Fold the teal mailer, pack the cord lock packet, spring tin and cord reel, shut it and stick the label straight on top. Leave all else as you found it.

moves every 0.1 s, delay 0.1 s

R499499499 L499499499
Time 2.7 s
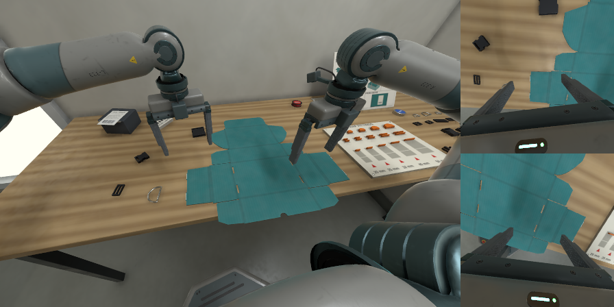C544 R564584333500600500593500537128e642541315 L468584341500600500593500537128e393527302 E478545

R499497499 L500498499
R499494499e500495501 L500494499e501496501
R500488499e500489500 L500488498e501490501
R500482499e500483500 L500481498e500483501
R500476498e500477500 L499476498e500478500
R499470498e499473501 L499470499e501474500
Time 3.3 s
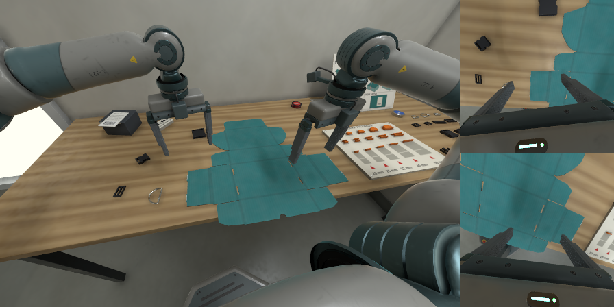C544 R564584333500600500593500537128e642540315 L468584341500600500593500537128e393526302 E478545

R499467498e498472502 L499468499e501472500
R499467499e499472502 L500467499e501471500
R500468499e499472502 L500468499e501471501
R500469499e499471501 L500469499e501471501
R500469499e500470501 L499470499e501472501
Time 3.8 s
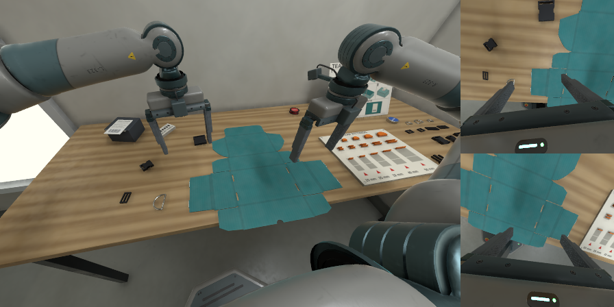C544 R564583333500600500593500537128e642540315 L468582341500600500593500537128e393525302 E478545

R499468498e499469501 L499469498e501471501
R499468498e499469501 L499469498e501471500
R499472498e500472501 L500471498e501473500
R500472499e500474501 L500472499e501474501
R500472499e500473501 L500472499e501474501
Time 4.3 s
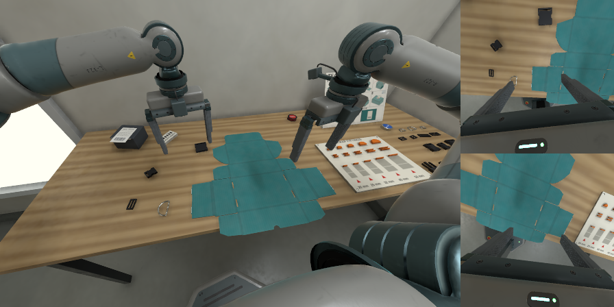C544 R564582333500600500593500537128e642539315 L468582341500600500593500537128e393525302 E478545

R500470499e500471501 L499471499e501473501
R499470498e500470501 L499470499e501472501
R499469498e499470501 L499469498e501471501
R499469498e499470501 L499469498e501471501
R499469499e499470501 L500469498e501471501
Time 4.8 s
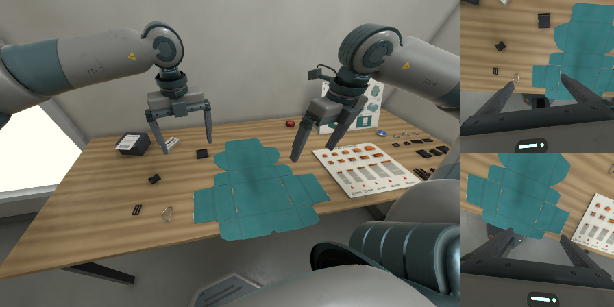C544 R564583333500600500593500537128e642539315 L468583341500600500593500537128e393525302 E478545

R499469499e500470501 L500469499e501471501
R499469499e500470500 L500469499e501471501
R500470499e500471500 L499470499e501472501
R500472498e500472500 L499473498e500473501
R500477498e501475500 L499478498e500476501
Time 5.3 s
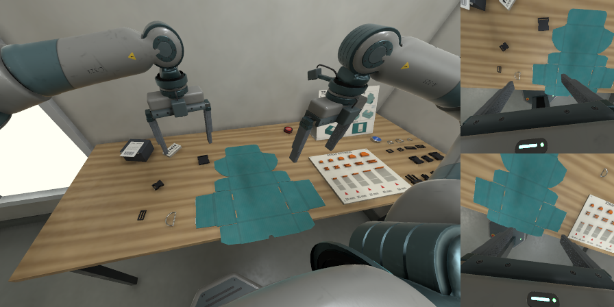C544 R564583333500600500593500537128e642539315 L468583341500600500593500537128e393525302 E478545

R499483498e501482500 L499484498
Re500489500
hold
hold
hold
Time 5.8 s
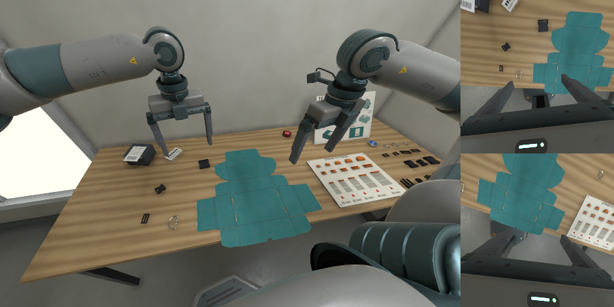C544 R564585333500600500593500537128e643541315 L468584341500600500593500537128e393527302 E478545

hold
hold
B500494497
B500483491
B500471484
B499460479
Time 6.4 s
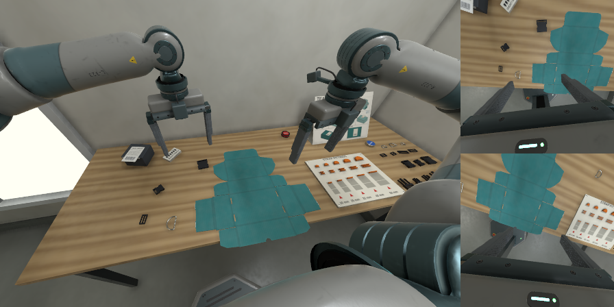C544 R564584333501600500593499537128e647541315 L468584341501600500593500537128e398527304 E478545

B499450474
B499444471
L502498499 B499443469
B498445470
B498448472
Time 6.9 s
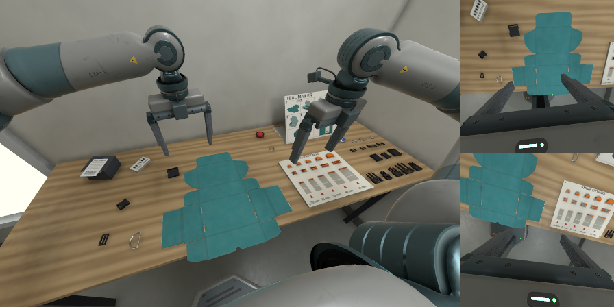C545 R564585333500600500593500537128e646541314 L468584341500600500593501537128e396527304 E478545

B499455476
B499465481
B500477487
B500489493
hold
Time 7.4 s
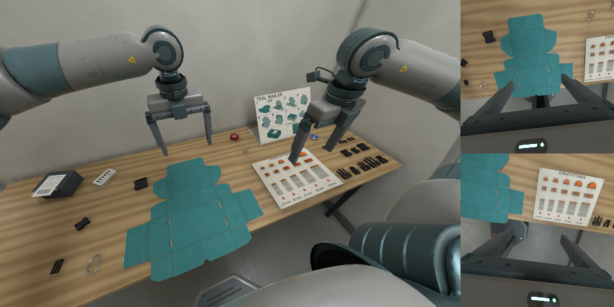C545 R562585333499600500593501537128e640541315 L467584341499600500593501537128e391527301 E478545

hold
hold
hold
hold
hold
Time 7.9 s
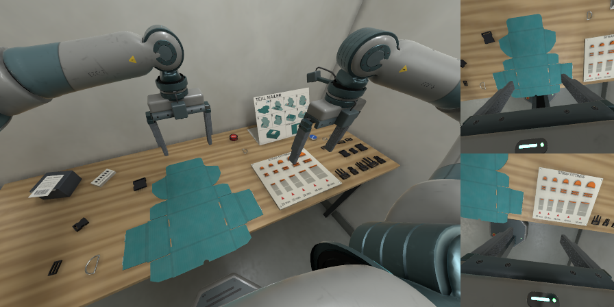C544 R564584333500600500593500537128e643541315 L468584341500600500593500537128e394527302 E478545

hold
hold
hold
hold
hold
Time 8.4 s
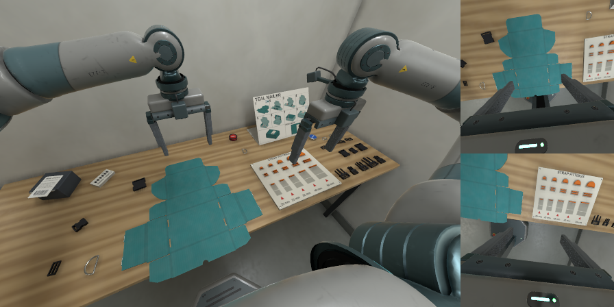C544 R564584333500600500593500537128e643541315 L468584341500600500593500537128e393527302 E478545

E501500
E514508
E540521
E567536
E581543
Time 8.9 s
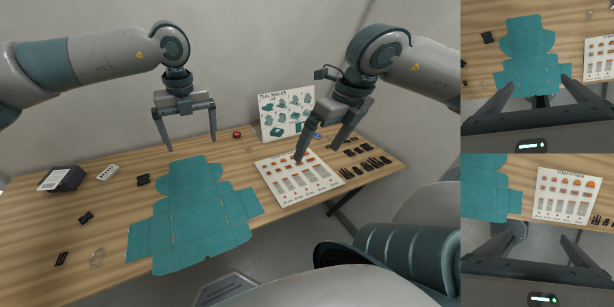C547 R572583328500600500596500528128e649540303 L478583344500600500596500528128e400526312 E483547

E571538
hold
hold
hold
hold
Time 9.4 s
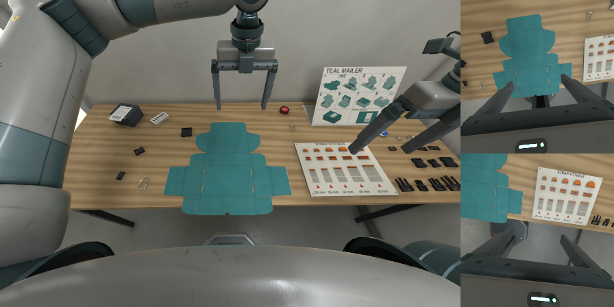C556 R597580306500600500600500500128e664537260 L511580348500600500600500500128e427523339 E500556

hold
hold
hold
R479511511502500500500 L490516515500487500500
R459522523504500500500 L482533531500473500496
R442532533505500500500 L474549545499462501500
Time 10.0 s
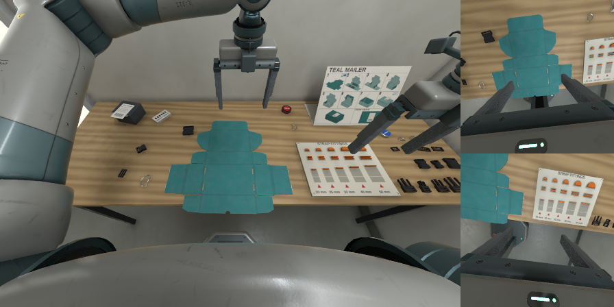C556 R593583309500600502600500500128e662536265 L509584352499600500599501511124e425525340 E500556

R436535537506500500500e471490570 L471554551499458501500
R434536537506500500500 L471555552499457501500
R436537535507500500500 L472553550500457501497
R435536534507500501500 L472553549500457501500
R435536535507500501500e451508570 L472553549501458501500
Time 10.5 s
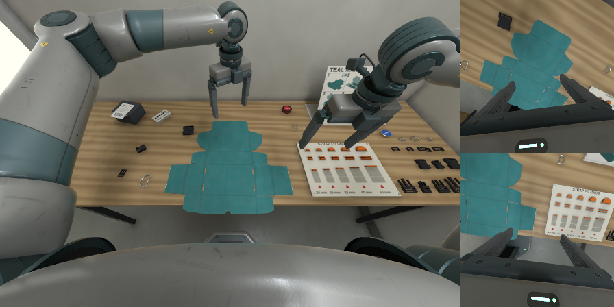C556 R568598323501600509600499499128e649533294 L499606372499600497576503565121e421538341 E500556

R434537536507500501500e447510567 L472554550501458501500
R434537537507500501500 L472554551501457501496
R435537537507500501500 L472554551500456501500
R435536537507500501500 L473554551500456501500
R436536537507500501500 L476557546500462501500
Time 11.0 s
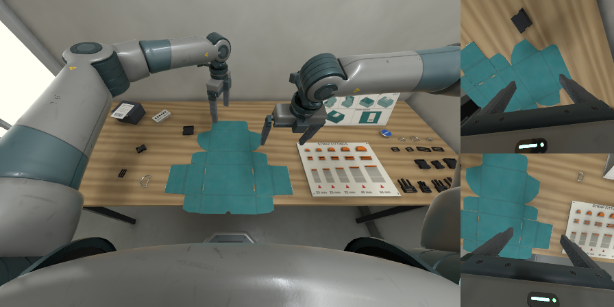C556 R543613338501598517600499499128e626539319 L488628393499600495525505597117e424551341 E500556

R435536537507500500497 L481561541501471501500
R435536537507500500500 L489571534
R435536537507500500500 L495574527
R435536537507500501500e435525527 L499554515502499500500e535535497
R436536537507500501500 L500525505
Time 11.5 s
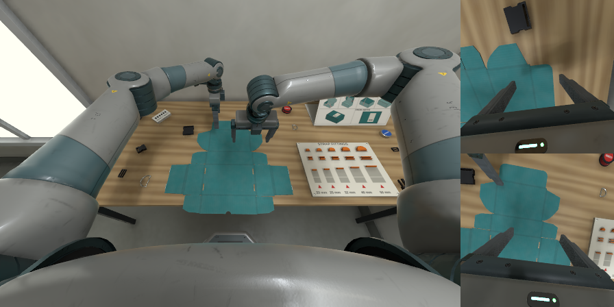C556 R517628353501597525600499499125e600549335 L484655407500600494500506600117e438568341 E500556

R445541536506500501500
R456548534505500501500 L500497498
R475560532
R490565529
R499551520
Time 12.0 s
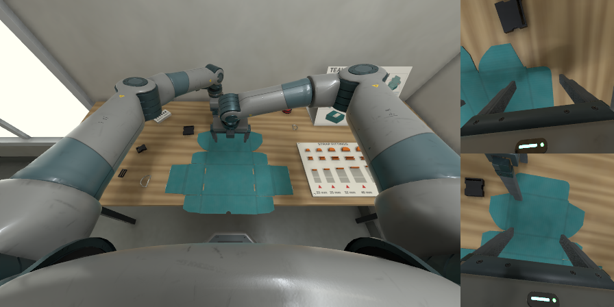C556 R501649367501595530600500499125e583563339 L484657407500600496501504600117e438568341 E500556

R502529511
hold
hold
hold
hold
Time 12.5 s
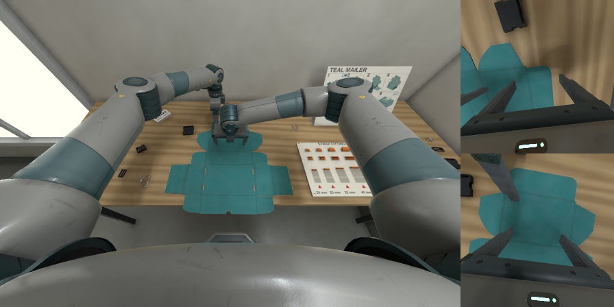C556 R501656370500595531600500499125e582568339 L484657407500600496501504600117e437568341 E500556

hold
R500499499
R500498499 L500498497
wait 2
L500498498
hold
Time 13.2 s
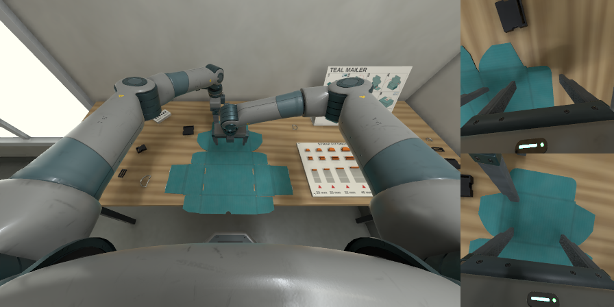C556 R501656370500595531600500499125e582567339 L484656407500600496501504600117e437568341 E500556

hold
R498506496 L499506497500501500500
R497512495500501500500 L498512496
R497518495 L498517495
R498518497 L499516497
R499516498 L500514498
R500513499 L500510498
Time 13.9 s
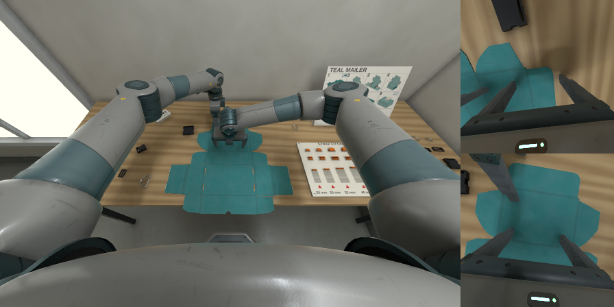C556 R501662369500595531600500498125e580572338 L484662406500600496502504600117e438571340 E500556

R500508499 L500506498
hold
hold
hold
R501508499500499500500 L501500495
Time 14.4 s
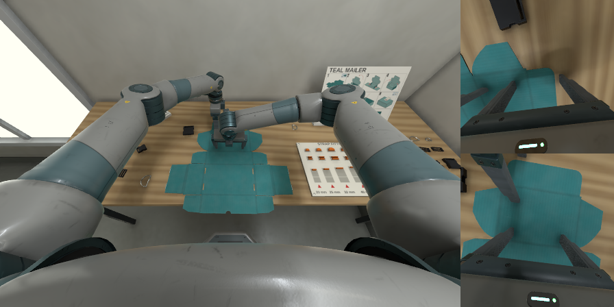C556 R500663370501595531600500498125e580572339 L483664407500600496501504600117e439573341 E500556

R502508498 L501499491
L501499489498500500500
L500499489499500500500
L499497493505500500500
L499493495511500500500
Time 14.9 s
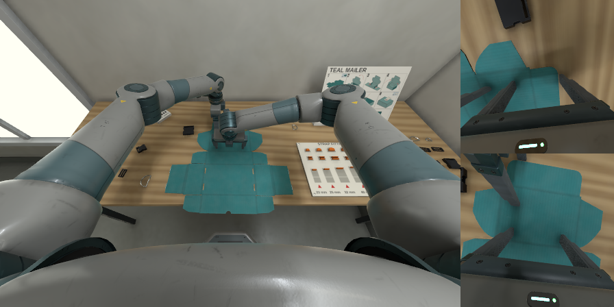C556 R500663370501595532600500498125e580572339 L484664404500600497501503600118e434572340 E500556

L499484495507500500500
L500475492499500500500
L500470487493500500497
R502509499 L501472486492500500500
L501482498493500500500
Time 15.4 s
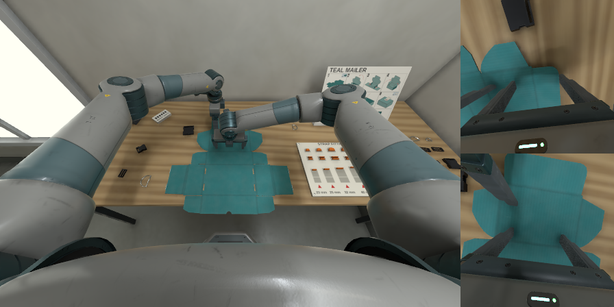C556 R500662369500595531600500499125e580572338 L483655402500600500501500600118e428566341 E500556

L502497513494500500500
L502519520
L501536518
L500534507500500500500
L499520498
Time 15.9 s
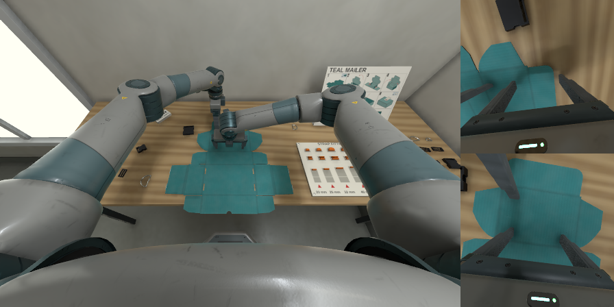C556 R500663369500595531600500499125e580572339 L484662407500600494501506600115e440572341 E500556

L499505491500500500500
L499499488499500500500
L500493489497500500500
L500486493495500500500
L500478494492500500500
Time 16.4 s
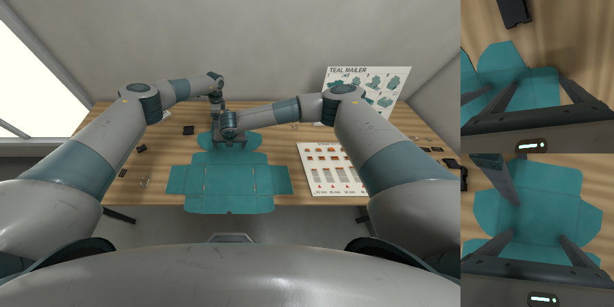C556 R500663369500595531600500499125e580572339 L484662404500600492501508600116e438572341 E500556

L500473492491500500500
L500472487493500500500
L500474482
L500482483
hold
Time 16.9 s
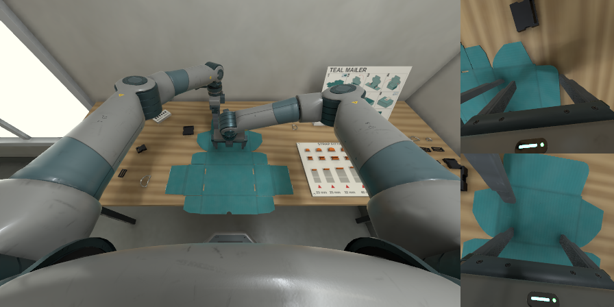C556 R500663369500595531600500499125e580572338 L484652400500599485501515599117e436566341 E500556

hold
L500500495
hold
hold
L500498487498500500488
L500494478497500500468
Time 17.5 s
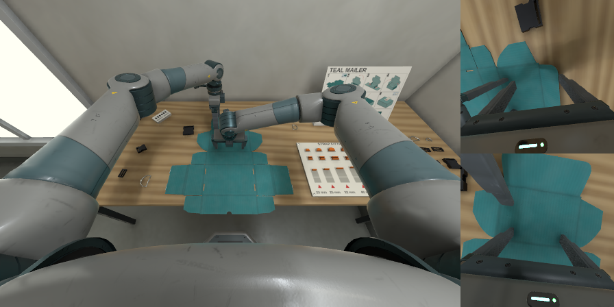C556 R500663369500595531600500499125e580572338 L484651399500599486501514599115e434565342 E500556

L500494469
L499496467497500500475
L499505467
L499511470
R502508498 L500498482500500500500
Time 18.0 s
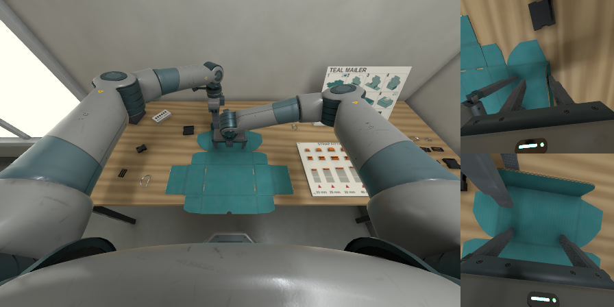C556 R500663369500595531600500499125e580572339 L484649389500599484501516599061e424565341 E500556

L500480497502500500504
R502508507 L501464509504498500500
R503508518 L501460514505499500507
R503508535 L496472517505514499500
R503509549 L489487520505532497504
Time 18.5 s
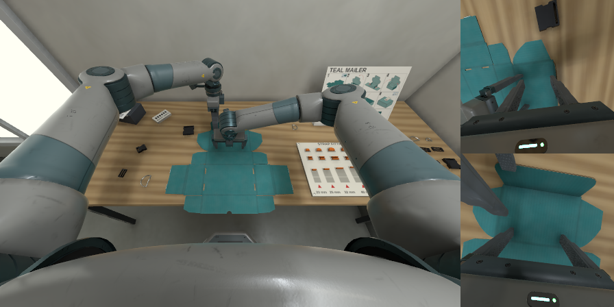C556 R500663372500595531600500499125e579572339 L484640389500599489500511599069e421558342 E500556

R503509556 L484498522504546497500
R502509557 L482501522504550496505
R503511548 L483500522504551496500
R503510535 L484499521504551496505e497498500
R500492503 L484499521504550496500
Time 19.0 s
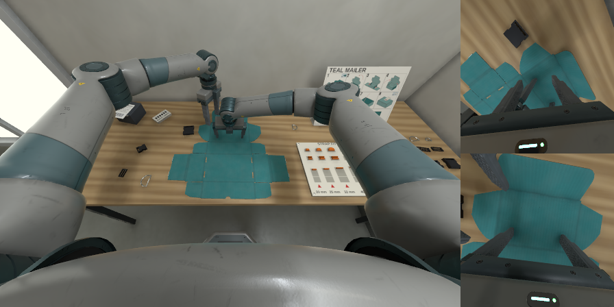C556 R501663391500596530600500499125e574571340 L478639398500600495558504581084e419558341 E500556

R501472476502500500492 L484498520504550497504
R516461479497500501500 L485498519504551496500
R536457498491500502492 L486497516505552496503
R551462517486500502500 L485504514505546497500
R556466525483499503492 L484518512504537498500
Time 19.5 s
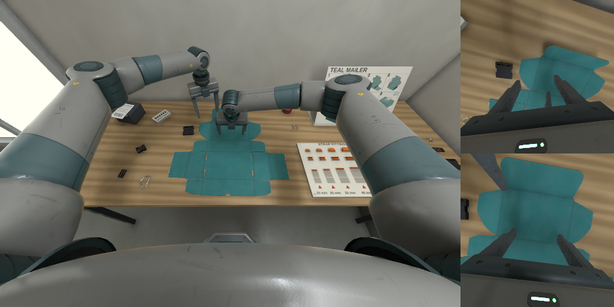C556 R507653388500597525600501499110e584563339 L472638405504600499597496523090e416558339 E500556

R557465527482499503500 L484542506
R556466527483500503494 L485559500501510500500
R549481525486500503500 L490548496500502501500
R541504523490500502494 L495524496
R532531522
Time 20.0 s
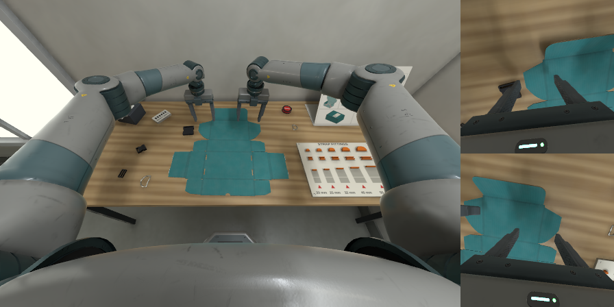C556 R529641399495600503600505499090e591559337 L466655407505600499600495498090e416567338 E500556

R525547521499500499500
R516541515
R508525508 L500499499
R503509502501500499500
hold
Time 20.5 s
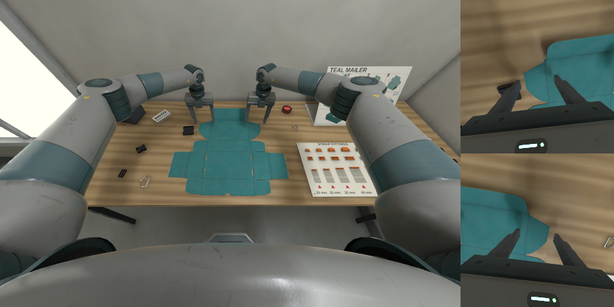C556 R537655406495600500600505499090e587567337 L466655407504600500600496499090e416567338 E500556

hold
hold
R498509495 L498509496500501500500
R496519492500501500500 L497519494
R497526492 L496526494
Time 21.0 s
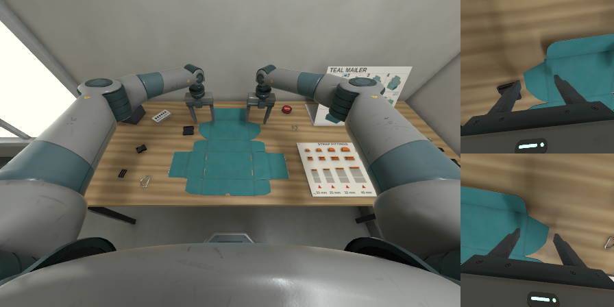C556 R537657405496600500600504499090e587568337 L466656406504600500600496498090e416569338 E500556

R498525495 L498525497
R497517498 L502516499
R493507499 L507507499
R490501499501500501500 L510501498501500499500
R489500499 L510500498
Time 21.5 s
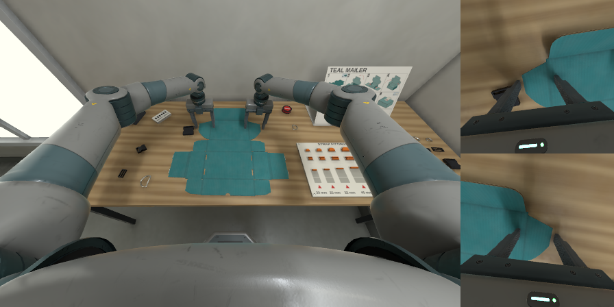C556 R535664404496600500600504498091e584572337 L466664406504600500600496498090e418572337 E500556

R491498499500500495500 L507497498500500506500
R494494499500500489500 L505493499500500511500
R494485499500500493500 L505484499500500508500
R491477498500500501500 L508476499500501499500
R487472498500500507500 L513472498500501493500
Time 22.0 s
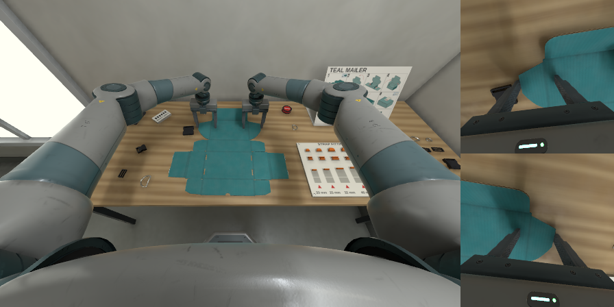C556 R533662404505600500600495497092e580569338 L468662406496600500600504498092e422570339 E500556

R485472497500500509500 L514472498500500491500
R498481498500499508500 L502481498500500493500
R513494498 L487495498500500494500
R521517498500500504500 L479517499
R520534498 L481534499
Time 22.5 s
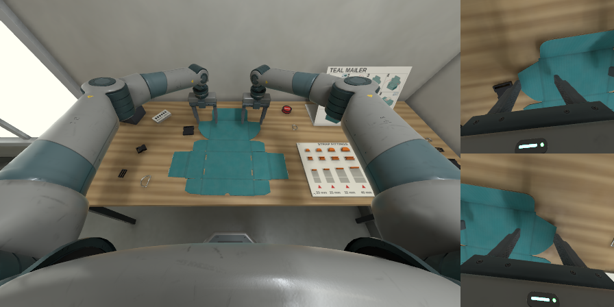C556 R533655404496600500600504498090e587567337 L468655406504600500600496498090e415568338 E500556

R508532498 L492532499
R498519499500500500500 L502519499
R491505500 L509505499
R488500499501500502500 L512499498501500498500
R489494499500500504500 L510494498500500496500
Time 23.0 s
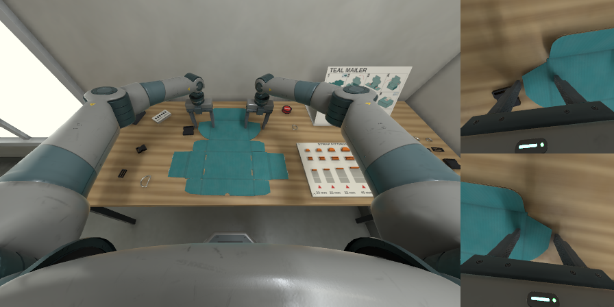C556 R535664405495600500600505497091e585572337 L466664406505600500600495498091e417573337 E500556

R492487499500500506500 L507487499500500494500
R494479499500500507500 L505479499500500493500
R492472498501500509500 L508472498500500492500
R488469498501500511500 L512469498500500489500
R484470498500500513500 L516470498500500487500
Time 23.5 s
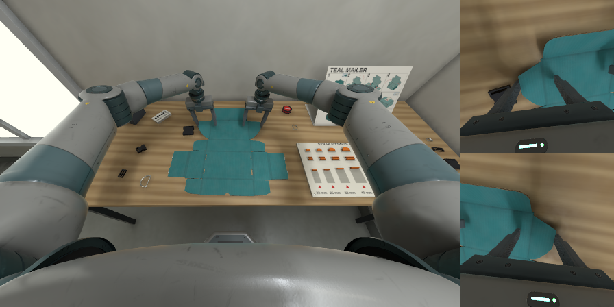C556 R532658404487599501599513497091e590570336 L469658405513599500599487498091e412570336 E500556

R486478499500499511500 L514478499500500489500
hold
hold
R498498499500500501500
hold
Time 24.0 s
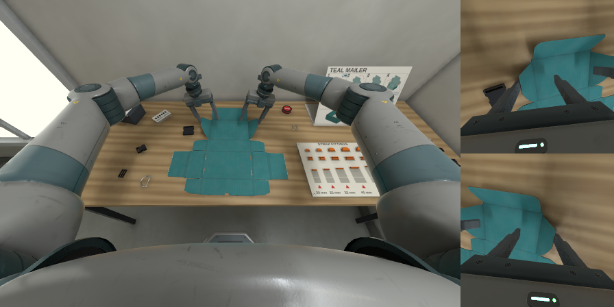C556 R528651404476597501597524498091e593569335 L473651406524597500597476498091e409570336 E500556

hold
R493493499500500507487 L506494498500500493488
R487489499500500514461 L513489498500500486462
R481488498500500519500 L519488498500500481500
R478492498501500520480 L523492498500500480480
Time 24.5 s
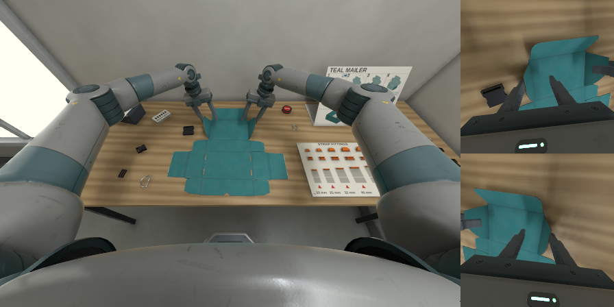C556 R526649405468595500595532498052e595571334 L475649405532595499595468498053e407572334 E500556

R472503499501500515500 L528502498500500485500
R467515500 L533515498
R467528500500500504500 L533527498500500496497
R473535500 L527535498
R485532499 L516532499
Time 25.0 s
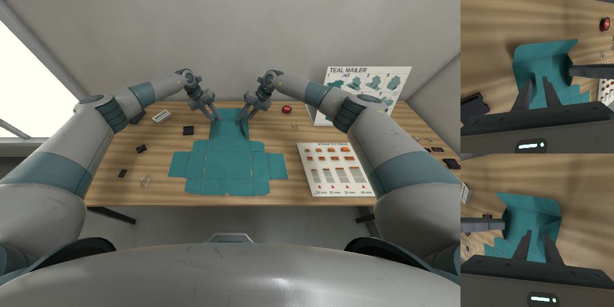C556 R514654405453588501588547498032e590579334 L487653405547588499588453498030e412579334 E500556

R493524499 L507524499
R498515498 L502515499
R500509498 L500508499
R504490498 L496489499
R510468499499500499509 L490467500499500502511
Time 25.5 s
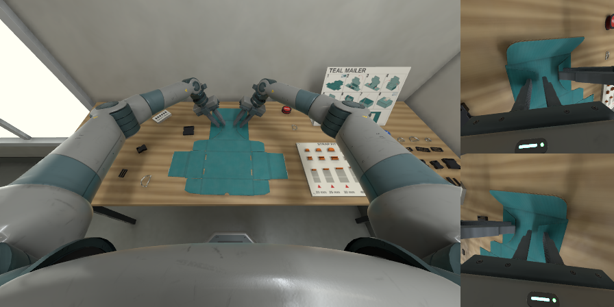C556 R511660406453588502588547498031e588582335 L489660406547588500588453498029e415582335 E500556

R514446501499500493500 L486445503500500507500e489460509
R516433500500500487519e504448512 L485433501501500513527
R513449478500500484500 L486449479501500516500
R513473455500500484517 L485474455500500516517
R512492436499500485500 L485492436499500515500
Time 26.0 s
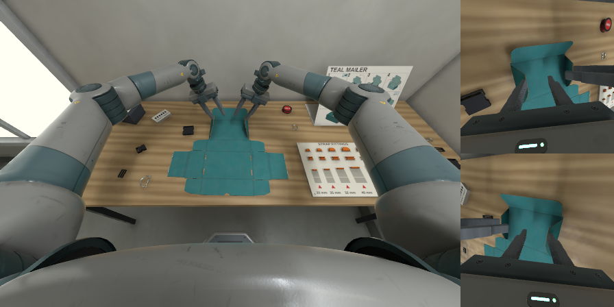C556 R516641403465594501594535498071e595565335 L484641403535594500594465498071e407565336 E500556

R511497430499500486512 L486498430499500514511
R515502433499500486500 L483502434500500514500
R520508441499500487500 L478509441500500513500
R530523456499500489500 L469523457499500511500
R540537470499500490504 L459538471499500510504
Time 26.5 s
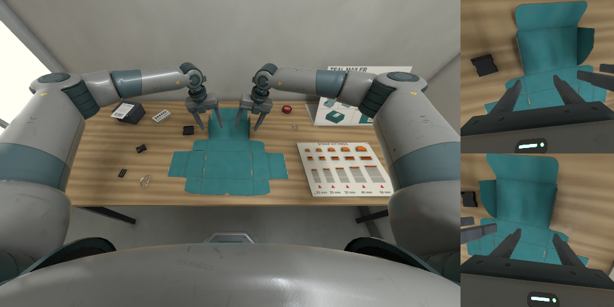C556 R522642378484599501599516498086e605560332 L477642379516599501599484498086e395561332 E500556

R548548479499500491500 L452548481499500509500
R550552482499499491500 L449551484499501509500
R537545487 L462544488
R519535492 L481536492
R500521497500500499500e492510502 L500521497
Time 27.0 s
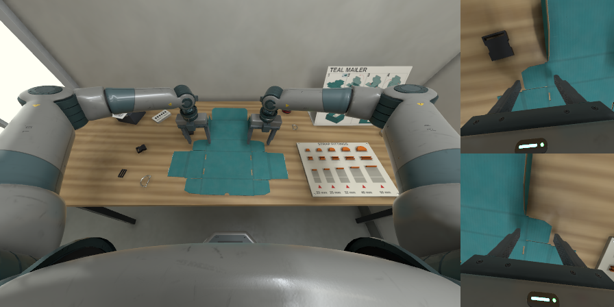C556 R539660370495600500600505498090e612568327 L460660371505600500600495498090e388568327 E500556

R488509499 L512510499
R484502500 L517502500501500499500
R484501500500500501500 L516500499
R489498499500500496500 L512498499500500504500
R492494499500500490500 L507494499500500511500
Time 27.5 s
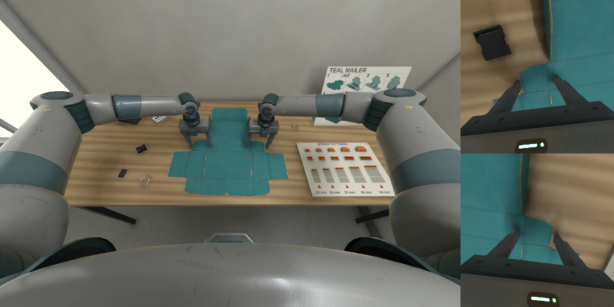C556 R536664370497600500600503498091e607569330 L463664371504600500600496498091e392570329 E500556

R493485499500500493500 L506484499500500508500
R491477499500500500500 L509476499500500500500
R486472499500500507500 L513471499500500493500
R484471499500499509500 L516471498500500491500
R496481498500499508500 L504481498500500492500
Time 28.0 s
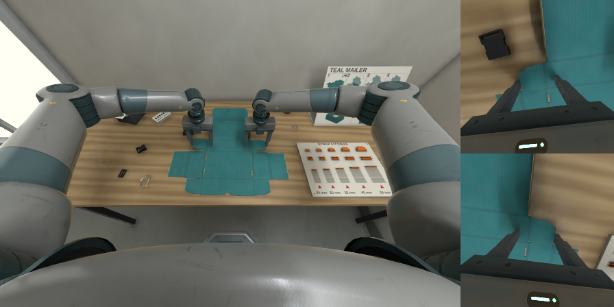C556 R534657370502600500600498497093e605564331 L465657371498600500600502498092e395565331 E500556

R512494498500499507500 L488495499500500493500
R520517499 L479518499e480509488
R520534499 L480534500
R509533498 L491532499
R499520499 L501520499
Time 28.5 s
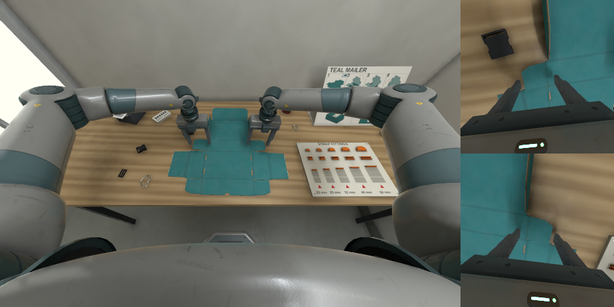C556 R538660370495600500600505498090e611568328 L461660371505600500600495498090e389568328 E500556

R491506500 L509507499
R488500500501500502500 L512500499501500499500
R489495500501500504500 L511495499500500496500
R492488499500500506500 L508488499500500494500
R493480499500500507500 L506479499500500493500
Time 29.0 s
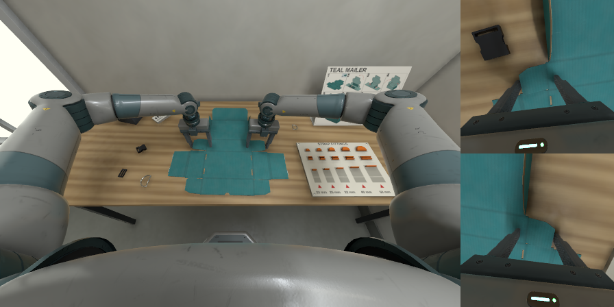C556 R535663370493600500600507498091e610569328 L464663371507600500600493498091e390569328 E500556

R492473499500500509500 L508473499500500492500
R488470499501500511500 L512470498500500489500
R484470499501500513500e513492494 L515470499500500487500
R487478499500500511500e510495495 L513478499500500489500
L508487499
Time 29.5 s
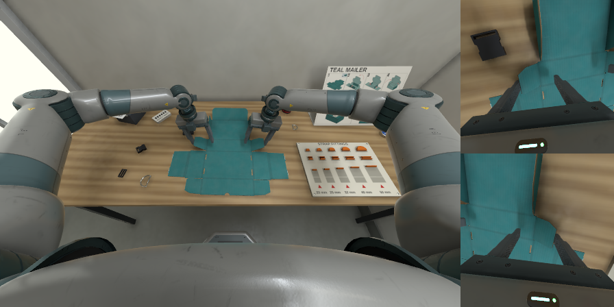C556 R531653370480598501598520498091e616566326 L468653371520598500598480498090e385567325 E500556

R497495499
hold
hold
hold
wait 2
R499499498
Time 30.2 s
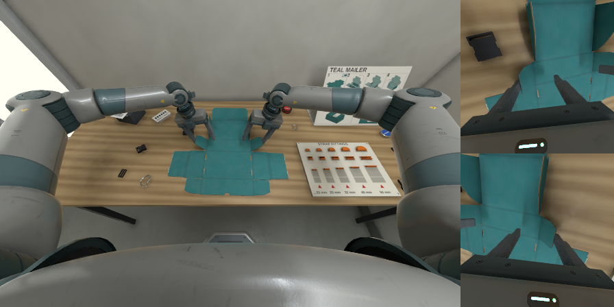C556 R530651370476597500597524498091e617566325 L469651371524597500597476498090e384567325 E500556

hold
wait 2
R492494498500501507487 L508493499500501493488
R484489497501501514462 L515489498500501486462
R478488497501501519500 L521488498500501481500
R475492498501500520474 L524491498500500480480
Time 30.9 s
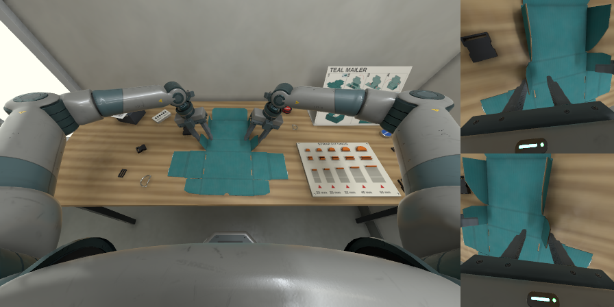C556 R526649369465594501594535497053e619568323 L473649371535594499594465497053e381569322 E500556

R470503500501500515500 L529502499500500485500
R467515500500500509500 L533515499500500491500
R468527500500500504497 L532528499
R473535500 L527536499
R483535499 L517535499e518519505
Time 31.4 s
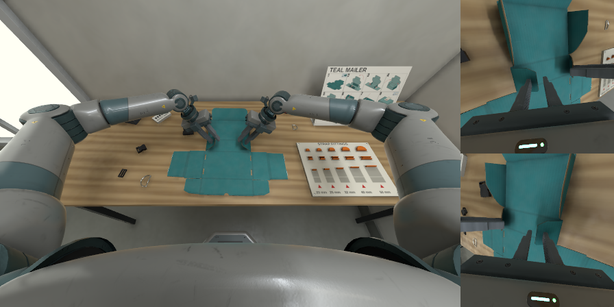C556 R514655370453588501588547498030e615577323 L485655371547588498588453497032e385577323 E500556

R492525499 L508525498
R503495499 L497494498500500500497
R510468499500500499510 L490468498500500501509
R514446503500500493500e504461509 L487445503500500507500
R515434501500500487520 L485434502500500513513
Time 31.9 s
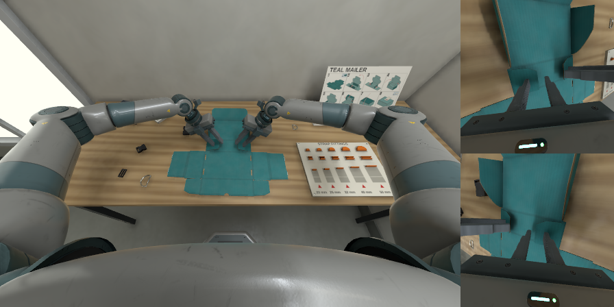C556 R514655370454589501589546497040e614578323 L485655370546589499589454497041e386578323 E500556

R510452477500500484500 L489452478500500515500
R506476451499500486514 L492477452500500514514
R502495433499500487500 L494496433500500513500e494485499
R501500428499500489514 L496500427500500512513e495489499
R499499426499500489500 L498499426500500511500e501491502
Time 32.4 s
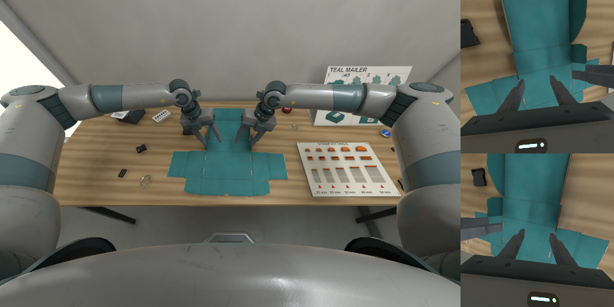C556 R517641353473596501596527497081e615563327 L481641354527596500596473497081e384563325 E500556

R500499427499500489505 L496499427500500511506e506494504
R509507434499500489500 L488507435500500511500e503500502
R521517444499499490500 L476517445500500510500e494508495
R535530453499500491500 L464529455499500509500e483515487
R543537459499500492504 L455537462499500508504e475518480
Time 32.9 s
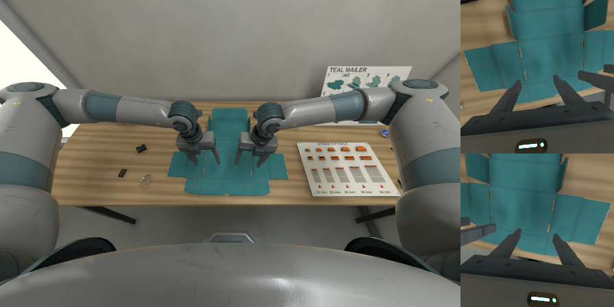C556 R522646328487599501599513497086e614564327 L474645330513599501599487497087e382564324 E500556

R549541461500500492500 L449542463499500508500e472519476
R549542462500499492500 L449542465500501508500
R535538473 L464538474
R517532486 L483531487
R498519497 L502520497500500501500
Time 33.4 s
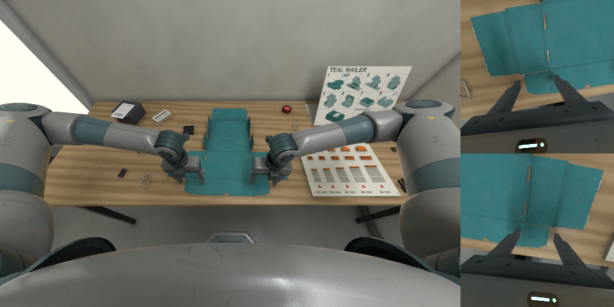C556 R538662316496600501600504497090e623573320 L458661319505600500600496497091e373571316 E500556

R487509501 L513509500
R484502501500501501500 L517502500500500499500
R484501500500500501500 L515500499500500499500
R488498500500500496500 L511498499500500505500
R492493500500500490500 L506493499500500510500
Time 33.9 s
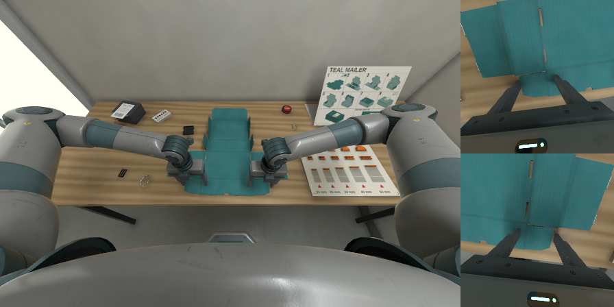C556 R534664316498600500600502497091e617575323 L462664319502600500600498497092e379574320 E500556

R493485500500500494500e477489516 L506484499500500507500
R490477500500500501500e495486507 L509476499500500499500
R486472500500500508500e506483500 L514471499500500492500
R485472499501500509500 L515472498500500491500
R497482498501499508500 L502483498500500492500
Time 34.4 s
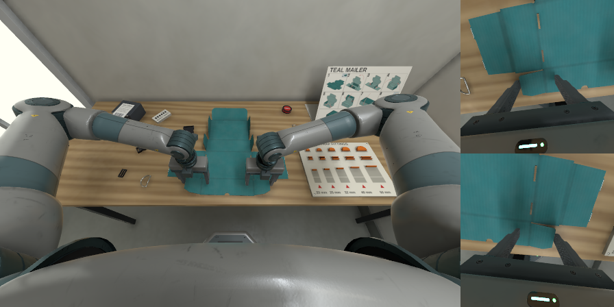C556 R532656316501600500600499497093e613570327 L464655318499600500600501497093e382570323 E500556

R513497498500500507500 L486498499500500493500
R521520499500500505500 L479520500
R519535498 L481534499
R508532499 L492532499
R498518499 L502519499
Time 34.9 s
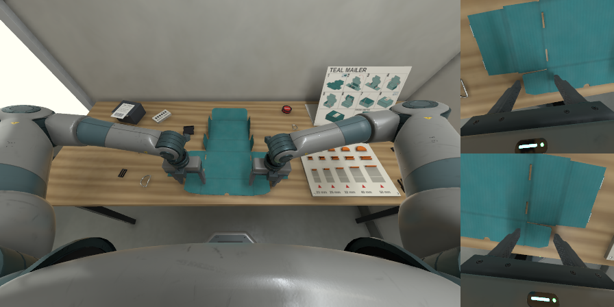C556 R536662316495600500600505497090e622574321 L459662318505600500600495497091e374573316 E500556

R491506500 L509506500e508504506
R488500500500500502500 L513500499500500498500e509500507
R488495500500500504500 L512494499500501496500
R491488500500500507500 L509487499500501494500
R494479499500500508500 L506479499500500493500
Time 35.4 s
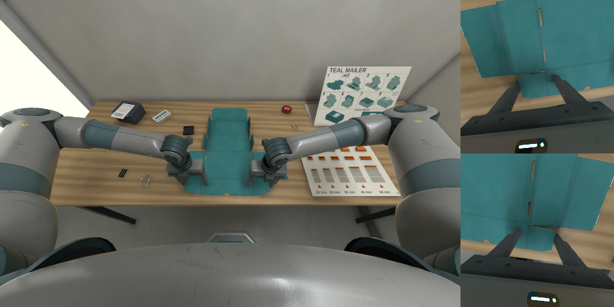C556 R533663316493600500600507497091e620575321 L462663318507600499600493497092e376574317 E500556

R492472499501500509500 L508473499500500491500
R487470499501500512500 L513470498500500488500
R484471499501500513500 L516471499500500487500
R487479499500500511500 L513478499500500489500
R492488499
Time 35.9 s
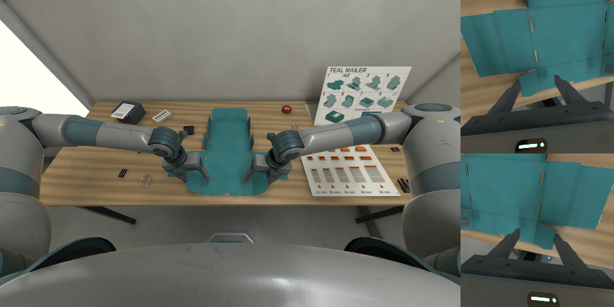C556 R529652316478598501598522497091e627571317 L467652318522598499598478497091e369569313 E500556

hold
hold
hold
R492494499500500507488 L508494498500500493487
R484489499501500514462e515501487 L515489498500500486461
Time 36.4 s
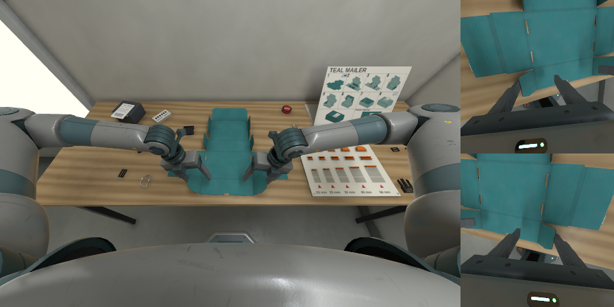C556 R528651316475597501597525497079e628571316 L468651318526597499597474497078e368569312 E500556

R478488499501500519500 L521488498500500481500
R475491500501500520480 L524492498500500481481
R470503500501500515500 L529503498500500485500
R467515501 L533515499
R468529500500500504500 L532528499500500496497e523526514
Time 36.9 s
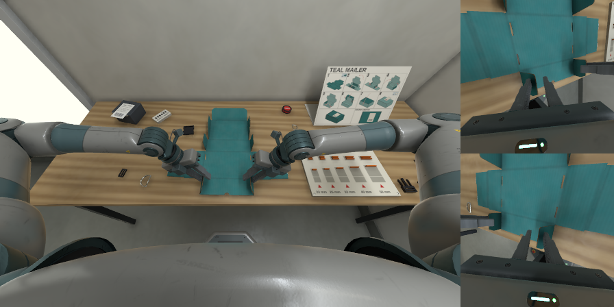C556 R517650317454589502589546498032e631576312 L478649318546589499589454497033e365574307 E500556

R474535500 L527535499e524527514
R484535500 L517535498
R493525498500500500497 L508525498
R503495498 L497495498
R508468498500500499510 L490468498500500501511
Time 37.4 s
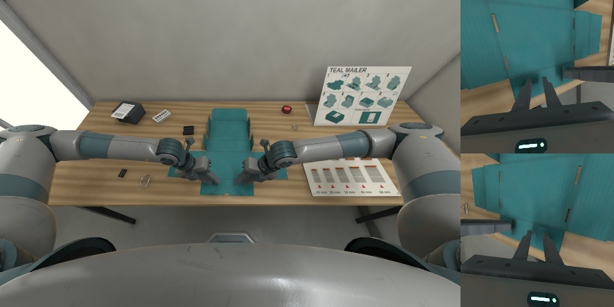C556 R511659317454589502589546498029e625584314 L484659318547588499588453497029e371582311 E500556

R512446499500498493500e500456516 L484446496500500507500
R514435499500499487513e488444527 L484435498500500513500
R513453498497510486500e483458525 L500452516500500513500
R512476498494525488508e485481517 L518475540500500510500
R513494499493536491500 L532491558500500506500
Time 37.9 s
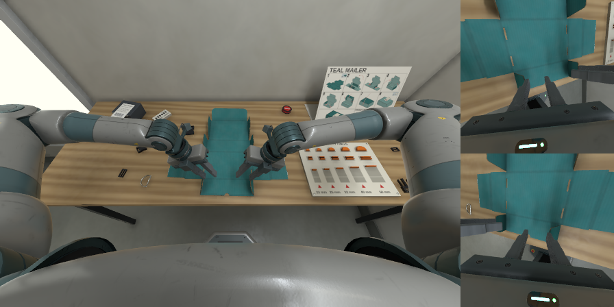C556 R516641317466594502593534488057e623569321 L482641322535593499593465497041e375568318 E500556

R512499500493540492509 L538496564500500505500e551488538
R512499499493541493500 L537496564500500504500e551488534
R511498498493541493509 L536495562501500504500
R511498497493540493500 L535495562501500504500
R511498497493540493509 L536496562501500504503
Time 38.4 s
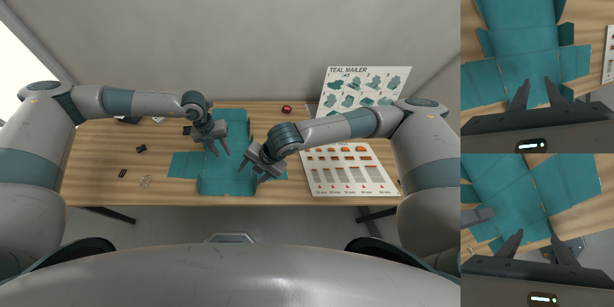C556 R520641317479597508574521436075e618572323 L497640348529596499596471497041e395563332 E500556

R511499497492540493500 L536496563501500504500
R510499497492540493509e486504507 L536496563501500503500
R509500497492541492500e485504508 L536495563501500503500
R509500497493541492507e486504507 L535495563501499504500
R508500496493541492500e488505506 L535495562502499504500
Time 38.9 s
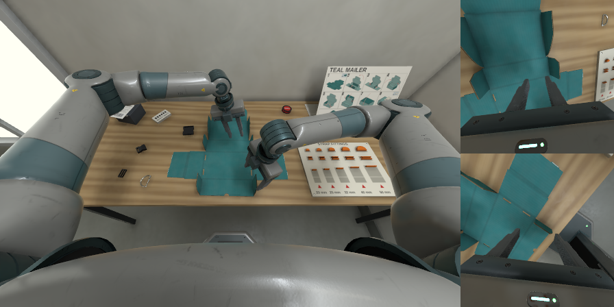C556 R524641316493600505529507405100e612574326 L512639373524597498597476497044e418561340 E500556

R509504495493538493500 L535499560502499504500
R508527494 L540513550
R506548494 L542530539
R503543495500503499500 L532550522
R501523497 L516560509
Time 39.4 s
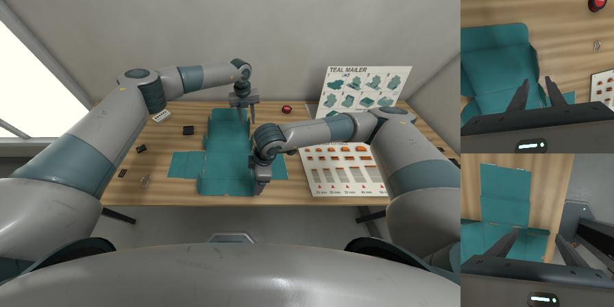C556 R527652314500600499496499400100e611583324 L527646393521598498598479498044e447566341 E500556

R499504499501499500500 L502555501
L496542498502500500483
L494524499
L495511498501500500470
L496503499
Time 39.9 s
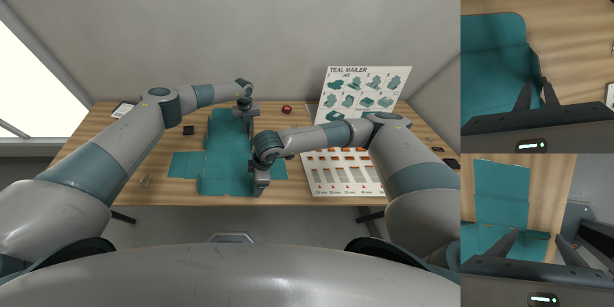C556 R527653314500600500497500400100e611584323 L528662393521598500598479497003e451575339 E500556

L497501498
hold
L498501499500500500500
hold
hold
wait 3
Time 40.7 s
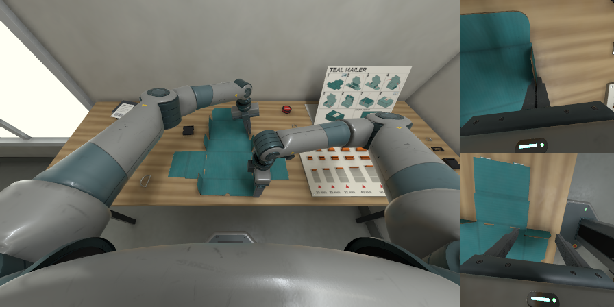C556 R527653314500600500497500400100e611584323 L527662394521598500598479497003e450575339 E500556

R499500500
hold
R499499500
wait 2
R502507505
R505511512500499500500
R505497518502499500500
R503477523506500500494
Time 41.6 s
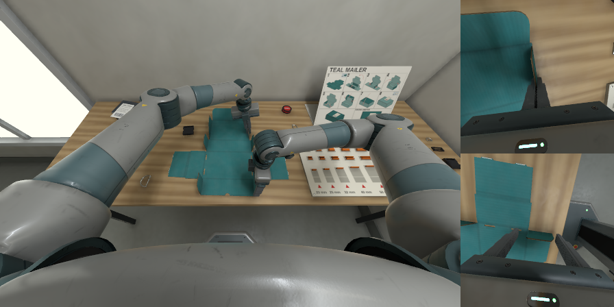C556 R529655317500600500498500400100e612584322 L527662394521598500598479497003e450575339 E500556

R500464526509500500500 L498501498
R500463530512500500486e500472509
R500470535514500499500
R501477538515501499490
R500486538516501499500
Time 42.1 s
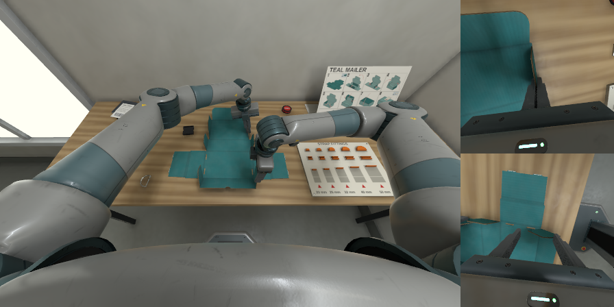C556 R529642328500599513498513401079e613574326 L527661395521598501598479498003e450575340 E500556

R500493535517500500493
R500501530517500500500
R500506524516500500500
R500511517
R500514511
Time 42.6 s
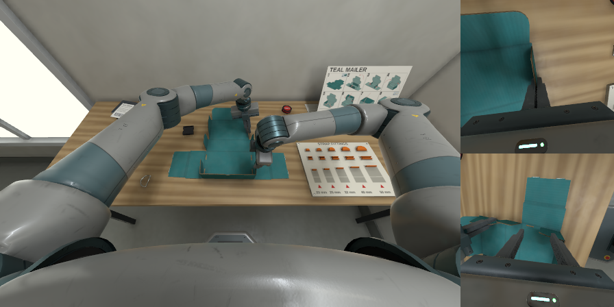C556 R529641340500595532498532405071e613574326 L527661394521598501598479498003e450575339 E500556

R500514505
hold
hold
hold
L500490496
L500479494
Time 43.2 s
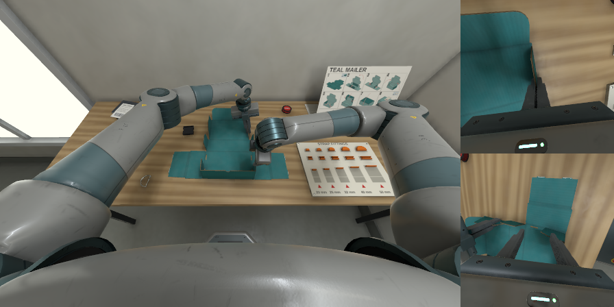C556 R529642342500594534498534406070e613575325 L527661394521598500598479498003e450575340 E500556

L500467488498500500500
R501510497501500499500 L500460482495501500500
R501510498 L500458473490502500500
L500459466485503500500
L501465462481502499500
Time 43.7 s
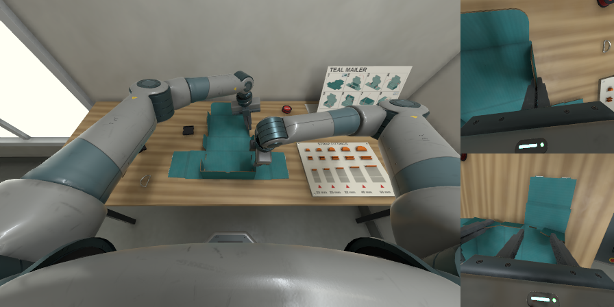C556 R529642341500595532498532405071e613574325 L527651391520598500598480496003e446569341 E500556

L501471462478503499500
L501480463476503499500
L502487464475503500500
R501509499504500500500 L502493463476503500500
R501509499503500500500 L501497463478503500500
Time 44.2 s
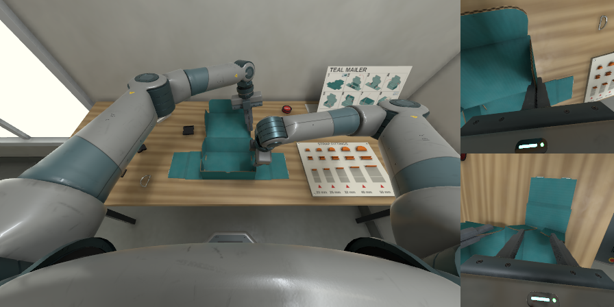C556 R529642342501595532498532405070e613574325 L526641377518594472598480497003e450567341 E500556

R501512500496500499500 L501499471
R501515500486500499500 L500500483
R500518501479500499500 L500499492496501499500
R501519501476500500500
R500518500479500501500
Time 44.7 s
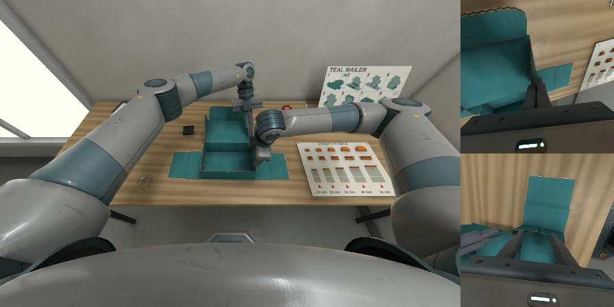C556 R529644342501599517498517401071e613573326 L526641371518589459598479498003e452569341 E500556

R500516499483500501500 L501498496498501500528
L501497495
R501512499 L499500497499501500515
R501512501499501499500 L497513503501500500500
R501512501500501499489 L495522507504499500500
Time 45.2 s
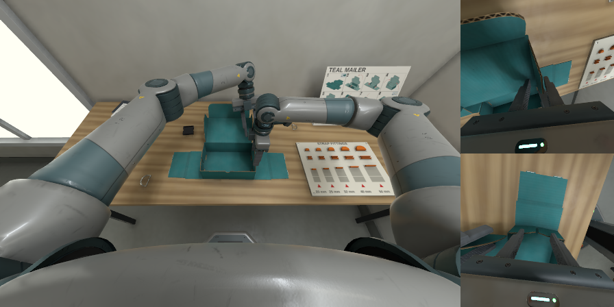C556 R529646343499600499498499400071e612573327 L527640370518589458598479497036e453569341 E500556

L494505507509497500500
L493477504514496500500
R501511498 L490451499519496499509
R501511498499500499500 L485440493522496499500e440452506
L478444483521496500505
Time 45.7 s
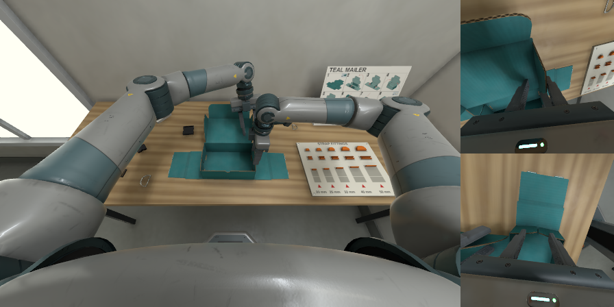C556 R529646343499600500498500400061e612573327 L524635371519595474598480498045e438562343 E500556

L471455469516497502500
L462470462511498504510
L451484465508498505500
L442494472507499506511
L435501477506499507500
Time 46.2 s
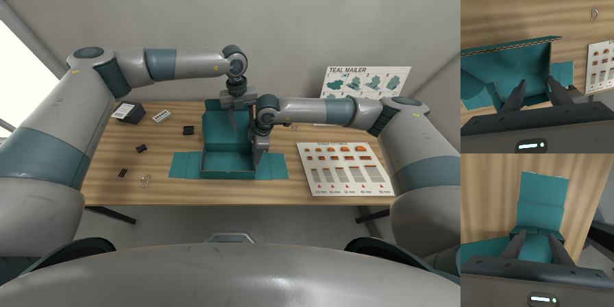C556 R529646343500600500498500400061e612573327 L511621360516599495599484498071e416549341 E500556

L432507480504499506509
L432514481e445501480
L433518482500500503510
L435520481
L436522481499500503510
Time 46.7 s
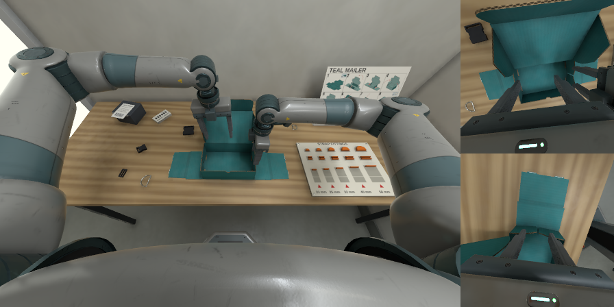C556 R529646343500600500498500400061e612573327 L484625353510600501599490498090e393549332 E500556

L437523482
L439527485500500503500
L443534488
L447541491e465518471
L450547494e469519472
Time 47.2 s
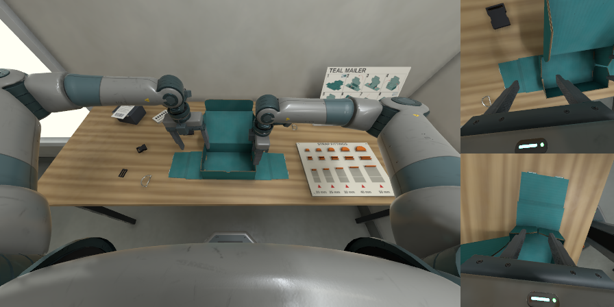C556 R529646343500600500498500400061e613573327 L460636347507600501600493498100e374555320 E500556

L452550495500500502500
L452550496
L460542496
L475526498500500501500
hold
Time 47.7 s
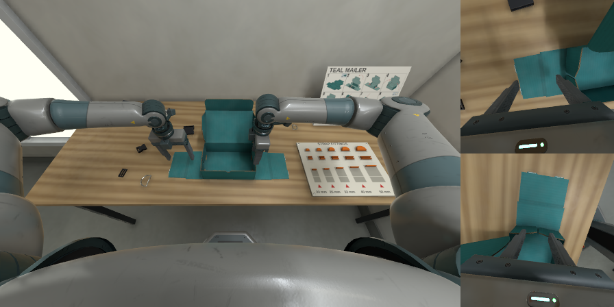C556 R530646343500600500498500400061e613573327 L441655345506600500600494498100e364562310 E500556

L498503499
hold
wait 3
L501500501
hold
L501500501
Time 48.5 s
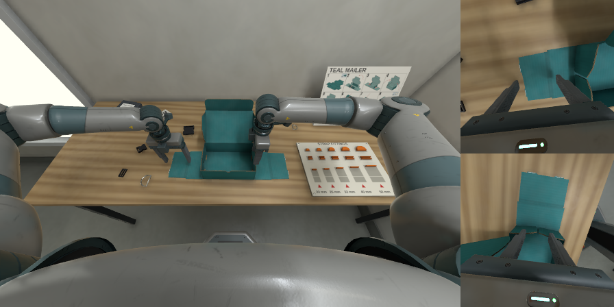C556 R530646343500600500498500400061e613573327 L439657345505600500600495498100e364563310 E500556

hold
hold
L500508499500499500500
L499515498
L498520498
L499519499
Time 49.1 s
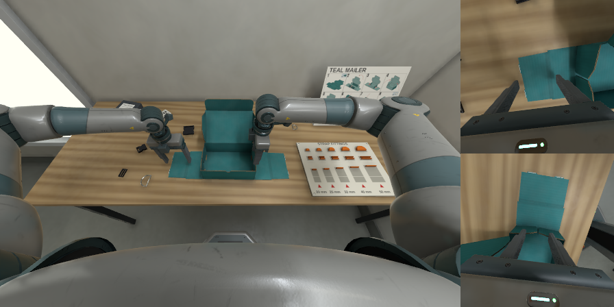C556 R530646343500600500498500400061e613573327 L439660345505600500600495499100e364565309 E500556

L504513499
L509506500
L512501500500500499500
L512501500500500499500
L509498500500500505500
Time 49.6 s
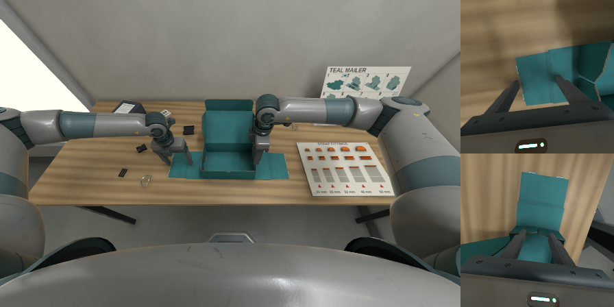C556 R530646344500600500498500400061e613573327 L441663345505600500600495499101e366567311 E500556

L507493500500500510500
L507481500500500506500
L511471500500500497500
L515465500500500489500e487482491
L520464499500500486500e486485489
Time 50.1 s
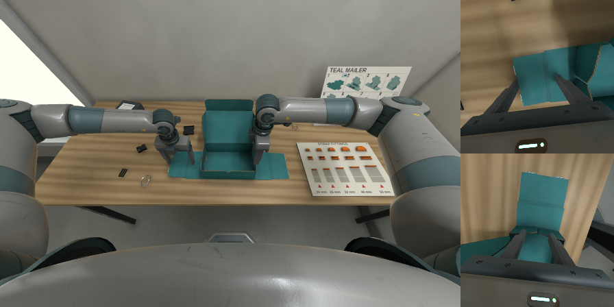C556 R530646343500600500498500400061e613573327 L443658344499600500600501499102e368563314 E500556

L530465499500500484500e490488492
L532469499500500483460
L497478500500500485460
L454492500500501487460
L423512501500500491460
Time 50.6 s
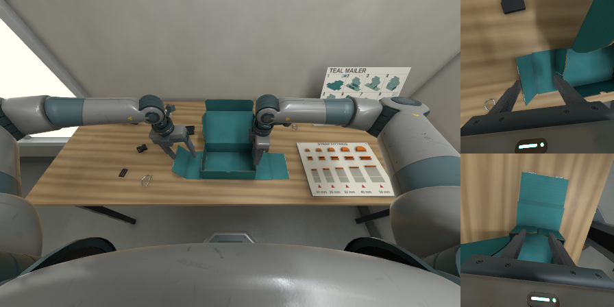C556 R529646344500600500498500400061e612573327 L448645345517599500599483499063e360560306 E500556

L417524500500500495460
L441544499500500499467e479512466
L470558500e497519491
L498548500500500500500e506519505
L515523500501500497500e507511508
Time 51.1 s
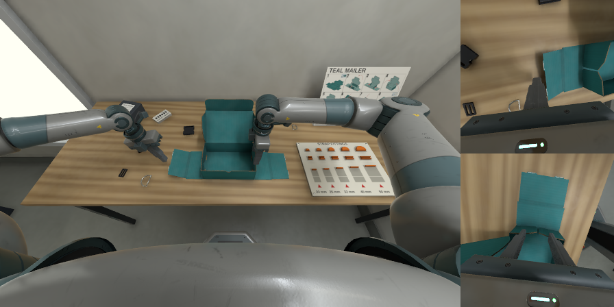C556 R530646344500600500498500400061e613573327 L424660345523597499597477499000e351564292 E500556

L524493500501500491500
L530471499501500484500
L539455500500500480500
L548447500500500478525
L552451499500500478500
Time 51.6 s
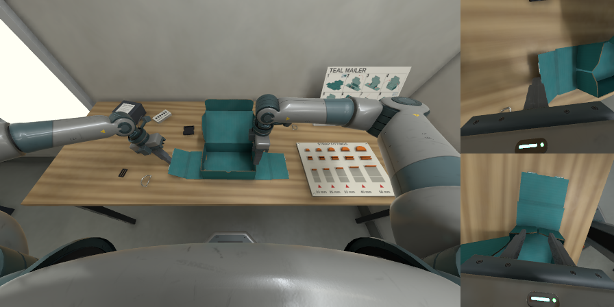C556 R530646344500600500498500400061e613573327 L434655345539592500592461499000e350564290 E500556

L551461500500500479540
L549473499500500485525
L550483500500500492512e514502522
L555495500499500498500
L558505500
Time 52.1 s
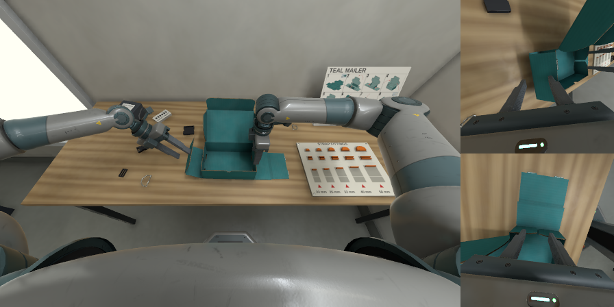C556 R530646344500600500498500400060e613573327 L454642344558582500582442499060e353565295 E500556

L559515499504497499500
L554521499509493499500
L539522497514491506500
L521520495516491514496
L508517495518491521500
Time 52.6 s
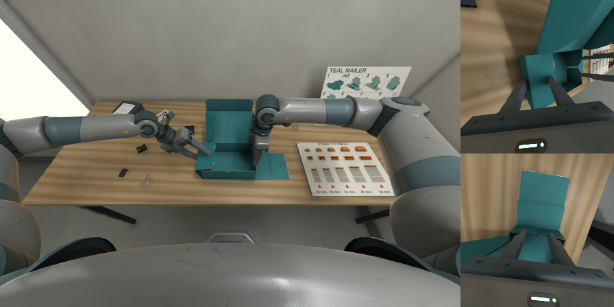C556 R529646344500600500498500400060e613573327 L474648344555583511584445499061e362571306 E500556

L501516497520491525491
L498516498520491526500
L497514499519493525488
L494511499516495525500
L495510498513497523490
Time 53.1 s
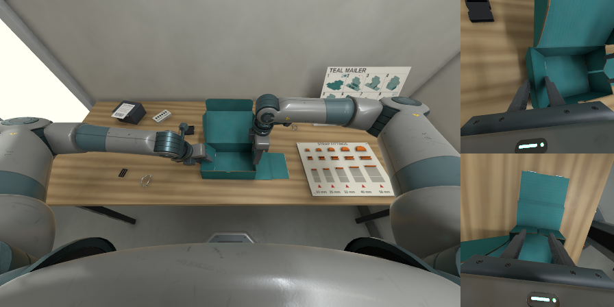C556 R529646344500600500498500400060e613573327 L474653343522590538597477498037e377580317 E500556

L492510498509498520486
L491510499504500515490
L491512499500500510490
L493513499498500505490
L494512499498500502490
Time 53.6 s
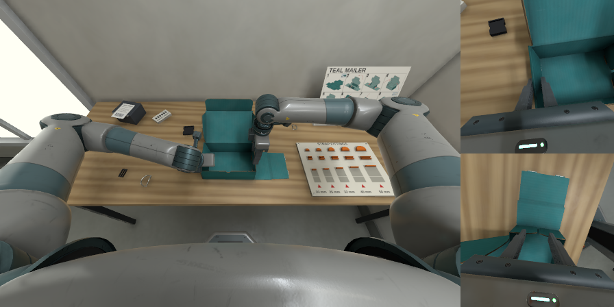C556 R529646344499600500498500400060e612573327 L471655343502588548600499499018e388583324 E500556

L496511499498500501492
L497510499498500501493
L498509499499500501494
L498508499499500501495
L498508499498500501495
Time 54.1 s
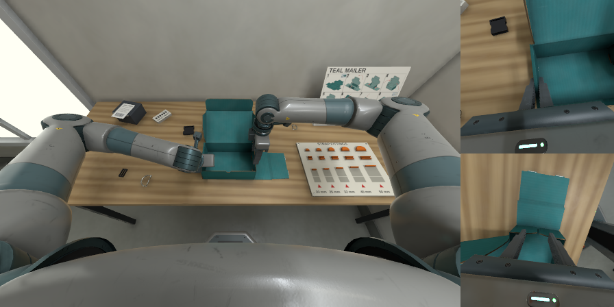C556 R529646344499600500498500400060e613573327 L470656343501588548600499499010e387583323 E500556

L499508499498500501495
hold
L499508499
hold
hold
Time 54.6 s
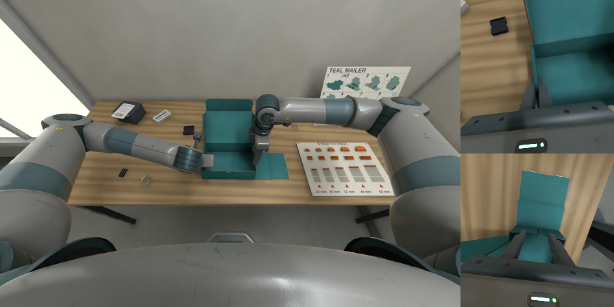C556 R529646344500600500498500400060e613573327 L470656343501587548600500499009e388583323 E500556

hold
R502495497498501499490e499494502 L500511499
R500481498498500499465e498485505 L501514499
R488473500498492499500 L501517499
R474471503500482500472 L501519499
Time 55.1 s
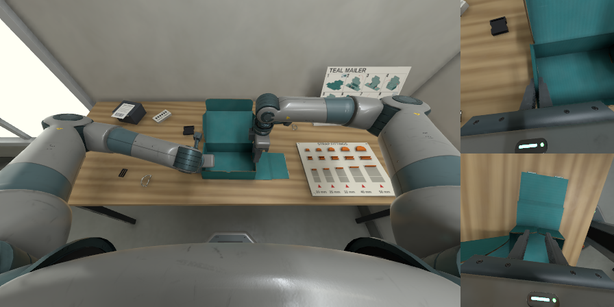C556 R529643343500600499498499400025e612570328 L470656342501588548600500499009e388583323 E500556

R465474505501475500500
R462477506501472500500
R456484508501469500500
R449492510500467500500
R443498511500465500500
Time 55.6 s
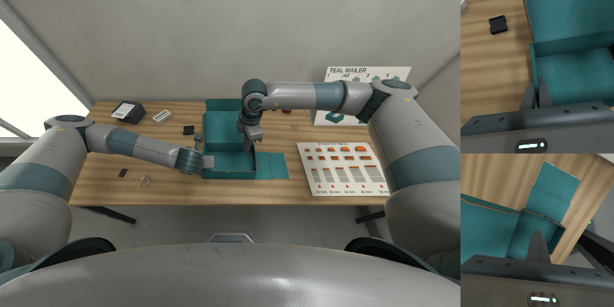C556 R515634346501600500533500406000e596564336 L470658342500587549600500499009e388584323 E500556

R441500512500464500500
R440500512500464501500
R441500512500463501500
R441500512500462501500
R442502511500463501500
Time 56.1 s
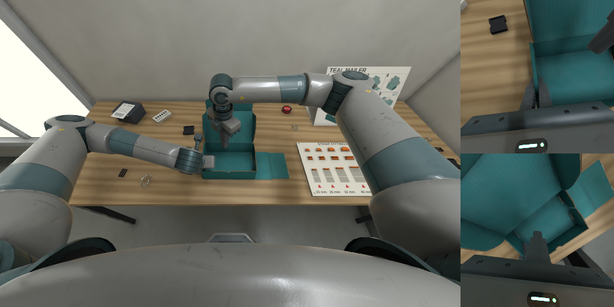C556 R491634351501600500575499434000e572563342 L471658342500587548600500499009e388584323 E500556

R443512508501474501500
R448524505
R466530502
R485529501501500500500 L501514499
R498526500 L501515499
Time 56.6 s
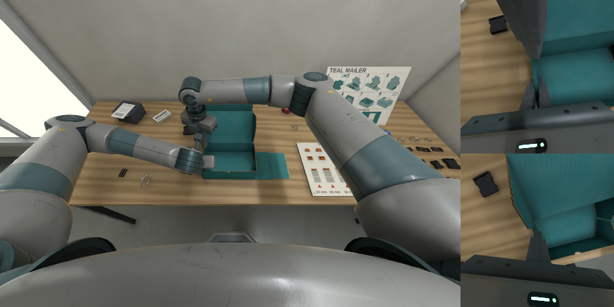C556 R471641353501600500590499457000e554567342 L471658342500588548600500499009e389584323 E500556

R502523500 L501516499
R502523500 L501517499
R502527500 L501517499498500500490
R502528500 L501518499
L501518499
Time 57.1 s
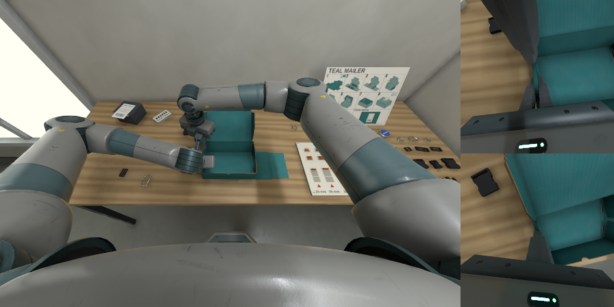C556 R470644355501600501590500457000e553569343 L470659344500587549600500499010e388585324 E500556

hold
hold
R502527500498500501500
L501514499
hold
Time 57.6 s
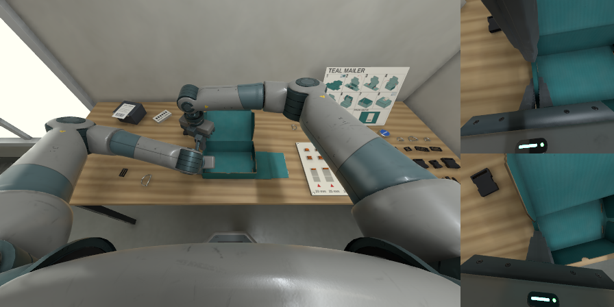C556 R470644355501600501590500457000e553569343 L470660344500587548600500499009e388586324 E500556

hold
hold
hold
hold
R502528500 L501516499
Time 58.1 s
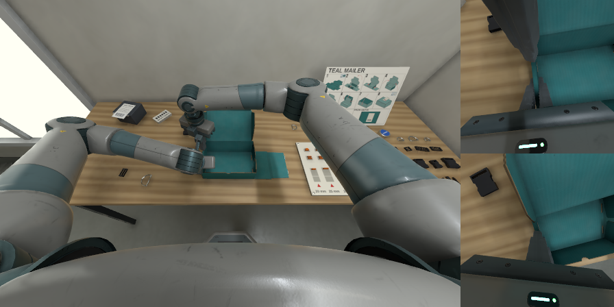C556 R470644355501600501590500457000e553569343 L470660344500588548600500499009e388586324 E500556

R502529500 L501519499
hold
hold
R501528500
hold
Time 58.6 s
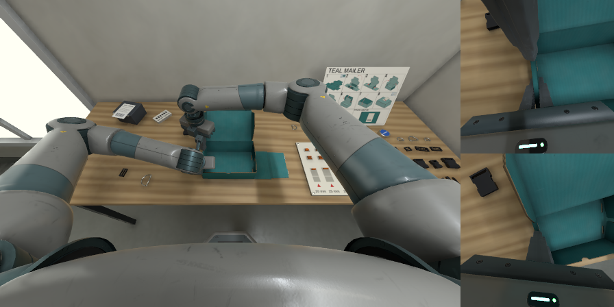C556 R470644355501600501590500457000e553569343 L470661344500588547600500499010e388586324 E500556

hold
hold
R498507500
R499488500 L501512501
R518474498499498501500
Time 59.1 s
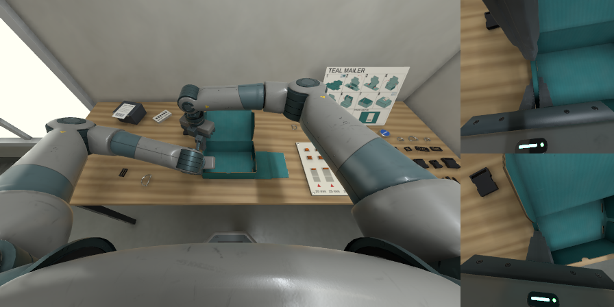C556 R470644355501600500590499457000e553569343 L470662343500588547600500499010e388586323 E500556

R540465494500494501519
R559470490501491503500
R565484489501488504525
R566496490501488505500
R567501490500488505517
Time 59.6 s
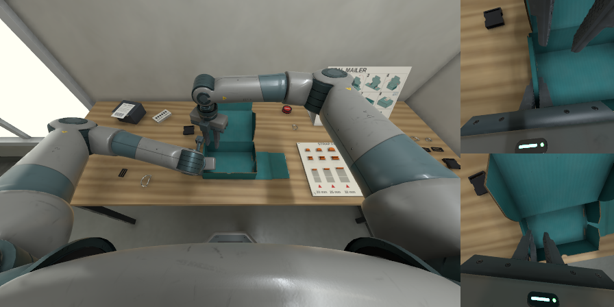C556 R487634351498600501594503466037e576563341 L471662342500589546600500499010e389586322 E500556

R569502490500488505500
R570502489500488505518
R570502489501488505500
R569502489501488505517
R569501490501488505500
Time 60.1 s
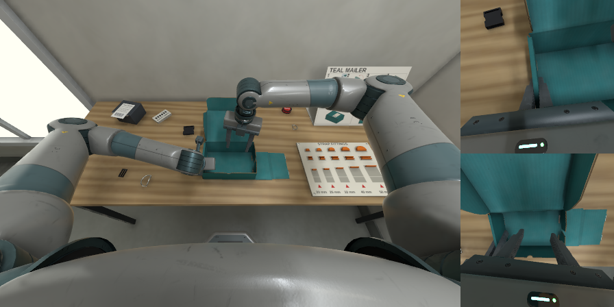C556 R514635347490599502598510483085e608564331 L471662342500589546600500499009e388586322 E500556

R569502490500488505511
R567507491500489504500
R563516492500491502500e554502457
R558530494500494498500e538504466
R553542496500498493500e525510475
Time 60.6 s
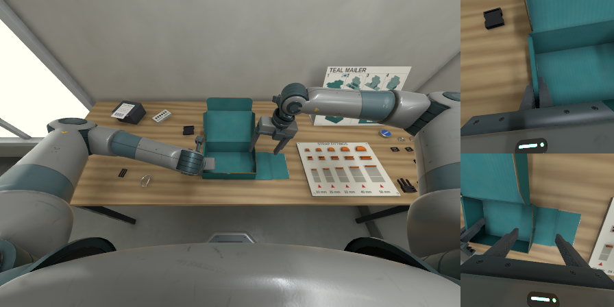C556 R541638344484599501599516498100e633564314 L470662342500589546600500499009e388586322 E500556

R552551498500500490500
R549555499500500490500
R535554499500500493500
R517548499
R500531500
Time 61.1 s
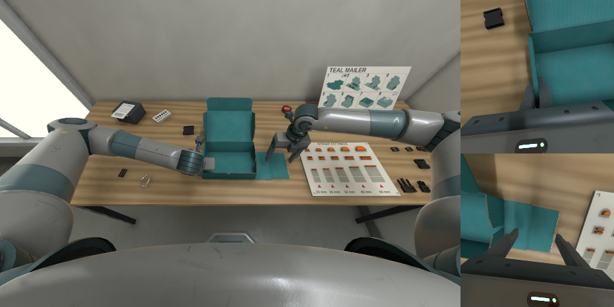C556 R560658343494600500600506499100e638572307 L470662342500589546600500499009e388586322 E500556

R490514500
R488503500500500501500
R488501499500500501500
R491498499500500495500
R493493500500500490500
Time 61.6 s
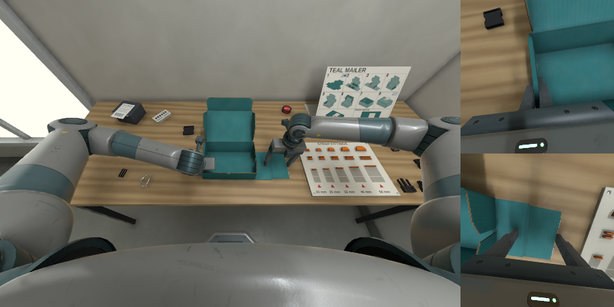C556 R557664343496600500600504499101e634574310 L470662342500589546600500499009e388586322 E500556

R491481500500500495500
R488471500500500504500
R483465500500500511500
R478464499500500514500
R468466499500500516500e509488495
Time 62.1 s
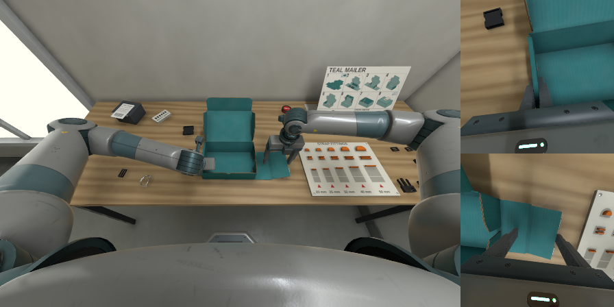C556 R555655343498600500600502499102e634570312 L470662342500589546600500499010e388586322 E500556

R467469499500500518460
R501479499500500517460
R545493499500500514460
R576512499500500509460
R583523499500500505460 L499509500
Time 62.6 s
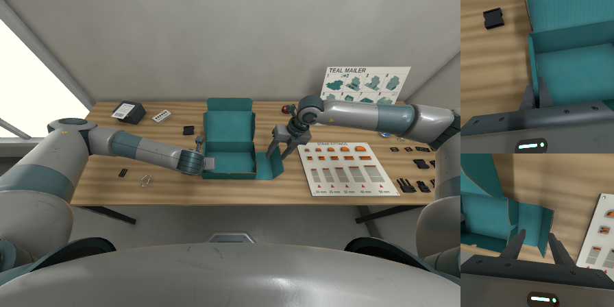C556 R557646343480598500598520499048e646566299 L471662342501589546600499499010e388586322 E500556

R559543498500500502467
R530558498e505517486
R502548499500500501500
R486524500501500503500
R476492500501500509500
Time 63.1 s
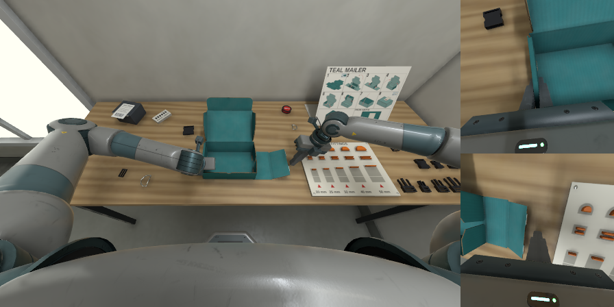C556 R574663343477597500597523499000e650571290 L471662342501588547600499499010e388586322 E500556

R469471500501500516500
R460455500500500520500
R452447500500500522525
R449451500500500522500
R450461500501500521539
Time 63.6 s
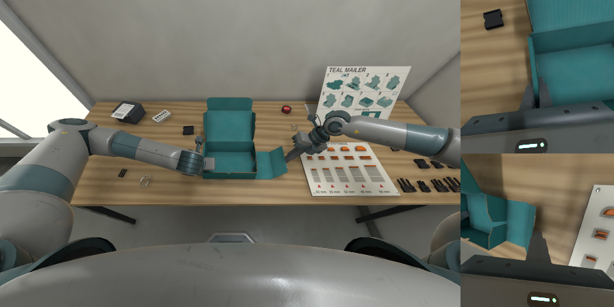C556 R560650343456590500590544499024e652569288 L471662342501588547600500499010e388587322 E500556

R451474500
R450484500500500507510e484505524
R445495500499499502500e475507536
R442505501
R442515501504503501500
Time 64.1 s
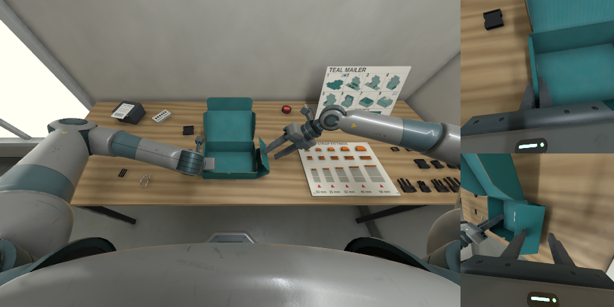C556 R540641343443582500582557499061e646572297 L471662342501588547600500499009e388586322 E500556

R446521500510507500500
R462522497515510493500
R479520495517510484496
R494518496519510477500
R498517496520509474490
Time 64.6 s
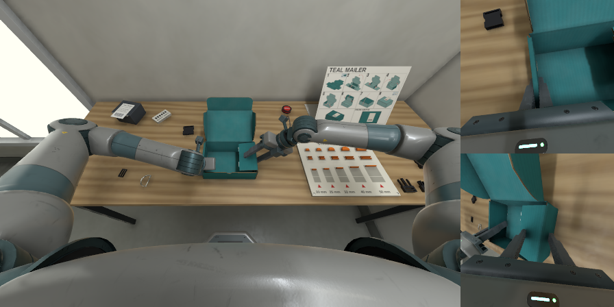C556 R524649343453586518587548499057e635580307 L471662342501588547600500499010e388586322 E500556

R501516498520508474500
R501513498518506475490
R504512498514504477487
R503511497511502479490
R506511497506501483490
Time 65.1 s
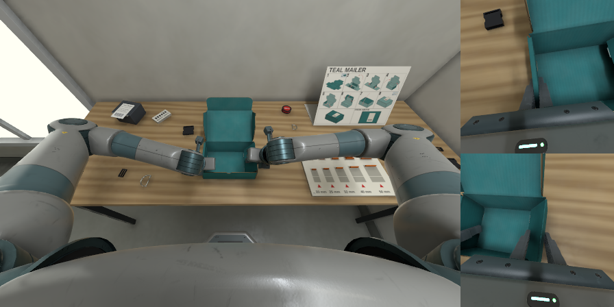C556 R527654342489589544599513499033e616588319 L471662342501588547600500499009e388587322 E500556

R507511497502500487490
R506512498499500493490
R504512498498499497490
R502510498498499500490
R501508498499500500490
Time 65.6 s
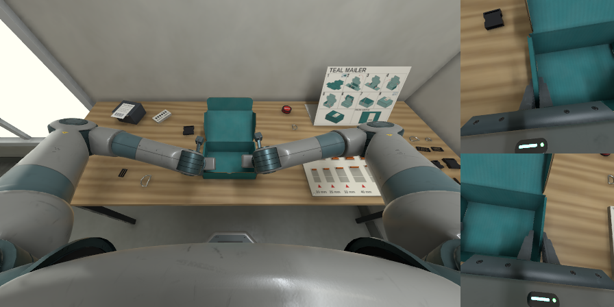C556 R529656342501588548600500499017e611590322 L471662342501588547600499499009e388587322 E500556

R500507498499500500492
R499506498499500500493
R498506498499500500494
R498505498499500500495
R497505498499500500495
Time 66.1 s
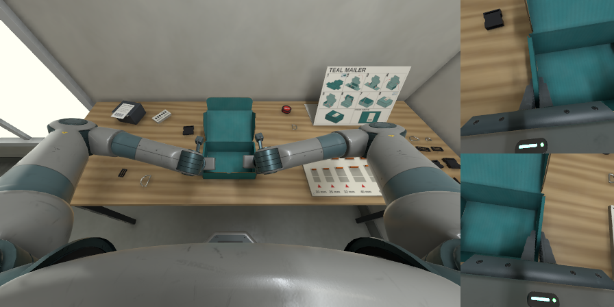C556 R529657342500588548600500499010e612590321 L471662342501588547600500499009e388587322 E500556

R497505498498500499495
hold
L498509499500500500517
R498507498 L498512499
R499510498499500500500
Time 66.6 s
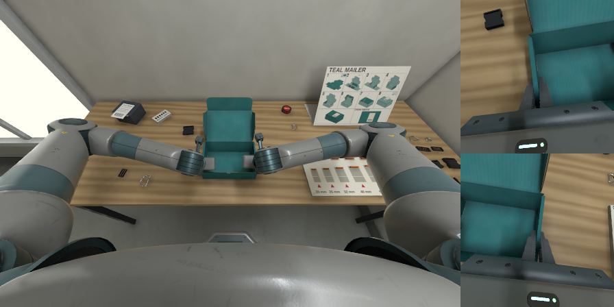C556 R529657342501588548600500499009e612590321 L470662342500588548600500500025e388587322 E500556

R499513498 L500496500495501500500e500487505
R499515498 L500476502489501500500e499468511
R499516498 L501457503484501500500e496454514
L499443505483500501500
R500513498 L496439503482501500500
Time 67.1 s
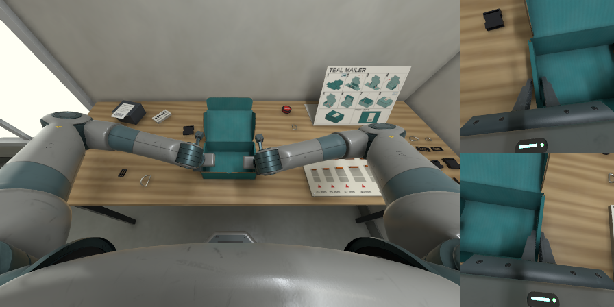C556 R529658342501587549600500499009e612591321 L470654343501592538600500499026e387575325 E500556

L496439503482501500495
L514455505485496499500
L538475508489491499490
L557491509491486499500
L564497510492485499495
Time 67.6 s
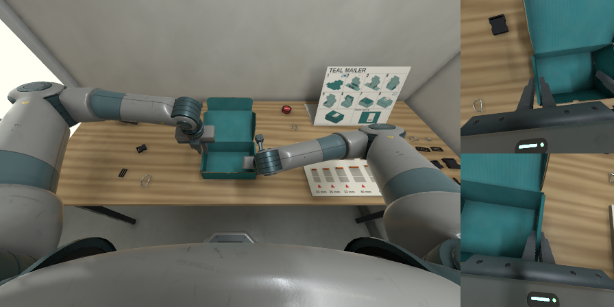C556 R530658342501587549600500499009e612591321 L476636345500598518600499504016e395563332 E500556

L564497510493485499500
L563496510493485498497
L563496510494485498500
L563495511493485498494
L563495510493484498500
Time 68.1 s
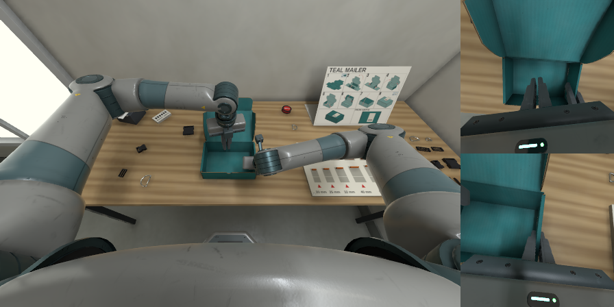C556 R529658341501587549600500499009e612591320 L502635349498600508597500525000e421565341 E500556

L563496510493484498500
L561508507495488498500
L557521504
L539529502
R499513498 L519530501
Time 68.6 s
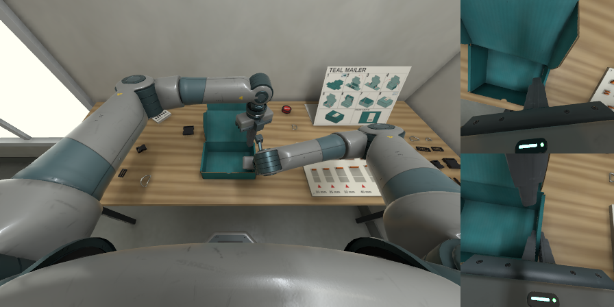C556 R529658341501587549600500499009e611591320 L527638353499600499591501541000e445569342 E500556

L503527501
R499514498 L497524500
R499515498 L497522500
R499516498 L498525500
R499515498 L499524500
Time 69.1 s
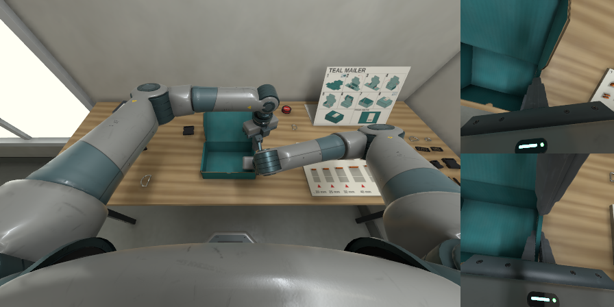C556 R529659342501587548600500499009e612591321 L530644354500600500591500541000e446572342 E500556

R499515498 L499524500
R499515498
hold
hold
L498524500
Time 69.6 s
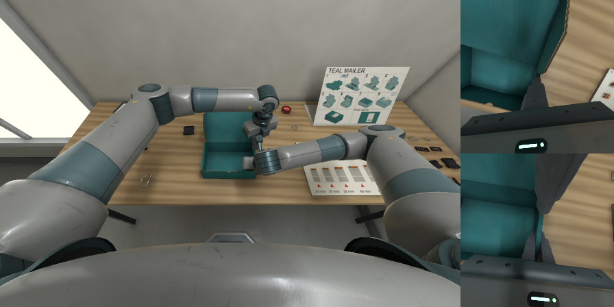C556 R529660343500588548600500499009e613592321 L530644354500600500591500541000e446573343 E500556

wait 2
L501507500500500500500
L501489500
L485473497500504500500
R499512499499500499516 L463459492500508499500
R500514500 L435465488500512499500
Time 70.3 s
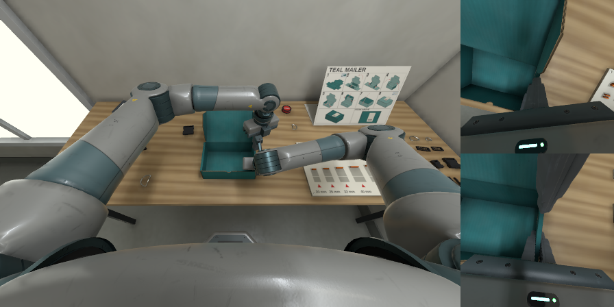C556 R529660341500588547600500499009e611592320 L528640352499600500592501540000e441568342 E500556

R499510500 L417482488500514500500
R500484497498500500500 L409495489500515500500
R500459493493500500500 L409500490499515500500
R500437493485500500500 L415501489499515500500
R499429492477500499500 L423500488499515500500
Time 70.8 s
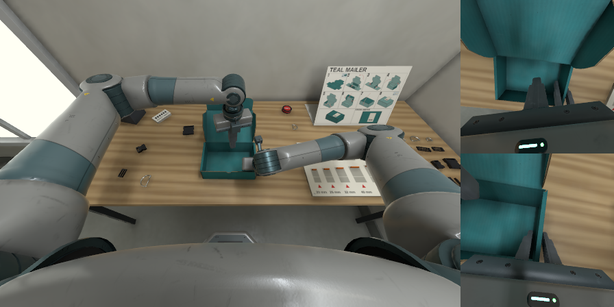C556 R529655340500590544600500499026e612586321 L496634348501600500598499522000e408565337 E500556

R506434495475500499531 L428500490500512501540
R530454508485500500500 L426500499502502503540
R554474523497501500540 L421500507504491504540
R568488534505502500529 L419499512506485504540
R567492542507502500500 L420499517507483504540
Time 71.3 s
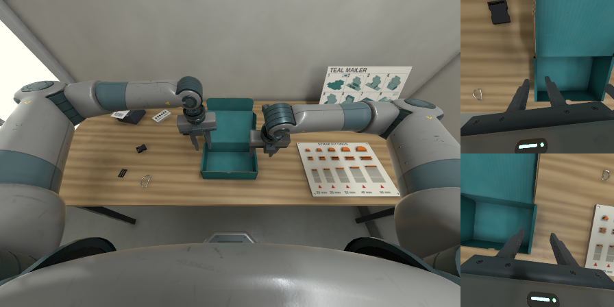C556 R539636343501597525600500498086e626570318 L466634348499600503599501516056e382563324 E500556

R556495551507502500500 L426500529507483505540
R545498560507502499500 L434503543507483505540
R536502569507502499500 L443504558507484505518e486495489
R532504574508502499500 L449505567507484504500e497496498
R530504575508502499500 L451505571508484504500
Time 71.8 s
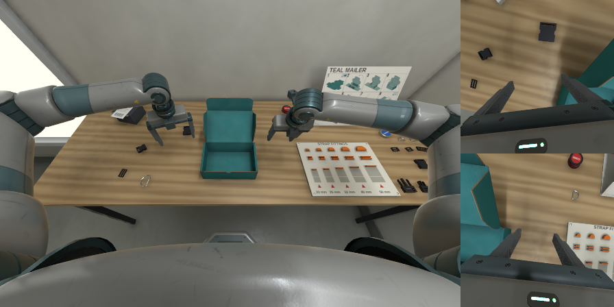C556 R559635366502594533600500495086e636567310 L438635364492599511592503539128e370560315 E500556

R530503575508502499500 L452504572508484505500
R529503575508502499500 L452503572508484505500
R529503575508501500500 L452503571508484505500
R529503575508501500500 L453504571508484504500
R529503575508502499500 L454508570508484504500
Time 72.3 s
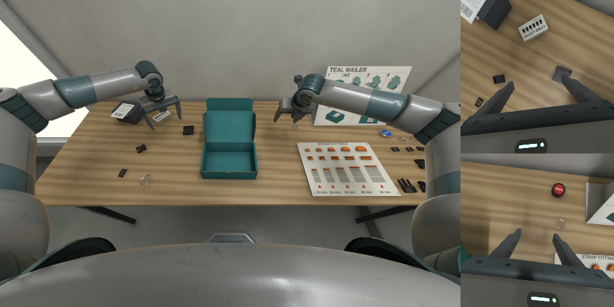C556 R572636396503591542600500493086e633567312 L419637393483597517581504559128e374561319 E500556

R528504574508502499500 L456516568508485504500
R527507571508502499500 L458525564508486504500
R523511562507501500500 L462530557507487504500
R519516552506501500500 L467531550507489504500
R517519545505501500500 L472529543506490503500
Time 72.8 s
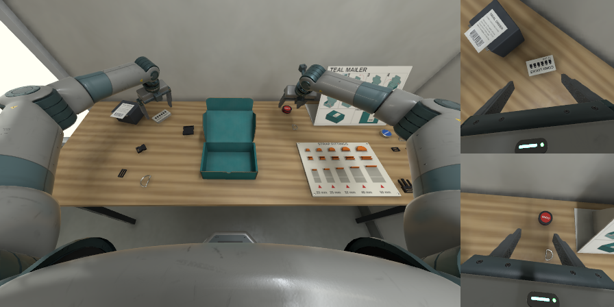C556 R583639425505587550600500491086e624570319 L401645419474594521567502574128e388566327 E500556

R518525547505501499500
R518529551506501499500 L494507510503498501500
R514524540 L501500500
R507515522 L502498496
R501505507502501500500
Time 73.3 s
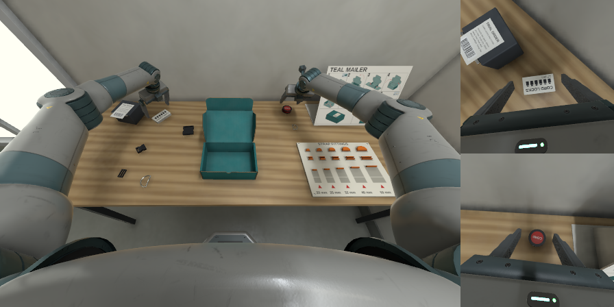C556 R591649443506584555599500490086e611575326 L396651427471593523562500578128e394569329 E500556

hold
hold
hold
hold
hold
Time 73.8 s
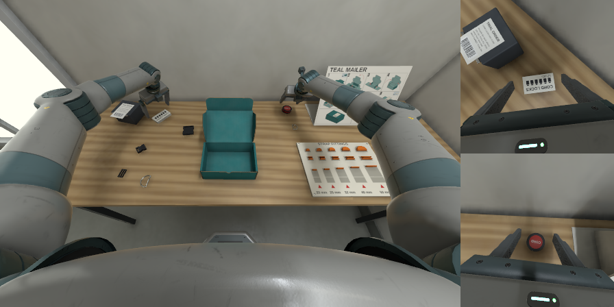C556 R591650444506583556599500489086e610576326 L396651427471593524562500578128e394569330 E500556

hold
hold
R500510495495500500500 L500510499498500499500
R500521493492500501488 L500521499497500497488
R499528493 L500528500
R499527496 L500527500
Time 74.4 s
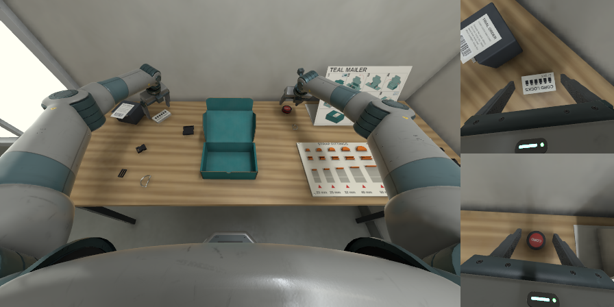C556 R591656443505586550599500489074e606577328 L396656427473594521562500578116e398572331 E500556

R500520497 L500520499
R500513498500500500478 L500513497501500500480
R500507498 L500507497
R500503498 L500503498
R500498498 L500498498
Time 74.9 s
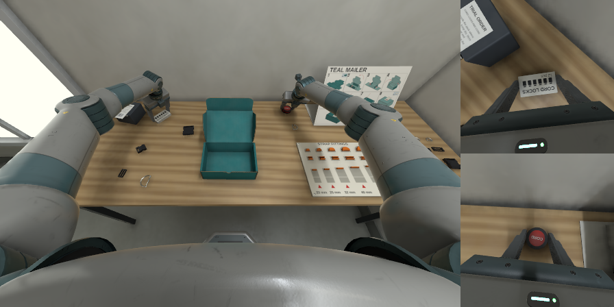C556 R590661444505586550599500489057e603580329 L396661428473594522562499578099e400575331 E500556

R500490499 L500490499
R501472502 L498472501
R501454502 L498454502
R498451489 L505451490500502500500
R493459471 L514461475500504500500
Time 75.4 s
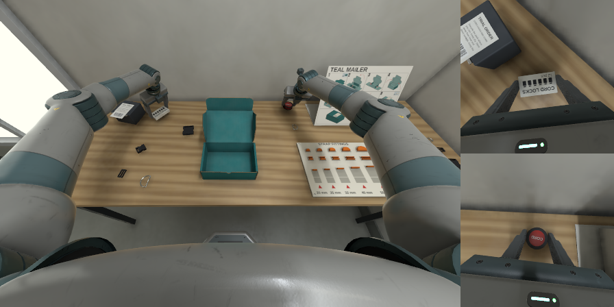C556 R591650443505587550599500489057e608574328 L396651427473594522563500578099e396569330 E500556

R491469458500499500500 L522472464500507500500
R488475448 L528474456500509500500
R485480439499498500500 L534473447499511500500
R483486430499497500500 L539475439499512500500
R481490423 L542480434499514500500
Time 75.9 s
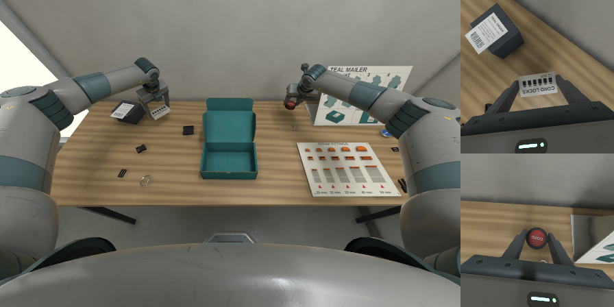C556 R586640423505586550600500491057e627569317 L407640410476594525572500570099e378562321 E500556

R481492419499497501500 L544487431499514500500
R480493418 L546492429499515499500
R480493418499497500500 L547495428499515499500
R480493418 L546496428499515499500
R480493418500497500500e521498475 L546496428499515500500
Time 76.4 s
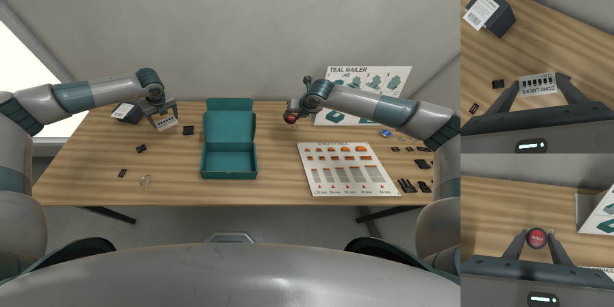C556 R578637392503586551600500494057e641568304 L425636383482594530585500553099e368561314 E500556

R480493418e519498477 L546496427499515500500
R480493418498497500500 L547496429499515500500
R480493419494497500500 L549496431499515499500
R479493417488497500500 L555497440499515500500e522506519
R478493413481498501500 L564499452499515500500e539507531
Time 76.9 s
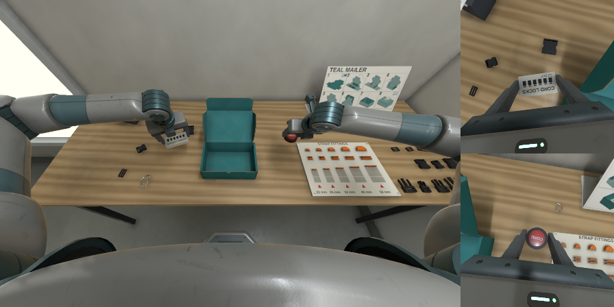C556 R569634360501588547600500498057e647567297 L444634356488594533594500535099e370563315 E500556

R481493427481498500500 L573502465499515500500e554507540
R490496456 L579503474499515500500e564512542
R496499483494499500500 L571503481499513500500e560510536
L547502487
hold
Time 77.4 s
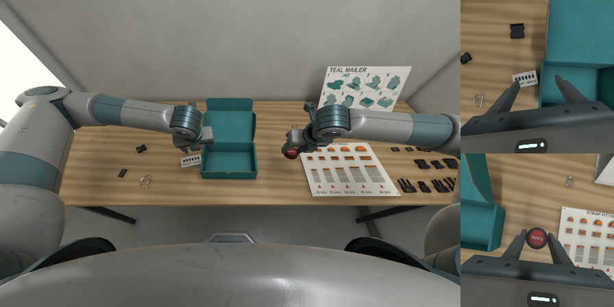C556 R565633342500595533600500500057e646566297 L471635345494594534599501517096e392566329 E500556

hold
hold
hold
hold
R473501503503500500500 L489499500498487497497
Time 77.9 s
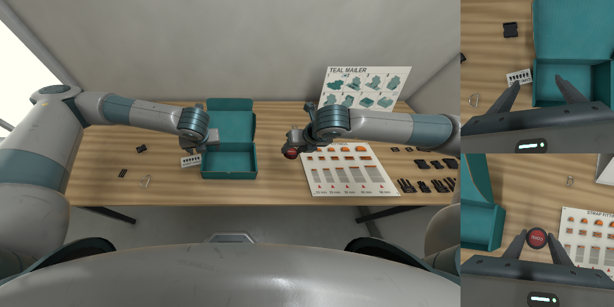C556 R565633342500595533600500500057e647566298 L473636344494594534599500516096e393567330 E500556

R447502507505500500500 L479500501497474495494
R424503511508500500500 L470500502495463493500
R415504513508500499500 L466501503495459492497
R414504512509500500500 L467501503495458491500
R414504511509500500500 L470502501495458491497
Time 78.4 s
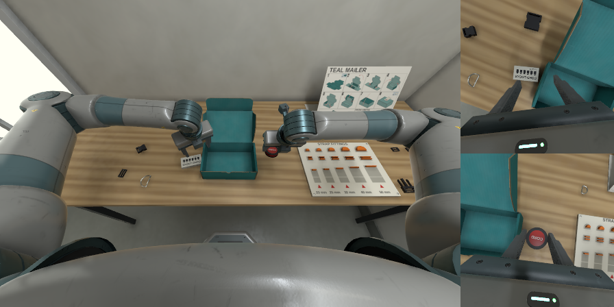C556 R539635347501591541600499499057e623574319 L463636345489596524582495557087e386570325 E500556

R411503511510500501500e407516547 L475504501495458491500
R412503512509500501500e407500543 L479507501495459492500
R438502508507500501500e434495528 L482513502495459492500
R470500504e469493513 L486519501495459492500
R495499499501500501500 L491524501495458492500
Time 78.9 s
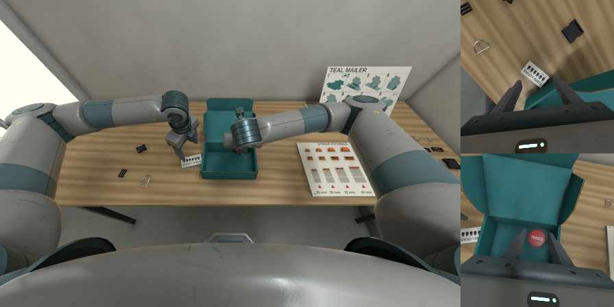C556 R510636351501586550600499499057e593577334 L455640346491599511535493593084e379575319 E500556

L497528500495458492500
L500530501495458492500
L500530501495460492500
L500522501497471494500
hold
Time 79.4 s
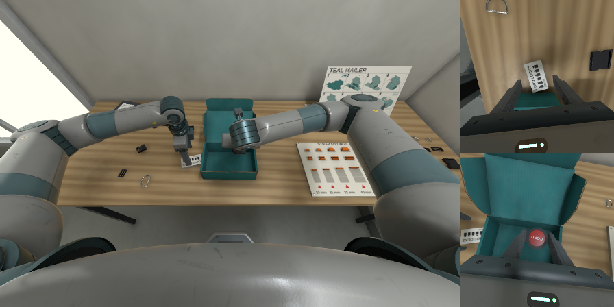C556 R511636351500587550600500499057e593576334 L453652347499600500480500598084e376584314 E500556

hold
R501499499
hold
hold
hold
hold
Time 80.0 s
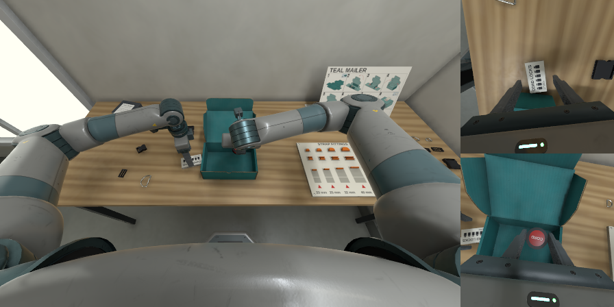C556 R511636351500587550600500499057e593576334 L454653347500600500475500597084e376585313 E500556

R502499499
hold
hold
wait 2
R501521503 L500510497
R502543507500501500500 L500521495500501500488
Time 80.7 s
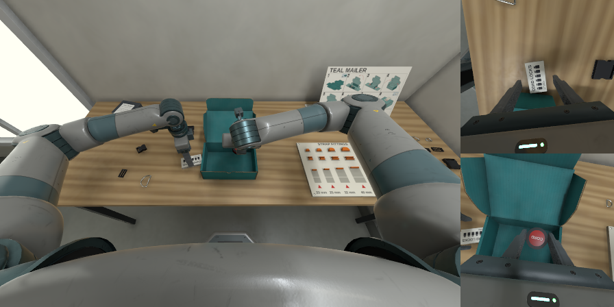C556 R511637351500587550600500499057e594577334 L454653347500600500475500597084e376585313 E500556

R502559508 L500528495
R502561507 L500527497
R501549503 L500520500
R501535500 L500514499500500500480
R500519499 L501507499
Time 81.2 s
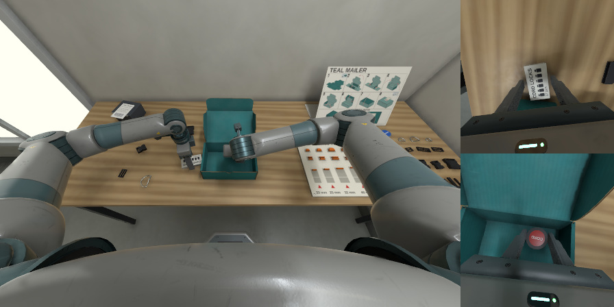C556 R511659354501587550600500498057e594588329 L453663346500600500476500597056e376590311 E500556

R500510498500499500512
R500505500 L500499499
L498490499
R501492501 L495472499500498500500
R501477499 L493454499e491474505
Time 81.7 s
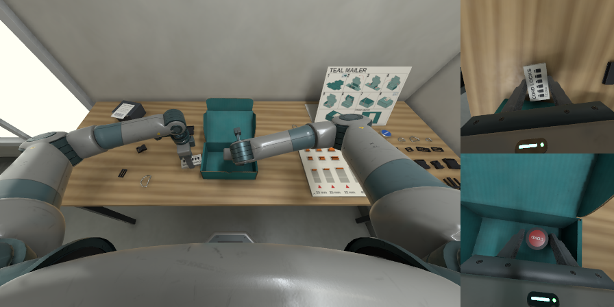C556 R511662354501587550600500499069e594590329 L453661346500600500475500597055e376589311 E500556

R501455495 L495449498500511500500
R500439490 L498455497500526500500
R496430489501501500500 L501462497500537500500
R498432490500500500504e493459514 L503465498500541500500
R523453490496500500500e522463502 L506469498500541501500
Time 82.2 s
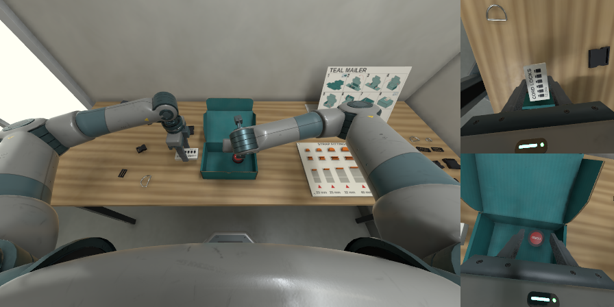C556 R510640351500586550600500498073e593578334 L452643346500600501507499600055e373577313 E500556

R555477488491500500504 L511474497500541501500
R580494487487500500500 L520481496500541501500
R588498486486500500503 L530488496499541500500
R587498486486499500500 L536494497500541500500
R585498486486499500504 L539500496500540500500
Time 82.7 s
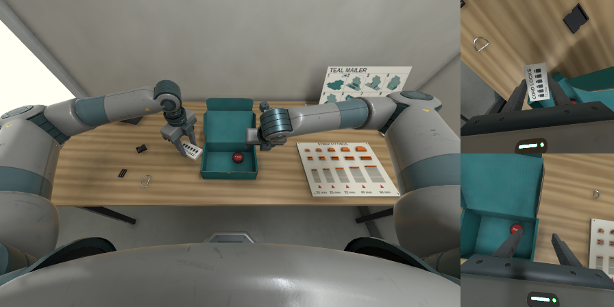C556 R537634347500593537600500499080e621567322 L459636345500600500561500579055e378573320 E500556

R588497486485500500500 L540502496500540500500
R586497486485500500500 L541502496500540500500
R561497489 L541502496500541500500
R529498494495500500500 L541502496500541500500
L540502496500541500500
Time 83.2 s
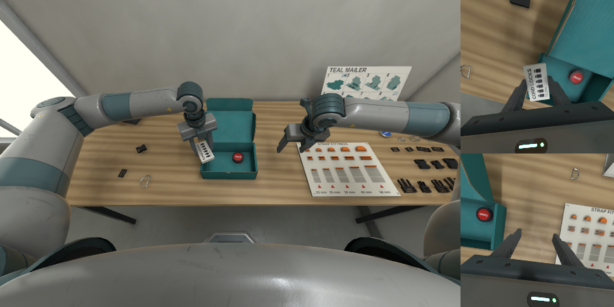C556 R566633343499598521600501500084e645560300 L476637344500600500594500534055e392573329 E500556

R497499500 L537502497500538499500
L526501497500528499500
L515500498
hold
hold
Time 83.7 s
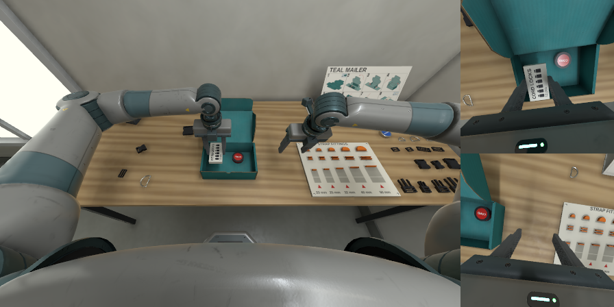C556 R565633342500598520600500500084e645560300 L486638343500600500600500499055e402573333 E500556

hold
hold
L499499499
hold
L498498498
R498499499
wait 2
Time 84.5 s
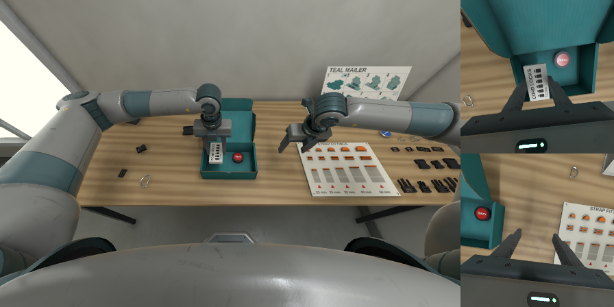C556 R565633342500598521600500500084e645560300 L486638343500600500600500499055e401573333 E500556

hold
hold
L501521499
L503543500500499500500
L502560499
L501561500
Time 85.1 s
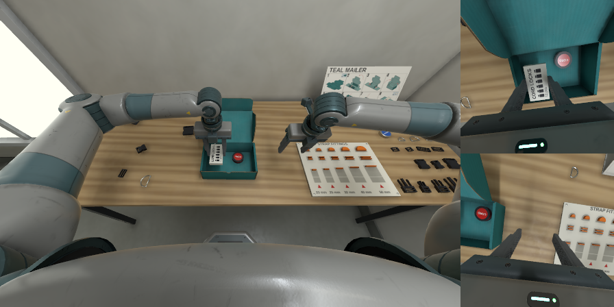C556 R565633343500598521600500500084e645560301 L487645343500600499600500499055e402579332 E500556

L500549499501500500500
L499534499
L499519499
L499510499500500500512
L500505499
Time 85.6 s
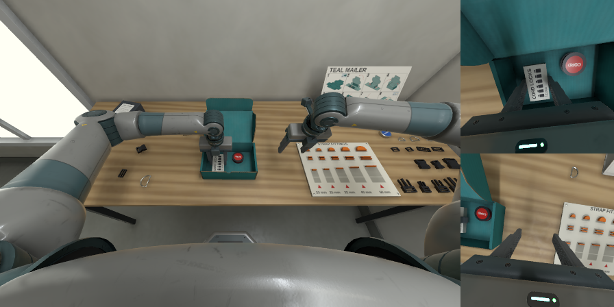C556 R565633342500598521600500500084e645560301 L487662343500600500600500499059e403587329 E500556

L499502499
L499492499
L499478499
L499456500
L500439499
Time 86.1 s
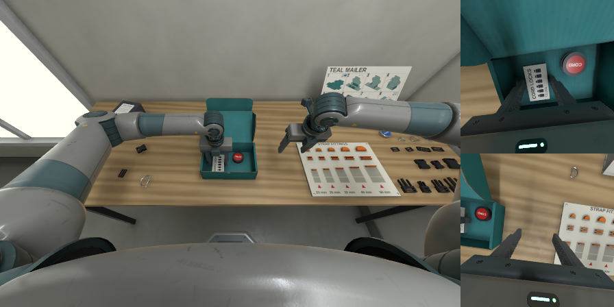C556 R565633342500598520600500500084e645560301 L487660343500600500600500499067e403584330 E500556

L503430499
L502432498500500500504
L478452498503500500500
L447475498506500500504
L424491498508500500500
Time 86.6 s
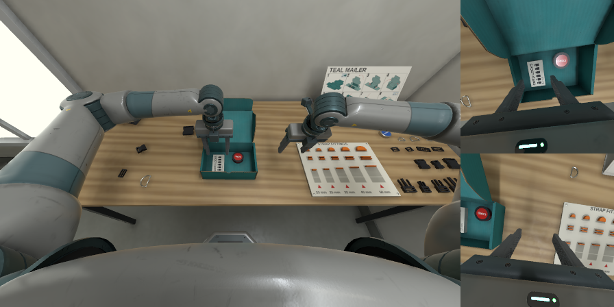C556 R565633342500598520600500500084e644560300 L484636343500600502600500499076e397571331 E500556

L416496498509500500505
L417496498509500500500
L420496498509500500504
L420496499509500501500e431486440
L424495498508500501500
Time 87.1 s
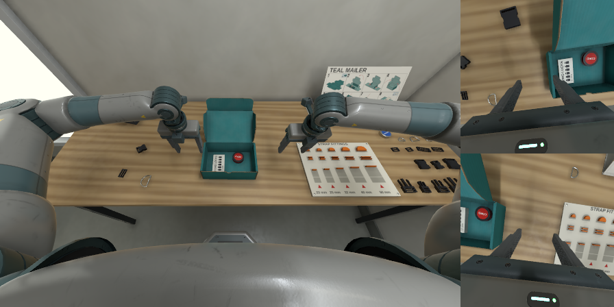C556 R565633343500598521600500500084e645560301 L452634343501599514600499499085e367567311 E500556

R500499499 L444496498506500501500
L469497498
hold
hold
hold
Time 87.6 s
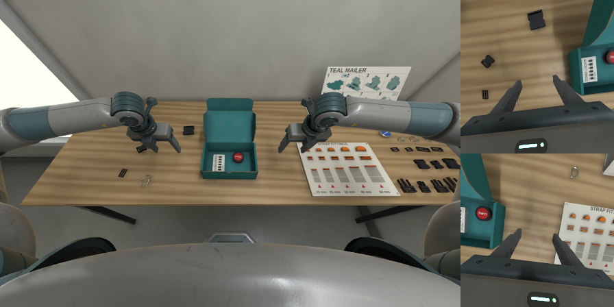C556 R565633343500598521600500500084e645560301 L435633343500598521600500499085e356564299 E500556

hold
hold
B500499500
B500493500
B500482500
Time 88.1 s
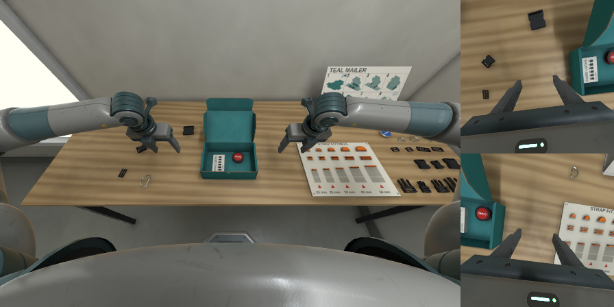C556 R565633343500598521600500500084e645560301 L435633343500598521600500499085e356564299 E500556

B501468500
B501455500
B501446499
B501440499
B501437500
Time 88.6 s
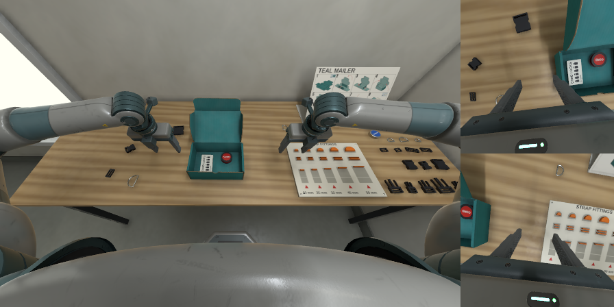C556 R566633343500598520600500500084e649560300 L436633343500598521600500499085e360564300 E500556

L498500499 B501437500
B501440500
B501447499
B501456499
B500467499
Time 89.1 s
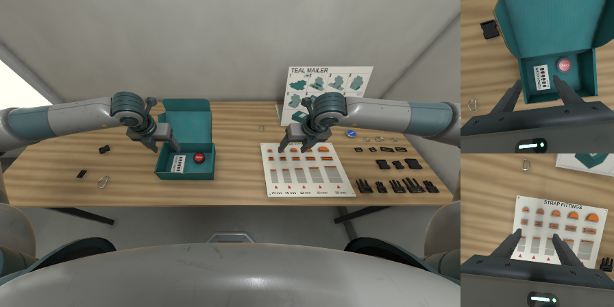C556 R565633343500598521600501500084e646560301 L435633343500598521600501499085e357564299 E500556

B500480500
hold
hold
hold
hold
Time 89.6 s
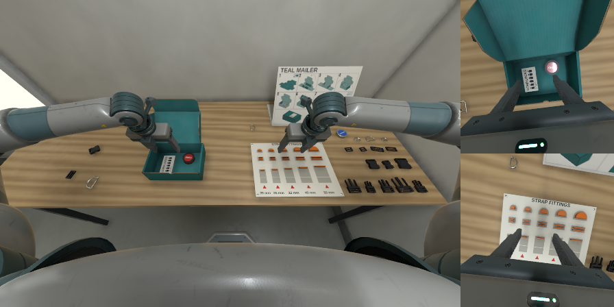C556 R565633343500598521600500500084e645560301 L435633343500598521600500500085e355564299 E500556

hold
hold
hold
hold
hold
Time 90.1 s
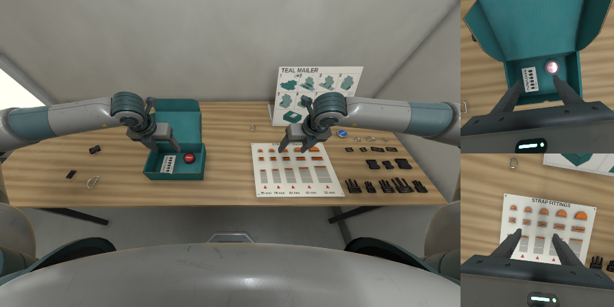C556 R565633343500598521600500500084e645560301 L435633343500598521600500499085e355564299 E500556

R523501512500504500500
R547502525500508500500
R567504536500511500500
R573504539500512500500
R574505540501513500500
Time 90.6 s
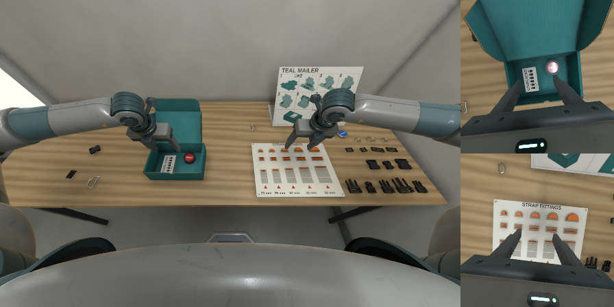C556 R579634351502598520600500491084e651559292 L435633343500598521600500499085e356564299 E500556

R574504540501513500500
R574504540501513500500e509495485
R575503540501513499500
R574503540501513499500
R574503540501513499500
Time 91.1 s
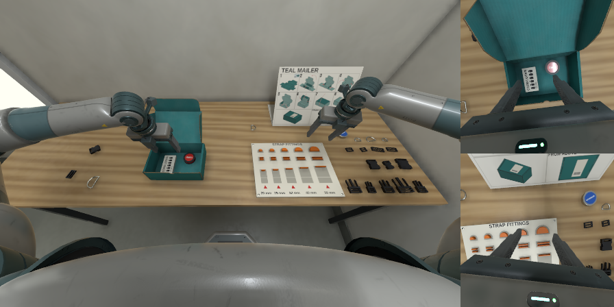C556 R609636367505598519596501474084e655558285 L435633343500598521600500499085e356564299 E500556

R574505540501513499500
R573507540501512499500
R570516539501512499500
R568525537501511499500
R565534536501511499500
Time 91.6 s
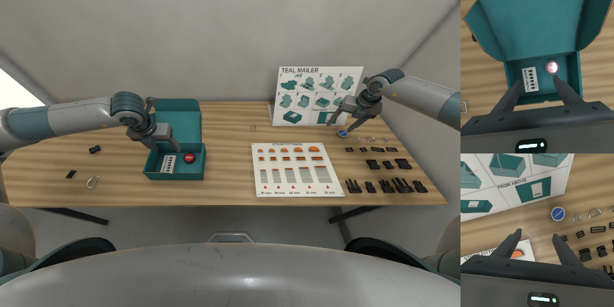C556 R639640383508598518591501458084e652560290 L435633343500598521600500499085e355564299 E500556

R560537533501511499500
R542529523
R523516512
hold
hold
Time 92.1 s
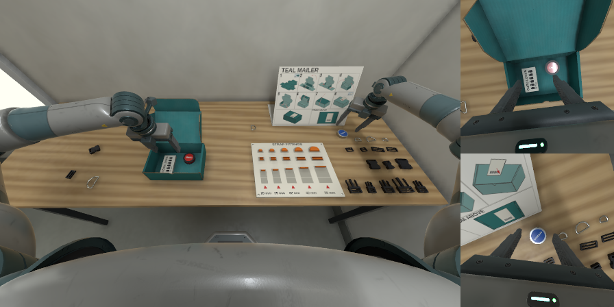C556 R658652393510598517585501448084e646566298 L435633343500598521600500499085e355564299 E500556

hold
hold
R497507495
R496514491500501500487
R496524490
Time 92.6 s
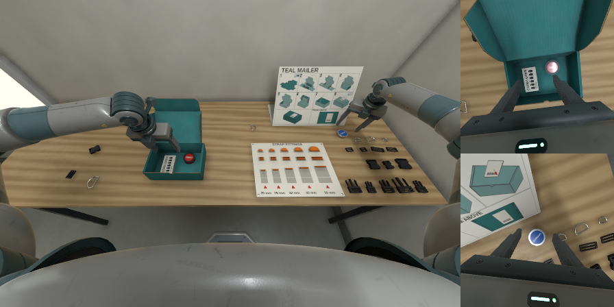C556 R658653393511598518585500448084e646567298 L435633343500598521600500499085e355564299 E500556

R498529494
R499525498
R499518500500500500478
R499508500
hold
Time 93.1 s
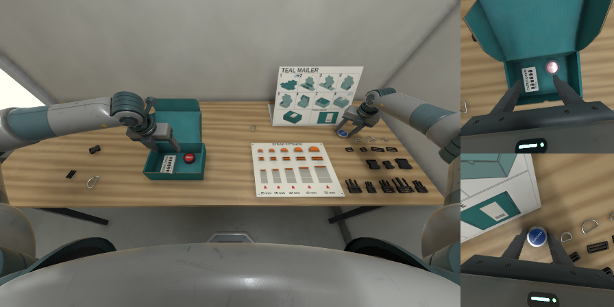C556 R658662392511598518585500447054e645570298 L435633343500598521600500499085e356564299 E500556

R499499499
R499490499
R502473500e503485501
R502454500
R485446490500498500500
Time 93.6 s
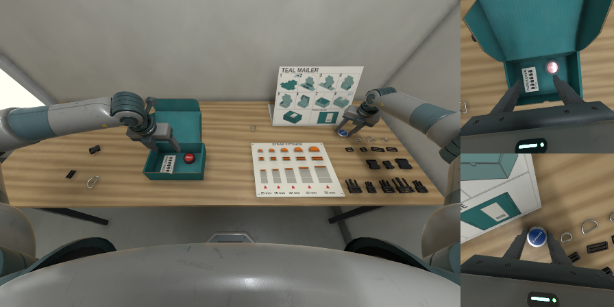C556 R658658392511598518585500447054e646567297 L435633343500598520600500499085e355564299 E500556

R462448478500494500500
R444460469500491500500
R436471465500489500500
R431482462499488500500
R428488461499487500500
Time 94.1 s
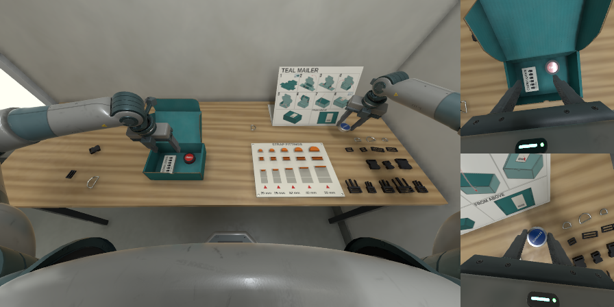C556 R641641383510598519589500455054e654559288 L435633343500598521600500499085e355564299 E500556

R426491460499487501500
R426492459499487501500
R426492459499487501500e499498502
R426492459500487501500e496498507
R425491460500487501500
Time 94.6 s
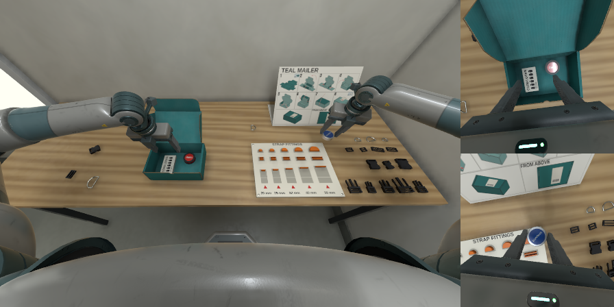C556 R612638368507598520596499472053e655558285 L435633343500598521600500499085e355564299 E500556

R425492459499487501500
R426492460499487501500
R426492459499487500500
R426492460499487500500
R428492460500487500500e474505537
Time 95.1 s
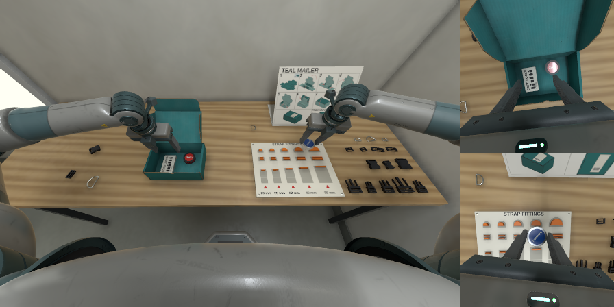C556 R583635352503598521599500489053e651559293 L435633343500598521600500499085e356564299 E500556

R446494469500490501500
R468496481
hold
hold
hold
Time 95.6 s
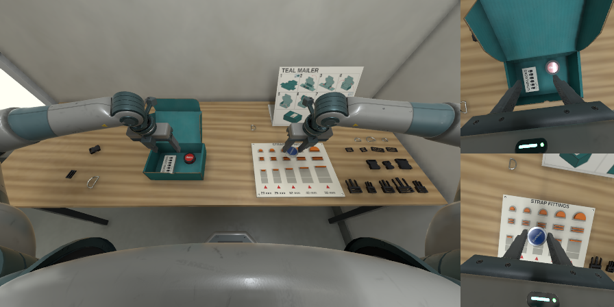C556 R566633343500598521600500500053e646560300 L435633343500598521600500499085e356564299 E500556

hold
hold
hold
B500505500
B500516500
B499530500
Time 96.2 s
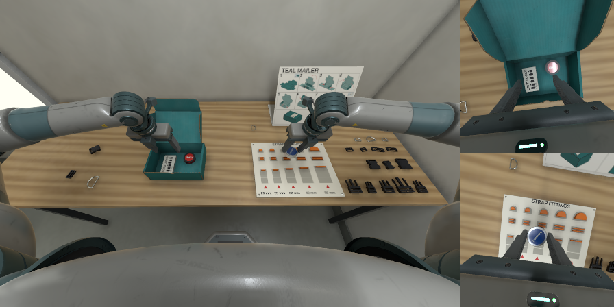C556 R566633343499598521600501500053e643560300 L435633343500598521600500499085e353564299 E500556

R495498499500500499500 B499543501
B498553501
B498559501
R500499499 B498563501
B499563502
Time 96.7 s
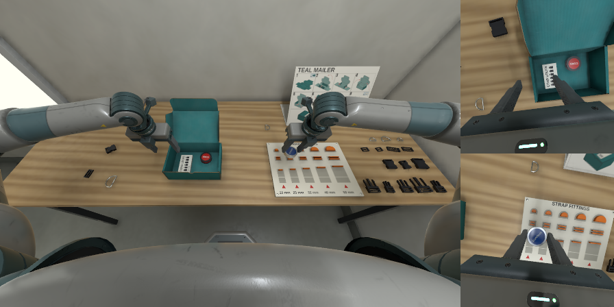C556 R566633343500598521600500500053e642560300 L435633343500598521600500500085e352564299 E500556

B498561501
B498555501
B499546501
B499535501
B499523501
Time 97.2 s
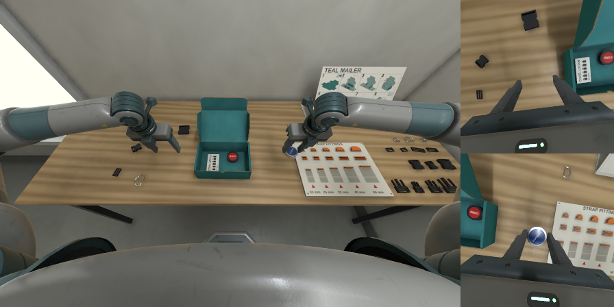C556 R567633343501598521600500500053e646560300 L436633343500598521600500499085e356564299 E500556

hold
hold
hold
hold
hold
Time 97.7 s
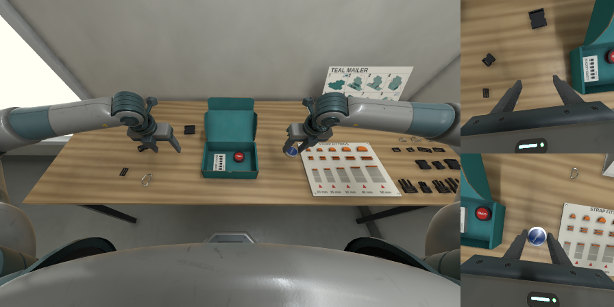C556 R566633343500598521600500500053e645560300 L435633343500598521600500499085e355564299 E500556

hold
hold
hold
R501499499
hold
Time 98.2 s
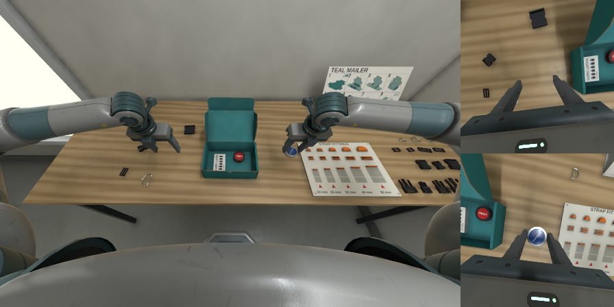C556 R566633343500598521600500500053e646560300 L435633343500598521600500499085e356564299 E500556

hold
hold
R473501497
R447503495
R425505493
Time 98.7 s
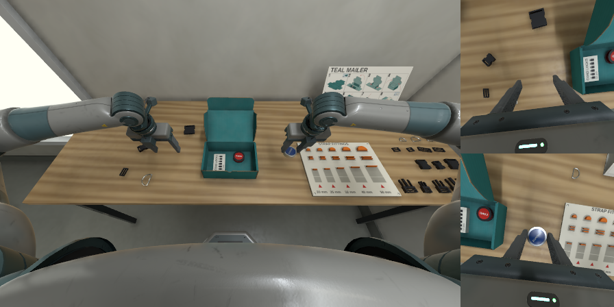C556 R560633343500598521600500500053e641562306 L435633343500598521600500499085e355564300 E500556

R416506492
R415505491e422516558
R415505491e418515552
R416505491e414512546
R420505491500501501500e418513537
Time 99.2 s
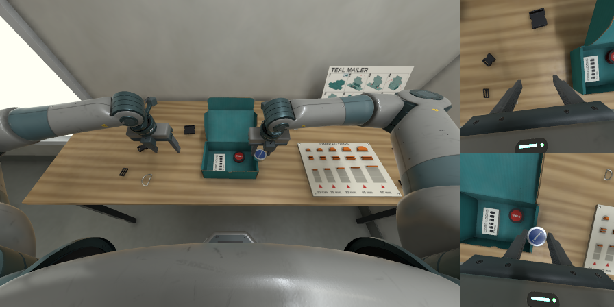C556 R526636340501598521600499499053e610568329 L435633343500598521600500499085e356564299 E500556

R442503493
R468501495
hold
hold
hold
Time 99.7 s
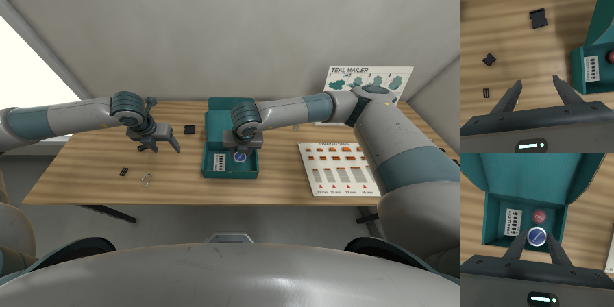C556 R511637338500598521600500499053e595570335 L435633343500598521600500499085e356564299 E500556

hold
hold
hold
R502499499
hold
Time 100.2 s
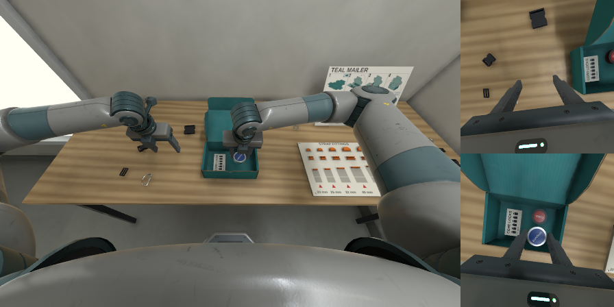C556 R511637338500598521600500499053e595570335 L435633343500598521600500499085e356564299 E500556

hold
hold
hold
R501521499 L522503504496501491472
R502543498500501500500 L544506509492502482460
R502560498 L562509514489504475461
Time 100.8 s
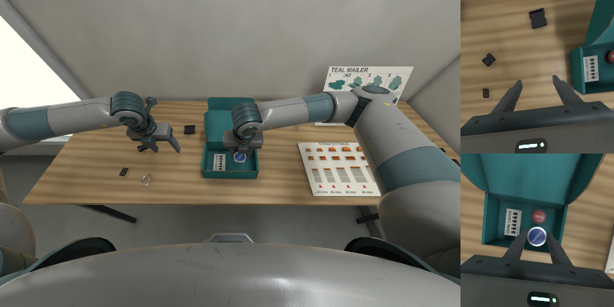C556 R512640339500598521600500499053e596574334 L438633344504598519600496499053e357565300 E500556

R502561499 L569508516488504472460
R501549499 L572507516488504469471
R501534499 L571506515488504469500
R501519499 L555512510e520525513
R500510499501500500513 L535519505497501489500e516519510
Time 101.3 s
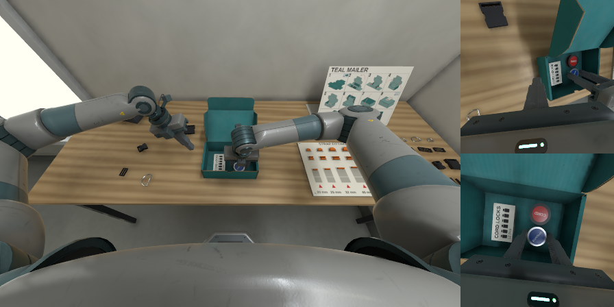C556 R512660338500598521600500498054e596585330 L465637350542591500591458498000e365575306 E500556

R501508498500500500500 L518523501
R500503499 L508522499
R501491499 L504516498
R501477499 L501510498
R501456500 L500509499500500501500
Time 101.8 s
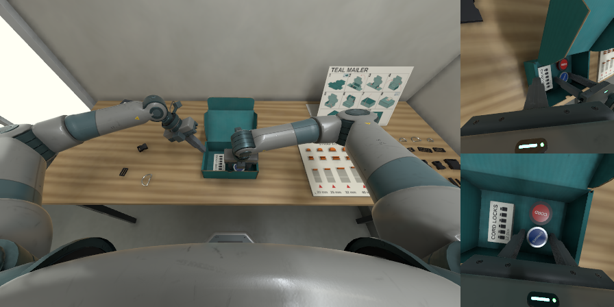C556 R512661338501598521600500498067e596585331 L472644351548588499588452498000e367579307 E500556

R500440500
R496431499500499500500
R498433499
R521453504497506501500
R551476510494515503503
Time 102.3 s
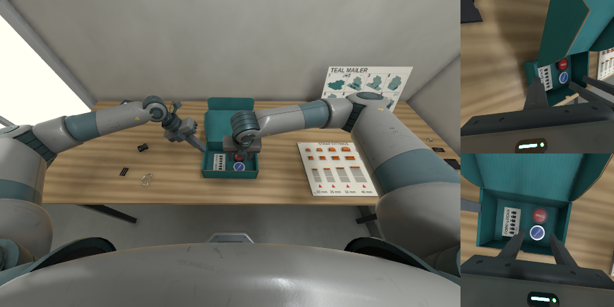C556 R511638339500598521600500498067e596570335 L472644352548587499587451498000e367579308 E500556

R573493514491521505500
R581498515491523507500
R576497519491523507500
R565496525491523506511
R547493540490525506500
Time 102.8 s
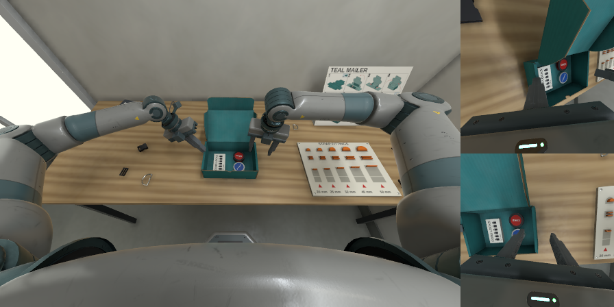C556 R538634345497599510595506470080e625568320 L471644352548588499588452498000e366579308 E500556

R529491555489528507509
R515489567489530508500
R507488574489530508509
R502488575489531508500
R498488572489530508500
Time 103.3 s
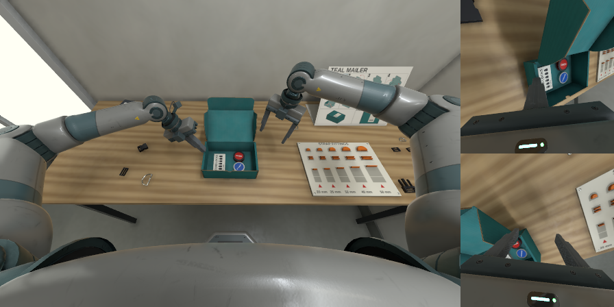C556 R549630368488599497576507435098e624566321 L471644352548588499588452498000e367579308 E500556

R485490557491524506500
R471493539495515504500
R453496518
R444498504
R455500498501500499500
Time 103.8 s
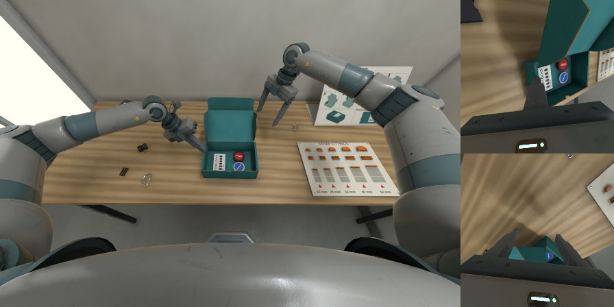C556 R539627387479597491556504417098e609566330 L471644351548588499588452498000e367579307 E500556

R474500497
hold
hold
hold
R497501495500499501480
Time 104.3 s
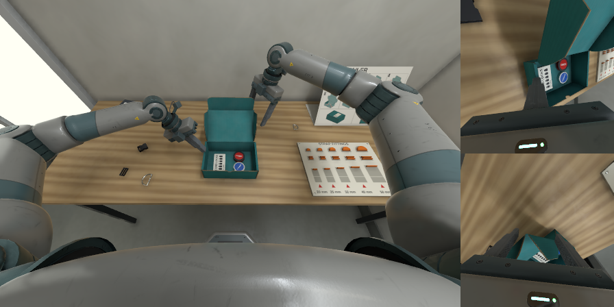C556 R530627386480598492556504417098e605566332 L471644351548588499588452498000e367579307 E500556

R493500489
R492491481500499500500e504495499
R493481475500499500486e508489498
R494477469
R495480464499500500491
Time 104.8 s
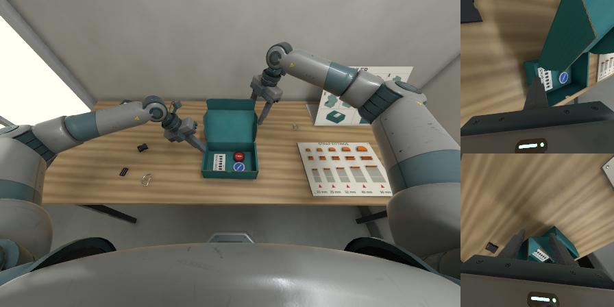C556 R528624380480598492556505418065e608564331 L471644351548588499588452498000e367579307 E500556

R496485461499500500500
R497490457499500500494
R498496454501500500500
R499502452503500500500
R500508455506501500500
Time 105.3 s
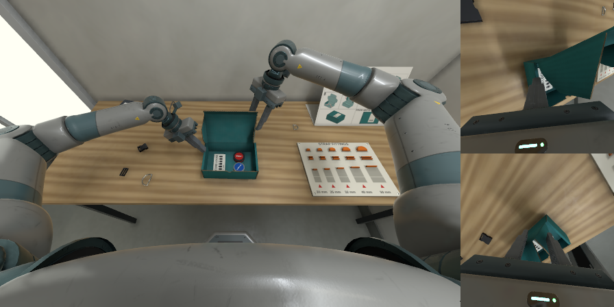C556 R526620364480598493556506418050e615563328 L471644351548588499587452498000e367579307 E500556

R500512460508502500500
R499515465
R499515468503500501536
R504513464497499500500
R509510457493499500540
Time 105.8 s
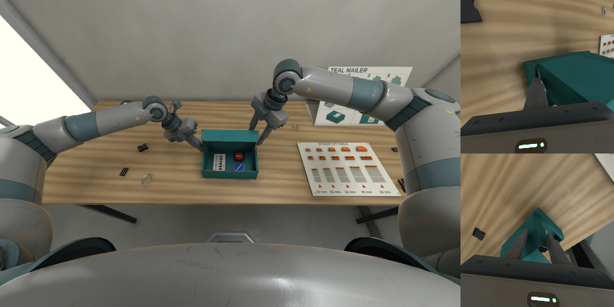C556 R526624349480598502555513417079e621567323 L471644351548588499588452498000e367579308 E500556

R511506451489506497535
R507502450487514494521
R489498456486526488500e474495519
R469494465485535483486
R452493477484540479500
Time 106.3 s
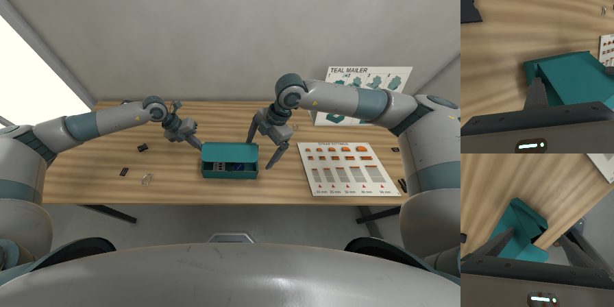C556 R527626331486598490540496408125e616567326 L471644352548588499588452498000e366579308 E500556

R446496488484539479496
R452506505492527486500
R465517518504513494486
R479518518523503499500
R490514510537499500481
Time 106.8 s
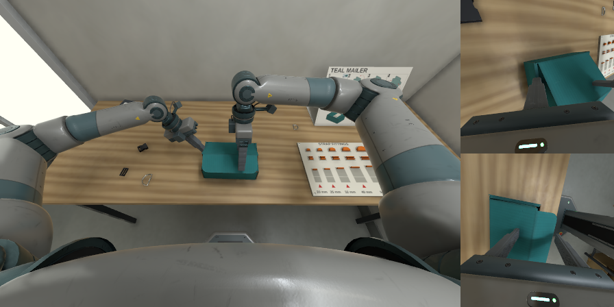C556 R509628330501598482498482402095e593567337 L472644351549587499587451498000e367579308 E500556

R495509506542499500500
R497506507540499501489
R498504510532500501500
R499503511525500501493
R500506510515500501500
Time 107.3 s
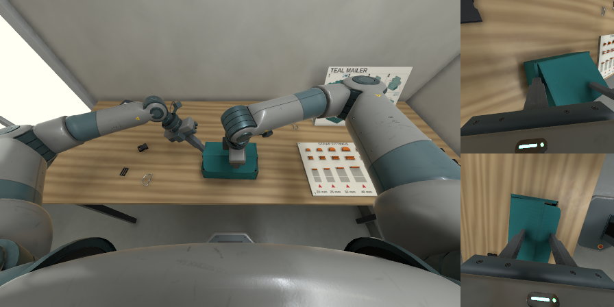C556 R507632334501594533499533406058e585566339 L472644352548587499587452498000e367580308 E500556

R501509508508500501500
R501508505
hold
hold
hold
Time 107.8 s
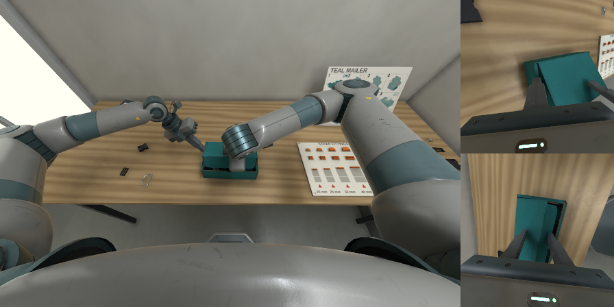C556 R507634335500591542499542409058e585569339 L472644352549587499587451498000e367580308 E500556

R501501502
hold
R501503503501500500500
R501507504502500500500
R501511505503500500500
R501512505504500500500 L500511498
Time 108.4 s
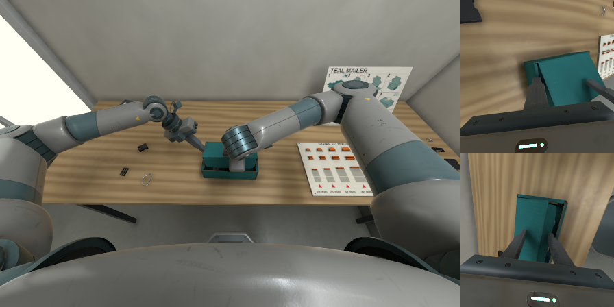C556 R507635336500590543499543410059e584570339 L472644352548587499587451498000e367580308 E500556

R502511500498500500505 L501506498
R502508493488500500500 L502495498500499502500
R502506486481500500510 L486481498500500504513
R501505482478500500500 L457464498502502507500
R501506481480500500510e509501497 L452459499498495502512
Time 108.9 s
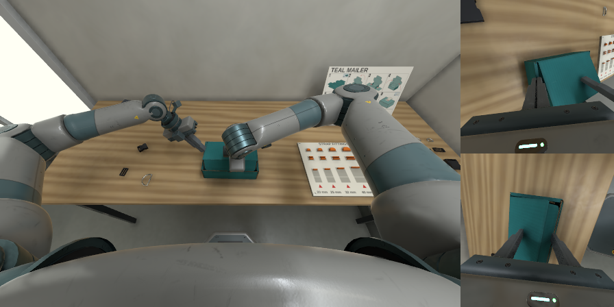C556 R507639333501595530498530405075e587571337 L467640351546589499589454498013e365576306 E500556

R500508482483499500500e508503497 L479469499490480490500
R500510487486499500503e508504497 L510482503481466479500
R501513492489500500500 L525488509477459473500
R502514496492500500500 L524486516475457472500
R502514497494500500500 L517483520474458472503
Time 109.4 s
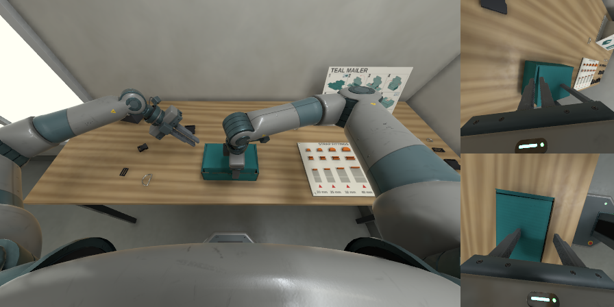C556 R507643328501599512499512401088e589573336 L466631353565576503568440543014e357577297 E500556

R501512498 L511481524474459473500
R501511499 L504481528473459473500e491510482
R501503498 L497482532473460473500e491508482
R499491496501500500500 L491482535473460472500
R503477503498500500482 L483484538472460472500
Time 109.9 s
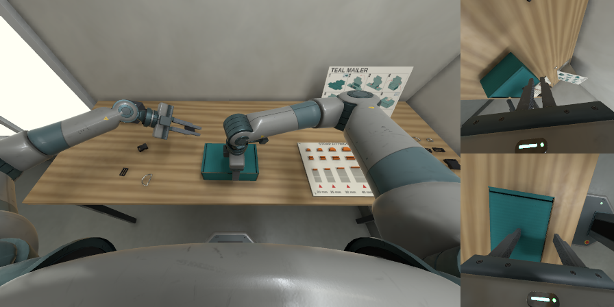C556 R507645328501600509499509400088e590574336 L468624365583552522507452587017e353580289 E500556

R512464518494500500500 L476485539472461471503
R525461529491501501478 L469487540473461470500
R538467530492500503500 L462490541473461470500
R548478526495500506500 L455492542474461469500
R556487520498500508500 L448495540475462469500
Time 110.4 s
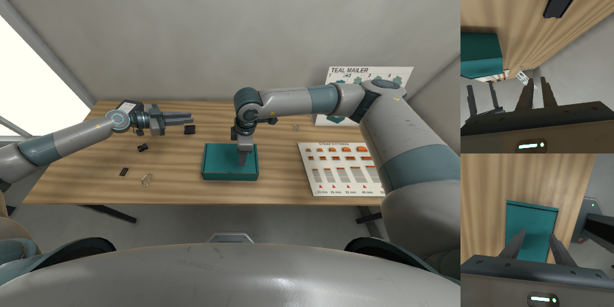C556 R517633337498600501499501400065e603565333 L455619382580532551447498585020e350581281 E500556

R562493518500500509500 L440499538476462468500
R566495516500500510500 L432502536477462467503
R556496514500500508500e561497458 L425506533478461466500
R533498508e535495475 L419510529479460466500
R512499502e510497492 L413513523481460466500
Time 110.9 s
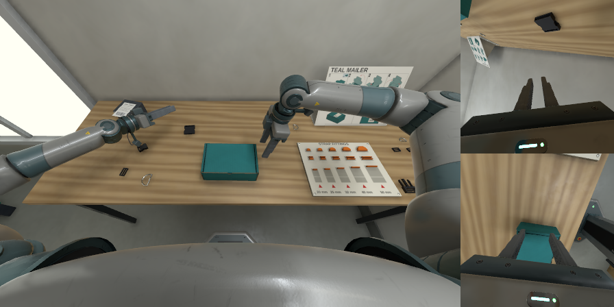C556 R539631344486599500499500400065e629564317 L427620397556522580424552539023e346583273 E500556

L408516518483460466500
L406519511486461467500
L406519504489461469500
L408519497491462470503
R501499499 L409520491493462471500
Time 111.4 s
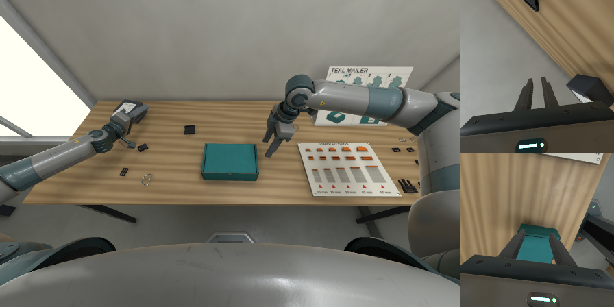C556 R539631344486599500499500400065e629564317 L390628402517523596450586489026e344585264 E500556

L409520484495463472500
L410520478497463474500e497502484
L426516478499469480500e497500488
L454509484500480488500
L479503492
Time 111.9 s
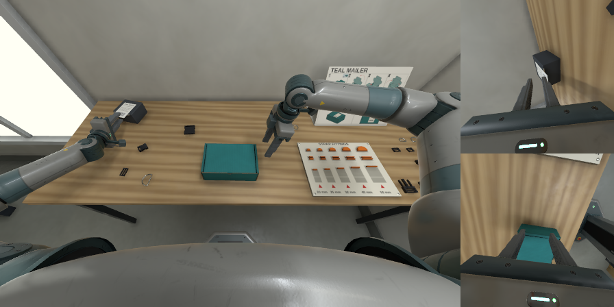C556 R539630344486599500499500400065e629564317 L358635395482528594490595470026e343585257 E500556

hold
L500499499
hold
L502499499500500500500
hold
L501506505500501500500
L499519515500502500500
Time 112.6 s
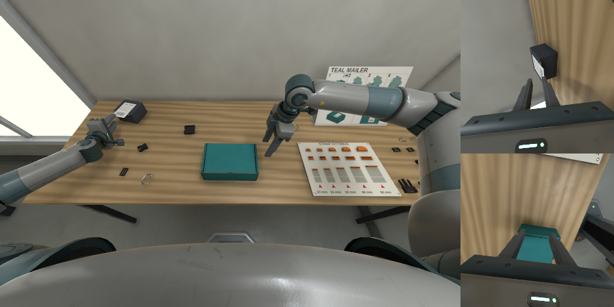C556 R539630344486599500499500400065e629564317 L356636395479528594493595470026e343586257 E500556

L498527523
L497526525
L496518525
L496509525
L496503523
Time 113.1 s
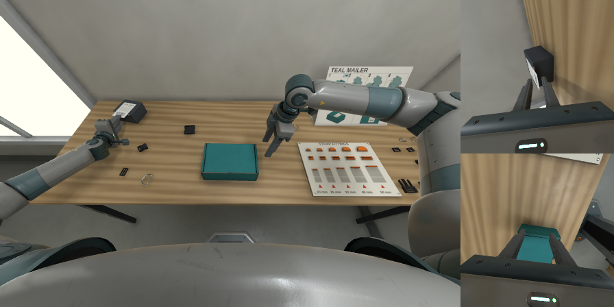C556 R539630344486599500499500400065e629564317 L355645404481528594492595470026e349595264 E500556

L497499519
L498496511500500500487
L500494505
L501494500500500500478
L501496499
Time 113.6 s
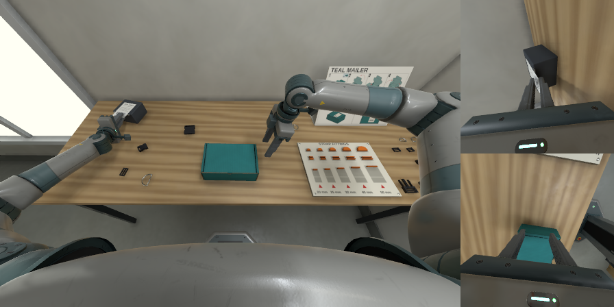C556 R539630344486599500499500400065e629564317 L354645410481528594492595470003e350596268 E500556

L500501498
L501497498
L501487498
L501473497
L499457495
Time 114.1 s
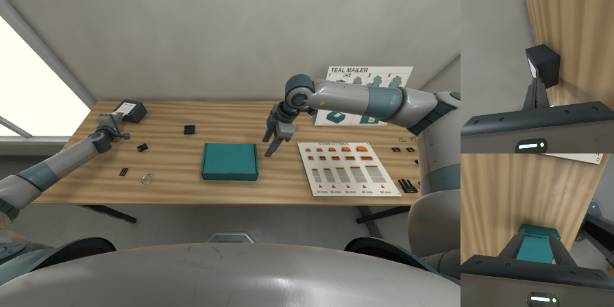C556 R539631344486599500499500400065e629564317 L354642410481528594493595470000e349594267 E500556

L497447492
L509450487
L532467479
L554482472
L565490469e500502497
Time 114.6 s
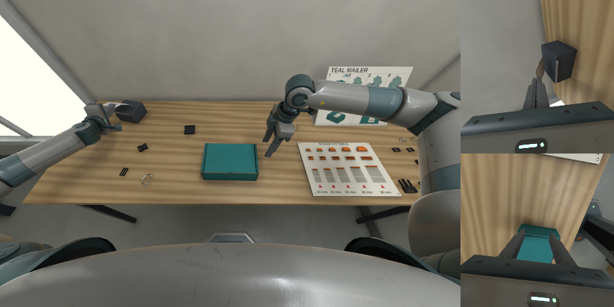C556 R539630344486599500499500400065e629564317 L358625406481528594492595470000e344583264 E500556

L569494467500499500500e504509502
L571496465500498500500
L574499464500497500500
L574500464500497500500
L574500463501496500500
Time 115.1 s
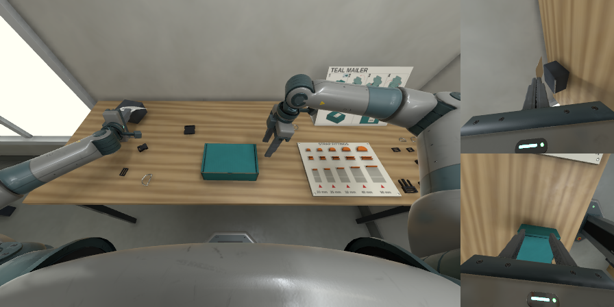C556 R539631344486599500499500400065e629564317 L386624392479529593493595469000e347590266 E500556

L574500463501496500500
L574500463501496500500e536548524
L574500464500496500500
L574501464
L574500464500497500500
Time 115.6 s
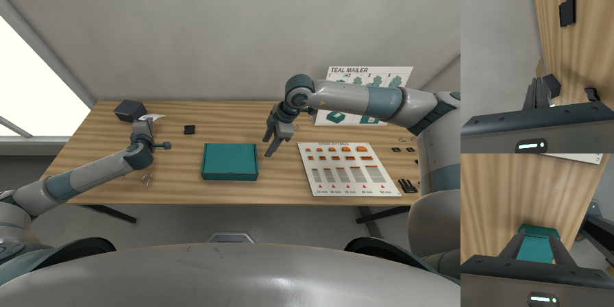C556 R539630344486599500499500400065e629564317 L415624378474528592495595469000e361609275 E500556

L574501463500496500500
L574500463500496500500
L574500463500496500500e584560510
L574500464501496500500e597567490
L574501463500496500500e609570468
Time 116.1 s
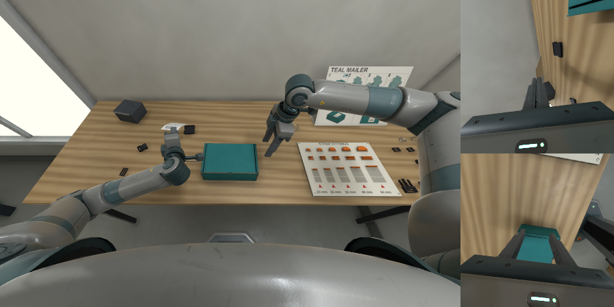C556 R539630344486599500499500400065e629564317 L445625363470528591496595469000e391633280 E500556

L572501462500496500500e612562458
L571500462500496500500e604544464
L571500463501496500500e593528476
L572500464501496500500e585515485
L572501464501496500500e580508488
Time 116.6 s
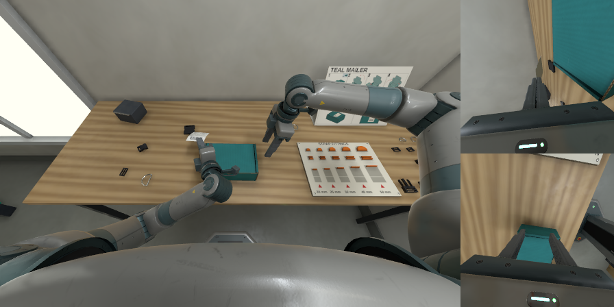C556 R539630344486599500499500400065e629564317 L474626349465529589498595469000e432651268 E500556

L573500463500496500500e577503487
L573500463500497500500e575499485
L560499468500498500500e561497487
L538499480
hold
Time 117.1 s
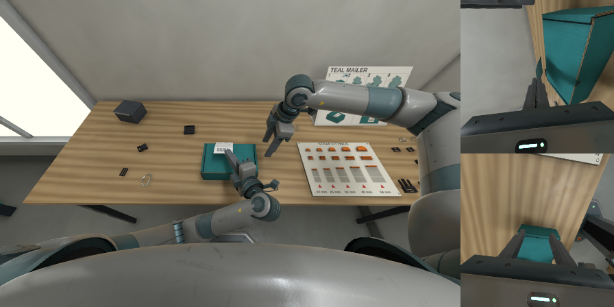C556 R539631344486599500499500400065e628564317 L502626335460528587499595469000e459651263 E500556

hold
L499500499500500500500
hold
hold
R482499500501500498488 L500506498e501502488
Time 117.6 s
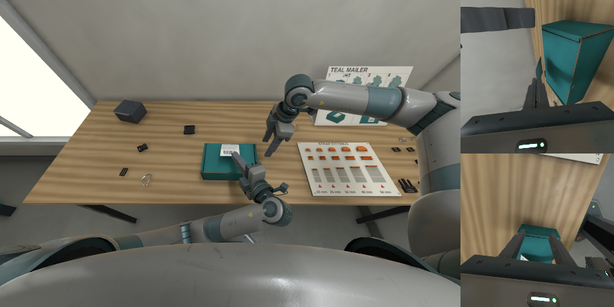C556 R539631344486599500499500400065e628564317 L505626334460528587499595469000e460651262 E500556

R463499502501500496476 L499512499500499500500e502505478
R447499504502500494500 L499515499e502505473
R442499504502501493489 L498515500e502505475
R442499504502501493500 L499516496e501505472
R442499504502501494488 L499518493e501505466
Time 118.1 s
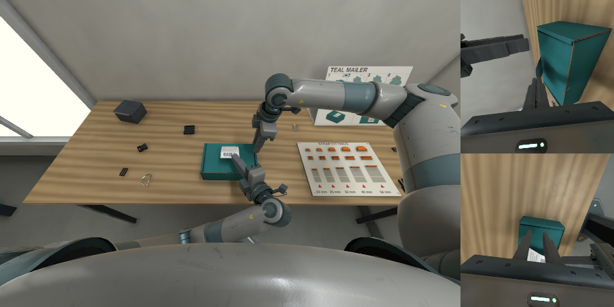C556 R523631345492600501498501400030e609564330 L505631334459528587499595469000e461653253 E500556

R439497504502501494500 L500519491e501504464
R440498503502500494500 L500519491e499503470
R457510502501500496500 L499518493e499502474
R479525501 L499517495e498502481
R496536500 L499512497
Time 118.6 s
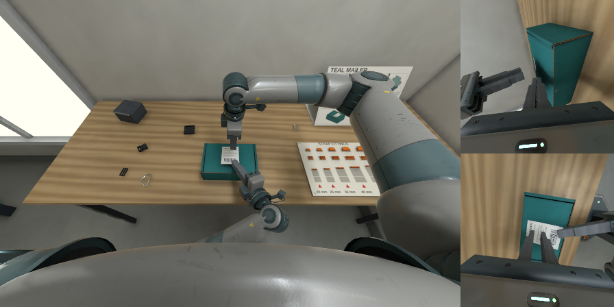C556 R502632347500600503498503400018e586564339 L505639331459528587499595469000e462654241 E500556

R502538499 L501505498
R502531499
R500522499 L500499499
R499513499
L499498499501500499510
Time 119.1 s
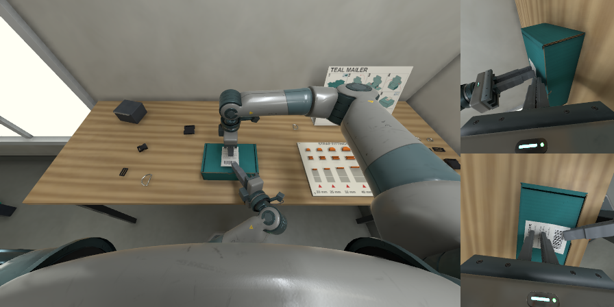C556 R502644347500600503498503400018e586571338 L505641331459528587499595469000e461654239 E500556

R499508499 L500497499501500500509
L500496499501500500510
L500497496
L499497493
R499507499 L499496489
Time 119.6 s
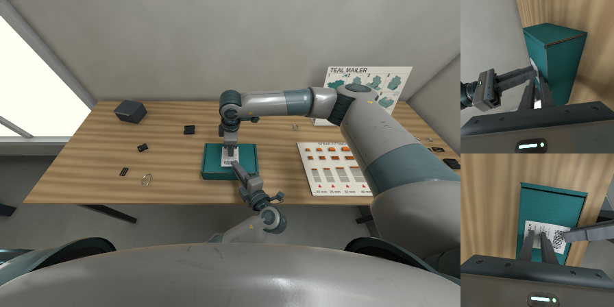C556 R502644348500600503498503400018e585571338 L505640331459527587499595470013e461654240 E500556

L499495487
L499494485
L499493484
L499495488
hold
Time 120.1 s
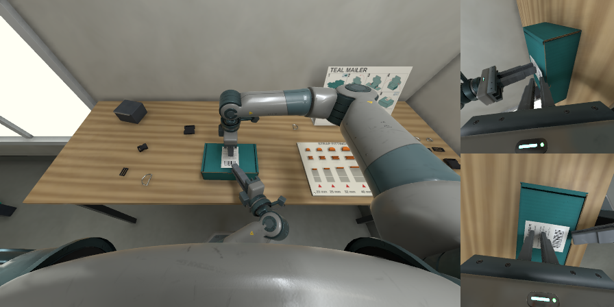C556 R502644348500600503498503400018e585571338 L505638325459528587499595469014e461654236 E500556

hold
hold
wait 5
R499500500 L477497501501500500500e485502486
R499493500 L455495502503500500500e467504481
R499485492 L436494503504500500500e448506482
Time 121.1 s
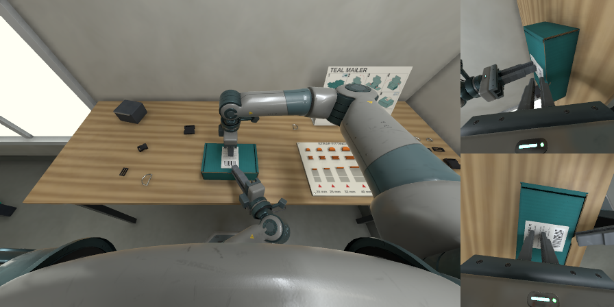C556 R502644348500600502498502400018e585571338 L502638325459527587499595470014e457655232 E500556

R498478480 L431493504505500500503e439505491
R498483466 L433492512505500500500e438503503
R499493460 L436491522505500500506e441500513
R500508467 L439491531505500500500e443498521
R500517480 L441491536505500500513e445495524
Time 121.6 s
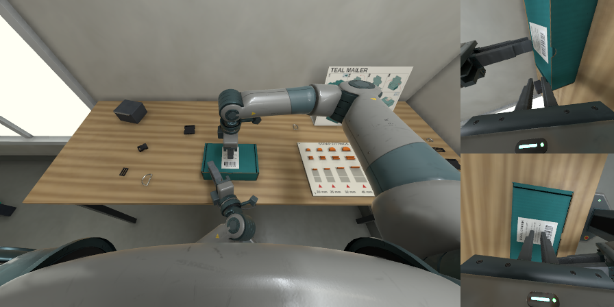C556 R502639338500600504498504400018e586570338 L476635330460522589499597476021e434656233 E500556

R500520492 L444491540e450494528
R500516497 L447491544502499500514e455492531
R500512499 L449491546
L450490547500500500513
R499497498 L448490550500500500500
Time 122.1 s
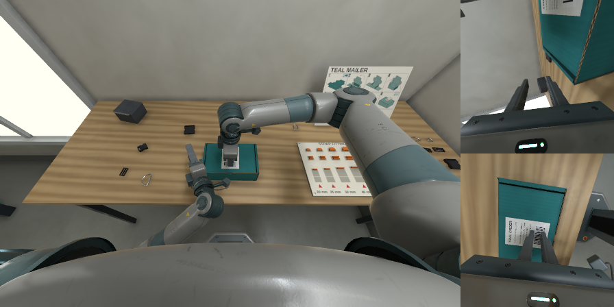C556 R502645335500600503498503400018e586573337 L454632347459519589499598479060e415653245 E500556

R499485498500500500513 L449490550
R507469506499500502500 L464493535
R517455516498500504513 L483496515
R527452521498500506500 L497498501
R533455520498500507515 L503499497
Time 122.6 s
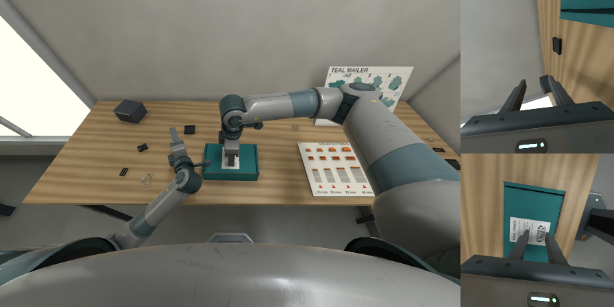C556 R505635337498600502498502400044e593566336 L439629361460519590500598479061e406649252 E500556

R542465513498500507500 Le499499503
R549474506499500506516
R555480501500500506500
R557482498500500506516
R558483497500500506500
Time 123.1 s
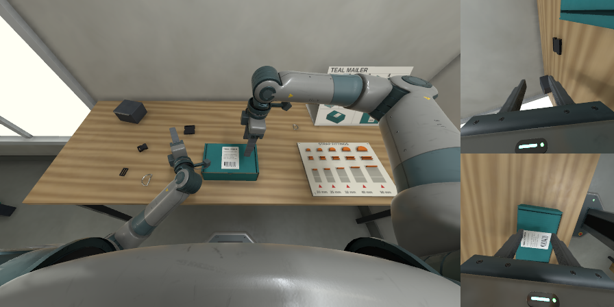C556 R522623342488599501498500400088e616561327 L439629361460519590499598479061e405649252 E500556

R555484497500500505500e557491460
R539488498e539492471
R522493499e521494484
R507497499
hold
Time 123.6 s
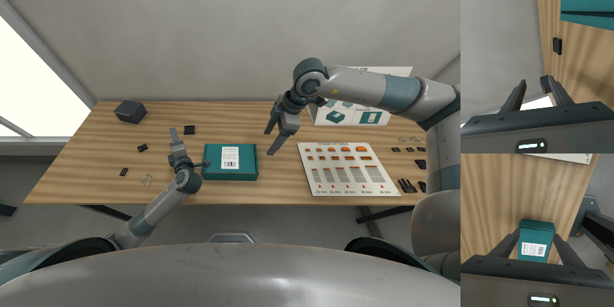C556 R539618341483598501498500400091e631559316 L439629361460519590499598479061e404649253 E500556

R499499499500500500500 L499499499
hold
hold
hold
hold
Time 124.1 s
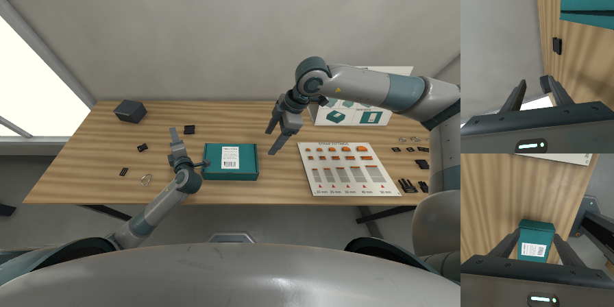C556 R539618341483598501498500400091e631558316 L439629361460519590499598479061e405649252 E500556

L500500499
hold
hold
L500499498
hold
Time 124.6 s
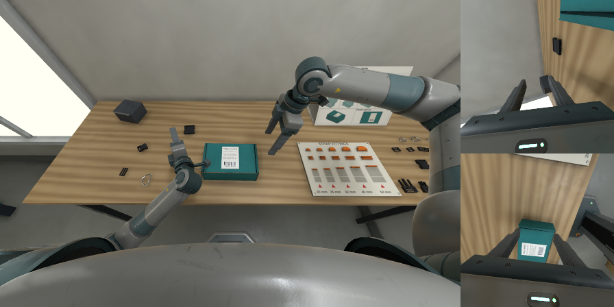C556 R539618341483598501498500400091e631558316 L439629361460519590499598479061e405649252 E500556

hold
hold
hold
hold
hold
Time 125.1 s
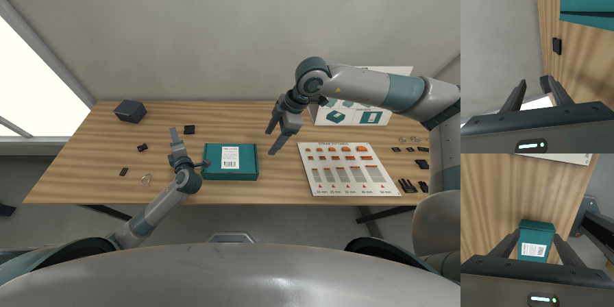C556 R539618341483598501498500400091e631558316 L439629361460519590499598479061e405649252 E500556

done
